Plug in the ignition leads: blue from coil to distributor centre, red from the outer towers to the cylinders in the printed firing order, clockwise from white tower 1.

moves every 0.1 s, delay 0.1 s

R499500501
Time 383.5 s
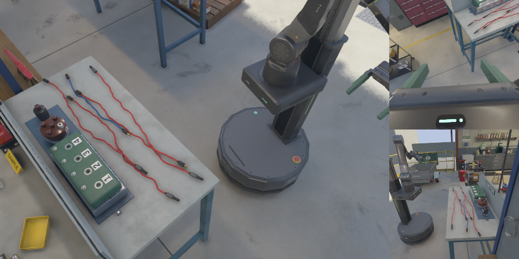C555 R623676396429556457457513589110e612598479

B502497500
B507491500
R497499501 B515482500
B523473500
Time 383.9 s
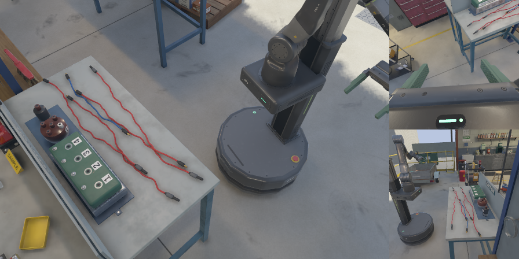C555 R620677397429556457457513589110e610598480

B529465500
B533459500
B536455500
B539452500
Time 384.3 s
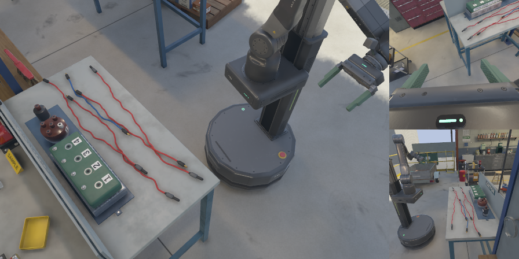C555 R600676404429556457457513589110e592598487

B540451500
B540452500
B538454499
B535457499
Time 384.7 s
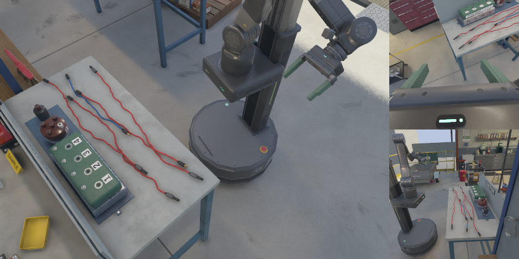C555 R574676414429556457457513589110e566598496

B531462500
B525469500
B518478500
B511486500
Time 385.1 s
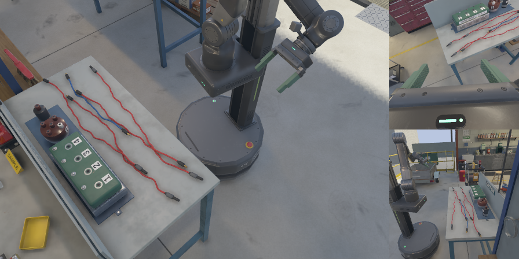C555 R554676421429556457457513589110e545598504

B505494500
hold
hold
hold
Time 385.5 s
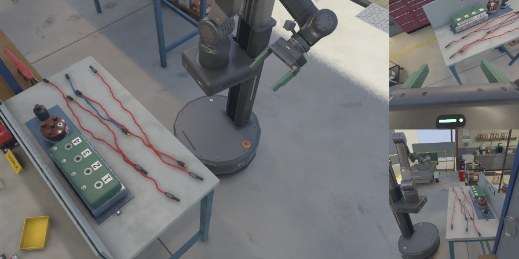C555 R552677422429556457457513589110e541598506

hold
hold
R499501501
R499505501e500505500
R498510500e500511500
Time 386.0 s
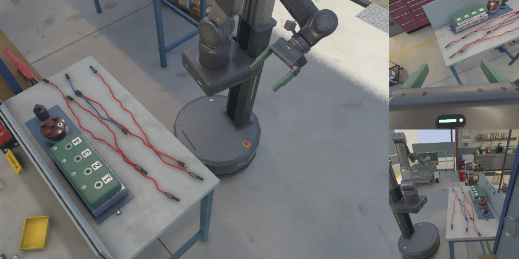C555 R552677422429556458457513589110e541598505

R498514500e499516500
R499519501e500519500
R499523501e501521499
R499524501e502521499
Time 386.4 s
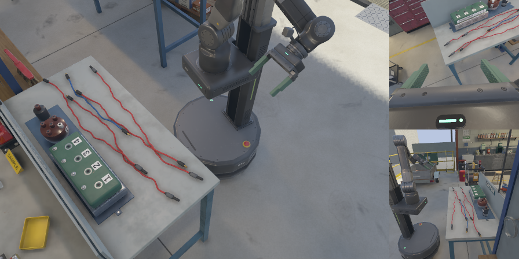C555 R552684422429556458457513589110e541605505

R498521501e501520499
R498519501e500519500
R499520500e500519500
R499519500e500520500
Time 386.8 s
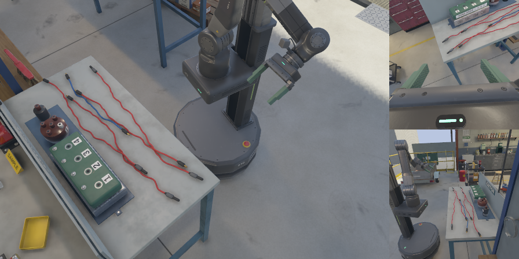C555 R552694422429556457457513589110e541614505

R499519501e499520500
R498519501e500520500
R498519501e500520500
R499519501e500520500
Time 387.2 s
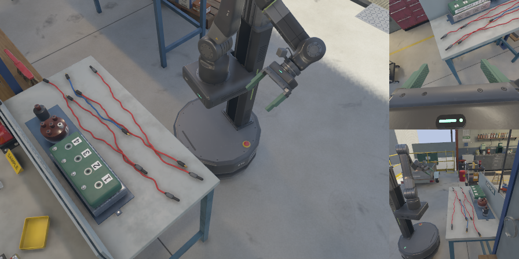C555 R552703422429556458457513589110e541623505

R499520501e500520500
R499518500e500520500
R499519500e500520500
R499519501e500520500
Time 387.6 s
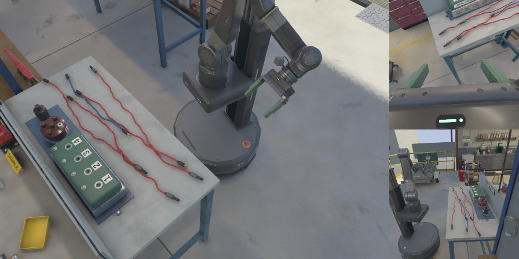C555 R552711422429556458457513589110e541632505

R499519501e500520500
R498520500e500520500
R498519500e500520500
R499518501e499520501
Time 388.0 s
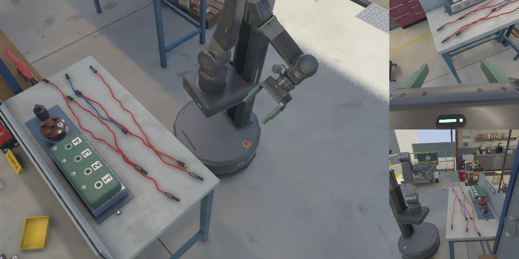C555 R552721422429556457457513589110e541641505

R499515501e498520502
R499511501e498517502
R499506500e499509501
hold
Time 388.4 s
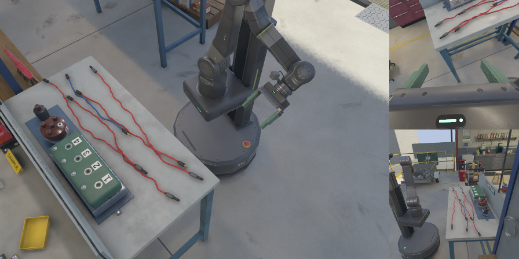C555 R552727422429556458457513589110e541649505

hold
hold
R499500501
hold
R495500499500502498460
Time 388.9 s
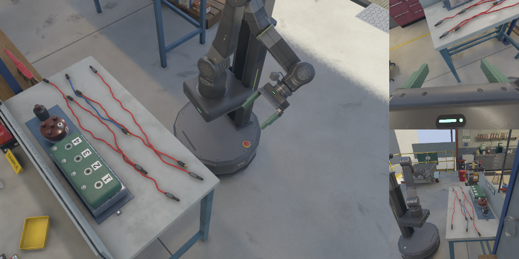C555 R552728422429556458457513589110e541650505

R487501496499506496460
R477502493497511493460
R468502490496515490460
R461501489495519488460
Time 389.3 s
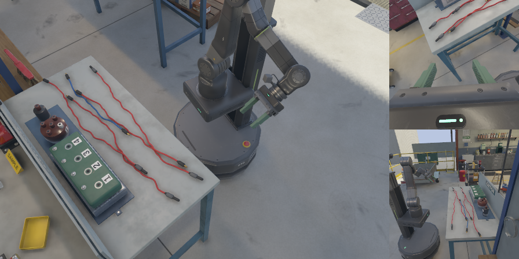C555 R545729420429561465470519593070e539650505

R456501489494522486460
R454501491493523486460
R454500492492523486477
R454500493491523487500
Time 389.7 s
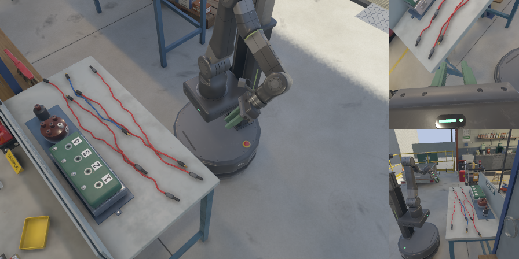C555 R525729415434573482507530595030e534649503

R454499495491523488500
R454497497490523488500
R454496499490523489500
R454495500489523489500
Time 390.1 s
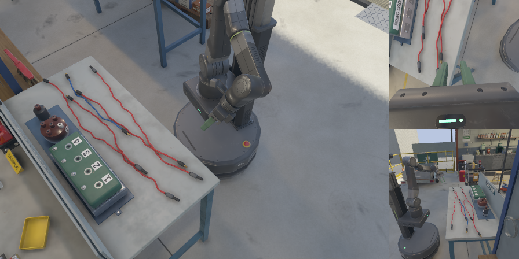C555 R505728412445583492546538580025e528649502

R453495501489523490500
R453494504488523490500
R453492505488523491500
R452491508488524492500
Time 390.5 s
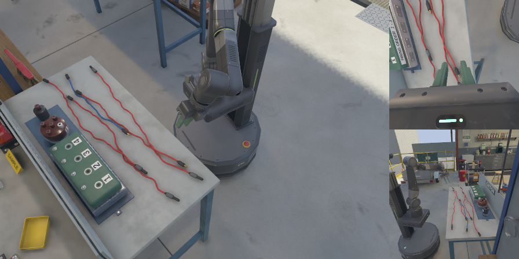C555 R484726413457590495577539551025e522648503

R452490509487524492500
R453489511486523492500
R452488514486523493500
R452486516486523494500
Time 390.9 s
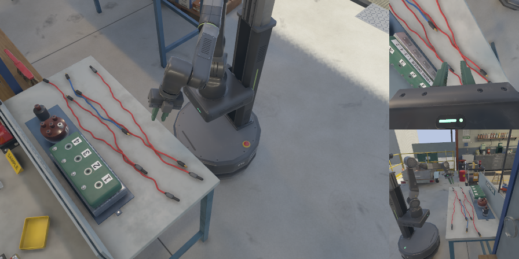C555 R463722417467594490593534511025e518648505

R452485518486523494500
R451483521486523495500
R451482524486523496500
R452481527485523496500
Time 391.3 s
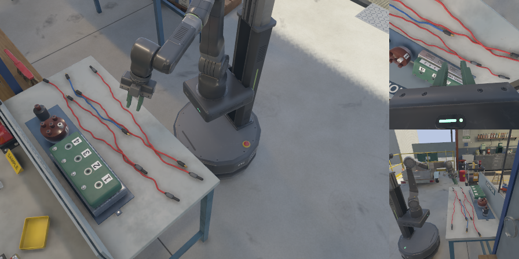C555 R441715425470594480593523471025e514648508

R453480529485523496500
R456480531486522497500
R461480530487520498500
R469483526489516499500
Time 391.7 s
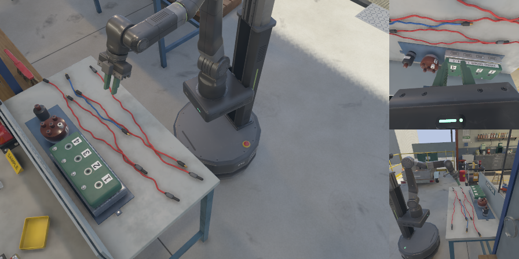C555 R420706438468590470578507438025e512647512

R478488520492512500500
R487493512496507500500
R496497505
hold
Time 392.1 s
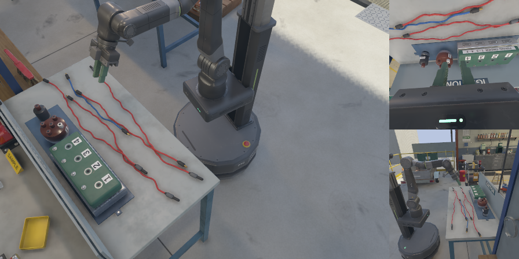C555 R412702446464587466567499426025e512647514

R501500500500500501500
hold
hold
R494503505
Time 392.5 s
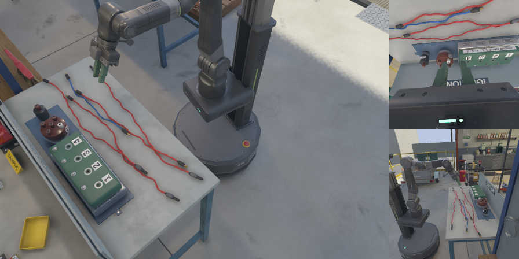C555 R412702446463587466567500426025e512647514

R486507512502498500500
R478511519506495499500
R473514523510491498500
R472515525513487497500
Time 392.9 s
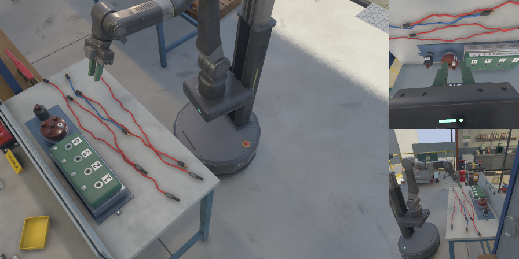C555 R404705452466589470571504430025e508648512

R474515525516485497500
R475514524517485498500
R476513523517484498500
R476513524518484497500
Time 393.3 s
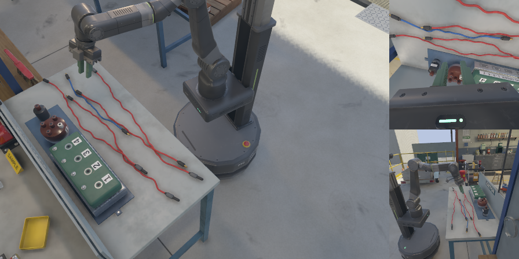C555 R392712462475596485586515451025e495651506

R476513524518484497500
R476512524517484498500
R476511524517484498500
R476511524518484498500
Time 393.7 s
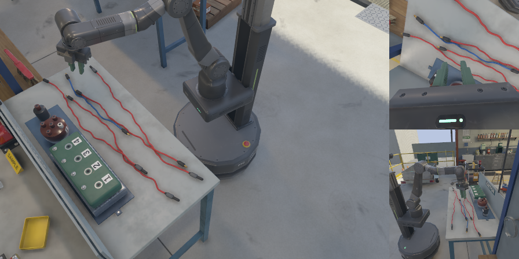C555 R381718473480598506596520479025e481657500

R475512524518484497500
R476512523517484497500
R475513523517484498500
R476514523517484498500
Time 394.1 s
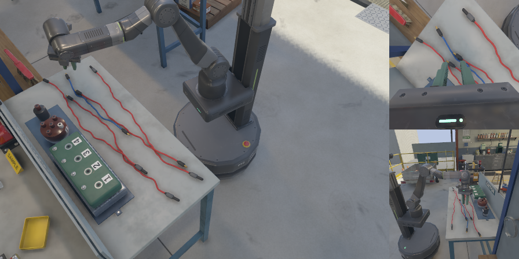C555 R370724483481594527598517509025e470663495

R476516522517484498500
R477518521518484498500
R479522521517485498500
R483528518514487498500
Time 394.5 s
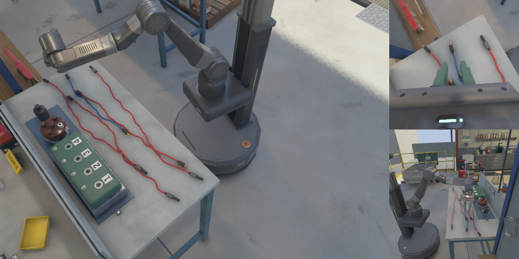C555 R359732493475585546593507536025e461670493

R487531515510490499500
R493526510506495500500
R498518505503498500500
R500509501
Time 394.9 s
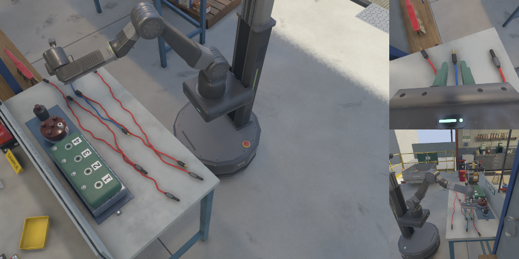C555 R354744499471579554588500548025e456674492

hold
R501499500
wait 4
R502498500
hold
hold
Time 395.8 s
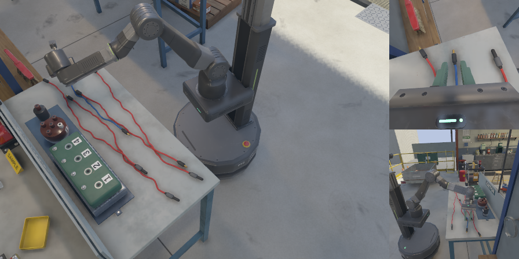C555 R354745499471579554588500548025e455674492

hold
R500504502
R499508504
R497513507499499500500
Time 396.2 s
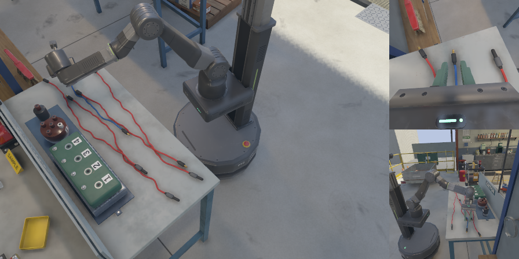C555 R354747499471579554588500548025e455675492

R496517508499498500500
R496519509499498500500
R496517508499498500500
R497515507
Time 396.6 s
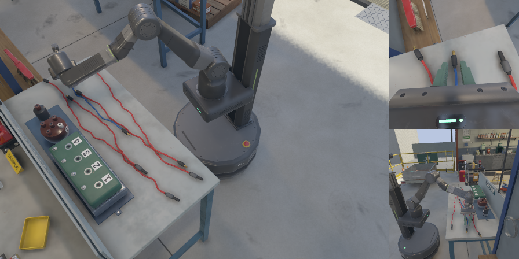C555 R351755503470580552586500550025e453676493

R497513506
R498511505
R499508504
R499506504
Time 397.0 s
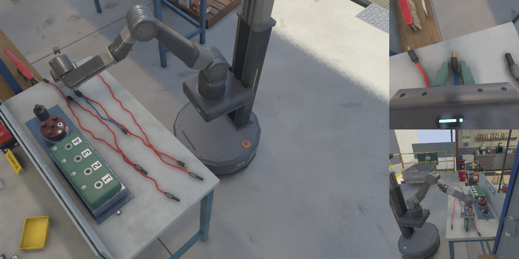C555 R350760505469580552586500551025e450678494

R499504503
R499503502
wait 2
R500501502
R500500502500500500474
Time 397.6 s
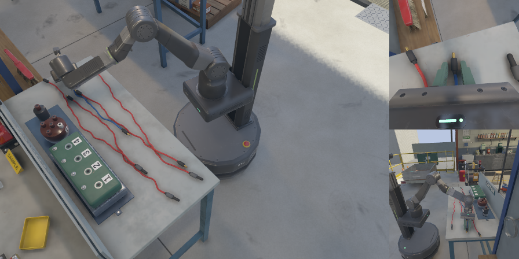C555 R350761506469580552586500551025e449679494

R500499502
hold
hold
hold
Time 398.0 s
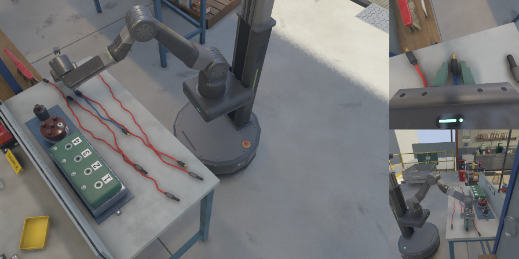C555 R349761506469580552586500551017e450679494

hold
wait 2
R502490497
R503480494
R506469488498501501500
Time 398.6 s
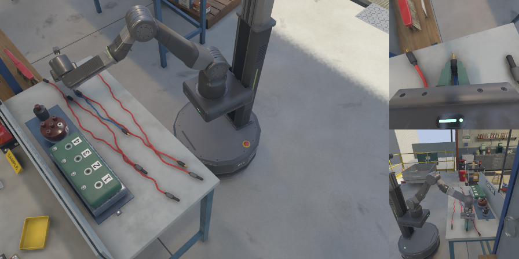C555 R349760506469580552586500551011e450678494

R507463483495503501500
R510463477489507502500
R511470473484511503500
R511476473482513503500
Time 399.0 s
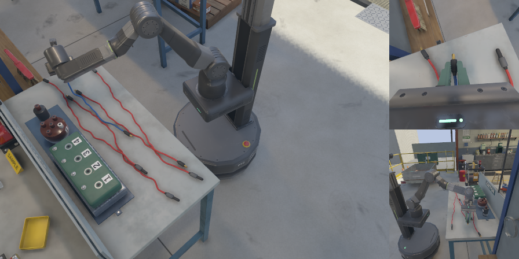C555 R352745498470584546589506546011e456674494

R510482475482513503500
R509485475481513503500
R509486474481513503500
R510487473481512504500
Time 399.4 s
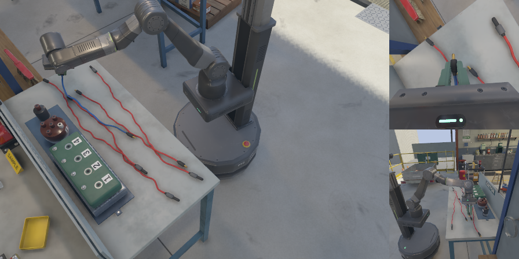C555 R356737487473592527595521523011e460670494

R510488472481512504500
R510489472482513503500
R509490472482513503500
R510490472481513504500
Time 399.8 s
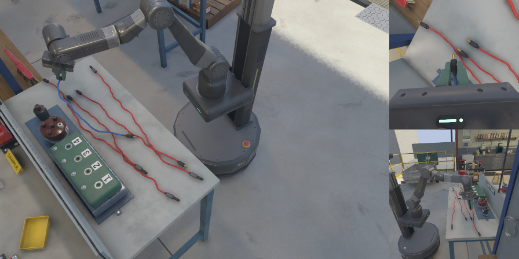C555 R360732474471596506596529497011e466666496

R510490473481513504500
R509489472481512504500
R509490472481512503500
R509490472482513503500
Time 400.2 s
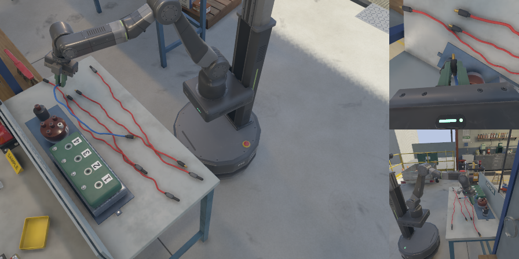C555 R364727462465592485591530470011e473661497

R509489472482513504500
R509489472481512504500
R509489474481512504500
R508490473481513503500
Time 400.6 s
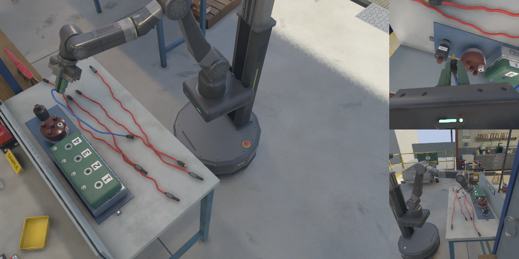C555 R368723449455583468581522445011e480657499

R507490471481513504500
R503494465482512504500
R498499461483512503500
R488510463488508502500
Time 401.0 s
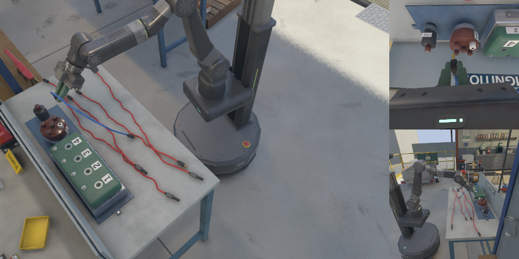C555 R370719435443569456567507426011e486656498

R482516470494504502500
R482516481
R488511489
R494504496
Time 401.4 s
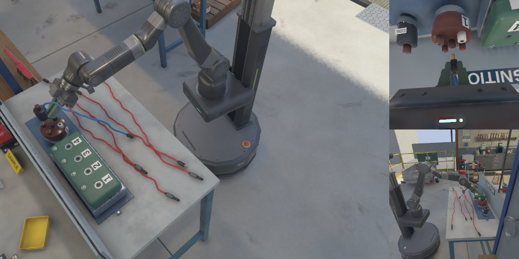C555 R364726422438563453560500420011e479661489

hold
hold
R501499501
hold
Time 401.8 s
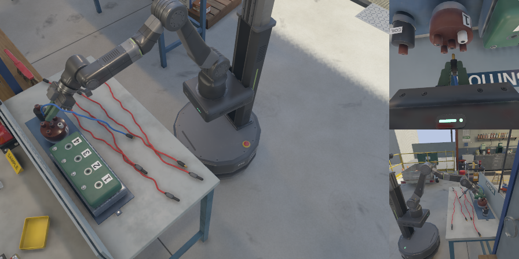C555 R362727420438563453561500420011e477662488

hold
R501500501
R501502501499500500500
R501503501
R501503502
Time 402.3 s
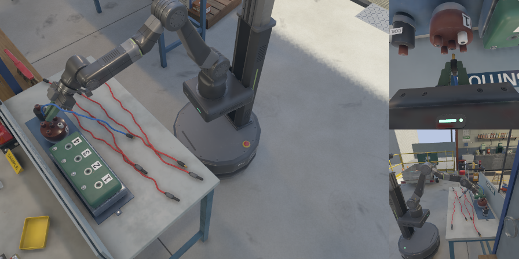C555 R362728421438562453561500420011e477662488

R501504502
R501504501
R501505500
R501505500
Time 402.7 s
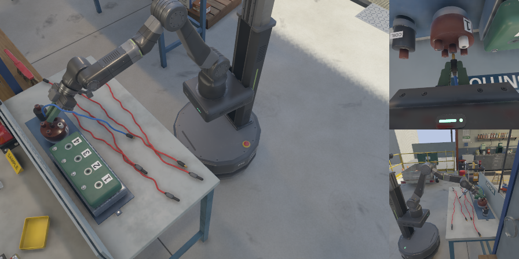C555 R362730421438562452561500420011e477662488

R501504500
R501505501
R501506500
R501507500
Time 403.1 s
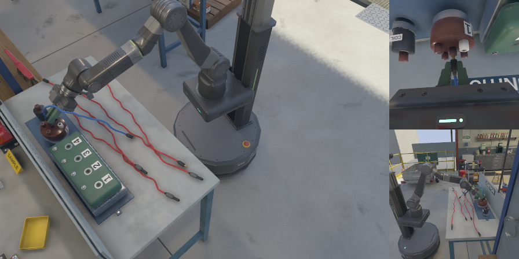C555 R362732421438562452561500420011e476663488

R501507500500500499500
R501508500
R501510500
R501511500501500498500
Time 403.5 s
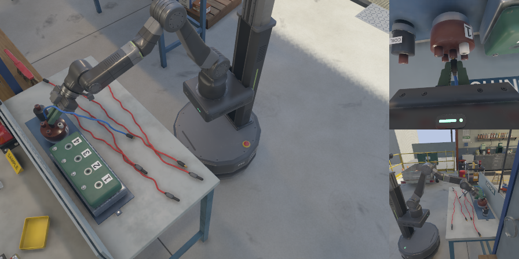C555 R362733421437561452560499420011e476663487

R501511500
R501514500
R501516500502500497500
R501519500
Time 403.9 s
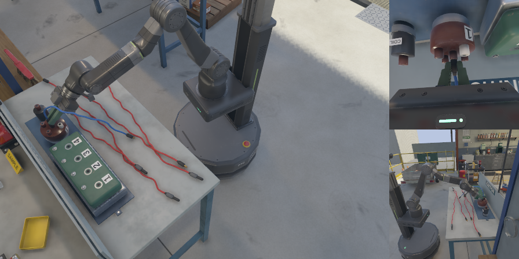C555 R362733421437560451560499420011e476663487

R501521500
R501523499503500495500
R501526499
R501528499504500495500
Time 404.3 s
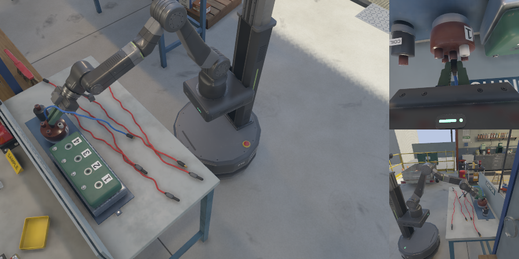C555 R362733421436559451560499420011e475663487

R501530499504500494500
R498502499500500500500
hold
hold
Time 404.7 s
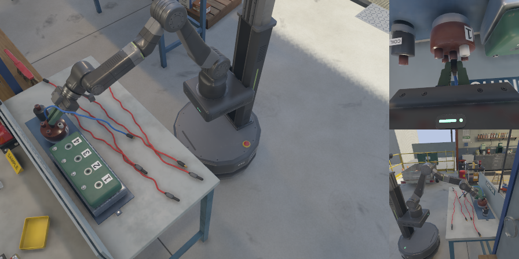C555 R362733421435559451560500420011e476663487

hold
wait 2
R499499499
R499496499499500501500
hold
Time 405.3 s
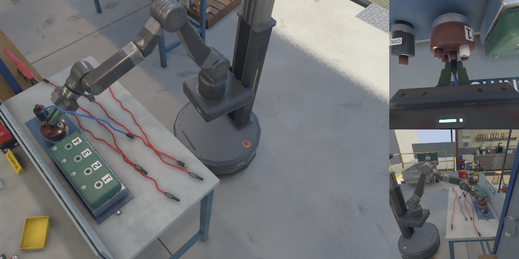C555 R362733421436560451560500420011e476663488

R499495499
hold
hold
R501499501500500500500
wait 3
R501499501500500500513
hold
hold
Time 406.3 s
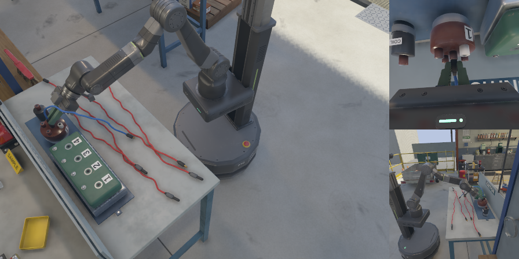C555 R362733421436560452560500420011e476663488

hold
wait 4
R501499500
hold
R504493503499500502500
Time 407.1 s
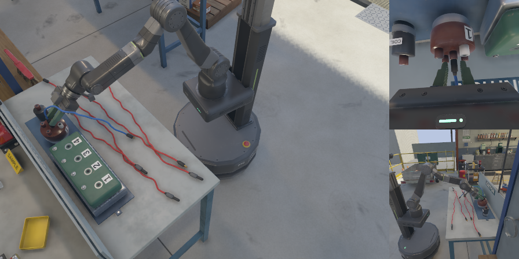C555 R362733421436560452560500420024e476663488

R509486507
R518479513499500501500
R525474519
R531468524
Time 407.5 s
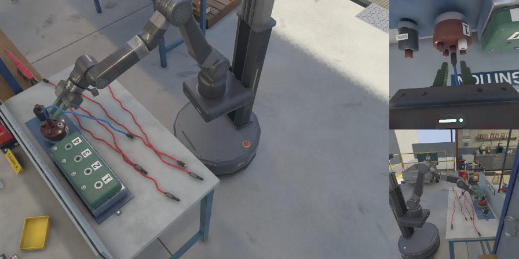C555 R368727425435558451560500420024e481659491

R535465527
R540466525501501497500
R544469522503503494500
R549474515506505490500
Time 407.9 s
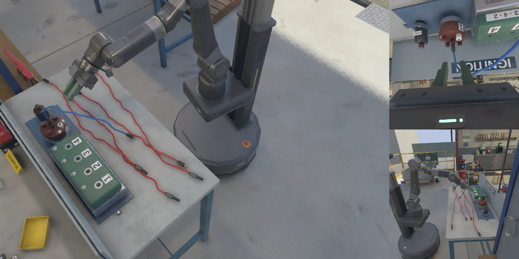C555 R384712436436560452559499419024e498651504

R554481507508507485500
R556490496509508483500
R557497487509508482500
R556504479509508482500
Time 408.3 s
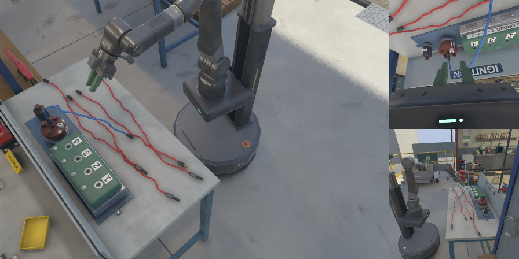C555 R408705437447578466550497413024e511648512

R554509474509508483500
R552517473510508483500
R548524474509508482500
R536532480507506485500
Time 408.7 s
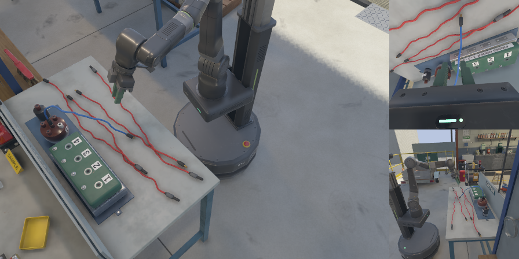C555 R431710427466593484538498408024e512648507

R521537487505504490500
R509532493503503494500
R502523498
R500513500
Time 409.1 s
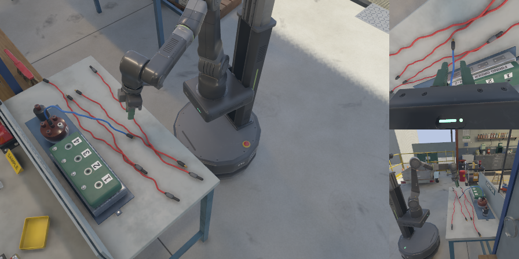C555 R439725422477597492532500405024e508650498

hold
hold
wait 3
R500500502
hold
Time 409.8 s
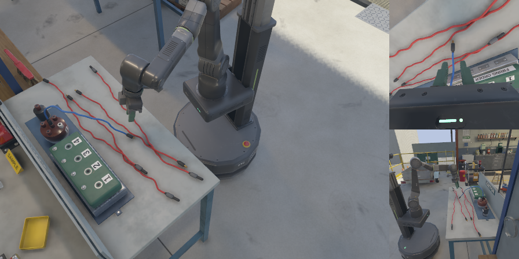C555 R439727422478597492532499405024e508650497

hold
R500499501
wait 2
R499503500
R499508500
R498514500500501499500
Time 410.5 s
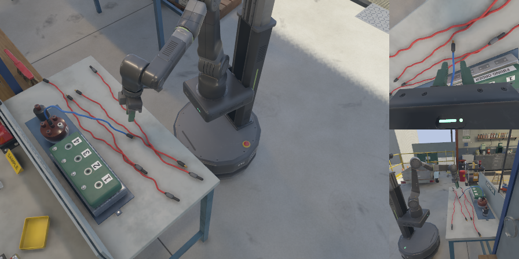C555 R439727422478597492532499405024e508650497

R497518500500503499500
R496524500501505499500
R496527500501505498500
R496528499500505498500
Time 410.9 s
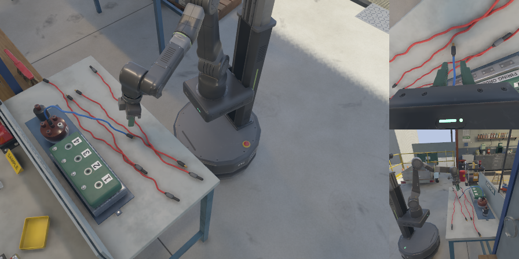C555 R437736421479597494528500404024e506652494

R496528499500506498500
R496527500501505498500
R495524499500503499500
R495520499
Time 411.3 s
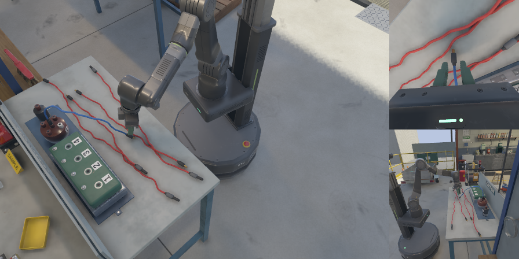C555 R435749421482598496520500402024e501654487

R495516500
R496512500500500500500
R497507501
R499503501
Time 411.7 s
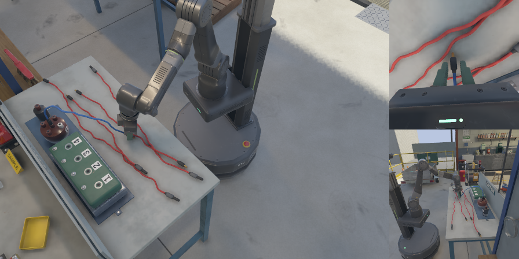C555 R433756420482598496519500402024e498656483

R500501501
hold
R500499501500500500475
hold
hold
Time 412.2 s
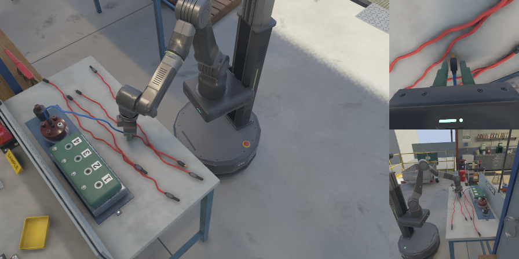C555 R432757420482598496519500402024e498657483

hold
hold
hold
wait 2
R498491502
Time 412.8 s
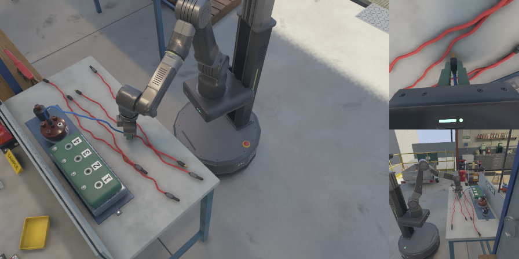C555 R432757420482598496519500402012e498657483

R495482503
R490472505
R483465508500499501500
R473462512499497504500
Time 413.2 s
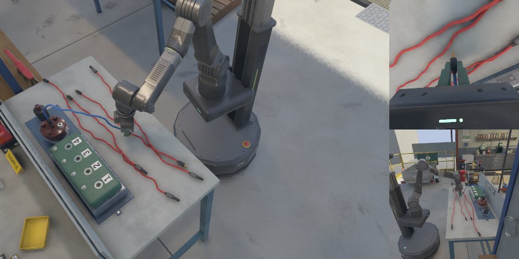C555 R430750421482598496519500402012e498656485

R464463515497496507500
R458468518496495509500
R454473519496493510500
R452478519496492511500
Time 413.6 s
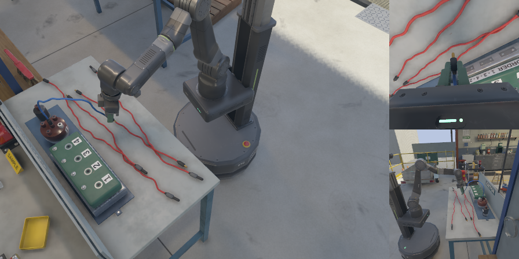C555 R415735427474596491525498403012e497654491

R451482520496492511500
R450484520495493511500
R449485520495493511500
R450485520495493512500
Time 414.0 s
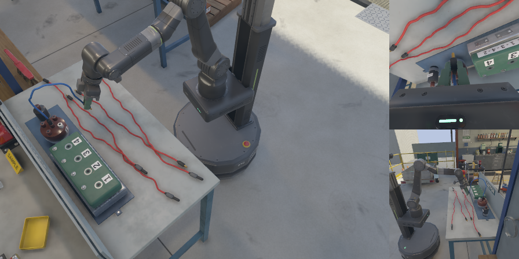C555 R393726436460590481537497407012e492654495

R451485519496493512500
R450485519496493511500
R449488518495493510500
R449494512496494509500
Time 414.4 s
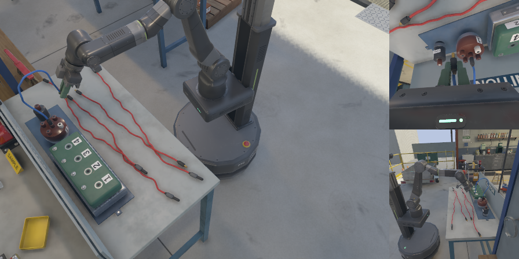C555 R370720444449580470548498412012e484656497

R450503504497495508500
R457512495498497505500
R468516490
R479514489
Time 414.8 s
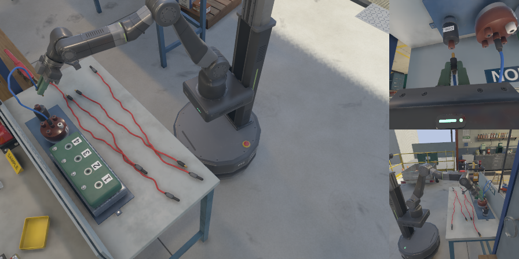C555 R348721446443573462555499416012e469664495

R487510492
R495505496
hold
R501499500
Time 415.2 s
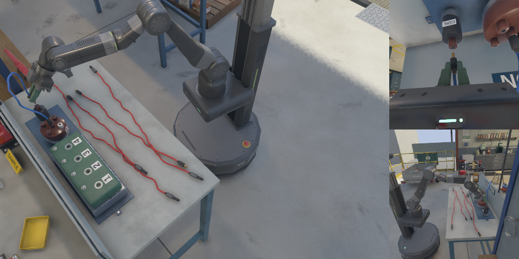C555 R341727443443573462555499416012e462669492

hold
hold
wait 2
R501500500
R501502500500500501500
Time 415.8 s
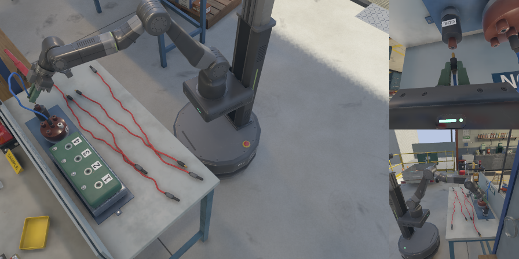C555 R341727442443573462555499416012e462669492

R501504500
R501504500
R501504499
R501504500
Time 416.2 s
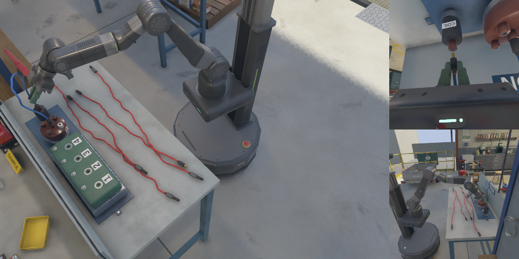C555 R341728442442572462555500416012e462669492

R501504500
R501504500
R501505500
R501506500
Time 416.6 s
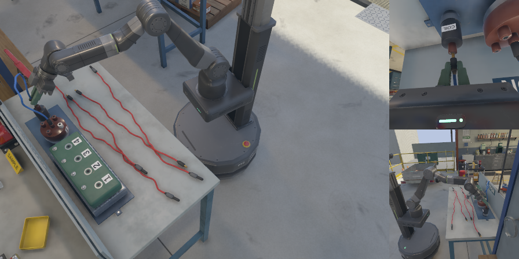C555 R341730442442572462555500416012e462670491

R501507500
R501507500
R501508500
R501509499
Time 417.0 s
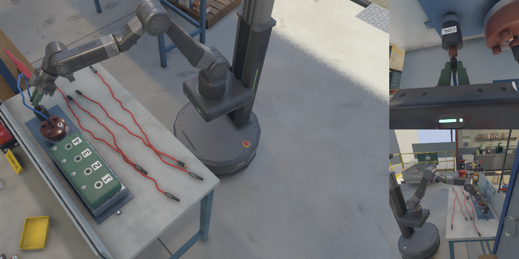C555 R341732442442572462555500416012e462670491

R500511499
R500513499501500498500
R500515499
R500515499
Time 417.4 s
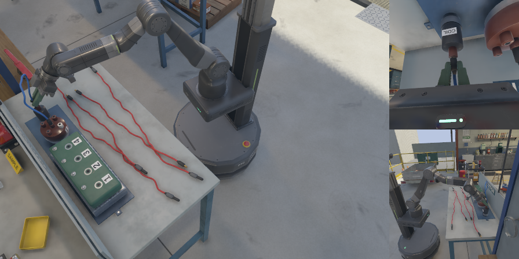C555 R341733442441571462554500416012e462670491

R500516499501500497500
R500519499
R500521499502500496500
R500524499
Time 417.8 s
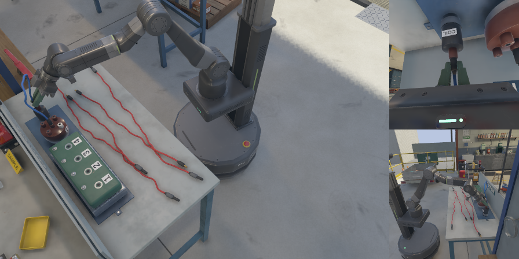C555 R341733442440570461554500416012e462670491

R500526499
R500528499
R500531498504499494500
R500533498
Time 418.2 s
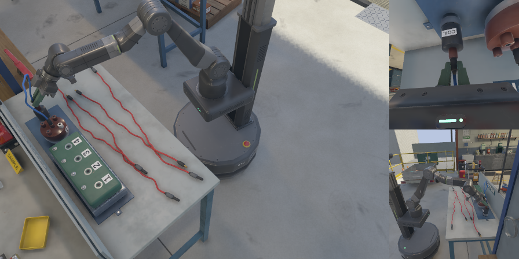C555 R341733442440569461554499416012e462670491

R498502499500500500500
hold
hold
hold
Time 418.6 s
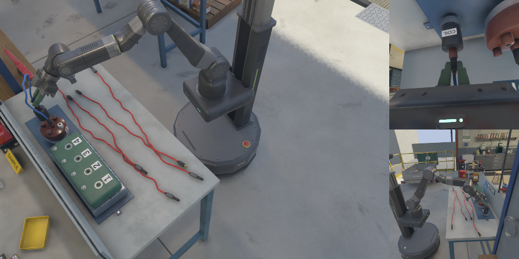C555 R341733442440570461554499416012e462669492

hold
hold
R498499499
R499496499499500501500
hold
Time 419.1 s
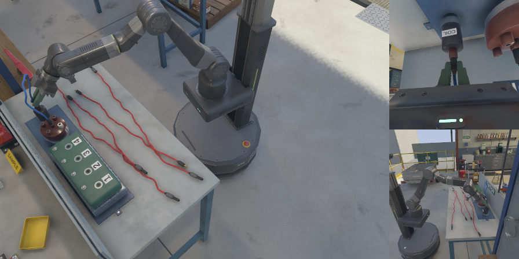C555 R341733442440570461555499416012e462669492

hold
R501499500500500500500
hold
hold
hold
R501499500500500500513
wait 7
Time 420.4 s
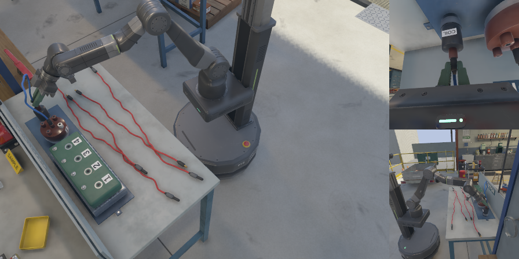C555 R341733442441570461555499416018e462669492

R501499501
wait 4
R501499500499500501500
R501499500499500502500
hold
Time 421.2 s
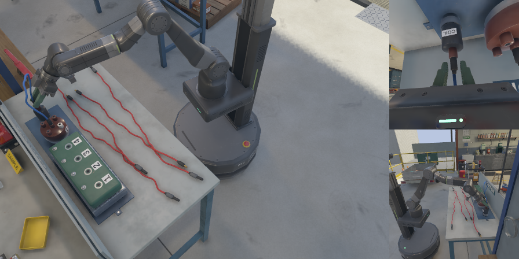C555 R341733442440570460555499416025e463669492

hold
R506492504500501500500
R513484508
R523476515
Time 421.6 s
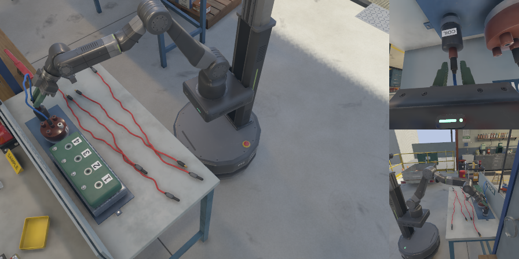C555 R342732443439569460554499416025e464668493

R530472522501500499500
R532469533501499499500
R528472540503497500500
R516484538509491500500
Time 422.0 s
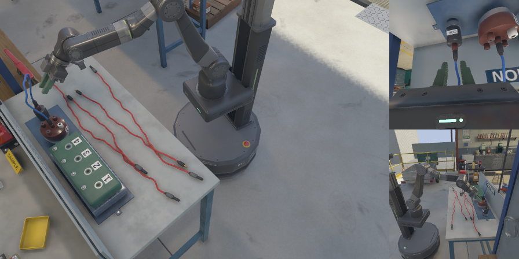C555 R354720453440570461554500416025e476659500

R503496532515485501500
R495503525518483501500
R494504519519483501500
R494506515519482501500
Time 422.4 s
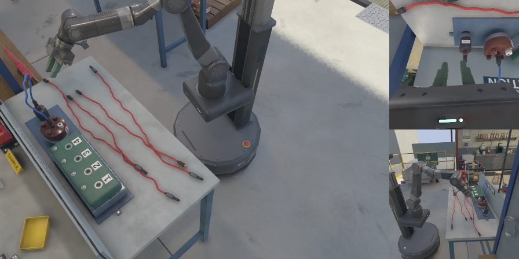C555 R357717468446576464569516430025e478657506

R493506514519482501500
R492506514518483501500
R491506514518483501500
R491507514518483501500
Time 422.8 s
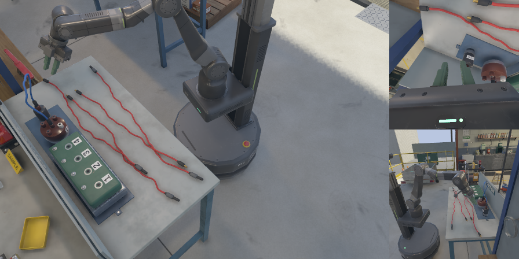C555 R353720474453585474584533458025e472660505

R491507513518482501500
R491507513519482502500
R491508513519483502500
R492507513518483501500
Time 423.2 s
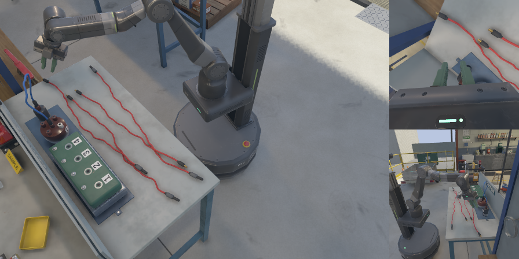C555 R348723480458590487591542494025e465665503

R491508513518483501500
R491508513518482501500
R491509512518482501500
R491509512518483502500
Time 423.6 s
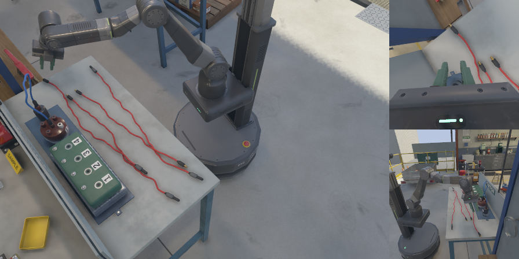C555 R344727486458591500587540530025e460668501

R492510511519483502500
R492510510519482501500
R492510510518482501500
R492512509518483502500
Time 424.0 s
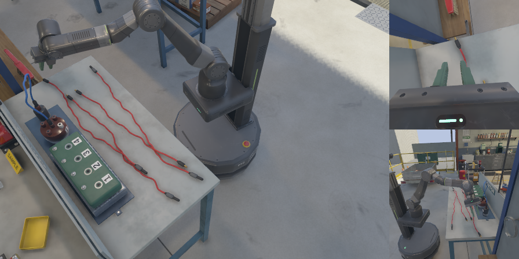C555 R340732491454588514573528562025e457671499

R493513508518483502500
R493515507516484501500
R494517506514487501500
R496518504510491501500
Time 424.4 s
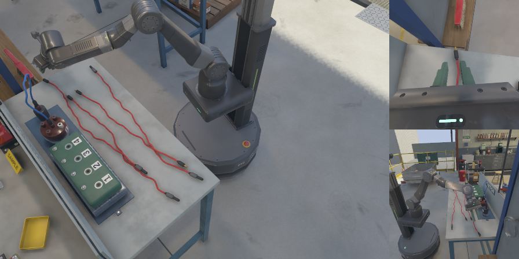C555 R336738494448582524553509584025e455673498

R497517502505495501500
R499509502502498501500
R500502501
hold
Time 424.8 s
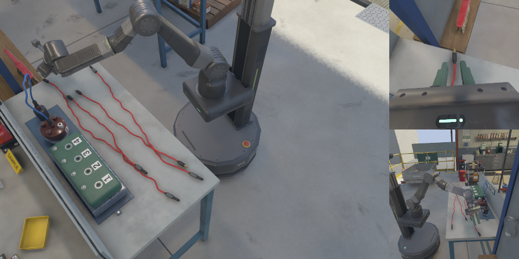C555 R334745496444578528545500589025e453674497

R501499500
hold
R499502501
R496507502500501500500
R493513503500502499500
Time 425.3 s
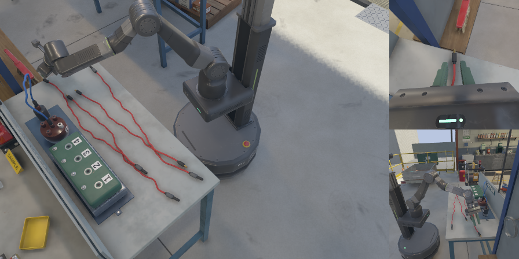C555 R334746496444578528545501589025e453675497

R492517504499504498500
R491519505499504498500
R490520505500503499500
R491518505500502500500
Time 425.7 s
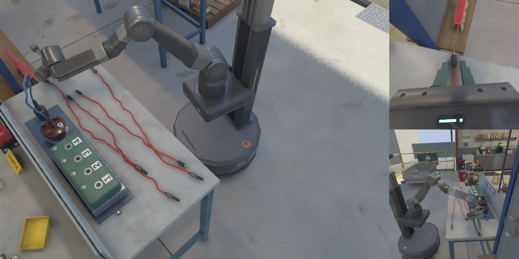C555 R329754498448580530550500587025e447680496

R494514504
R497510502
R498506501
R499503501
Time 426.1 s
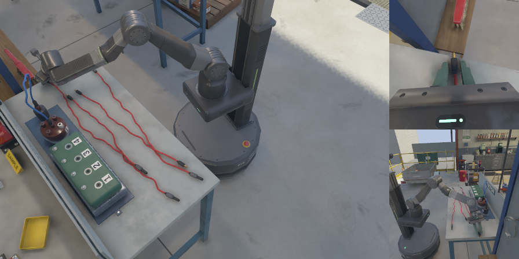C555 R327760499448580530551500586025e443685496

hold
hold
R501499500500500500475
hold
hold
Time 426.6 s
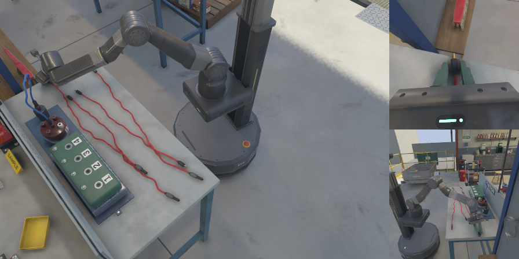C555 R326761499448580530551500586025e442686496

hold
hold
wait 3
R503490498
R505480495
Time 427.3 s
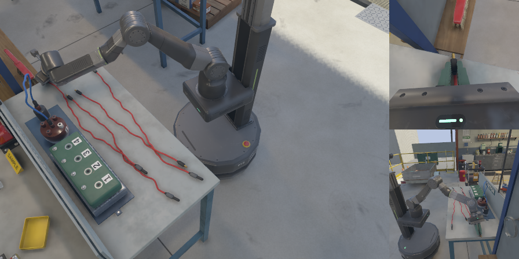C555 R326761499448580530551500586012e442686496

R508468490498502500500
R510462485496504501500
R514462479492509502500
R516467475487514503500
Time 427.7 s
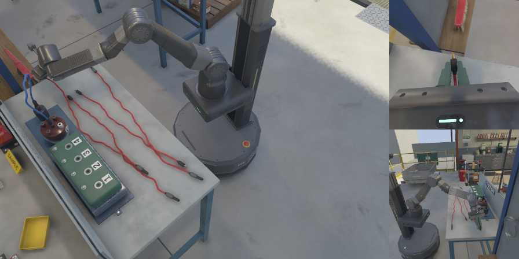C555 R329749495449581529553503585012e447681495

R515475475485516503500
R514482478485516503500
R513487480485516503500
R514487479484516504500
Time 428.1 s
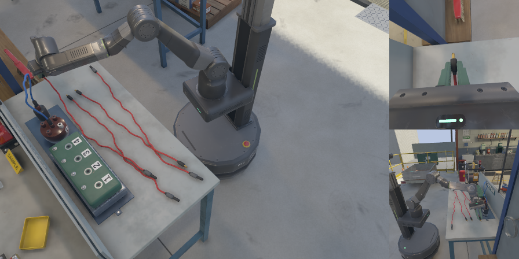C555 R335738485451584523570522567012e452677493

R514489479484516504500
R513490479485516503500
R513491478485516503500
R513492478484516503500
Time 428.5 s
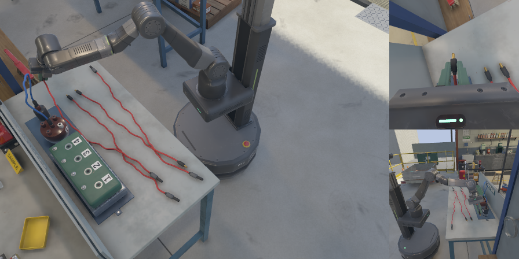C555 R341733475451586515582540541012e457673492

R514492478484516503500
R514493478485516503500
R513494478485516504500
R513493478484516504500
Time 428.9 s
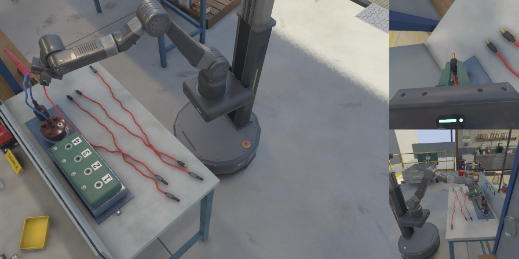C555 R346730465450586507586550508012e463669491

R513493478484516503500
R514493478485516503500
R513493478485517504500
R513493479484516504500
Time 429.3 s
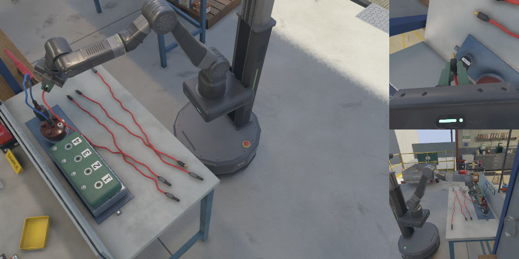C555 R352727455446584500581552475012e468666490

R513493479484516503500
R513493479484516503500
R513493478485516504500
R513492479485516504500
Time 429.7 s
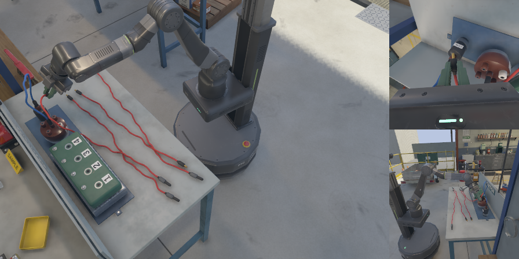C555 R357724446441580494568546444012e474663489

R513493479484517503500
R512493479484516503500
R512493479484516504500
R513492479484516504500
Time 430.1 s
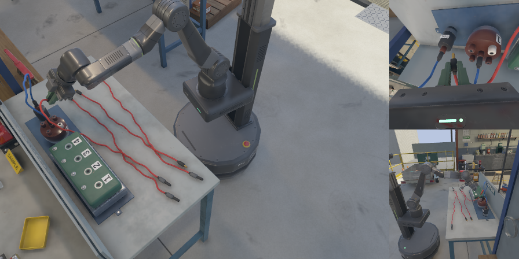C555 R363722436435575492549533419012e479662487

R514492479484516504500
R513493477484517504500
R512495469485516503500
R508499464486514503500
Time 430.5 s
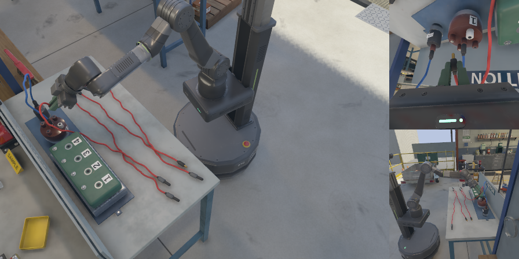C555 R369719426428569492525514404012e483661484

R493510471490510502500
R478518482495505501500
R477518492498502501500
R484511498
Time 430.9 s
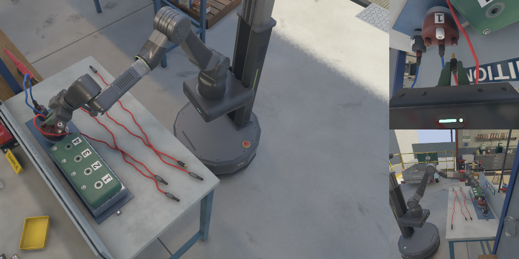C555 R366723413425566493509500400012e478668475

R492504500
R498501501
hold
hold
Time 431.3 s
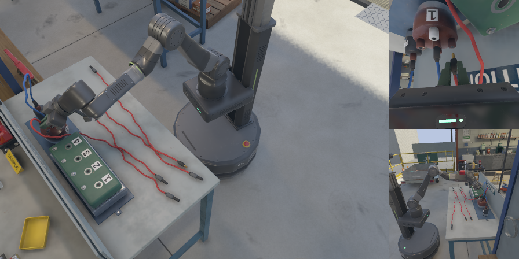C555 R361726412425566493509500400012e475670473

hold
hold
hold
hold
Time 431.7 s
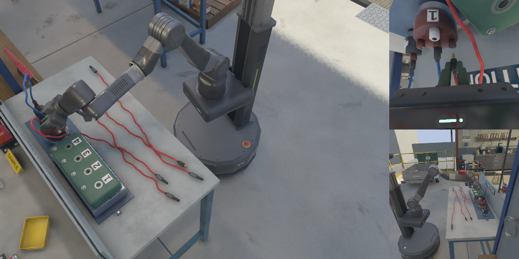C555 R361726412425566493509500400012e475670473

R501500501
R501502501499500501500
R500502501
R500502501499500502500
R501503501
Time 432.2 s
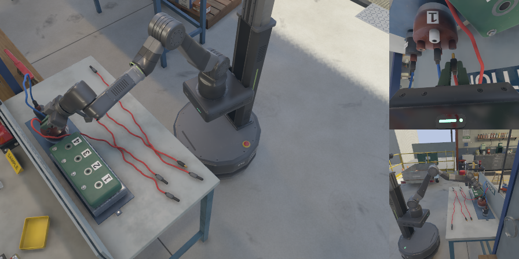C555 R361727412424565493509499400012e475670473

R501503501
R500503500499500501500
R500504500
R501504501
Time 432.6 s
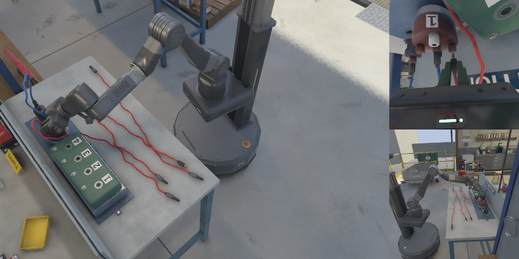C555 R361729412423563492509498400012e475670473

R501504501
R501505501
R500506501
R500506501
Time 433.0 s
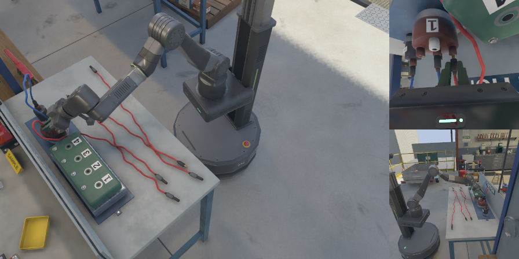C555 R361731412423563492509498400012e475670473

R500507500
R500508500
R500510500
R500511500501500498500
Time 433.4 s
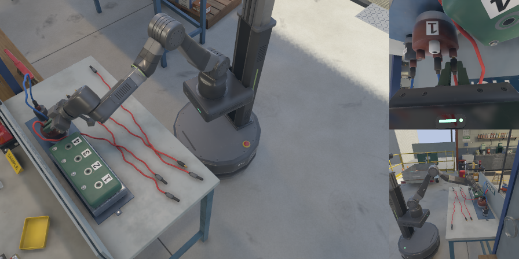C555 R361732412422562492509498400012e474671473

R499513500
R499514500
R499516500500500497500
R499517500
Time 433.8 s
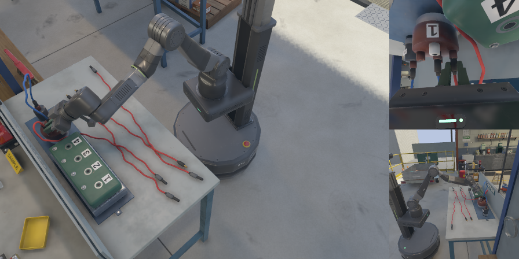C555 R361733412422562493509499400012e474671472

R499519500
R499521500
R499523500501500495500
R499526500501500494500
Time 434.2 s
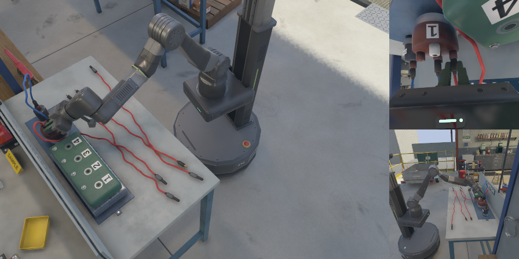C555 R362733413421561492509498400012e474671472

R498528500
R498531500501500493500
R498502499500500500500
hold
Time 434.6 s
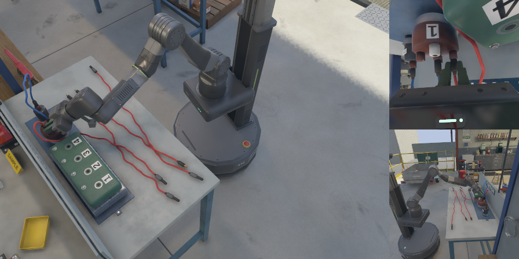C555 R362733413420560492509498400012e474671472

hold
hold
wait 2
R498499499
R499496499499500501500
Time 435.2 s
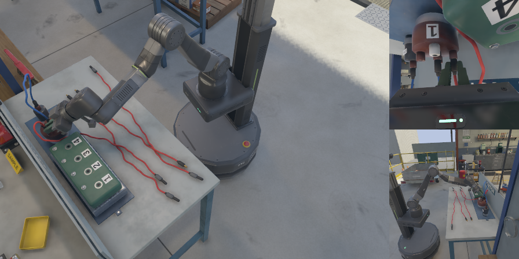C555 R362733412421560492509499400012e474671473

hold
R499496499499499502500
hold
hold
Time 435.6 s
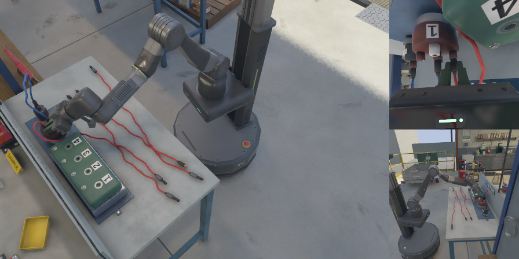C555 R362733412421561492509499400012e475671473

R501499501500500500500
hold
hold
hold
R501499501500500500510
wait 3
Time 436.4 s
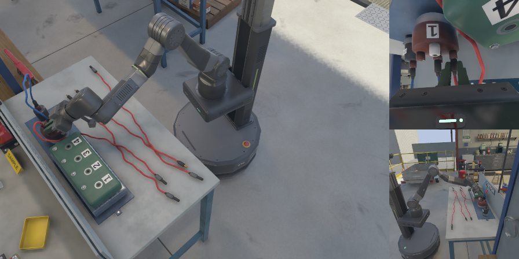C555 R362733412421561492509499400012e475670473

hold
hold
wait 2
R506491500499500501500
R514482501499500502500
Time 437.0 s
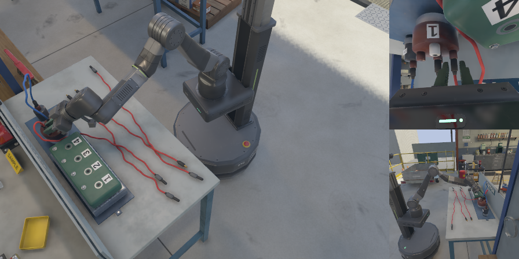C555 R362733413421560492509499400022e475670473

R527473503
R536469504
R544464504
R548463504499501498500
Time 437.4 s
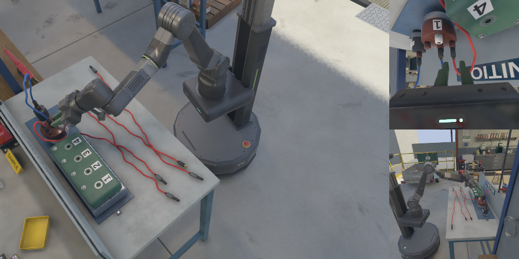C555 R375720413420559492509498400022e483663478

R551469502497503491500
R551478498495506483500
R547488494494508478500
R543496491494508476500
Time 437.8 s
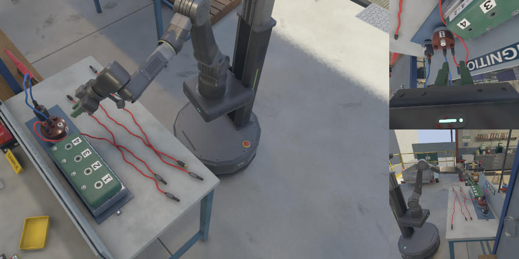C555 R397708413430571493502492400022e497656485

R541502488493508476500
R540506486493509476505
R539509484493508476500
R537512483493508475500
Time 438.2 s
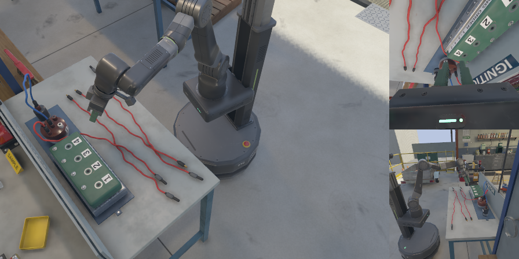C555 R415710408458591491485484402022e498656483

R536514482493509475500
R535515481493509476500
R535515481493508476500
R534516482493508475500
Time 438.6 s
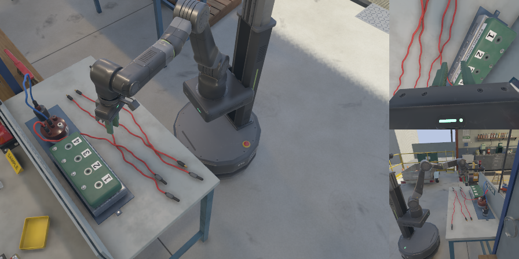C555 R431716399491598485466483407027e496659479

R533516482493509475500
R532517481492509476500
R531519482492508476500
R529522483493508476500
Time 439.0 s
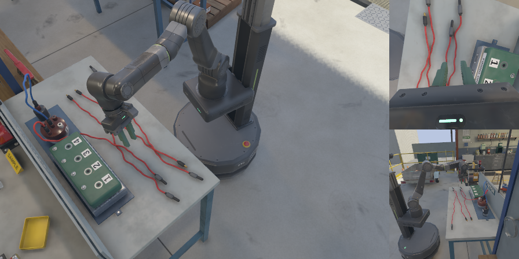C555 R446724391524593473449489414027e493661477

R525529484494508479500
R520533487495506483500
R513529492496504490500
R506522496498502496500
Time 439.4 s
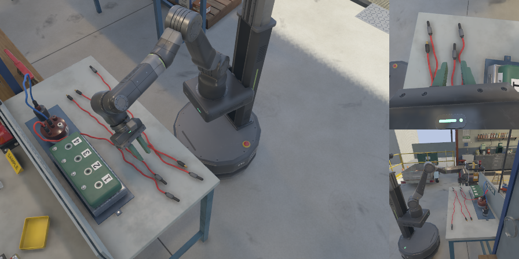C555 R456737384546581463439498421027e489663474

R502510499
R500503500
hold
hold
hold
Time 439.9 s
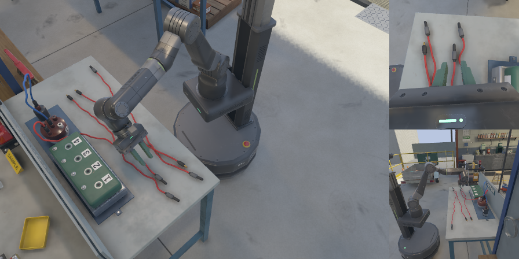C555 R456741383547580462438498421027e488664472

hold
R500499502
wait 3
R503502499500500499500
R507506496
R512510492499502499500
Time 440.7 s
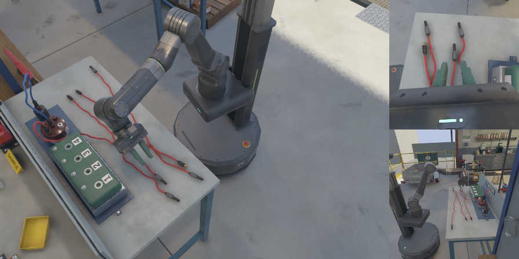C555 R457741383547579462438499421027e488665472

R516513489499503499500
R517515489500503499500
R516517489500503498500
R515516490499502498500
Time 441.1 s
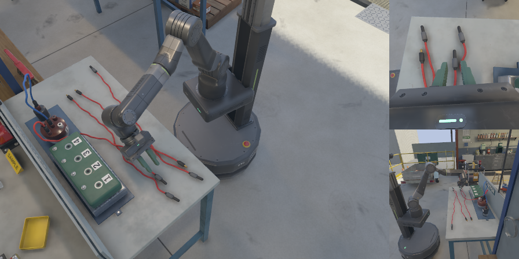C555 R463747379547578460436500423027e490665470

R513515491499502499500
R510513493
R508513496
R505512498
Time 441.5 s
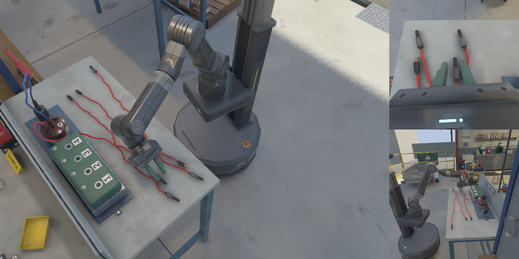C555 R469755374548577458434500425027e491667466

R504510499
R502507499
R501505500
R499502501
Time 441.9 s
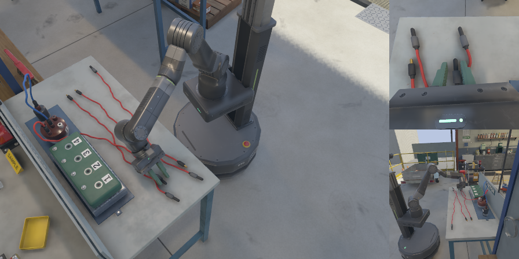C555 R470760373548577458434500425027e491669464

R496500501
R493499502
R492499504
R492499506
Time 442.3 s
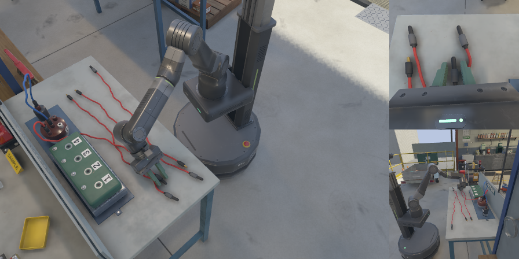C555 R469761373548577458434500425026e490669464

R493499507
R495499507
R498499506
R500499504
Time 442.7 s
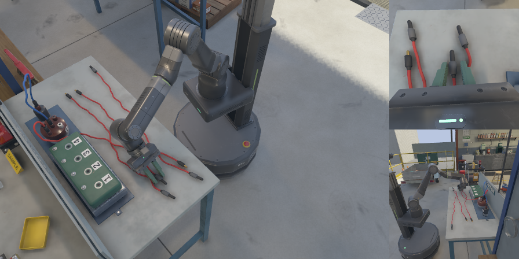C555 R466761375548577458434500425027e488669465

R500499502
hold
R500499501500500500473
hold
hold
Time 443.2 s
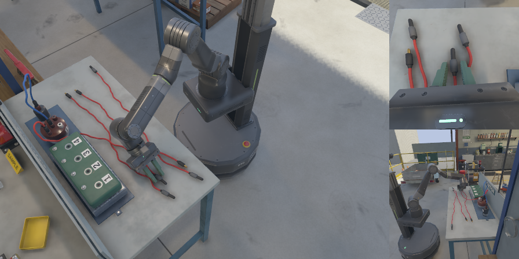C555 R465761376548577458434500425027e488669465

hold
hold
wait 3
R498491502
R495480504
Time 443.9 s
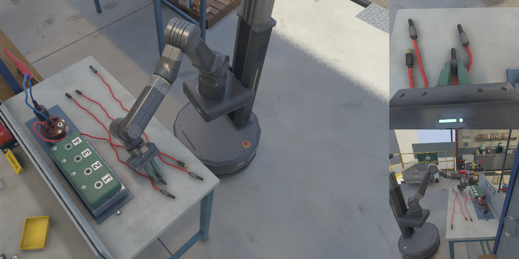C555 R465761376548577458434500425013e488669465

R490469506500498503500
R485463507499496506500
R482466508499492512500
R481473509500489517500
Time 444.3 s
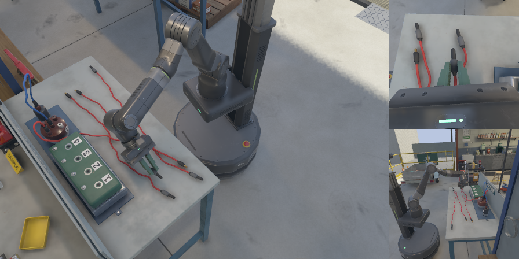C555 R461749378545579459436497423013e489666469

R482479508500488519500
R482483508500487519500
R482485508500487519500
R481485508499487519500
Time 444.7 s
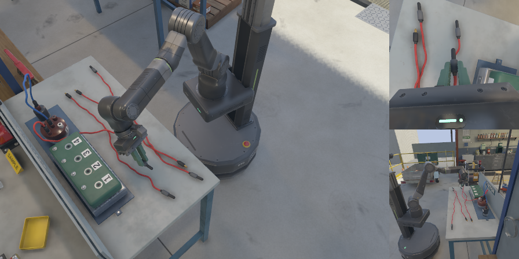C555 R453739381529589466454482413013e492663472

R480486508499487519500
R479487509500487519500
R479488508500488519500
R479488508500488519500
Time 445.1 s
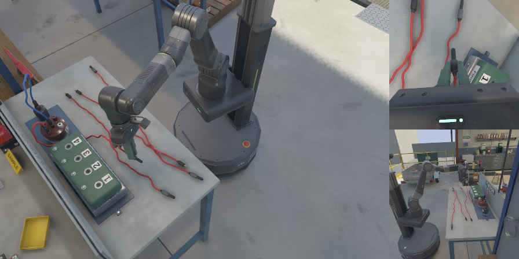C555 R444733384509595469480471406013e495661475

R478488508499487519500
R478489509499487519500
R477489509500488519500
R477488508500488520500
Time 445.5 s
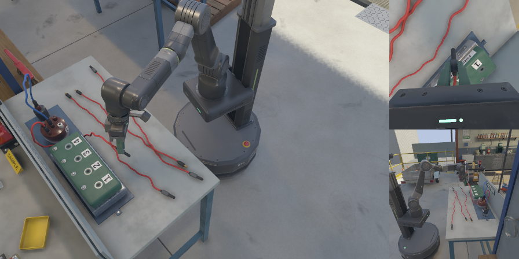C555 R434728388488594468507468405013e498659478

R477489508499487520500
R478489508499487519500
R478488508499488519500
R478489507499488519500
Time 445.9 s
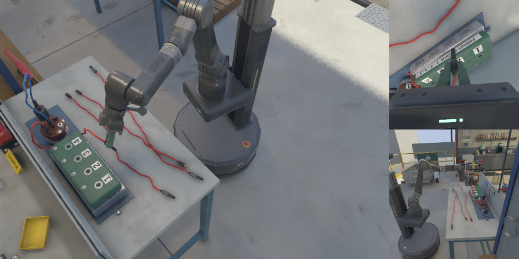C555 R423724391468587463534474410013e500656483

R478489506500487519500
R476491504500487519500
R471494501499487519500
R468498497499488518500
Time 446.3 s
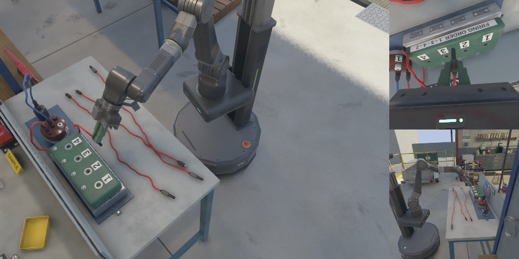C555 R413720393452575454557487419013e500655487

R467508490499492514500
R469516484500495508500
R477515485
R487511490
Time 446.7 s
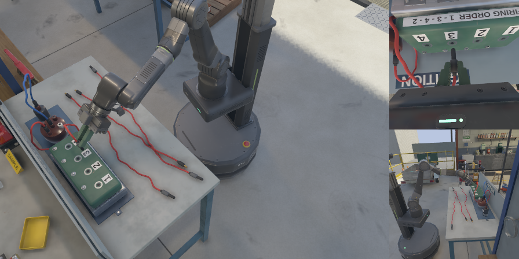C555 R399723388445564447569500428013e493658482

R495504496499500501500
R499500500
hold
hold
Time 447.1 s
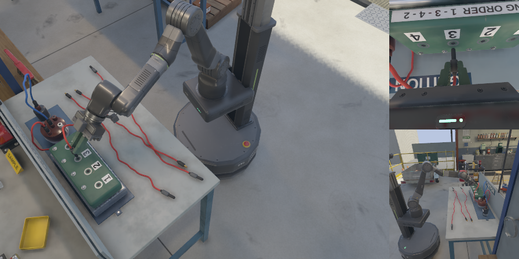C555 R395726385444563446569500428013e490661478

hold
R500500501
R501502500
R501503500501500500500
R501503500
R500504500
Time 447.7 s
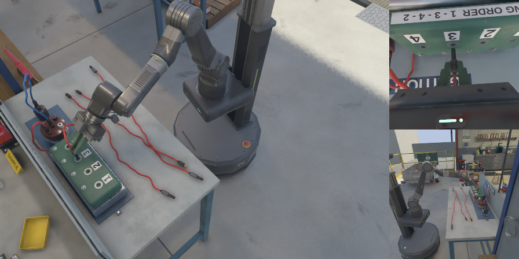C555 R395727385444564447569500428013e490661478

R500505501
R500505501
R501504501
R501504501
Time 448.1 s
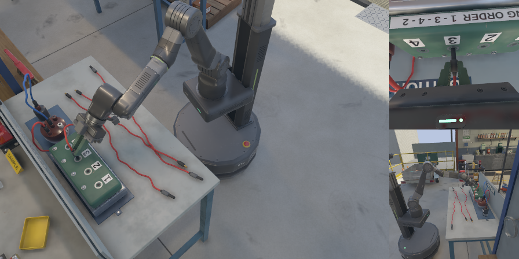C555 R395729385444564447569500428013e489662477

R501504501
R501506501
R501506501
R501505501
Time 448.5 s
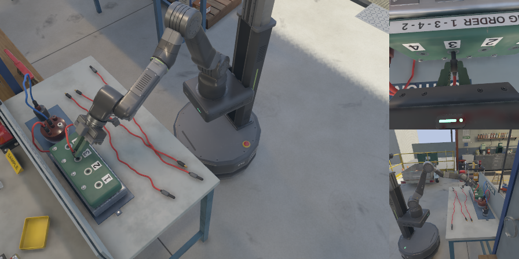C555 R395731385444564447569500428013e489662477

R501507501
R501508501
R501506501
R500507501
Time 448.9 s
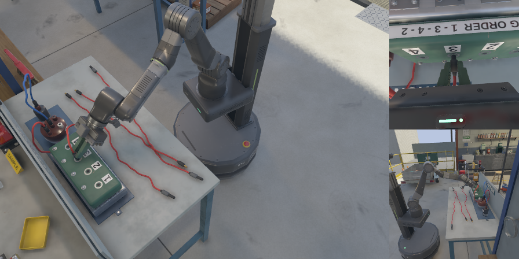C555 R395733385444563447569501428013e489662476

R500509501
R500511501
R500513501
R500511501
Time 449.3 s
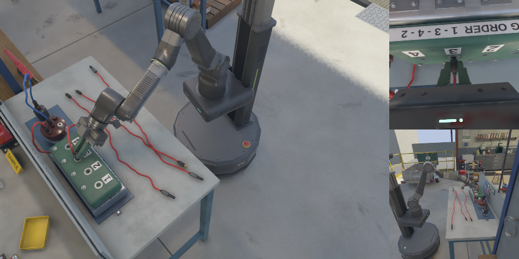C555 R395735385444563446569500428013e488663476

R500509501502500499500
R500511501502500498500
R500514501
R500516501
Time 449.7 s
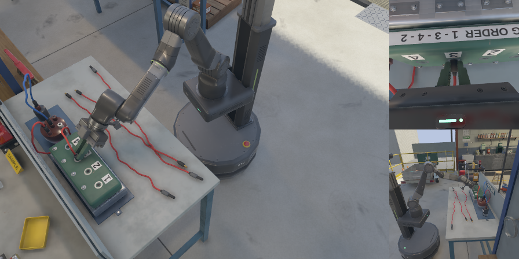C555 R395736385444563446570501428013e488663475

R500518501
R500521501503501497500
R500523501
R500526501
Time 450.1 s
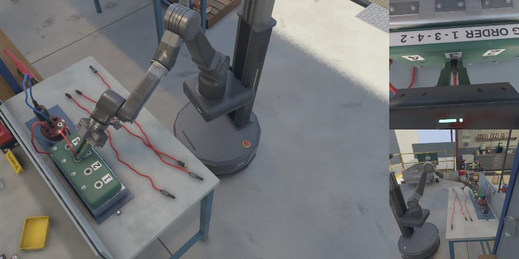C555 R395736385444562445570500428013e488663475

R500528501505500496500
R500530501
R499502499500500500500
hold
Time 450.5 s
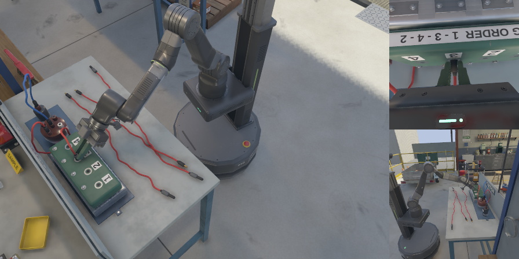C555 R395736385443561444570500429013e487663475

hold
hold
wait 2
R499498499
R499496499499500501500
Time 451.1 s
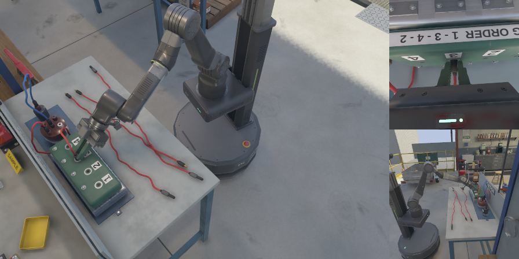C555 R395736385443561445570500429013e488663476

R499495499
hold
hold
R501499501500500500500
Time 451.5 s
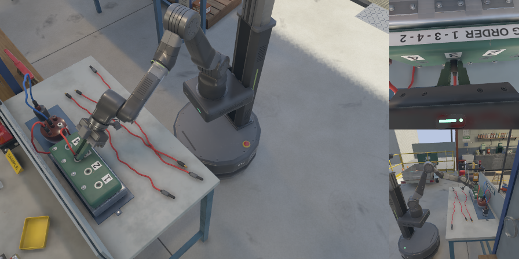C555 R395736385443561445570500429013e488663476

hold
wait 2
R500499501500500500511
hold
hold
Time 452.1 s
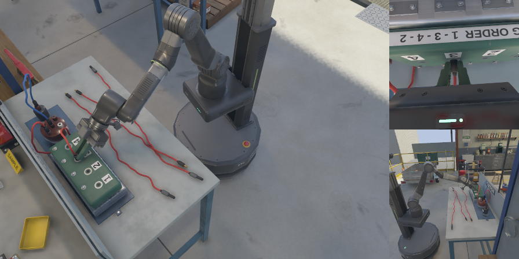C555 R395736385443561445570501429013e488663476

hold
hold
hold
R506492506499500500500
R512483511498501501500
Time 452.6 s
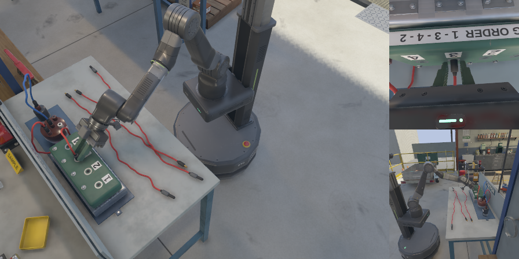C555 R395736385443561445570501429024e488663476

R519475519
R525471525500500500500
R530466530
R532464533501499500500
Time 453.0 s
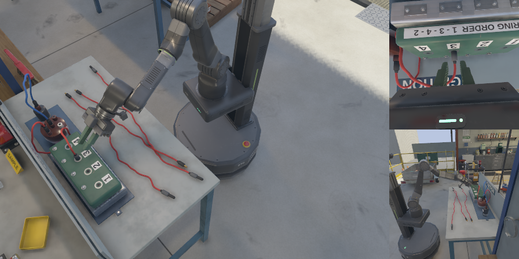C555 R403726392442560444569500428024e496656486

R529466538506495500500
R523470542512491500500
R511479540517488501500
R500489536520486501500
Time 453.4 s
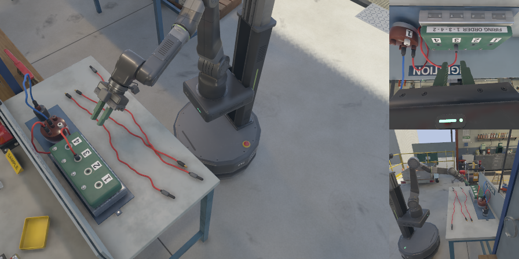C555 R415712409446564446574507433024e509649504

R492498533521485501500
R486502531520484501500
R482505528520485501500
R480507526520485501500
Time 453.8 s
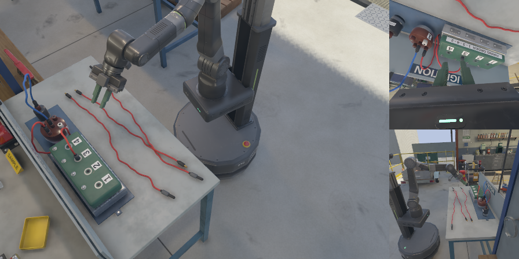C555 R412709424455578456587525457024e509648507

R479509525520485501500
R478509525520485502500
R478509524520486502500
R478509524520486502500
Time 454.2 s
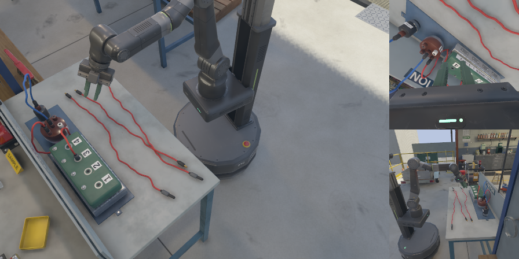C555 R403713435462588472593536488024e501650502

R478509525520485502500
R478508525520485502500
R477507524520486502500
R477508524520486502500
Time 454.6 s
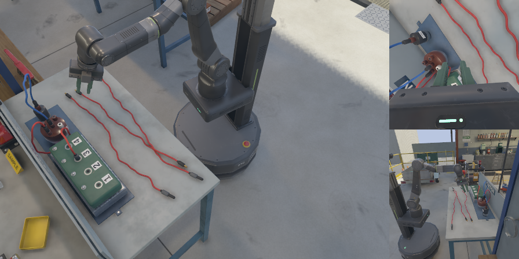C555 R393717446464593492591537521024e493653497

R478509524520485502500
R478508525520485502500
R478509524520485502500
R478511523520485502500
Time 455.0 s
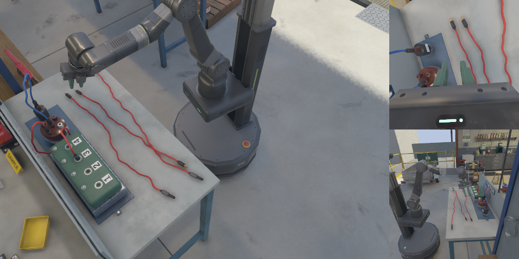C555 R382721456461591512581528551024e485657493

R477515522519486502500
R478519522519486502500
R480526519517488501500
R483530516513491501500
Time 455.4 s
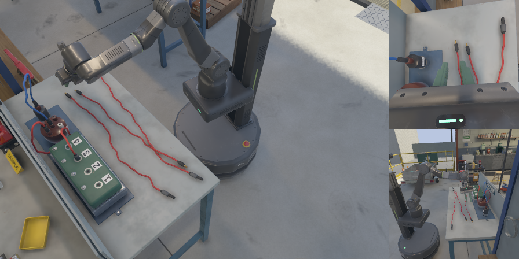C555 R372728466454584529567510574024e478661490

R490528510507494501500
R496520505
R499509502501500501500
hold
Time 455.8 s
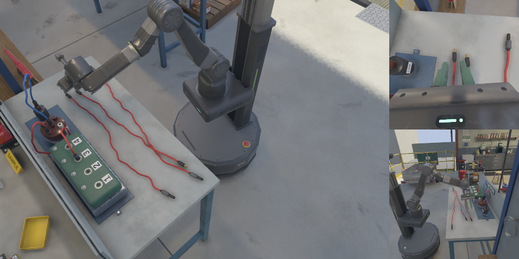C555 R367740471450579535559501581024e473664489

hold
R501499500
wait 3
R502499500
hold
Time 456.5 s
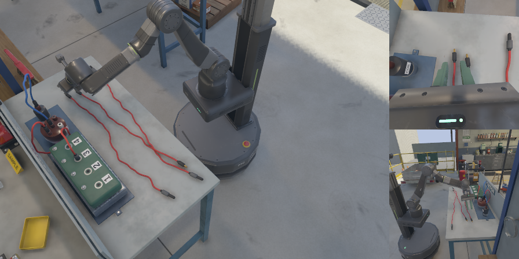C555 R366741471450579536559501580024e473664488

hold
hold
R499503501
R497508503
R494513505500501500500
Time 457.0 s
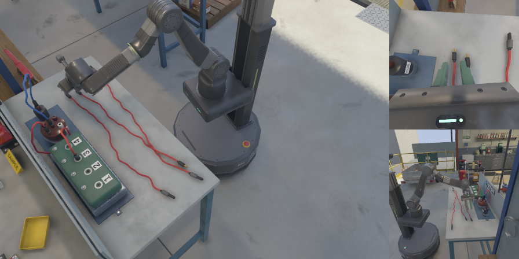C555 R367741471450579536559501580024e473664488

R492516506500502499500
R491520507500503499500
R490522507500503500500
R490522507500503500500
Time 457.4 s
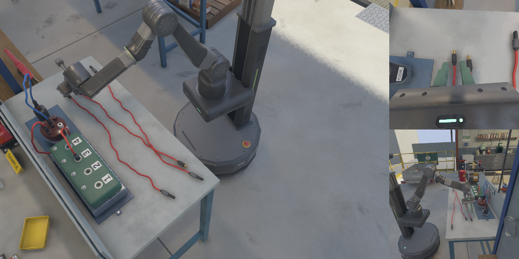C555 R363749473452579537562500579024e468668487

R491519507
R493516506
R495513505
R497509503
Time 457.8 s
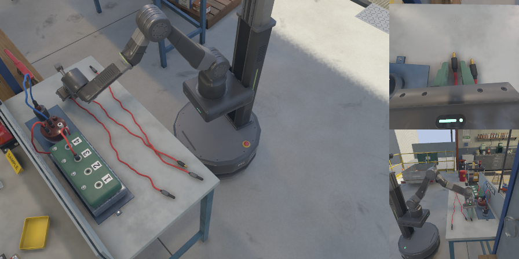C555 R359758476453580539564500577024e462672486

R498506502
hold
R500500501
R501499501500500500475
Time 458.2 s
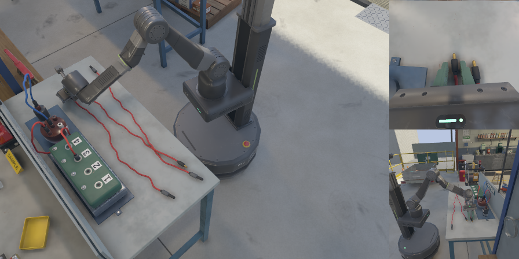C555 R357761477453580539564500577024e460673485

hold
hold
hold
hold
hold
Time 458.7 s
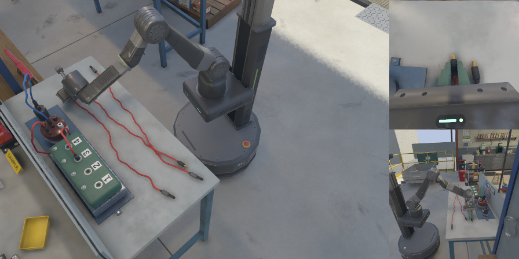C555 R357761477453580539564500577012e460673485

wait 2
R500491498
R500481495499501500500
R501472490497502499500
R501467487493504497500
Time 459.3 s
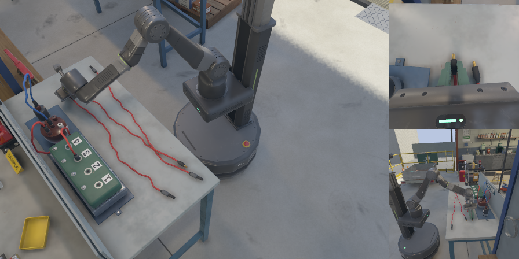C555 R357757476454580538564501577011e461673485

R502469486488507496500
R502476487484509495500
R502482487482510494500
R502484488481511493500
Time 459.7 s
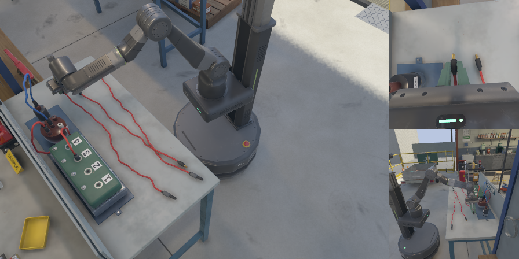C555 R357745470461588528572509569011e463671486

R502484488481511494500
R502485486481511494500
R502485485481511494500
R501485485481510494500
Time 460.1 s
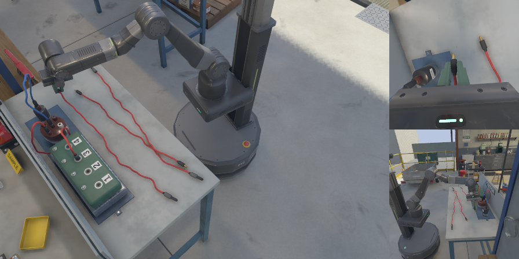C555 R358738464473596507583519552011e461672489

R501484484481510494500
R501485484482511494500
R501486483482511494500
R501486482481510494500
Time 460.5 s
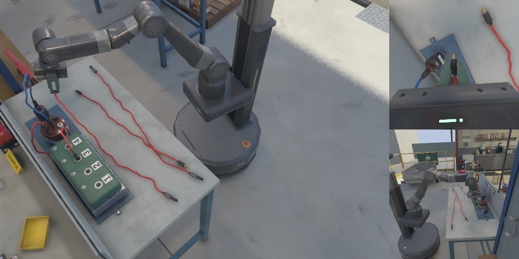C555 R358732457482597483592523531011e458672492

R501485483481510494500
R501485482481510494500
R500487481481511494500
R499488480481511494500
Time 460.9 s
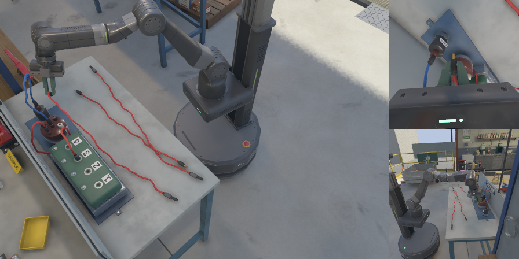C555 R358725448486590459598520509011e457672495

R499489479481510494500
R498491479481510494500
R497494477481511494500
R496498473482511494500
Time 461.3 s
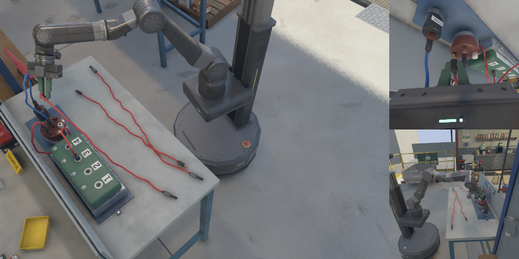C555 R357721439485576437599510489011e457671497

R495506469487507496500
R494513468493504498500
R495513474497502499500
R497510483
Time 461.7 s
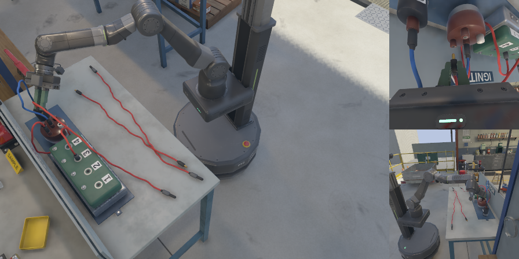C555 R354724426481564425597500476011e455674495

R499505493
hold
R502499500
hold
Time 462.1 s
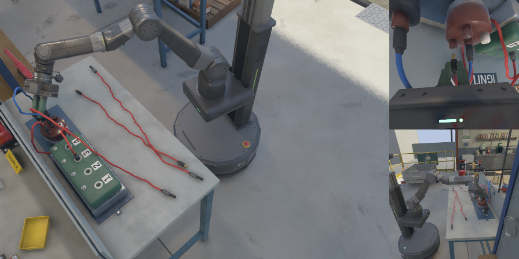C555 R353727421481563425597500475011e454676492

hold
hold
R501501500499500500500
R501503500
R501504500
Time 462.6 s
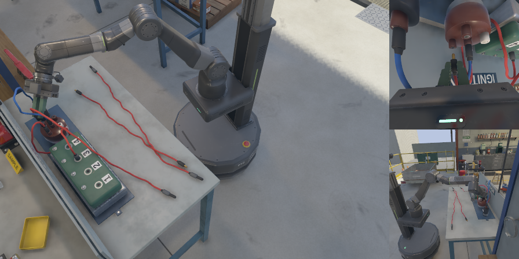C555 R353727421481562424597499475011e454676492

R501504500
R501505499499499500500
R501505499
R501505500
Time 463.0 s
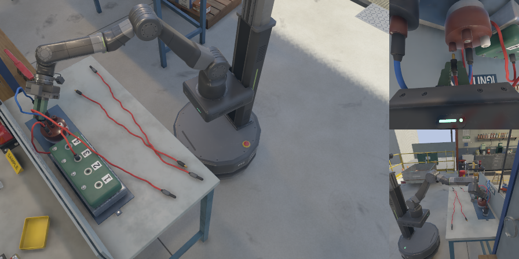C555 R354729421481562424597500476011e453676492

R501504501
R501505500
R501506499
R501507499501500500500
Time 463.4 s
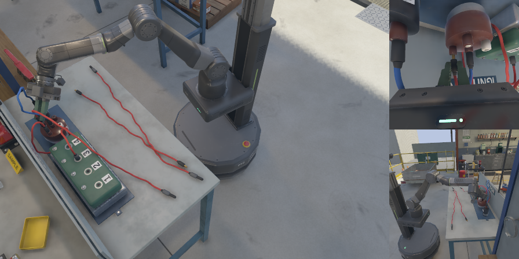C555 R353731421481561423597500476011e453676492

R501506499
R501507499
R501509499
R501509499
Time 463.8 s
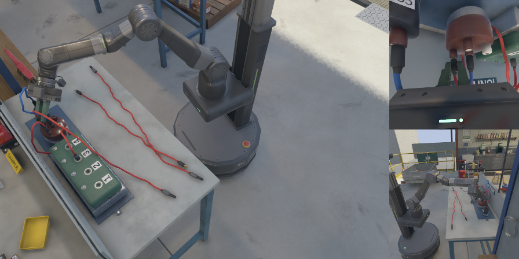C555 R354733421481561424597500476011e453676492

R501509499
R501512499502500498500
R501514498
R501516498
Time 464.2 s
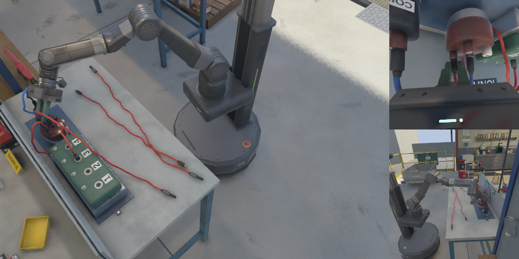C555 R354733421480561423597501475011e453676492

R501519498503499498500
R500521498504499498500
R500524498
R500526498
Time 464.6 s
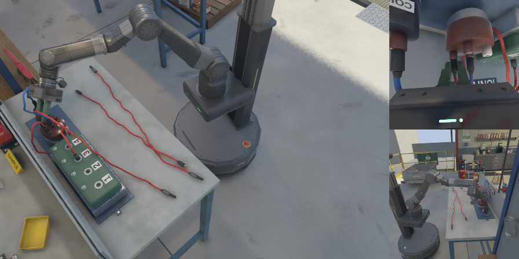C555 R354733421480560423597501475011e453676492

R501528498
R498502499500500500500
hold
hold
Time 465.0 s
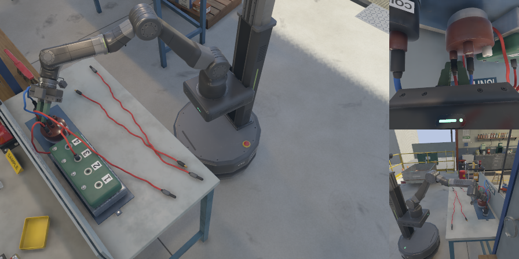C555 R354733422479559422597501475011e453676493

R499502498
hold
hold
R499499499
R499496499499500500500
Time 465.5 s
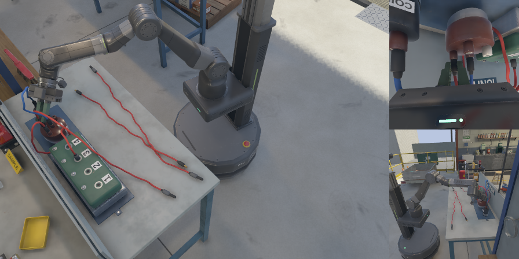C555 R353733422480560422597501476011e453676493

hold
hold
hold
R501499500500500500500
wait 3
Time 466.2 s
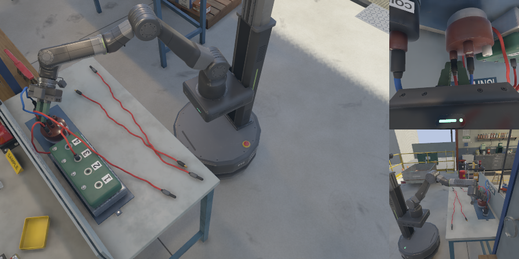C555 R353733422480560422597500476011e453676493

R501499500500500500510
hold
hold
hold
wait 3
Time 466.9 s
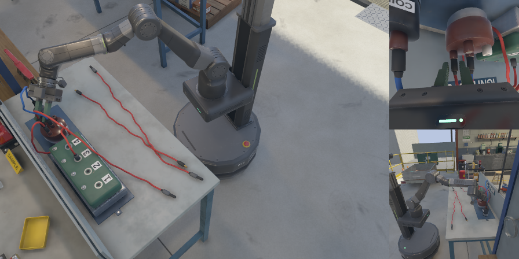C555 R353733422480560422597500475021e453676493

hold
R502492506499500501500
R503484515
R506475526
R510470534500499500500
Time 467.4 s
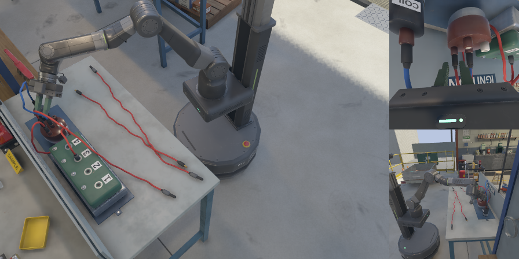C555 R354729426480559422597501475021e455674495

R512465542
R513462545
R518461544502502497500
R524463537503505494500
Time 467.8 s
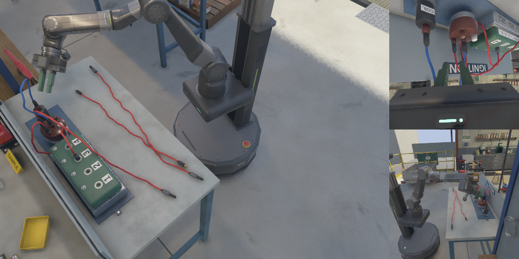C555 R359713445480559422597500475021e462666504

R537472516505509489500
R547484495507512485500
R546497477508514483500
R540506469508515482500
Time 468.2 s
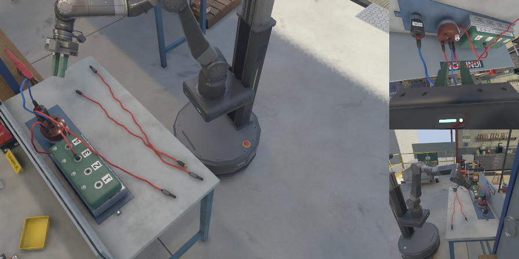C555 R376703449480569430591486460021e478657508

R536510466509515481500
R536510466509515481500
R537510466508515482500
R537510466508516482500
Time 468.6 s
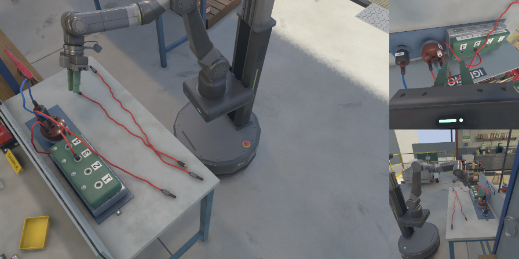C555 R392708434487582444572469438021e486654502

R537510466508516481500
R536510466508515481500
R536509467508515481500
R537509467508516481505
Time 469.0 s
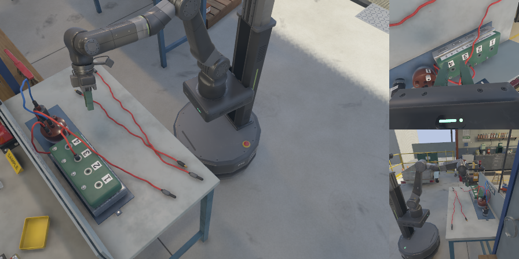C555 R408712419500590457544461419021e488656494

R537509466508516482500
R537509466507515482500
R537509466507515481500
R538508466508515481500
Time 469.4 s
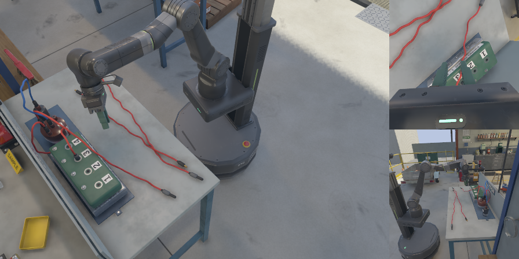C555 R425717403516593466512464408026e487659484

R537508466508515481500
R537507465508515481500
R537508465508516481500
R538510465507516482500
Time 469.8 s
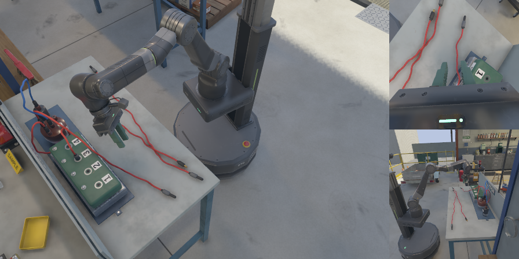C555 R441720387536589472481477404026e485666472

R539515464506514483500
R538521464506512485500
R531529471505509489500
R522533481502506493500
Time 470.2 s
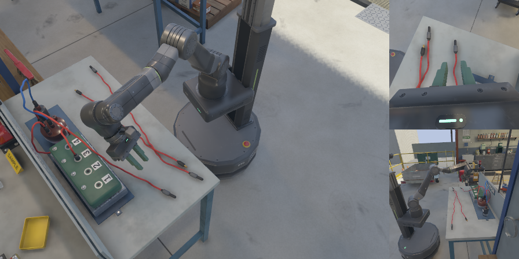C555 R458729371551582472459495409026e486672462

R512529490500504496500
R505521497
R502510500500500500500
R501502501
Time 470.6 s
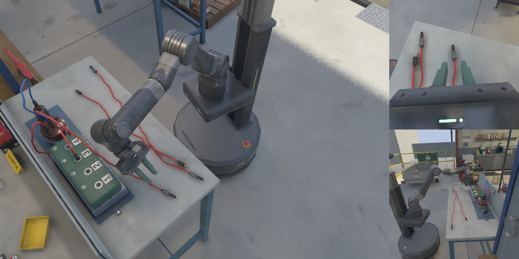C555 R463741367554579471454498411026e486675458

hold
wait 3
R500499502
R499499502
hold
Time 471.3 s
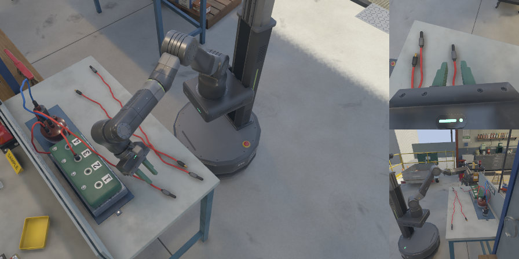C555 R463741367554579471454499411026e486675458

hold
hold
R503502500
R505506499
R508511498501500501500
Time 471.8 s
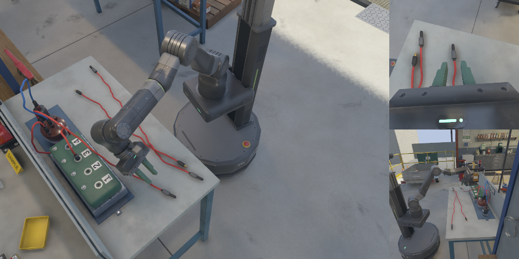C555 R463741367554579471454498411026e486675457

R510515497
R512519495501499502500
R512522495502498502500
R512521495
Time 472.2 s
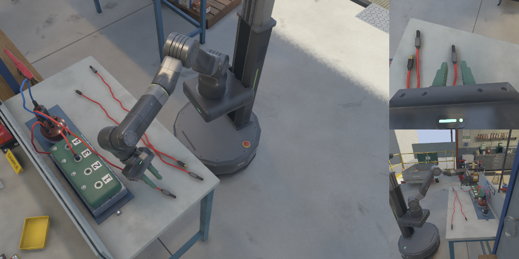C555 R467748365552581473455499411026e488677455

R511519496501500501500
R509516497
R507513498
R505509499
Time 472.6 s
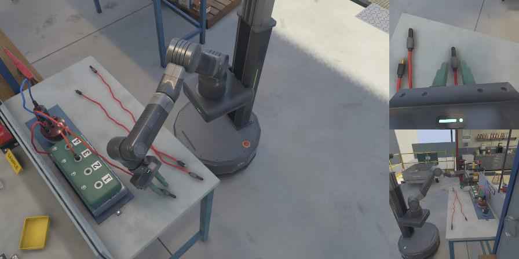C555 R472758362551582475456500410026e490679452

R503506500
R501502500
hold
R500499501500500500473
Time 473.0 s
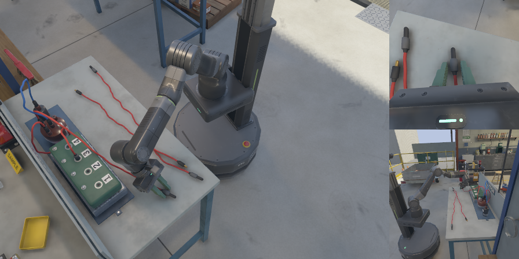C555 R473761362551582475456500410026e490680451

hold
hold
hold
hold
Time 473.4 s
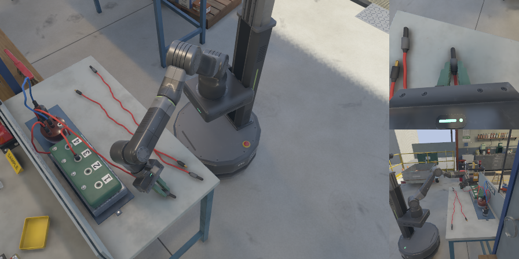C555 R473761361551582475456500410013e490680451

hold
hold
hold
hold
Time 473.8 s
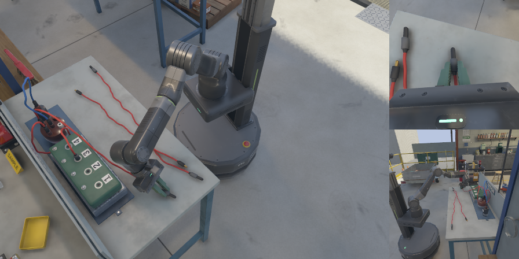C555 R473761361551582475456500410013e490680451

R499490503
R496480505
R490468509499499502500
R484462513499497504500
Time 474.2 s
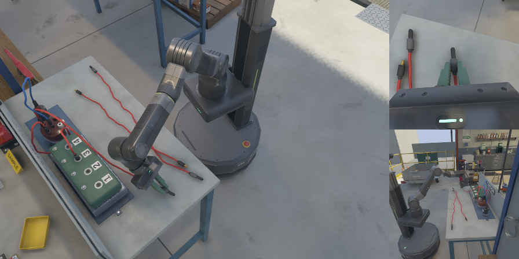C555 R471755363551582475456500410013e490679452

R477461518499493509500
R471466522498490515500
R470473522498489518500
R471480521498488519500
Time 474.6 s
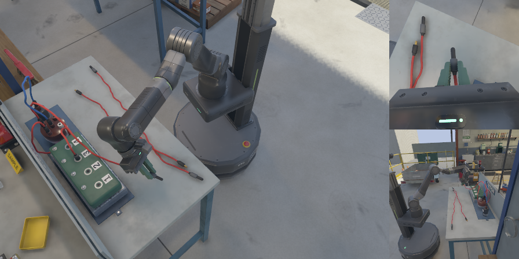C555 R460740371539589478467491406013e490673459

R471485520498488519500
R470486521497488519500
R469487521497488520500
R469489522497488520500
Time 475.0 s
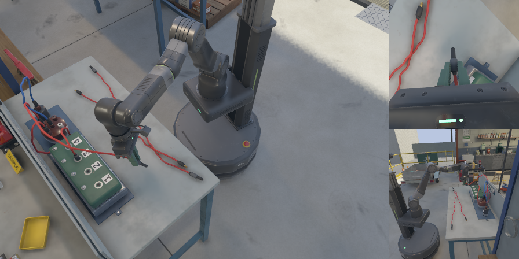C555 R447733379516597479490480402013e493667465

R468490521497488519500
R468490521498488519500
R469490521498488519500
R469489521497488519500
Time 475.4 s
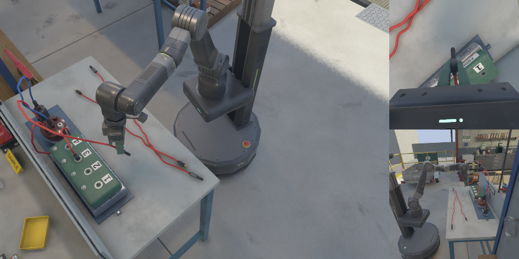C555 R433729388491597476515478404013e495662473

R468489521497488520500
R469489520497488520500
R469488520497488519500
R469488520497488519500
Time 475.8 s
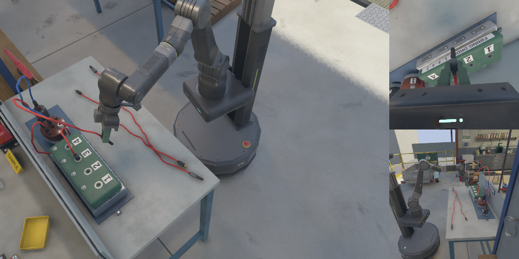C555 R418724397469589468539481410013e497657483

R469489519497488519500
R467490517497488519500
R459494510497488518500
R454500502498490516500
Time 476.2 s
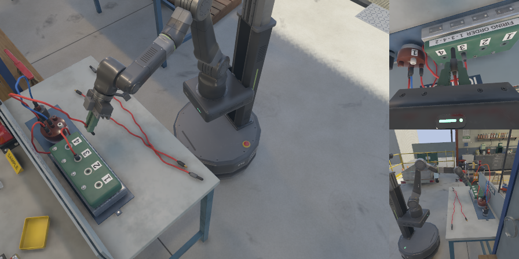C555 R403720404452576457560492420013e498654490

R457507490499494511500
R465511482499497505500
R476511482499499502500
R485508488
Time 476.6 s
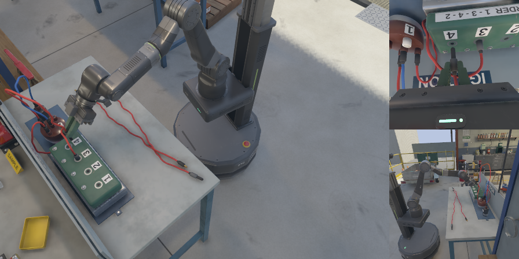C555 R386724399446569451567500426013e488659484

R494502495
R499500499
hold
hold
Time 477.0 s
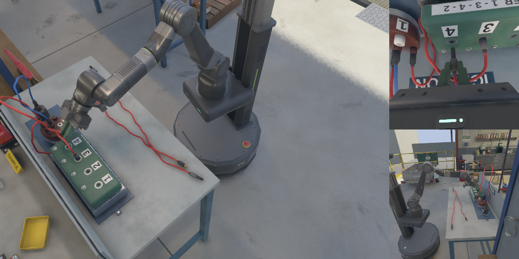C555 R383725397445568451567500426013e485662481

hold
hold
hold
hold
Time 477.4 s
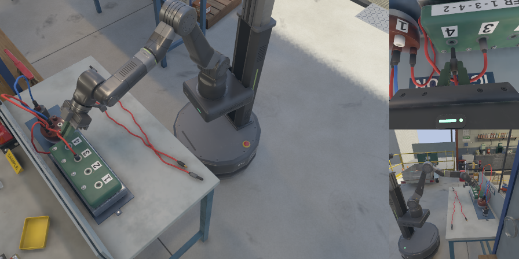C555 R383726397446568451567500426013e485662481

hold
hold
R500501501
R500503501
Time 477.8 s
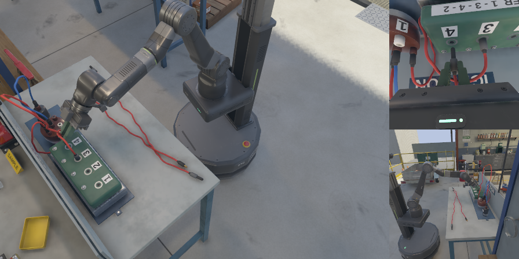C555 R383726397446568451567500426013e485662481

R501504502
R501504502
R500504501
R500505501
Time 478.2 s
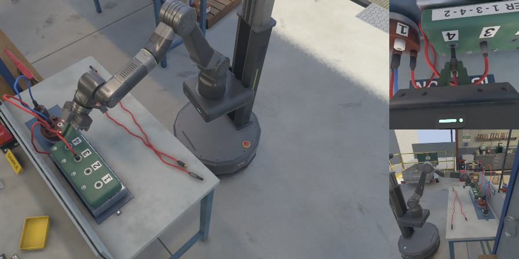C555 R383728397446568451567500426013e485662481

R501504501
R501504501
R501505501
R501505501
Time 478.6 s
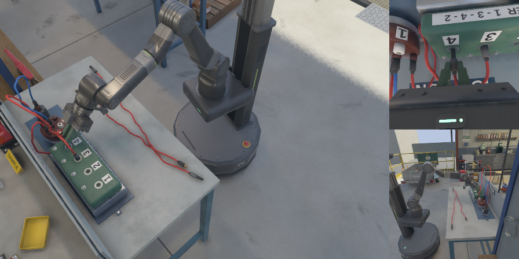C555 R383730397445568451567500425013e484662480

R501505500
R501505500
R501506500
R500508501
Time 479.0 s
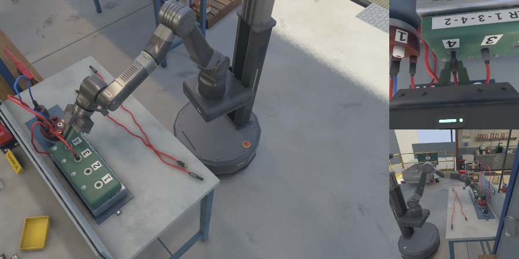C555 R383732397445567451567500425013e484663480

R501508500
R501507500
R501509500501500499500
R500511500
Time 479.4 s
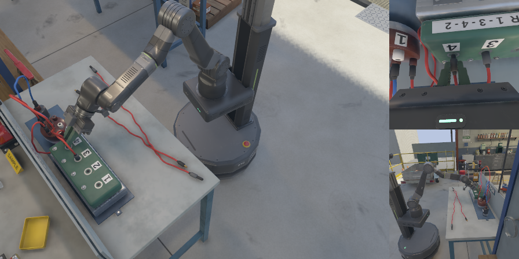C555 R383733397445567451567500426013e483663479

R500512500
R500513500
R500513500501500498500
R500513500
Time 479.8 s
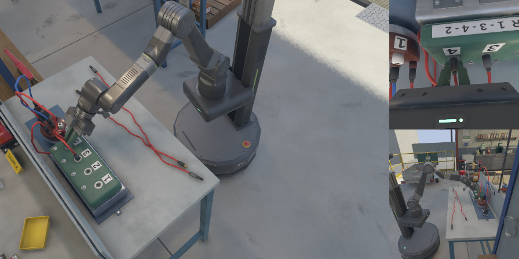C555 R383735397445567451567500426013e483663479

R500513500502500497500
R500515500
R500517500
R500520500
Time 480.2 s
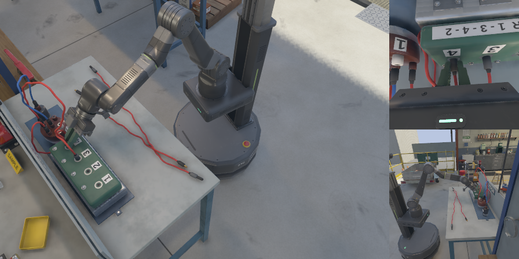C555 R383736397445567450567500426013e483663479

R500522499
R500525499503501496500
R500527499
R500529499
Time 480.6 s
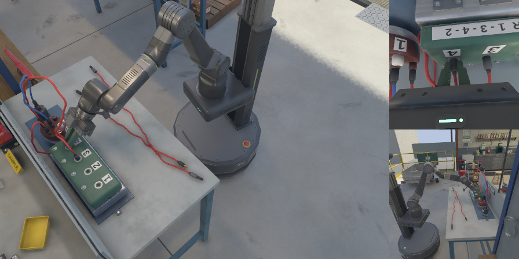C555 R383736397444566450567500426013e483664478

R498502499500500500500
hold
hold
hold
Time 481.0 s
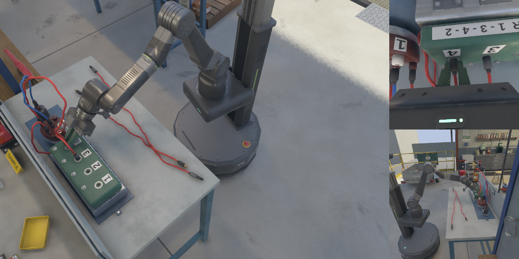C555 R383736397444566450567500426013e483663479

hold
hold
R499499499
R499496499499500501500
hold
R499495499
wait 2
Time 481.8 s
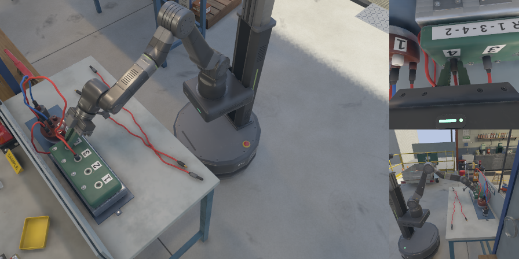C555 R383736397445567450567500425013e483663479

R501499501500500500500
hold
hold
hold
R501499501500500500512
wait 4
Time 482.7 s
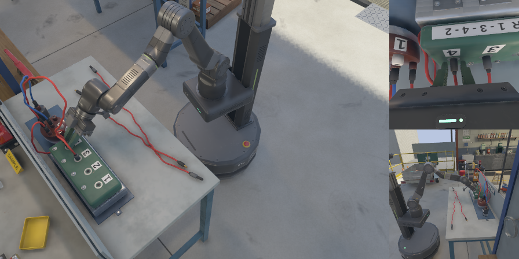C555 R383736397445567450567500425025e483663479

R500499501
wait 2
R505492505498500501500
R511485510
R519477517
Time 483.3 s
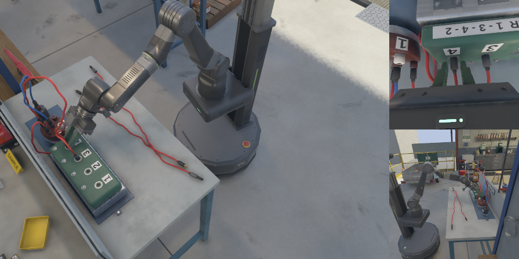C555 R384734398444566450567499425025e484662480

R526472523
R531466530
R532465533501499501500
R528470537507494501500
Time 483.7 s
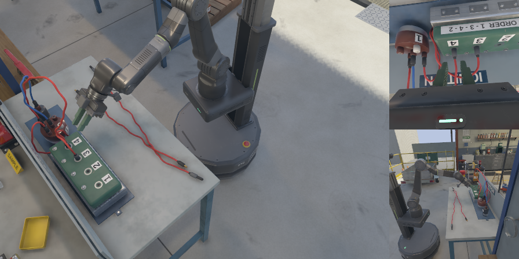C555 R396721409444565449567500426025e495654492

R522477539514489501500
R513486535517486501500
R505493530519484501500
R499498528519484501500
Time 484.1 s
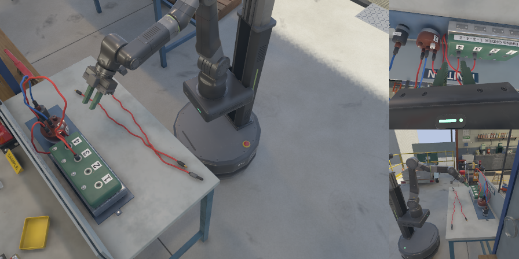C555 R404712425450574454578515440025e505649505

R496501528519484501500
R494503527520484501500
R492505525519485502500
R489507525519485502500
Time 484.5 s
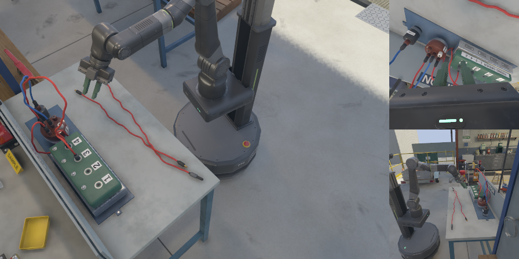C555 R402713437459585467589531468025e504649506

R488507524519484502500
R488508524519485502500
R488508524519485502500
R487508523519484502500
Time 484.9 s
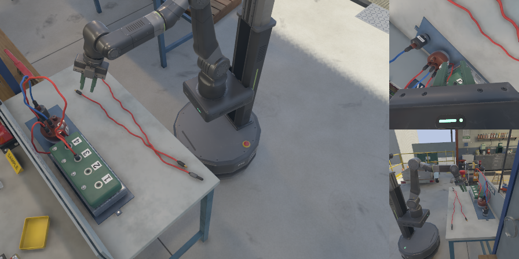C555 R397716448462591483592539500025e499651503

R486507523519484502500
R487507523519485502500
R487509523519485502500
R487509523519485502500
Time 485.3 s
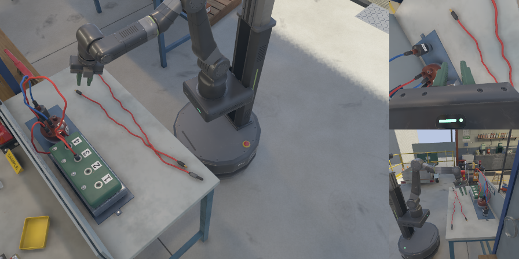C555 R390720458461592501587536534025e494652500

R487510523519485502500
R487510522519485502500
R488511520519484502500
R488514519519484502500
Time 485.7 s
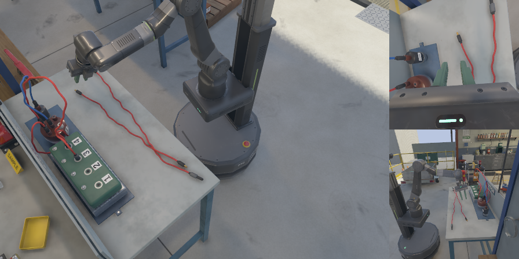C555 R384725467457588518575524562025e489654498

R487517519518485502500
R487522517516487502500
R489526513513489502500
R493524508508493501500
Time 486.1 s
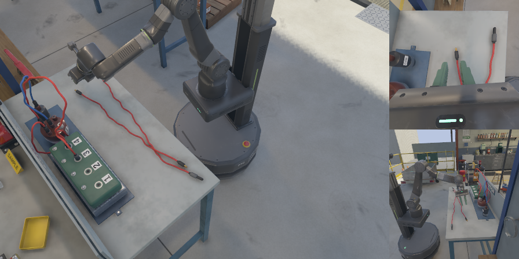C555 R378734475449581530558506581025e485656496

R497519504504497501500
R499509501
hold
R501499501
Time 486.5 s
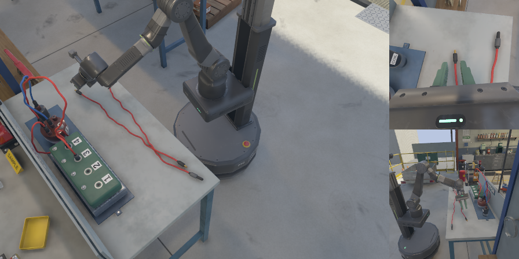C555 R376741476447578532554502584025e482658495

hold
R500500501
R499503501
R497507502
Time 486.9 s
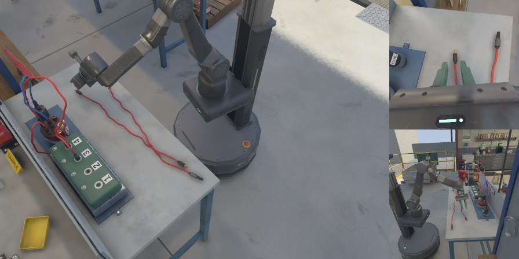C555 R376741476447578532554502584025e482658495

R495512504500501499500
R494516505
R492519506500501499500
R491522507500502499500
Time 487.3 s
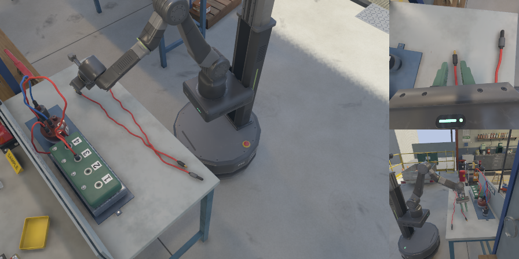C555 R374747478448579533555501583025e478660493

R491522507
R493520506500501499500
R494515505
R495512504
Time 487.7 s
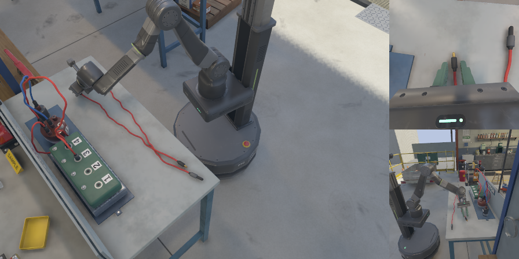C555 R370757481451580534557500582025e472664492

R497509503
R498506503
R499503502
hold
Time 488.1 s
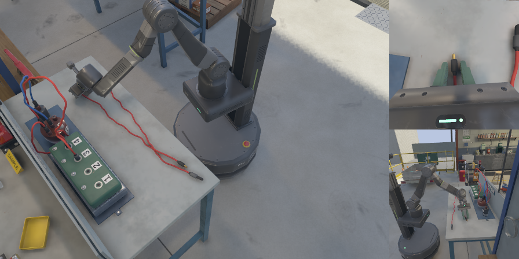C555 R368761482451580534557500582025e469666491

hold
R501499500500500501475
hold
hold
hold
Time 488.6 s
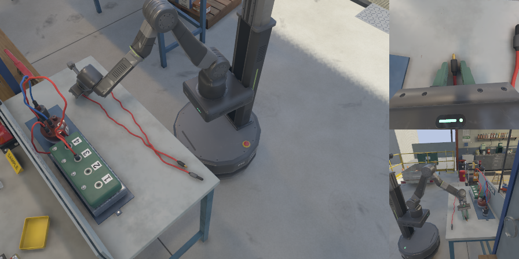C555 R368761482450580534557501582025e469666491

hold
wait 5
R501499499
hold
hold
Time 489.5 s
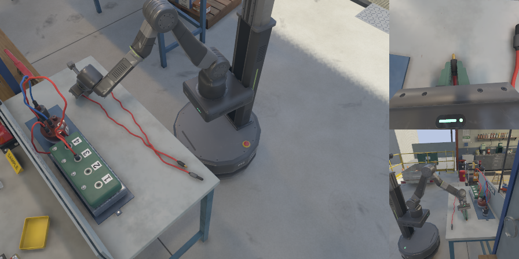C555 R368761482450580534557501582012e469666491

hold
R501490499
R502479497
R503468494497503500500
R504461492494506499500
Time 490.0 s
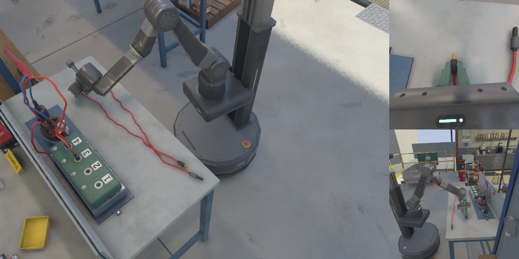C555 R368757481450579534557501582012e470664491

R505463490489509499500
R505470490484513499500
R504476490482515500500
R504480490482515500500
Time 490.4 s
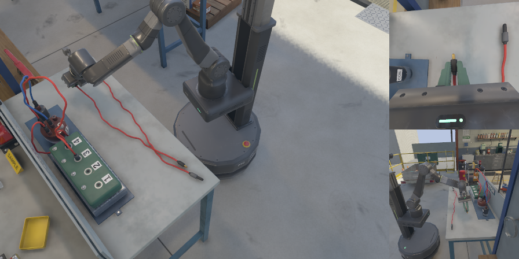C555 R370741477455585527568513572011e476661494

R505481489483514499500
R505481489482514499500
R504482488482515500500
R505482487482515500500
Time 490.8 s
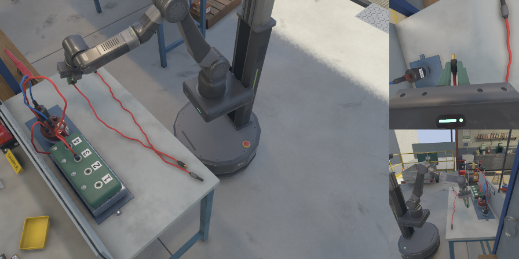C555 R371733472460591513582529549011e478659497

R506483485482514499500
R505484484482514499500
R505486482483515500500
R506487481483515500500
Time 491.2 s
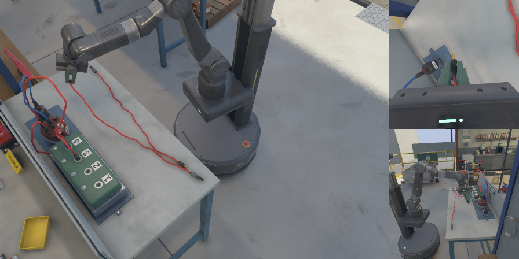C555 R373726465462592496590538520011e481657499

R507489480482514499500
R506490480482514499500
R506492479482515500500
R507493478482515500500
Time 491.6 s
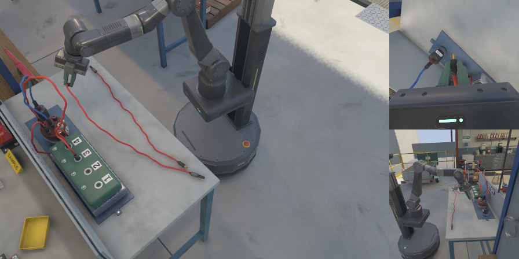C555 R376721456460590480592538488011e485655500

R507494479482514500500
R507495479482514500500
R506496479482515499500
R505496478482515499500
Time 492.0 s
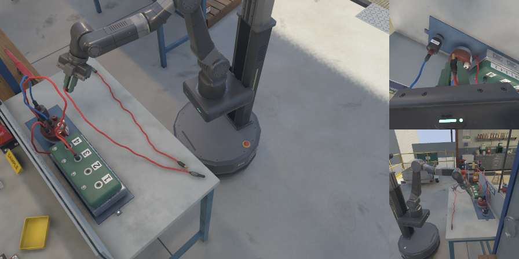C555 R378719446454582466585531458011e489653501

R504497478482514500500
R503499478482514500500
R499502475482515500500
R495505472483514500500
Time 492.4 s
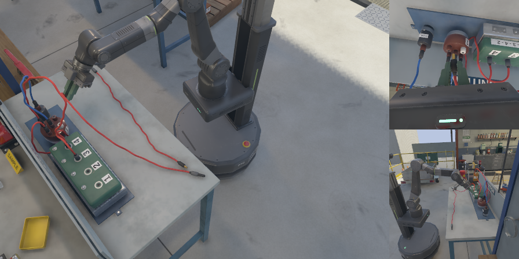C555 R380718436446572456573515434011e492653501

R487513471488510500500
R481518473493506500500
R483517480496503500500
R488511489
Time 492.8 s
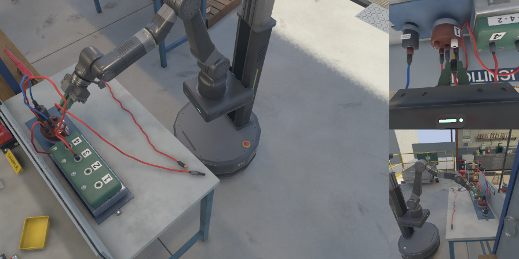C555 R374724424439564453562501421011e487656494

R494505496
hold
hold
hold
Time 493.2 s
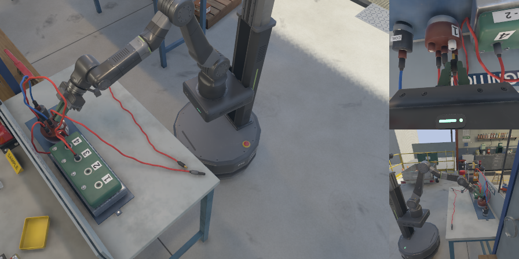C555 R371727420438563453561500421011e483659490

hold
R501501501
R501502501
R501503501499500501500
R500503501
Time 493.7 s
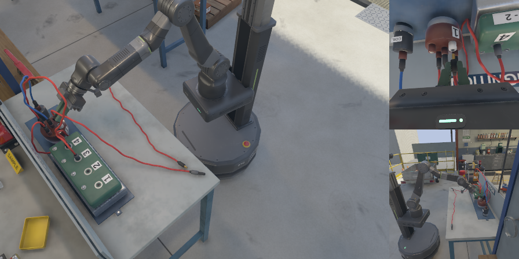C555 R371728421438563453561500421011e483659490

R500504501
R501505500
R501504500
R501504501
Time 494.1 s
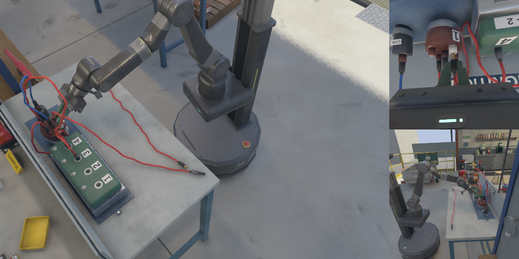C555 R371730420438562452561500421011e482659490

R501505501
R501506501
R501507501
R501507501
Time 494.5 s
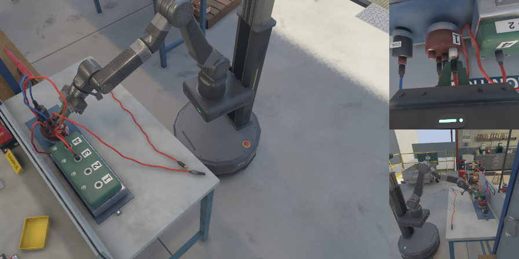C555 R370732421437561452561500421011e482659490

R501508501
R501509500501500498500
R501511500
R501510500
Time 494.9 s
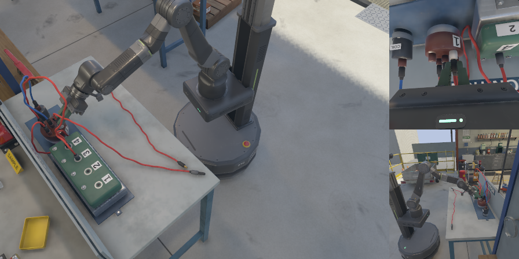C555 R370733421437561452561500421012e481660489

R501512500502500498500
R501514500
R501517500
R501519500
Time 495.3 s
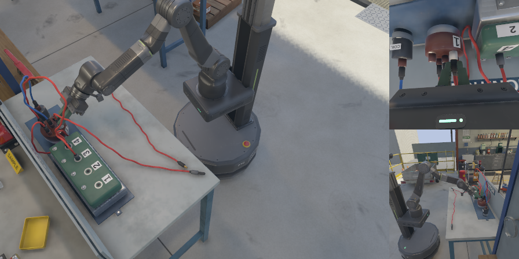C555 R371733421436560451561500421011e481660489

R500522500
R500524500503500495500
R500526500
R500529500
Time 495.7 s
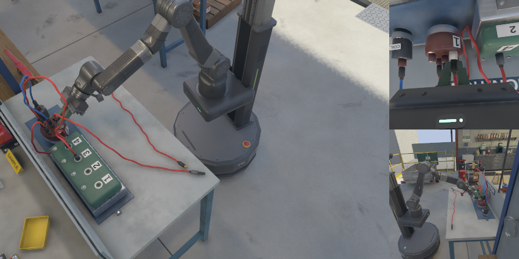C555 R371733421436560451561500421011e481660489

R500531500504500495500
R498502499500500499500
hold
R499502499501500499500
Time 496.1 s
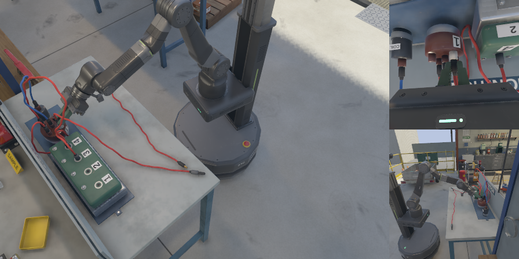C555 R370733421436559451561500421011e481660489

hold
hold
hold
R499499499
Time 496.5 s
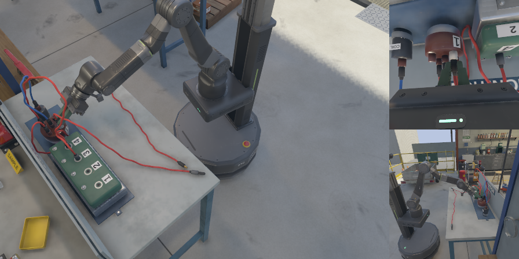C555 R370733421436559451561500421011e481660489

R499496499499500501500
R499495499
hold
hold
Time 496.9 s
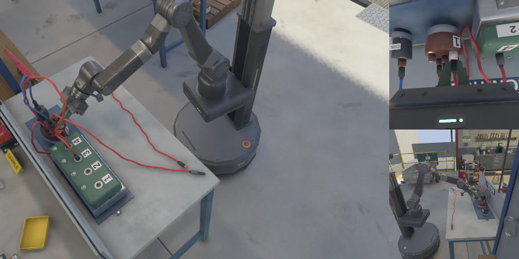C555 R370733421437560451561500421011e482660489

R501499501500500500500
hold
hold
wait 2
R501499501500500500513
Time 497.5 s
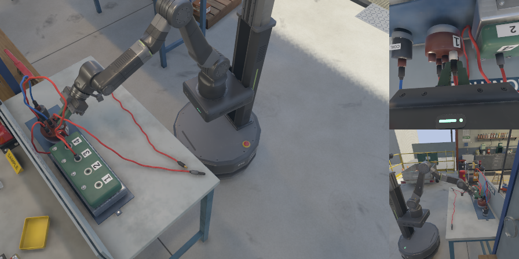C555 R370733421437560451561500421011e482660489

hold
hold
hold
hold
hold
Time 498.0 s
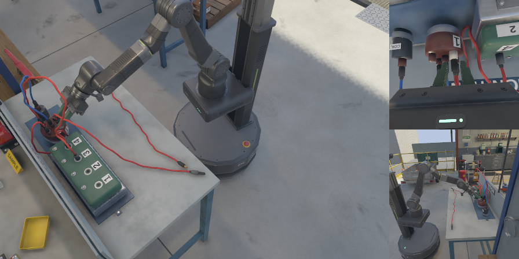C555 R371733421437560451561500421024e482660489

hold
hold
R506493505499500502500
R514486510498500502500
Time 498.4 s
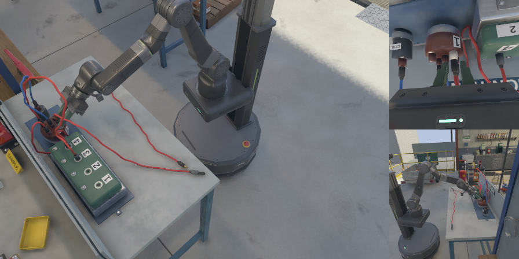C555 R371733421437560451561500421024e482660489

R525479518
R533476525
R539472530
R543471532501500499500
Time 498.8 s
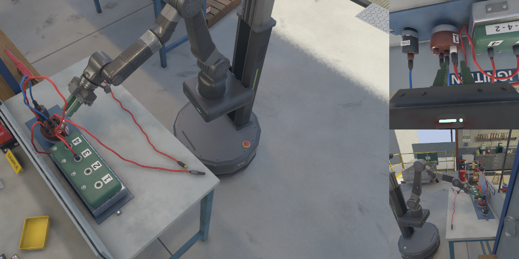C555 R380725428435558450561500421024e492653498

R547472530502502495500
R551475524502504490500
R554482511504506484500
R556490499506508479500
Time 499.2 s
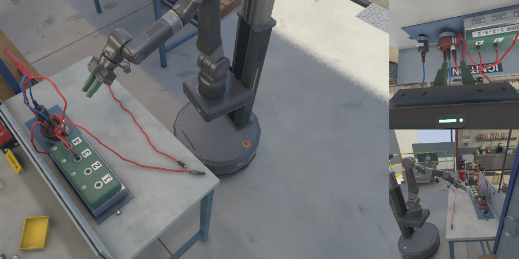C555 R401713441438563453558497419024e512647514

R553499485506509476500
R549504475506509476500
R544509468506509476500
R542511465506509475500
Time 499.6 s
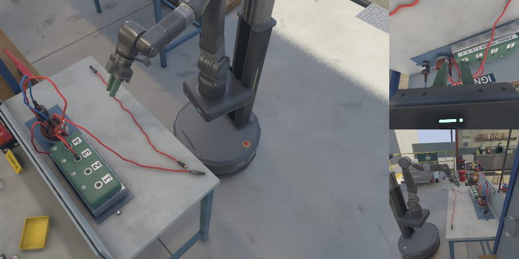C555 R424712436458584466545487411024e516647516

R542512464506509475500
R543511464506508476500
R543510464506508476500
R542510464506509475500
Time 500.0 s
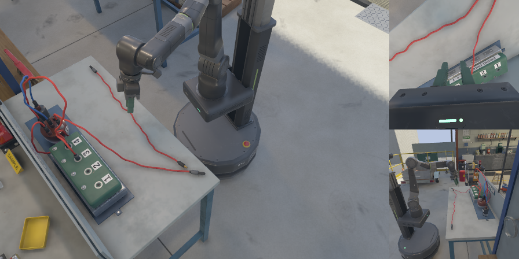C555 R443716421487597478526482405024e510649503

R542509463506509475500
R542509463506509476500
R543509464505509476500
R542510464505509476500
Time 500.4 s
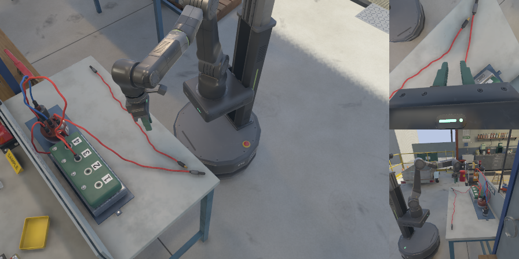C555 R461720405520597487506486401024e504654487

R543515464505509476500
R542521464505508477500
R534529472504506483500
R525534481502504489500
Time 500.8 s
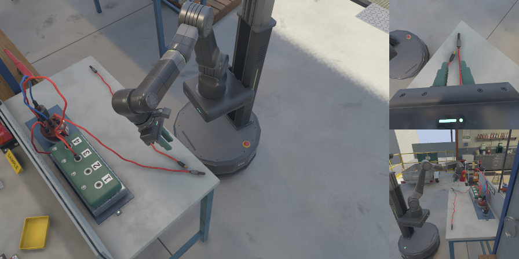C555 R480727389551586490489495401024e499661473

R516530490501502493500
R507522497
R503511500
hold
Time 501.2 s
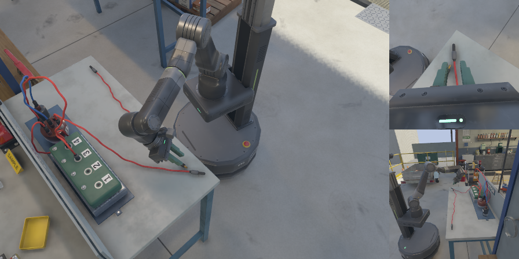C555 R487740384560580490485499401024e498665466

hold
hold
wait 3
R499499502
hold
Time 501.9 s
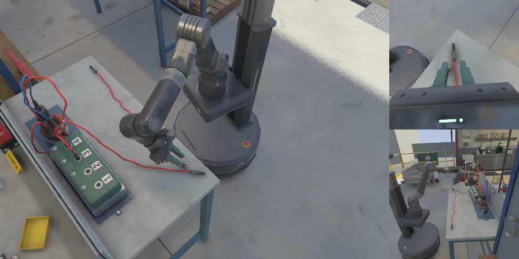C555 R487741383560580490485499401024e498665466

R500499501
hold
R501500501
R503503501500501500500
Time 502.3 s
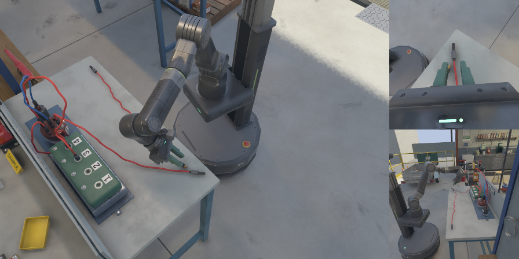C555 R487741383560580490485499401024e498665466

R505506501
R508511500500501499500
R510516500500501498500
R512519499500501497500
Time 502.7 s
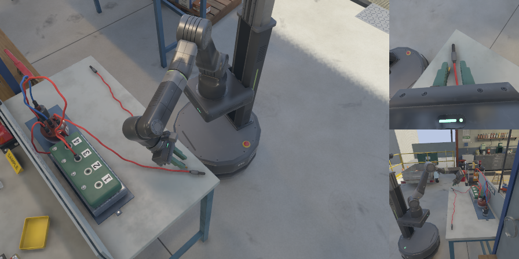C555 R490745383560579489484499401024e498665466

R514521499500501497500
R514521499500501497500
R512519500500501498500
R510516500
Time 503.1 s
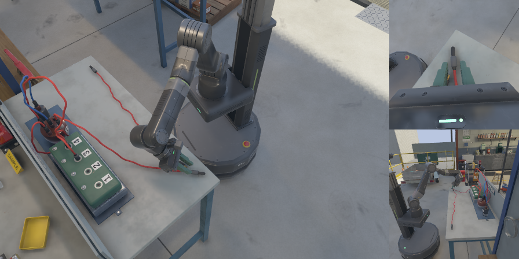C555 R495755382564576489483500402024e499667463

R508512500
R506509500
R504506500
hold
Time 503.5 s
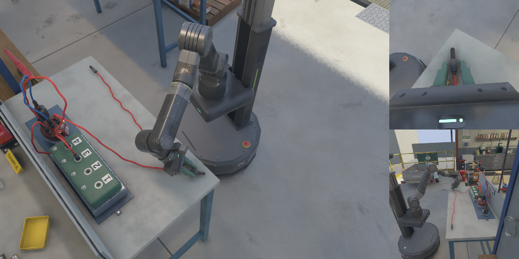C555 R499760382564576489482500402024e499669460

hold
R500499501499500500475
hold
hold
hold
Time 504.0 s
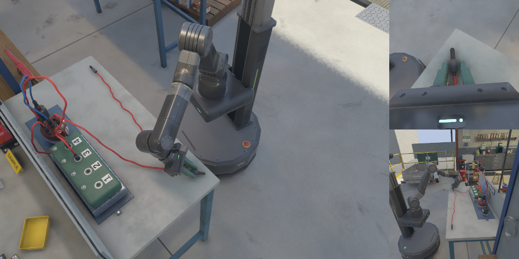C555 R499761382564576488482500402024e499669460

hold
hold
hold
hold
R498491501
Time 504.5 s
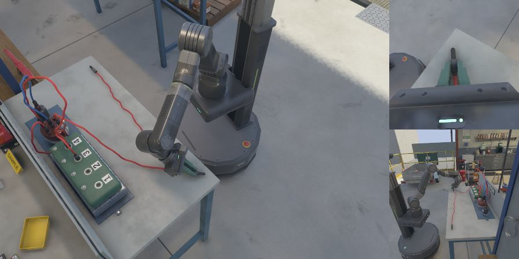C555 R499761382564576488482500402013e499669460

R494480501
R488469500500499502500
R483462499499498505500
R478464499496495511500
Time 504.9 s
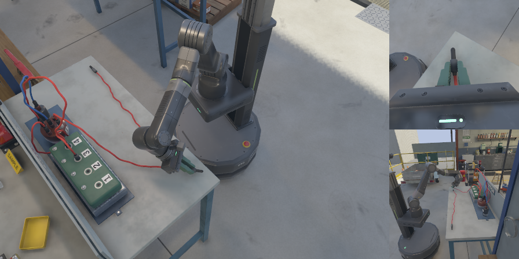C555 R496753381563577488483499402013e499667463

R475470499494491517500
R474476498493490519500
R474481497493490520500
R474483498493490520500
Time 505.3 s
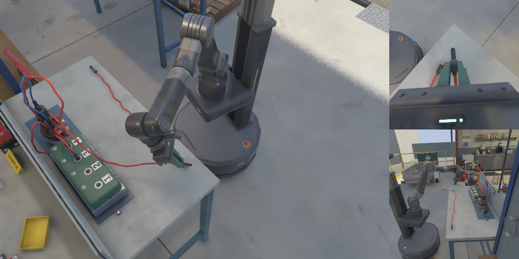C555 R485740380546588488495489401013e501664467

R474484498493491520500
R472486497493491520500
R471487497493490519500
R471487497493490519500
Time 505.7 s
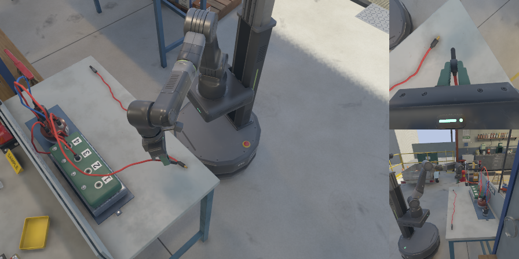C555 R473733379520597483515480403013e504662470

R470487497493491520500
R470488497493491520500
R470488496493490520500
R470488496493490520500
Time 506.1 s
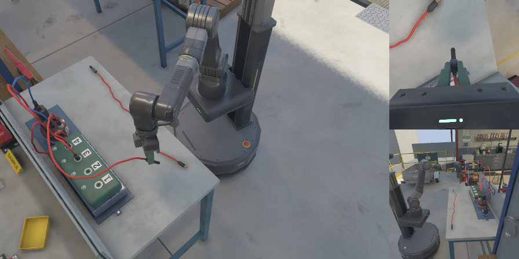C555 R459728377494596474536478409013e506660473

R470488496493491520500
R470488496493491519500
R471488496493491519500
R471488495493490520500
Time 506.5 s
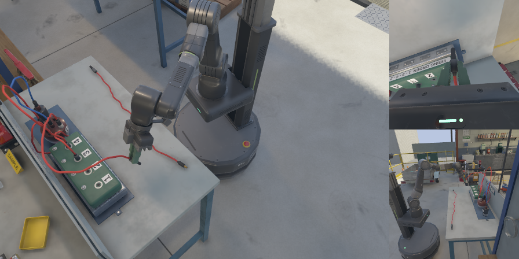C555 R446723374471588462555483418013e506658477

R470489493493490520500
R466494489492491519500
R462499485493491518500
R465508480495494513500
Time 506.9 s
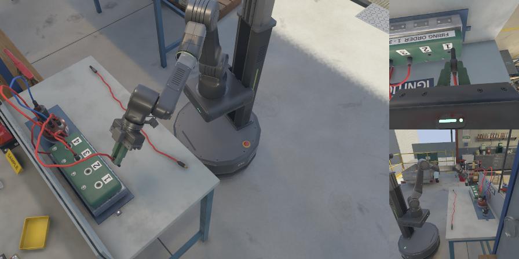C555 R432719370454572448570494429013e504657478

R471515478497497507500
R479515482
R487511489
R495505496
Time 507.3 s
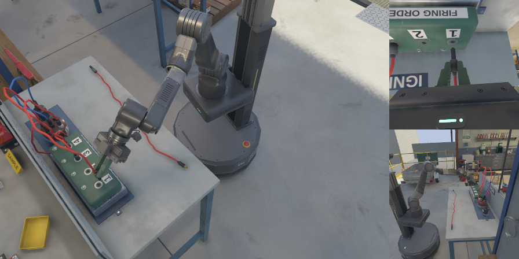C555 R419724361449563442575500434013e498663469

hold
hold
R501499501
hold
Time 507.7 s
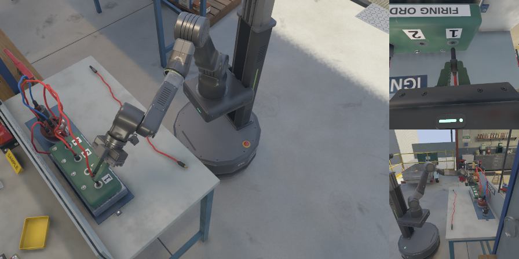C555 R417726360449563441575500434013e497665468

hold
hold
hold
hold
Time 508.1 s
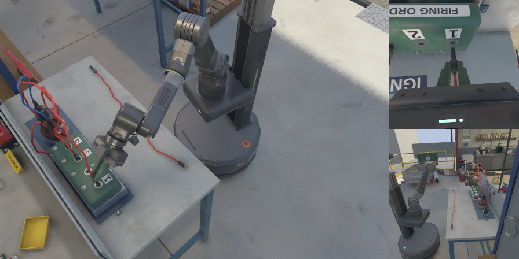C555 R417726360449563442575500434013e497665468

hold
hold
R500500501
R501502501
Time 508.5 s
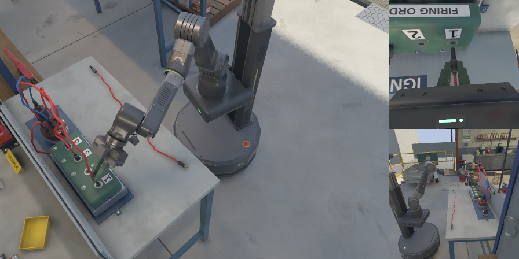C555 R417726360449563442575500434013e497665467

R501504501
R501504501499499501500
R500503501
R500503501
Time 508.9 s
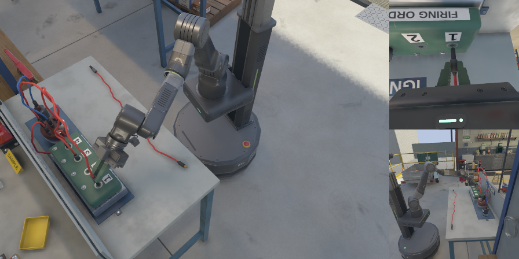C555 R418728359449562441575500434013e496665467

R500505501
R501505501
R501504501
R501505501
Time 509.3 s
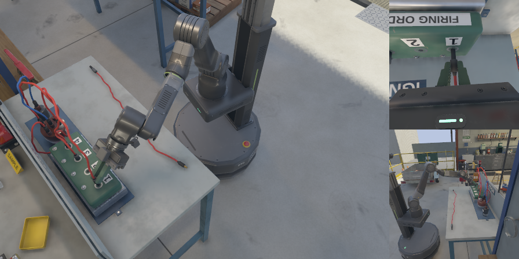C555 R418730359448562441576500434013e496665467

R501506501
R501504501
R501505501
R501506501
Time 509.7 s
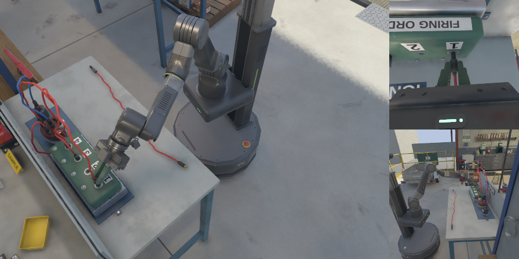C555 R417732359448562441575500434013e496666466

R501505501
R501506501
R501508501
R501509500501500499500
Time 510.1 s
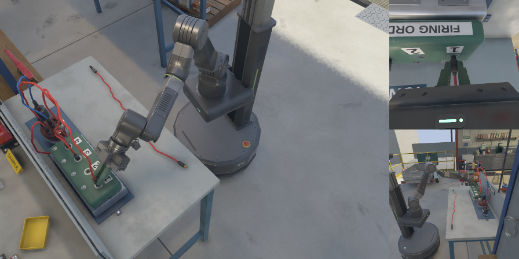C555 R418734359448561440576500434013e495666466

R501509500
R501509500501500498500
R501509500
R501510500
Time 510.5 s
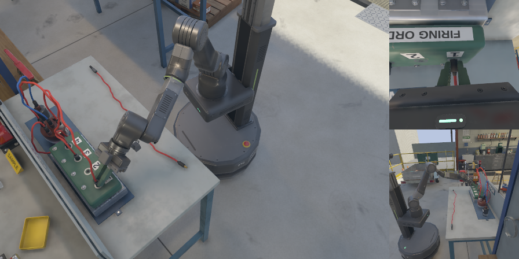C555 R417736359448562441575500434013e495667465

R501512500
R500515500502500498500
R500517500
R500519500
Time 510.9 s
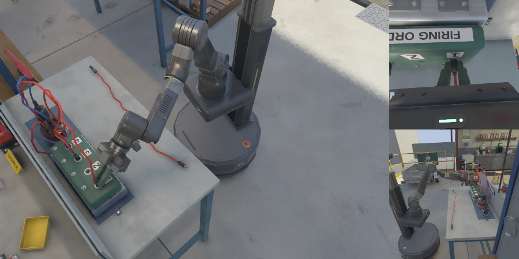C555 R418736359448561440575500434013e495667465

R500522500503500497500
R500524500
R500526500
R500529500
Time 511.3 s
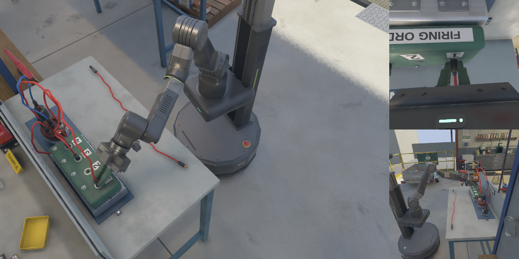C555 R418736359448560440575500434013e495667465

R499502499500500500500
hold
hold
hold
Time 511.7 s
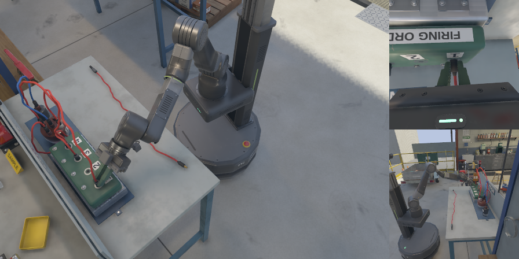C555 R418736359447560440575500434013e495667465

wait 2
R499498499
R500496499499500500500
R500495499
hold
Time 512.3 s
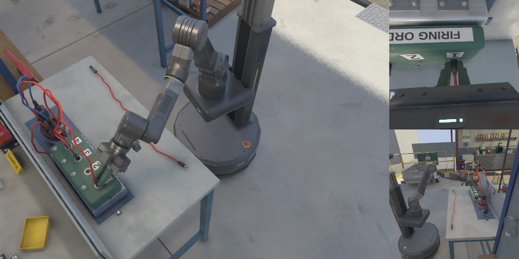C555 R417736359447561440575500434013e495667465

hold
R501498501500500500500
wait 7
R500499501500500500512
hold
hold
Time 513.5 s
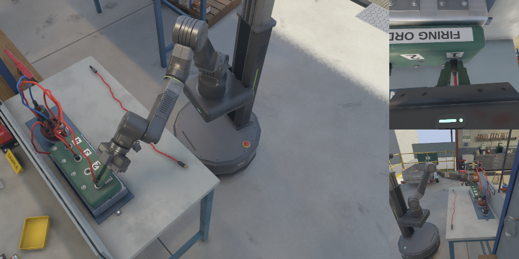C555 R417736359447561441575500434013e495667465

hold
hold
hold
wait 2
R505492506498499501500
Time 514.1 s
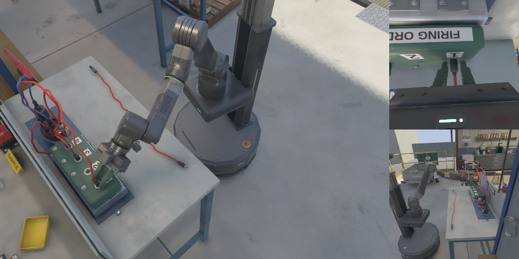C555 R417736359447561441575500434025e495667465

R511484513
R517476521
R523473527
R529470532
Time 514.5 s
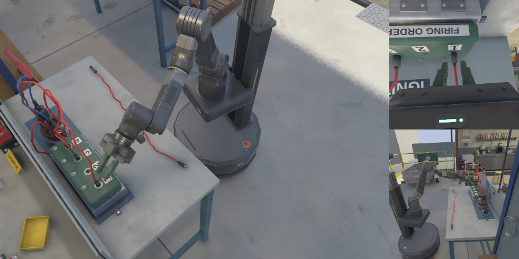C555 R423728366447559439575500434025e499662472

R532470535500501498500
R531477533501506492500
R529486528502510485500
R524493521502512480500
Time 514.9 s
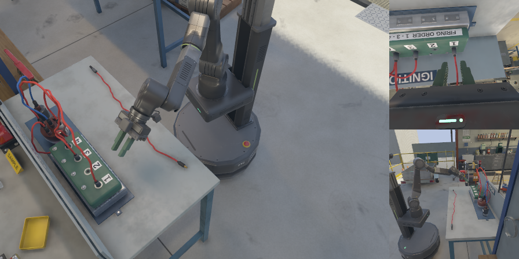C555 R436717380449564443571495430025e508653488

R520497517502513479500
R518501514503513479500
R519501513503513479500
R519502512502514479500
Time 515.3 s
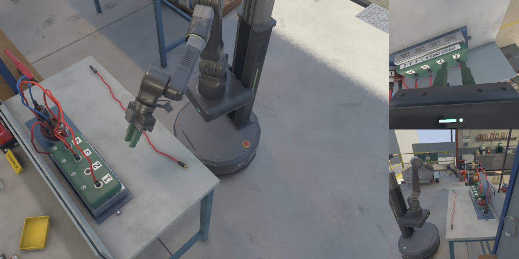C555 R445717387461580454552478417025e511651493

R519503512502514479500
R519505512502513479500
R519506511502513479500
R519507510503513480500
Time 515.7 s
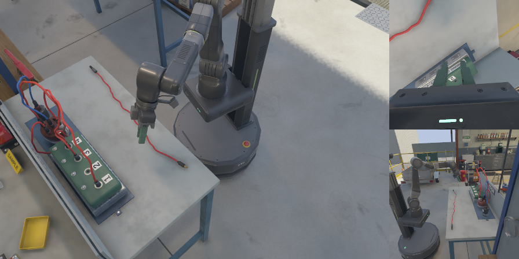C555 R454719392480591463524468409025e511651493

R519508509503513480500
R519508509502513479500
R519509509502513479500
R518510508502513480500
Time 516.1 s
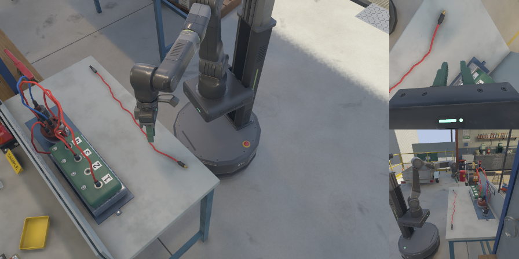C555 R462722396503595468494468405025e510651492

R517510507502513480500
R516511506502513479500
R516512504502512479500
R515514503502512480500
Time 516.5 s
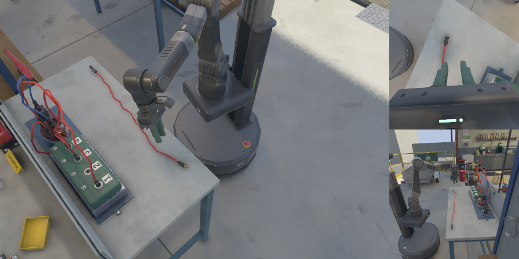C555 R470728398526591468467477409025e507652492

R513515502502513480500
R510516501502512482500
R508519500502510485500
R506519499501506490500
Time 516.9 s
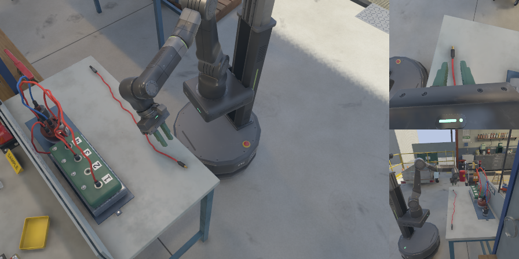C555 R475735398545582464446493416025e503653489

R504516499500503494500
R502509500
R501502501
hold
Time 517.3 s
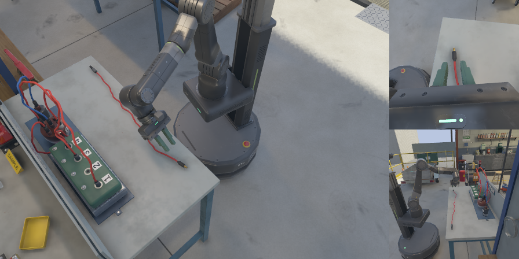C555 R477741398549578463442498419025e501655486

hold
R502503499
R504507498
R507512496501500500500
R509515494
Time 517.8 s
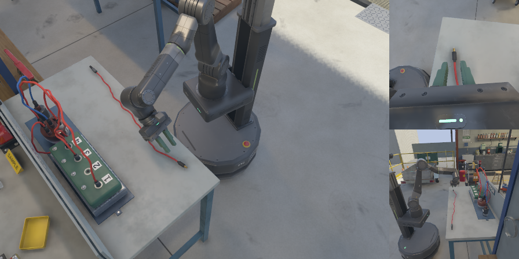C555 R478743397549579463442498419025e501655486

R510520493501500500500
R511522493
R511521493
R510519494501500500500
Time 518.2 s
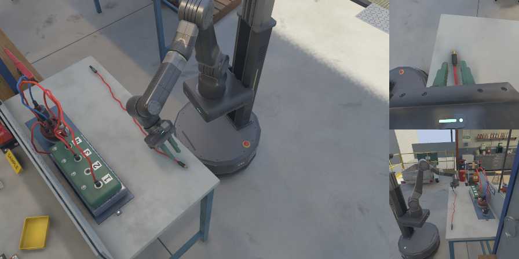C555 R482751394549579464442499419025e500657481

R508516495
R507513496
R504509497
R503506499
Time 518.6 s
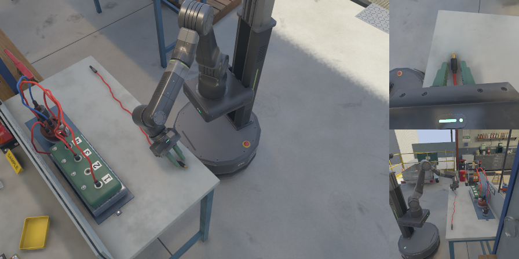C555 R486759391549580465442500419025e500659476

hold
R501500501
R500499501500500500475
hold
hold
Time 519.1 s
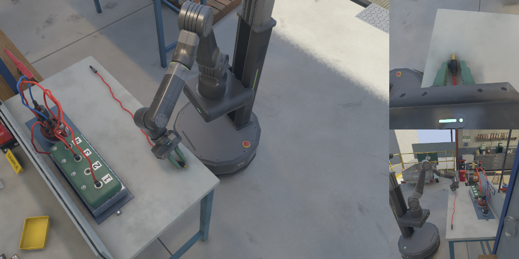C555 R486761390549580465442500419025e500660475

hold
hold
hold
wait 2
R499489500
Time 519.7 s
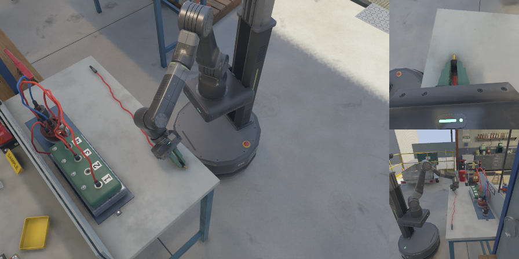C555 R486761390549580465442500419012e500660475

R498477498
R497464496499499502500
R496453495499497504500
R494444495499494509500
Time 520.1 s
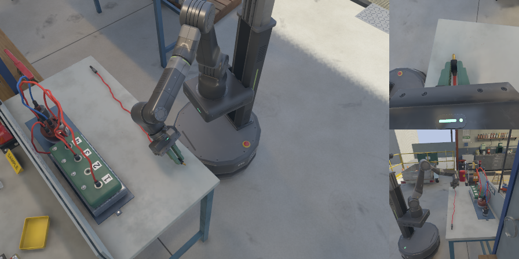C555 R485749389548580465443499418012e501658478

R493442494498491514500
R493446494498489517500
R493451495498488518500
R493454495498487519500
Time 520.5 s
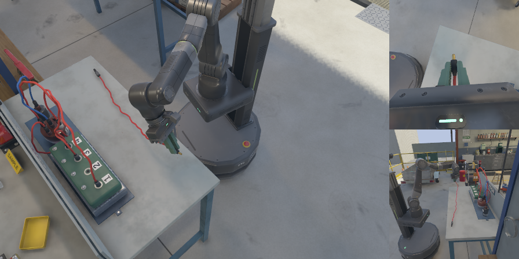C555 R482725386534589469457486411012e506655483

R493454495498487519500
R493454495498488519500
R492454495498488519500
R492454494499487519500
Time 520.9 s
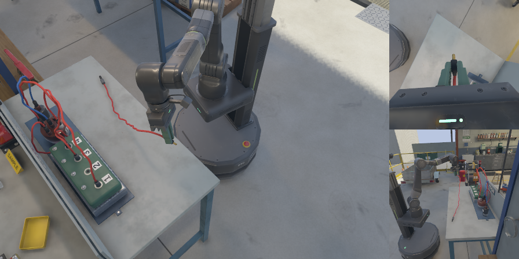C555 R479704383513595471481474405012e510654484

R492454494499487518500
R492454495498488518500
R491453496498488519500
R489453497498487519500
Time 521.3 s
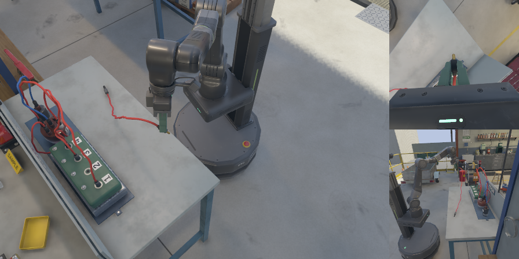C555 R475684380492595469508470405012e513655481

R487454499498487519500
R484454503498488519500
R481456506498488519500
R476460512498487519500
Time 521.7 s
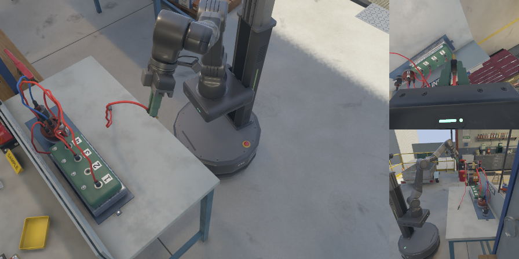C555 R469663380471589463534474410012e514657476

R471465518497487519500
R467474524497488519500
R464484529498488519500
R462496534498488519500
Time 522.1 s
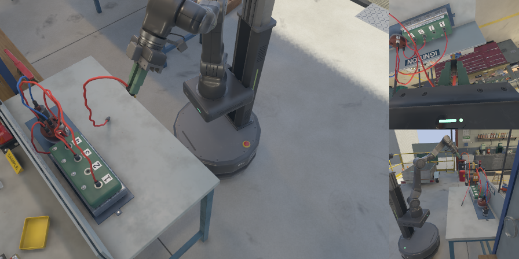C555 R455650388456576453557484420012e513653485

R460505538498489518500
R459513542499491514500
R460520543499494509500
R461524543499497505500
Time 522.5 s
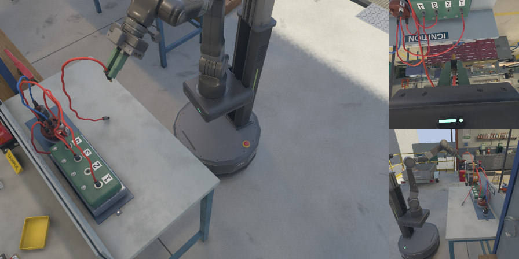C555 R437654405447564444572498430012e515648508

R461527542
R461529541
R461531539
R461533537
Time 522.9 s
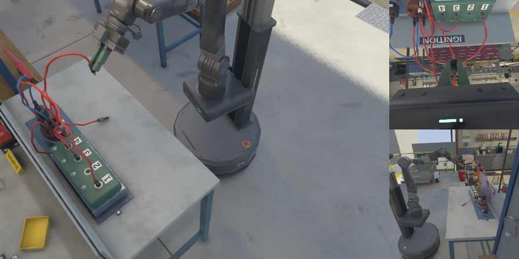C555 R419666423446562442573500432012e518647518

R461534535
R460536532
R460539528
R460543521
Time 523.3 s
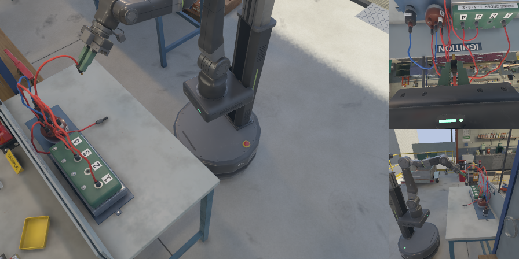C555 R401682438446562443573500431012e515647517

R461547514
R463549506
R464550500
R464549492500500500500
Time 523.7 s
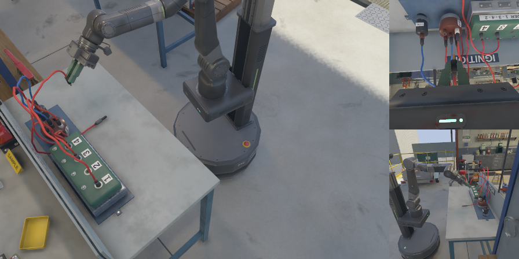C555 R384703443446562443573500431012e503649511

R464545486
R466537480
R471528477
R479519479
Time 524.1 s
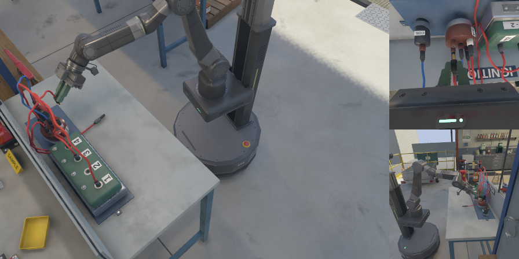C555 R368722436446562443573500431012e485655501

R487511485
R494505493
R499501498
hold
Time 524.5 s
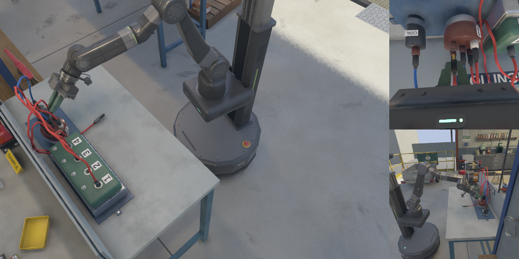C555 R363727430446562443573500431012e477660496

hold
hold
hold
hold
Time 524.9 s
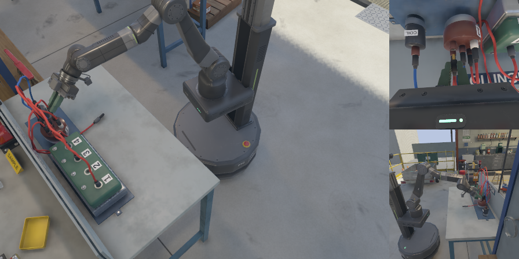C555 R363727430446562443573500431012e477660496

hold
hold
hold
hold
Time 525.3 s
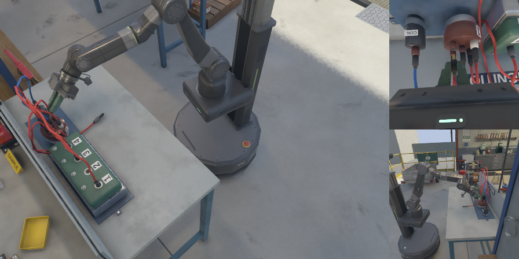C555 R363727430446562443573500431012e477660496

hold
R501501500
R500502499500500501500
R500503499
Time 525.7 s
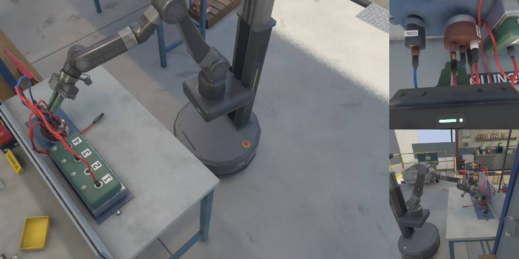C555 R363728430446562443573500431012e477660495

R501503499
R501503500499500501500
R501504500
R501505501
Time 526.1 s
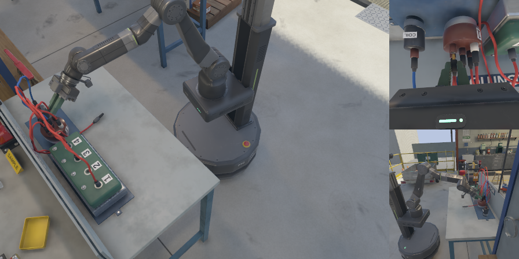C555 R363730430445561443573501431012e476660495

R501505500
R500504500
R501505500
R501507500501500499500
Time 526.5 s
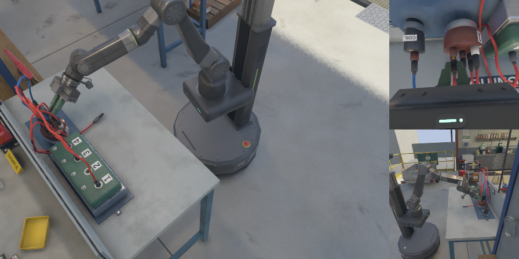C555 R363731430445560442573501431012e476660495

R501508500
R501508500
R500509500
R500511500
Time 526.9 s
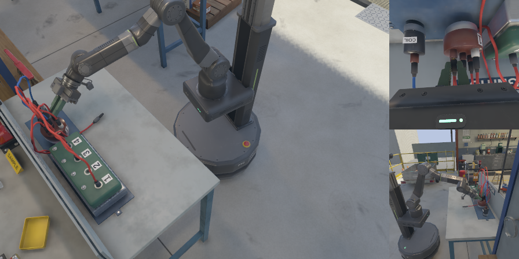C555 R363733430444560442572501431012e475661495

R500512500502500498500
R500512500
R500514500
R500516500502500497500
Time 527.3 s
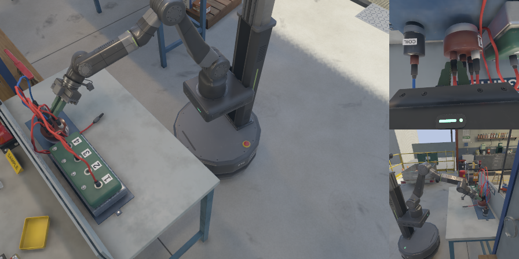C555 R363734430444560442572501431012e475661494

R500519500
R500521500
R500524500
R500526500504499496500
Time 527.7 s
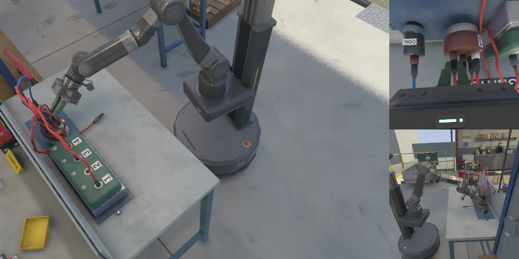C555 R363734430444559442572501431012e475661494

R500528500
R500531500
R498502499500500500500
hold
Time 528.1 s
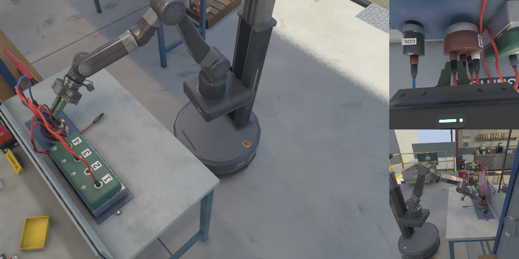C555 R363734430443557441573501431012e474661494

hold
hold
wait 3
R498499500
R499496500499500501500
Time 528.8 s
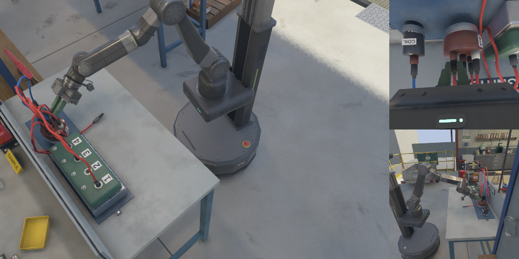C555 R363734430444558441573501432011e475661495

R499495500
hold
hold
R501499501500500500500
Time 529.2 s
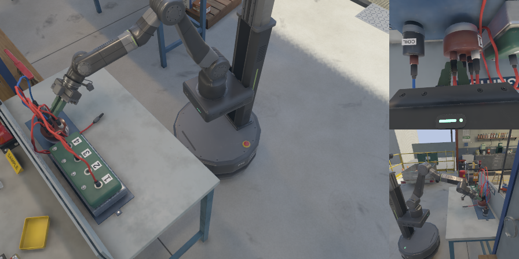C555 R362734430445559441573500432011e475661495

hold
hold
hold
R501499501500500500513
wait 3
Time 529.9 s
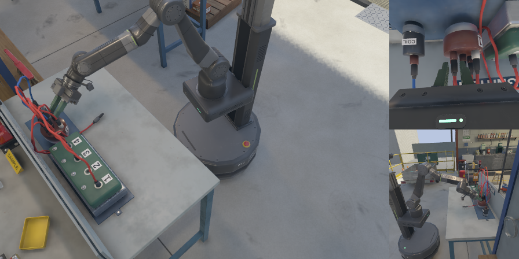C555 R362733430445559441573500432024e475661495

hold
hold
R501499500
hold
R501499499499500502500
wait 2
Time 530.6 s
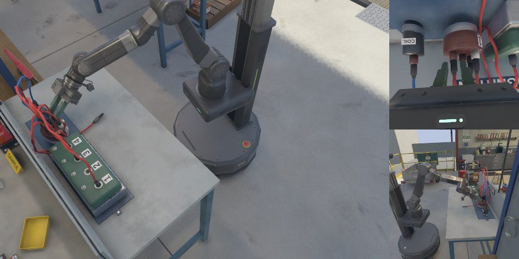C555 R363734430444557440573501432024e475661495

hold
R506492506500501499500
R512485514501501499500
R520477523
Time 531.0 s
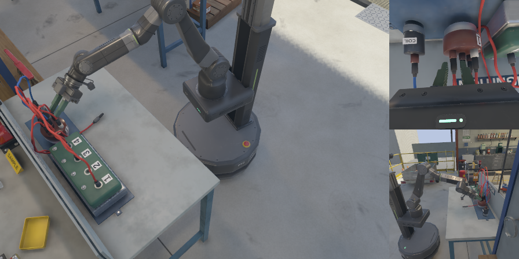C555 R364731431444558441573500431024e476660496

R527474529
R534470534501499499500
R537470535503498498500
R535476528510496495500
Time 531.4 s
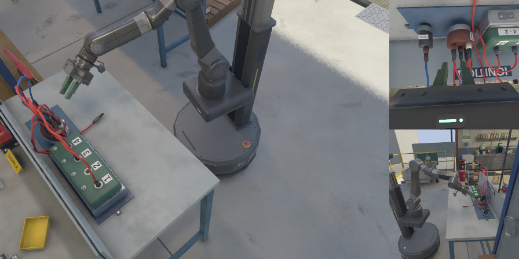C555 R377719445445559441573501432024e490653505

R531485517518493491508
R525495503522491490500
R519503492523491489500
R512509485523491489500
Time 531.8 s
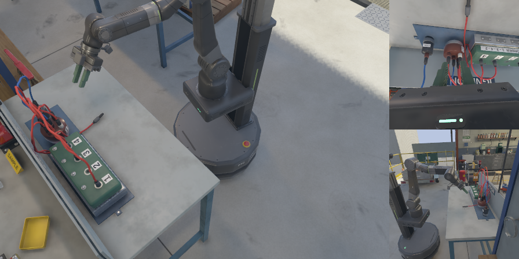C555 R390714450459579455581508442032e499650510

R507513482522491490500
R505515482522491490500
R504516484522492489500
R504518486522492490500
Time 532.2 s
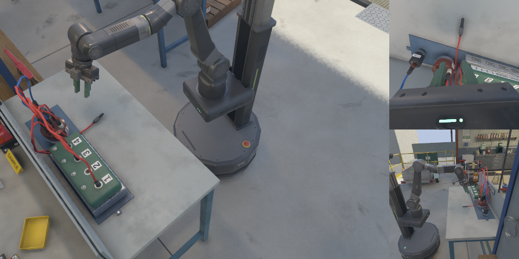C555 R392720442478596481589512457032e489654498

R504519488522491490500
R504520492521491490500
R504522496521491490500
R503523499520492490500
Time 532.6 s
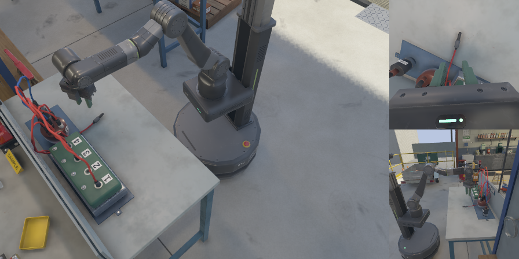C555 R394729438493599512596510473032e477665482

R502524501517493492500
R502522504511496495500
R502518504506498497500
R501510503
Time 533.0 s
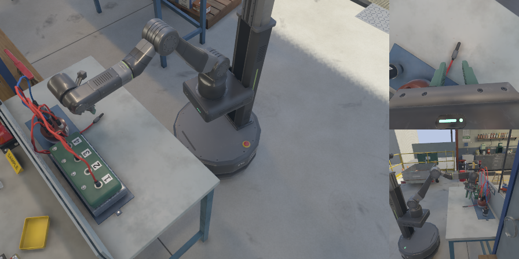C555 R395739438502594533599504483032e469675471

hold
hold
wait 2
R500500501
R500500502
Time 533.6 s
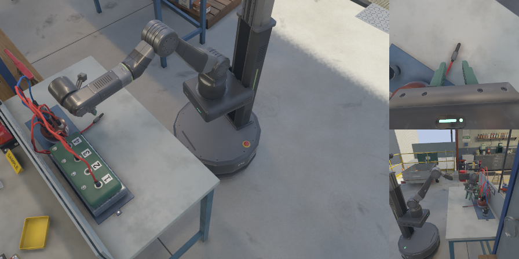C555 R395741438502594534599503484032e469676470

hold
hold
hold
R500504501501500500500
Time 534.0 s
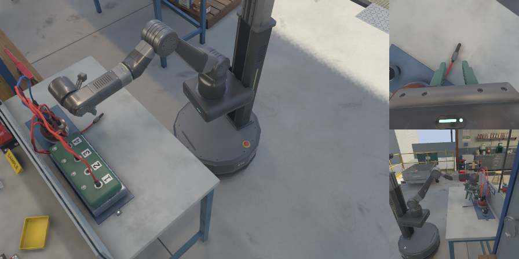C555 R394741439502594534599503484032e469676470

R500510502503500500500
R500517503506500499500
R501520504509500498500
R501521506511500498500
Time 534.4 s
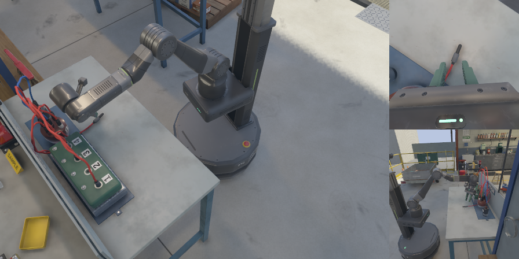C555 R394747439503591541599503484032e467678468

R501520506510501499500
R501518506506501499500
R501516506503500500500
R500512506
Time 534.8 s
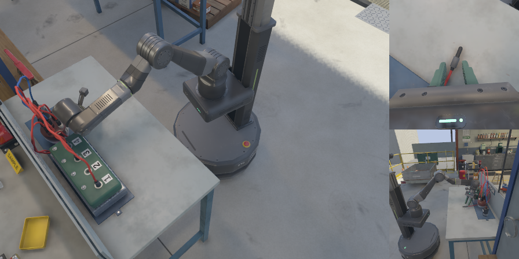C555 R394756442506585552599503484032e464684464

R501510505
R501507504500500500500
R501505503
R500503502
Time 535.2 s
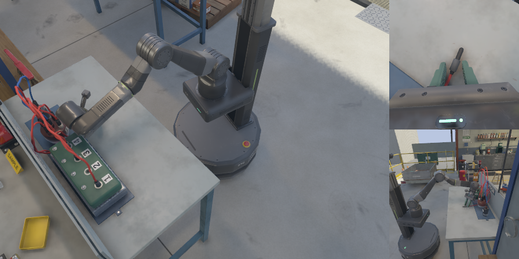C555 R395760443505585552599504484032e464684464

hold
hold
R501499501500500500467
hold
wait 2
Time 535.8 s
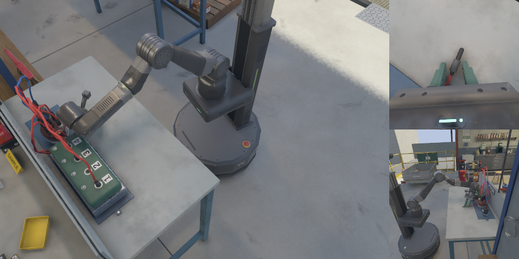C555 R395761444505585552599504484032e463684464

hold
R500499501
hold
hold
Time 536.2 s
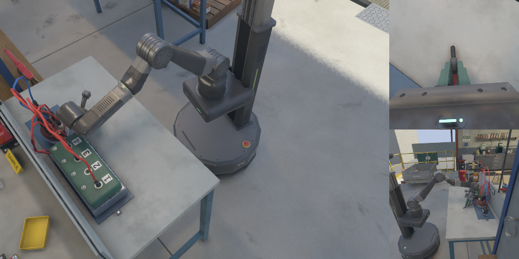C555 R395761444505585552599504484013e463684464

hold
hold
R506493503
R512486505499500500500
R519477507497501501500
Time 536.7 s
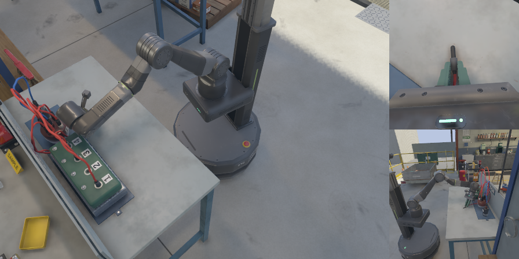C555 R395760444505585553599504484013e464683464

R524472508495502503500
R528467505490504506500
R529466500485506509500
R528468495483508510500
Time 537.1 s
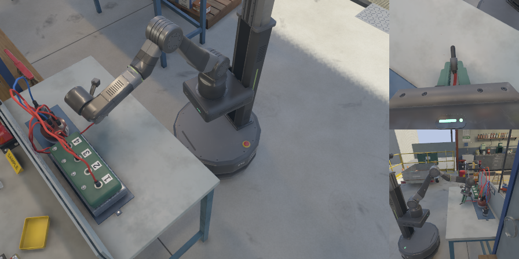C555 R405748447502590544598507480013e475670473

R526471490482508510500
R524473485481507510500
R523474480481507510500
R521476475482508510500
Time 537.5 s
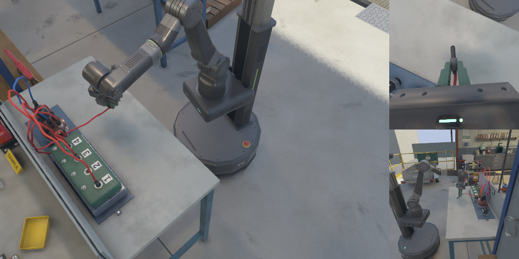C555 R417735442491598519593515466013e492657488

R519478472482508511500
R517480469482507511500
R515480466481507511500
R512482464481507511500
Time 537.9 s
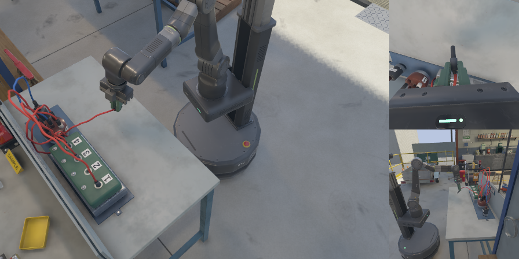C555 R425726430476597494585518450013e504651497

R509484463482507511500
R503486461482508511500
R498488459481508511500
R493492460481507511500
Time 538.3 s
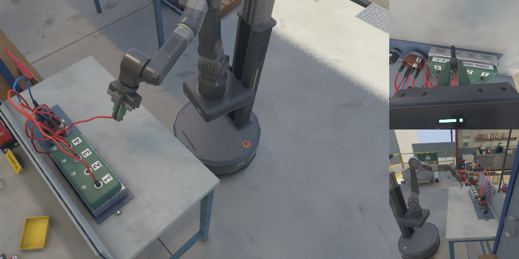C555 R429719413458586472575515436013e509650500

R489495460481507511500
R484498459482507511500
R479501459483507511500
R474507460485506509500
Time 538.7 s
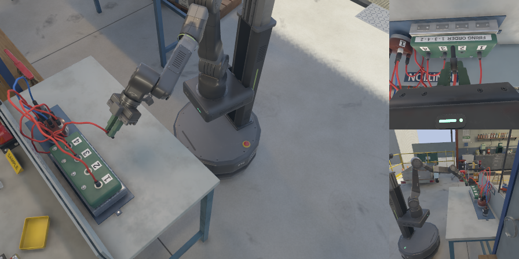C555 R425716394442568456565507424013e508651493

R470511461489504507500
R469514468494502504500
R471515477
R477511486
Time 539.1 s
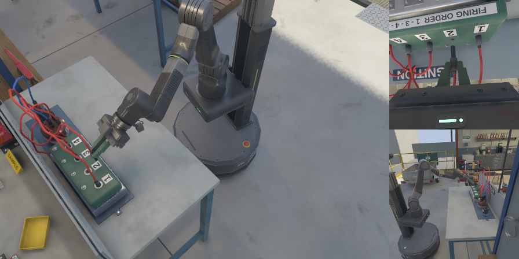C555 R413721377433555450560500420013e499658478

R485507491
R493503496
hold
hold
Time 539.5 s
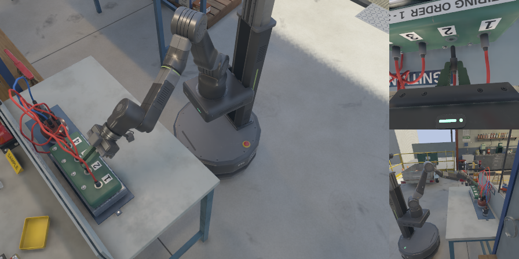C555 R406725371432554450559500420013e494663472

hold
hold
R500499502
hold
hold
R500499502
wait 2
R500500501
R500502501500500501500
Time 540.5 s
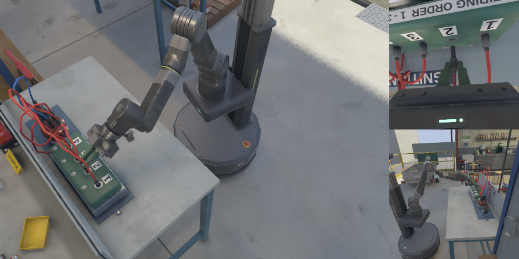C555 R406725372432554450559500420013e494663472

R501504502
R501504502499500501500
R500504502
R500504502
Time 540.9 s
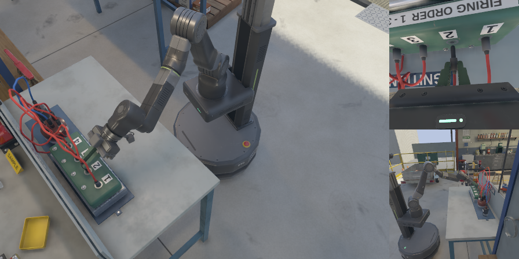C555 R406727372432553450559500420013e494663472

R500504501
R501504501
R501505501
R500505501
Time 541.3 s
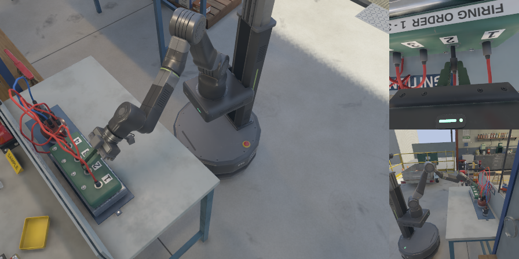C555 R406729372432553450559500420013e493664471

R499505501
R500504501
R500505501
R500506501
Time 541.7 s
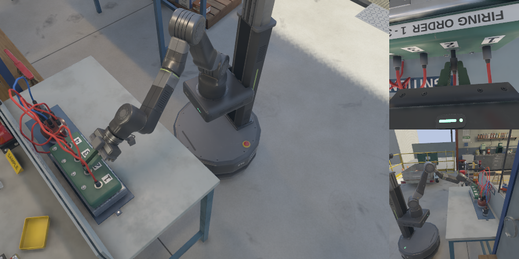C555 R406731372432553449559500420013e492664471

R500505501
R500505501
R499507501
R499508501
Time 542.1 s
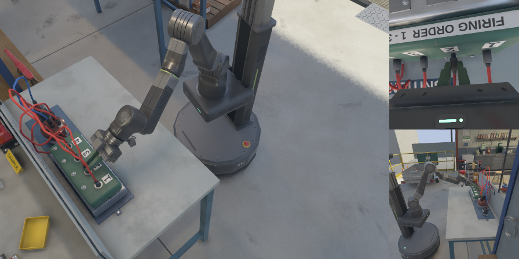C555 R406733372431552449559500420013e492664470

R499509501501500499500
R499508501
R499508501
R499509501501500499500
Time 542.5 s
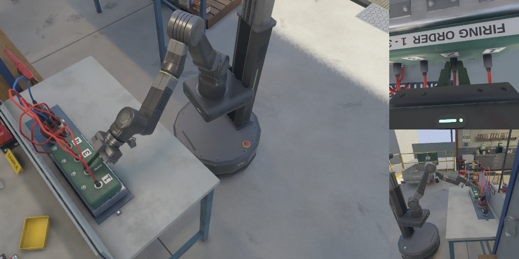C555 R406735372432553449560500420013e491665470

R499511501
R499513501
R499516501
R499518501502500497500
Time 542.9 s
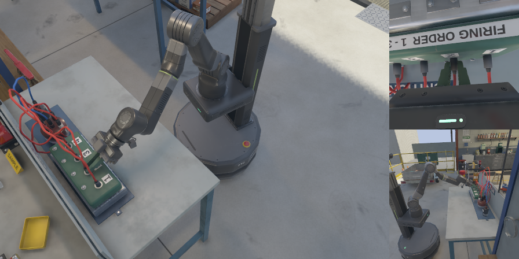C555 R406735372431552449560500420013e491665470

R498521501
R498523500
R498525500
R498528500
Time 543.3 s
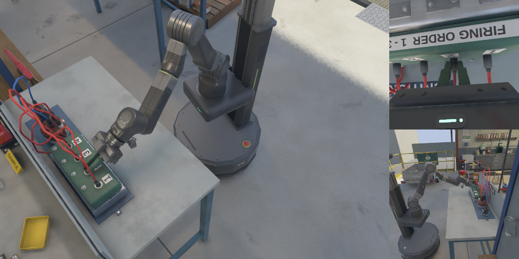C555 R406735372431551448560500420013e490665470

R498530500
R499502499501500499500
R499502499501500499500
R499502499
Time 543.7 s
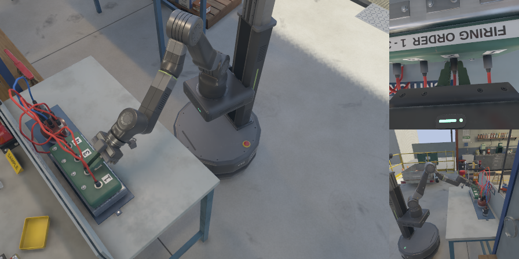C555 R406735372431550448560500420013e490665470

hold
hold
hold
R499499499
R499496499499500501500
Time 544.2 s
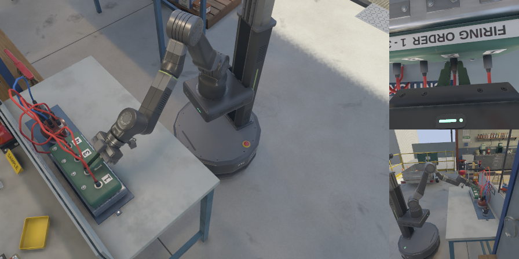C555 R406735372431551449560500420013e490665470

R499495499
hold
hold
R500499501500500500500
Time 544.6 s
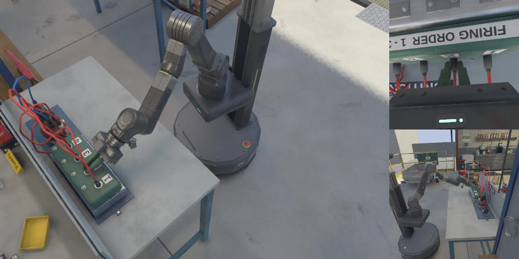C555 R406735372431551449560501420013e491665470

hold
hold
hold
hold
hold
hold
hold
R500499501500500500511
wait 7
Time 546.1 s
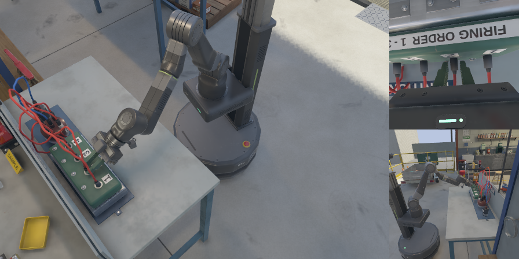C555 R406735372431551449560501420024e491665470

R502498502
R506493505499499501500
R511487508
R518483514499500500500
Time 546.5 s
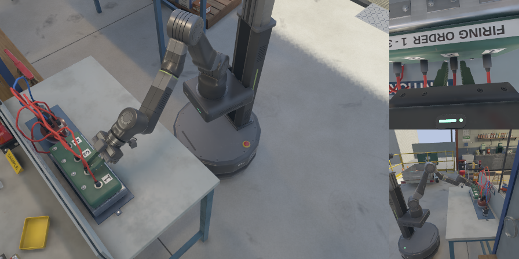C555 R407734373431550448560501420024e491664471

R526481519
R531477524
R533476526
R534475527
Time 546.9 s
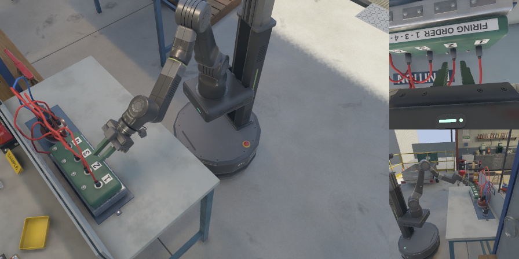C555 R418726380431550448560500420024e499657481

R534475526
R534475526
R534475527500500500540
R534475527500500500540
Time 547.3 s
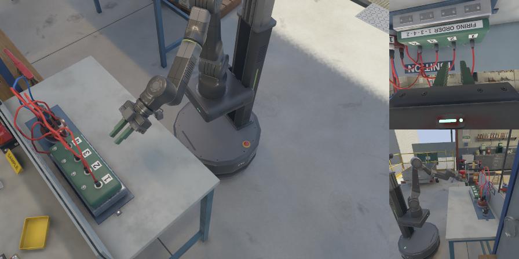C555 R433715392431550448560500420024e510650497

R533476525500500500540
R530479522500500500533
R525483519
R517487514
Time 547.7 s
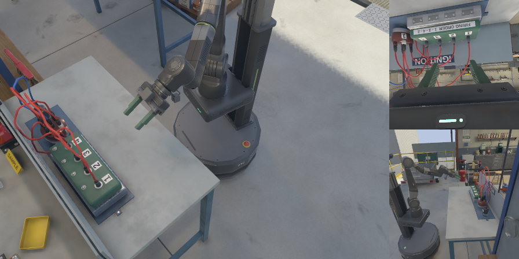C555 R447705403430549447560500420064e519647514

R511492509
R505496504
hold
hold
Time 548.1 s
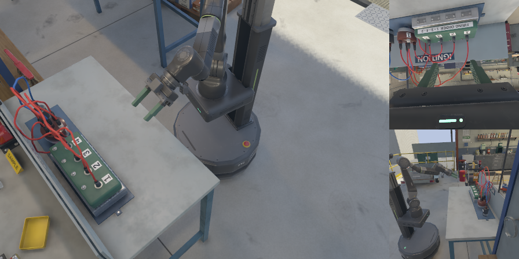C555 R453701407430549448560500420065e521647520

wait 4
R500500500
R500500499
hold
hold
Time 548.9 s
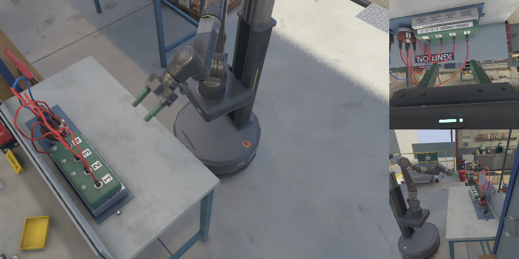C555 R453701406430549448560500420065e521647520

hold
hold
hold
hold
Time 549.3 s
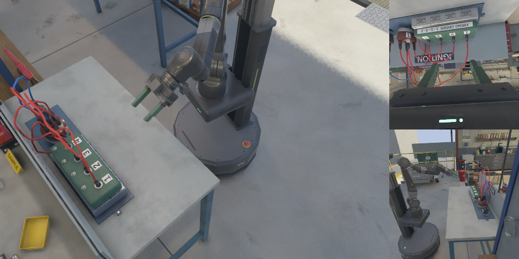C555 R453701406430549448560500420065e521647520

hold
hold
hold
hold
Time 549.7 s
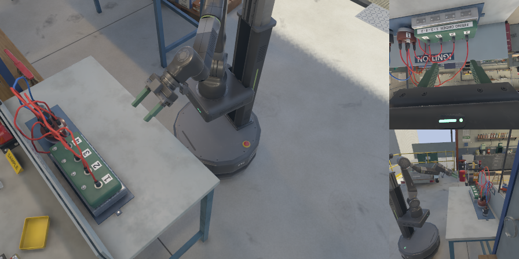C555 R453701406430549448560500420065e521647520

done
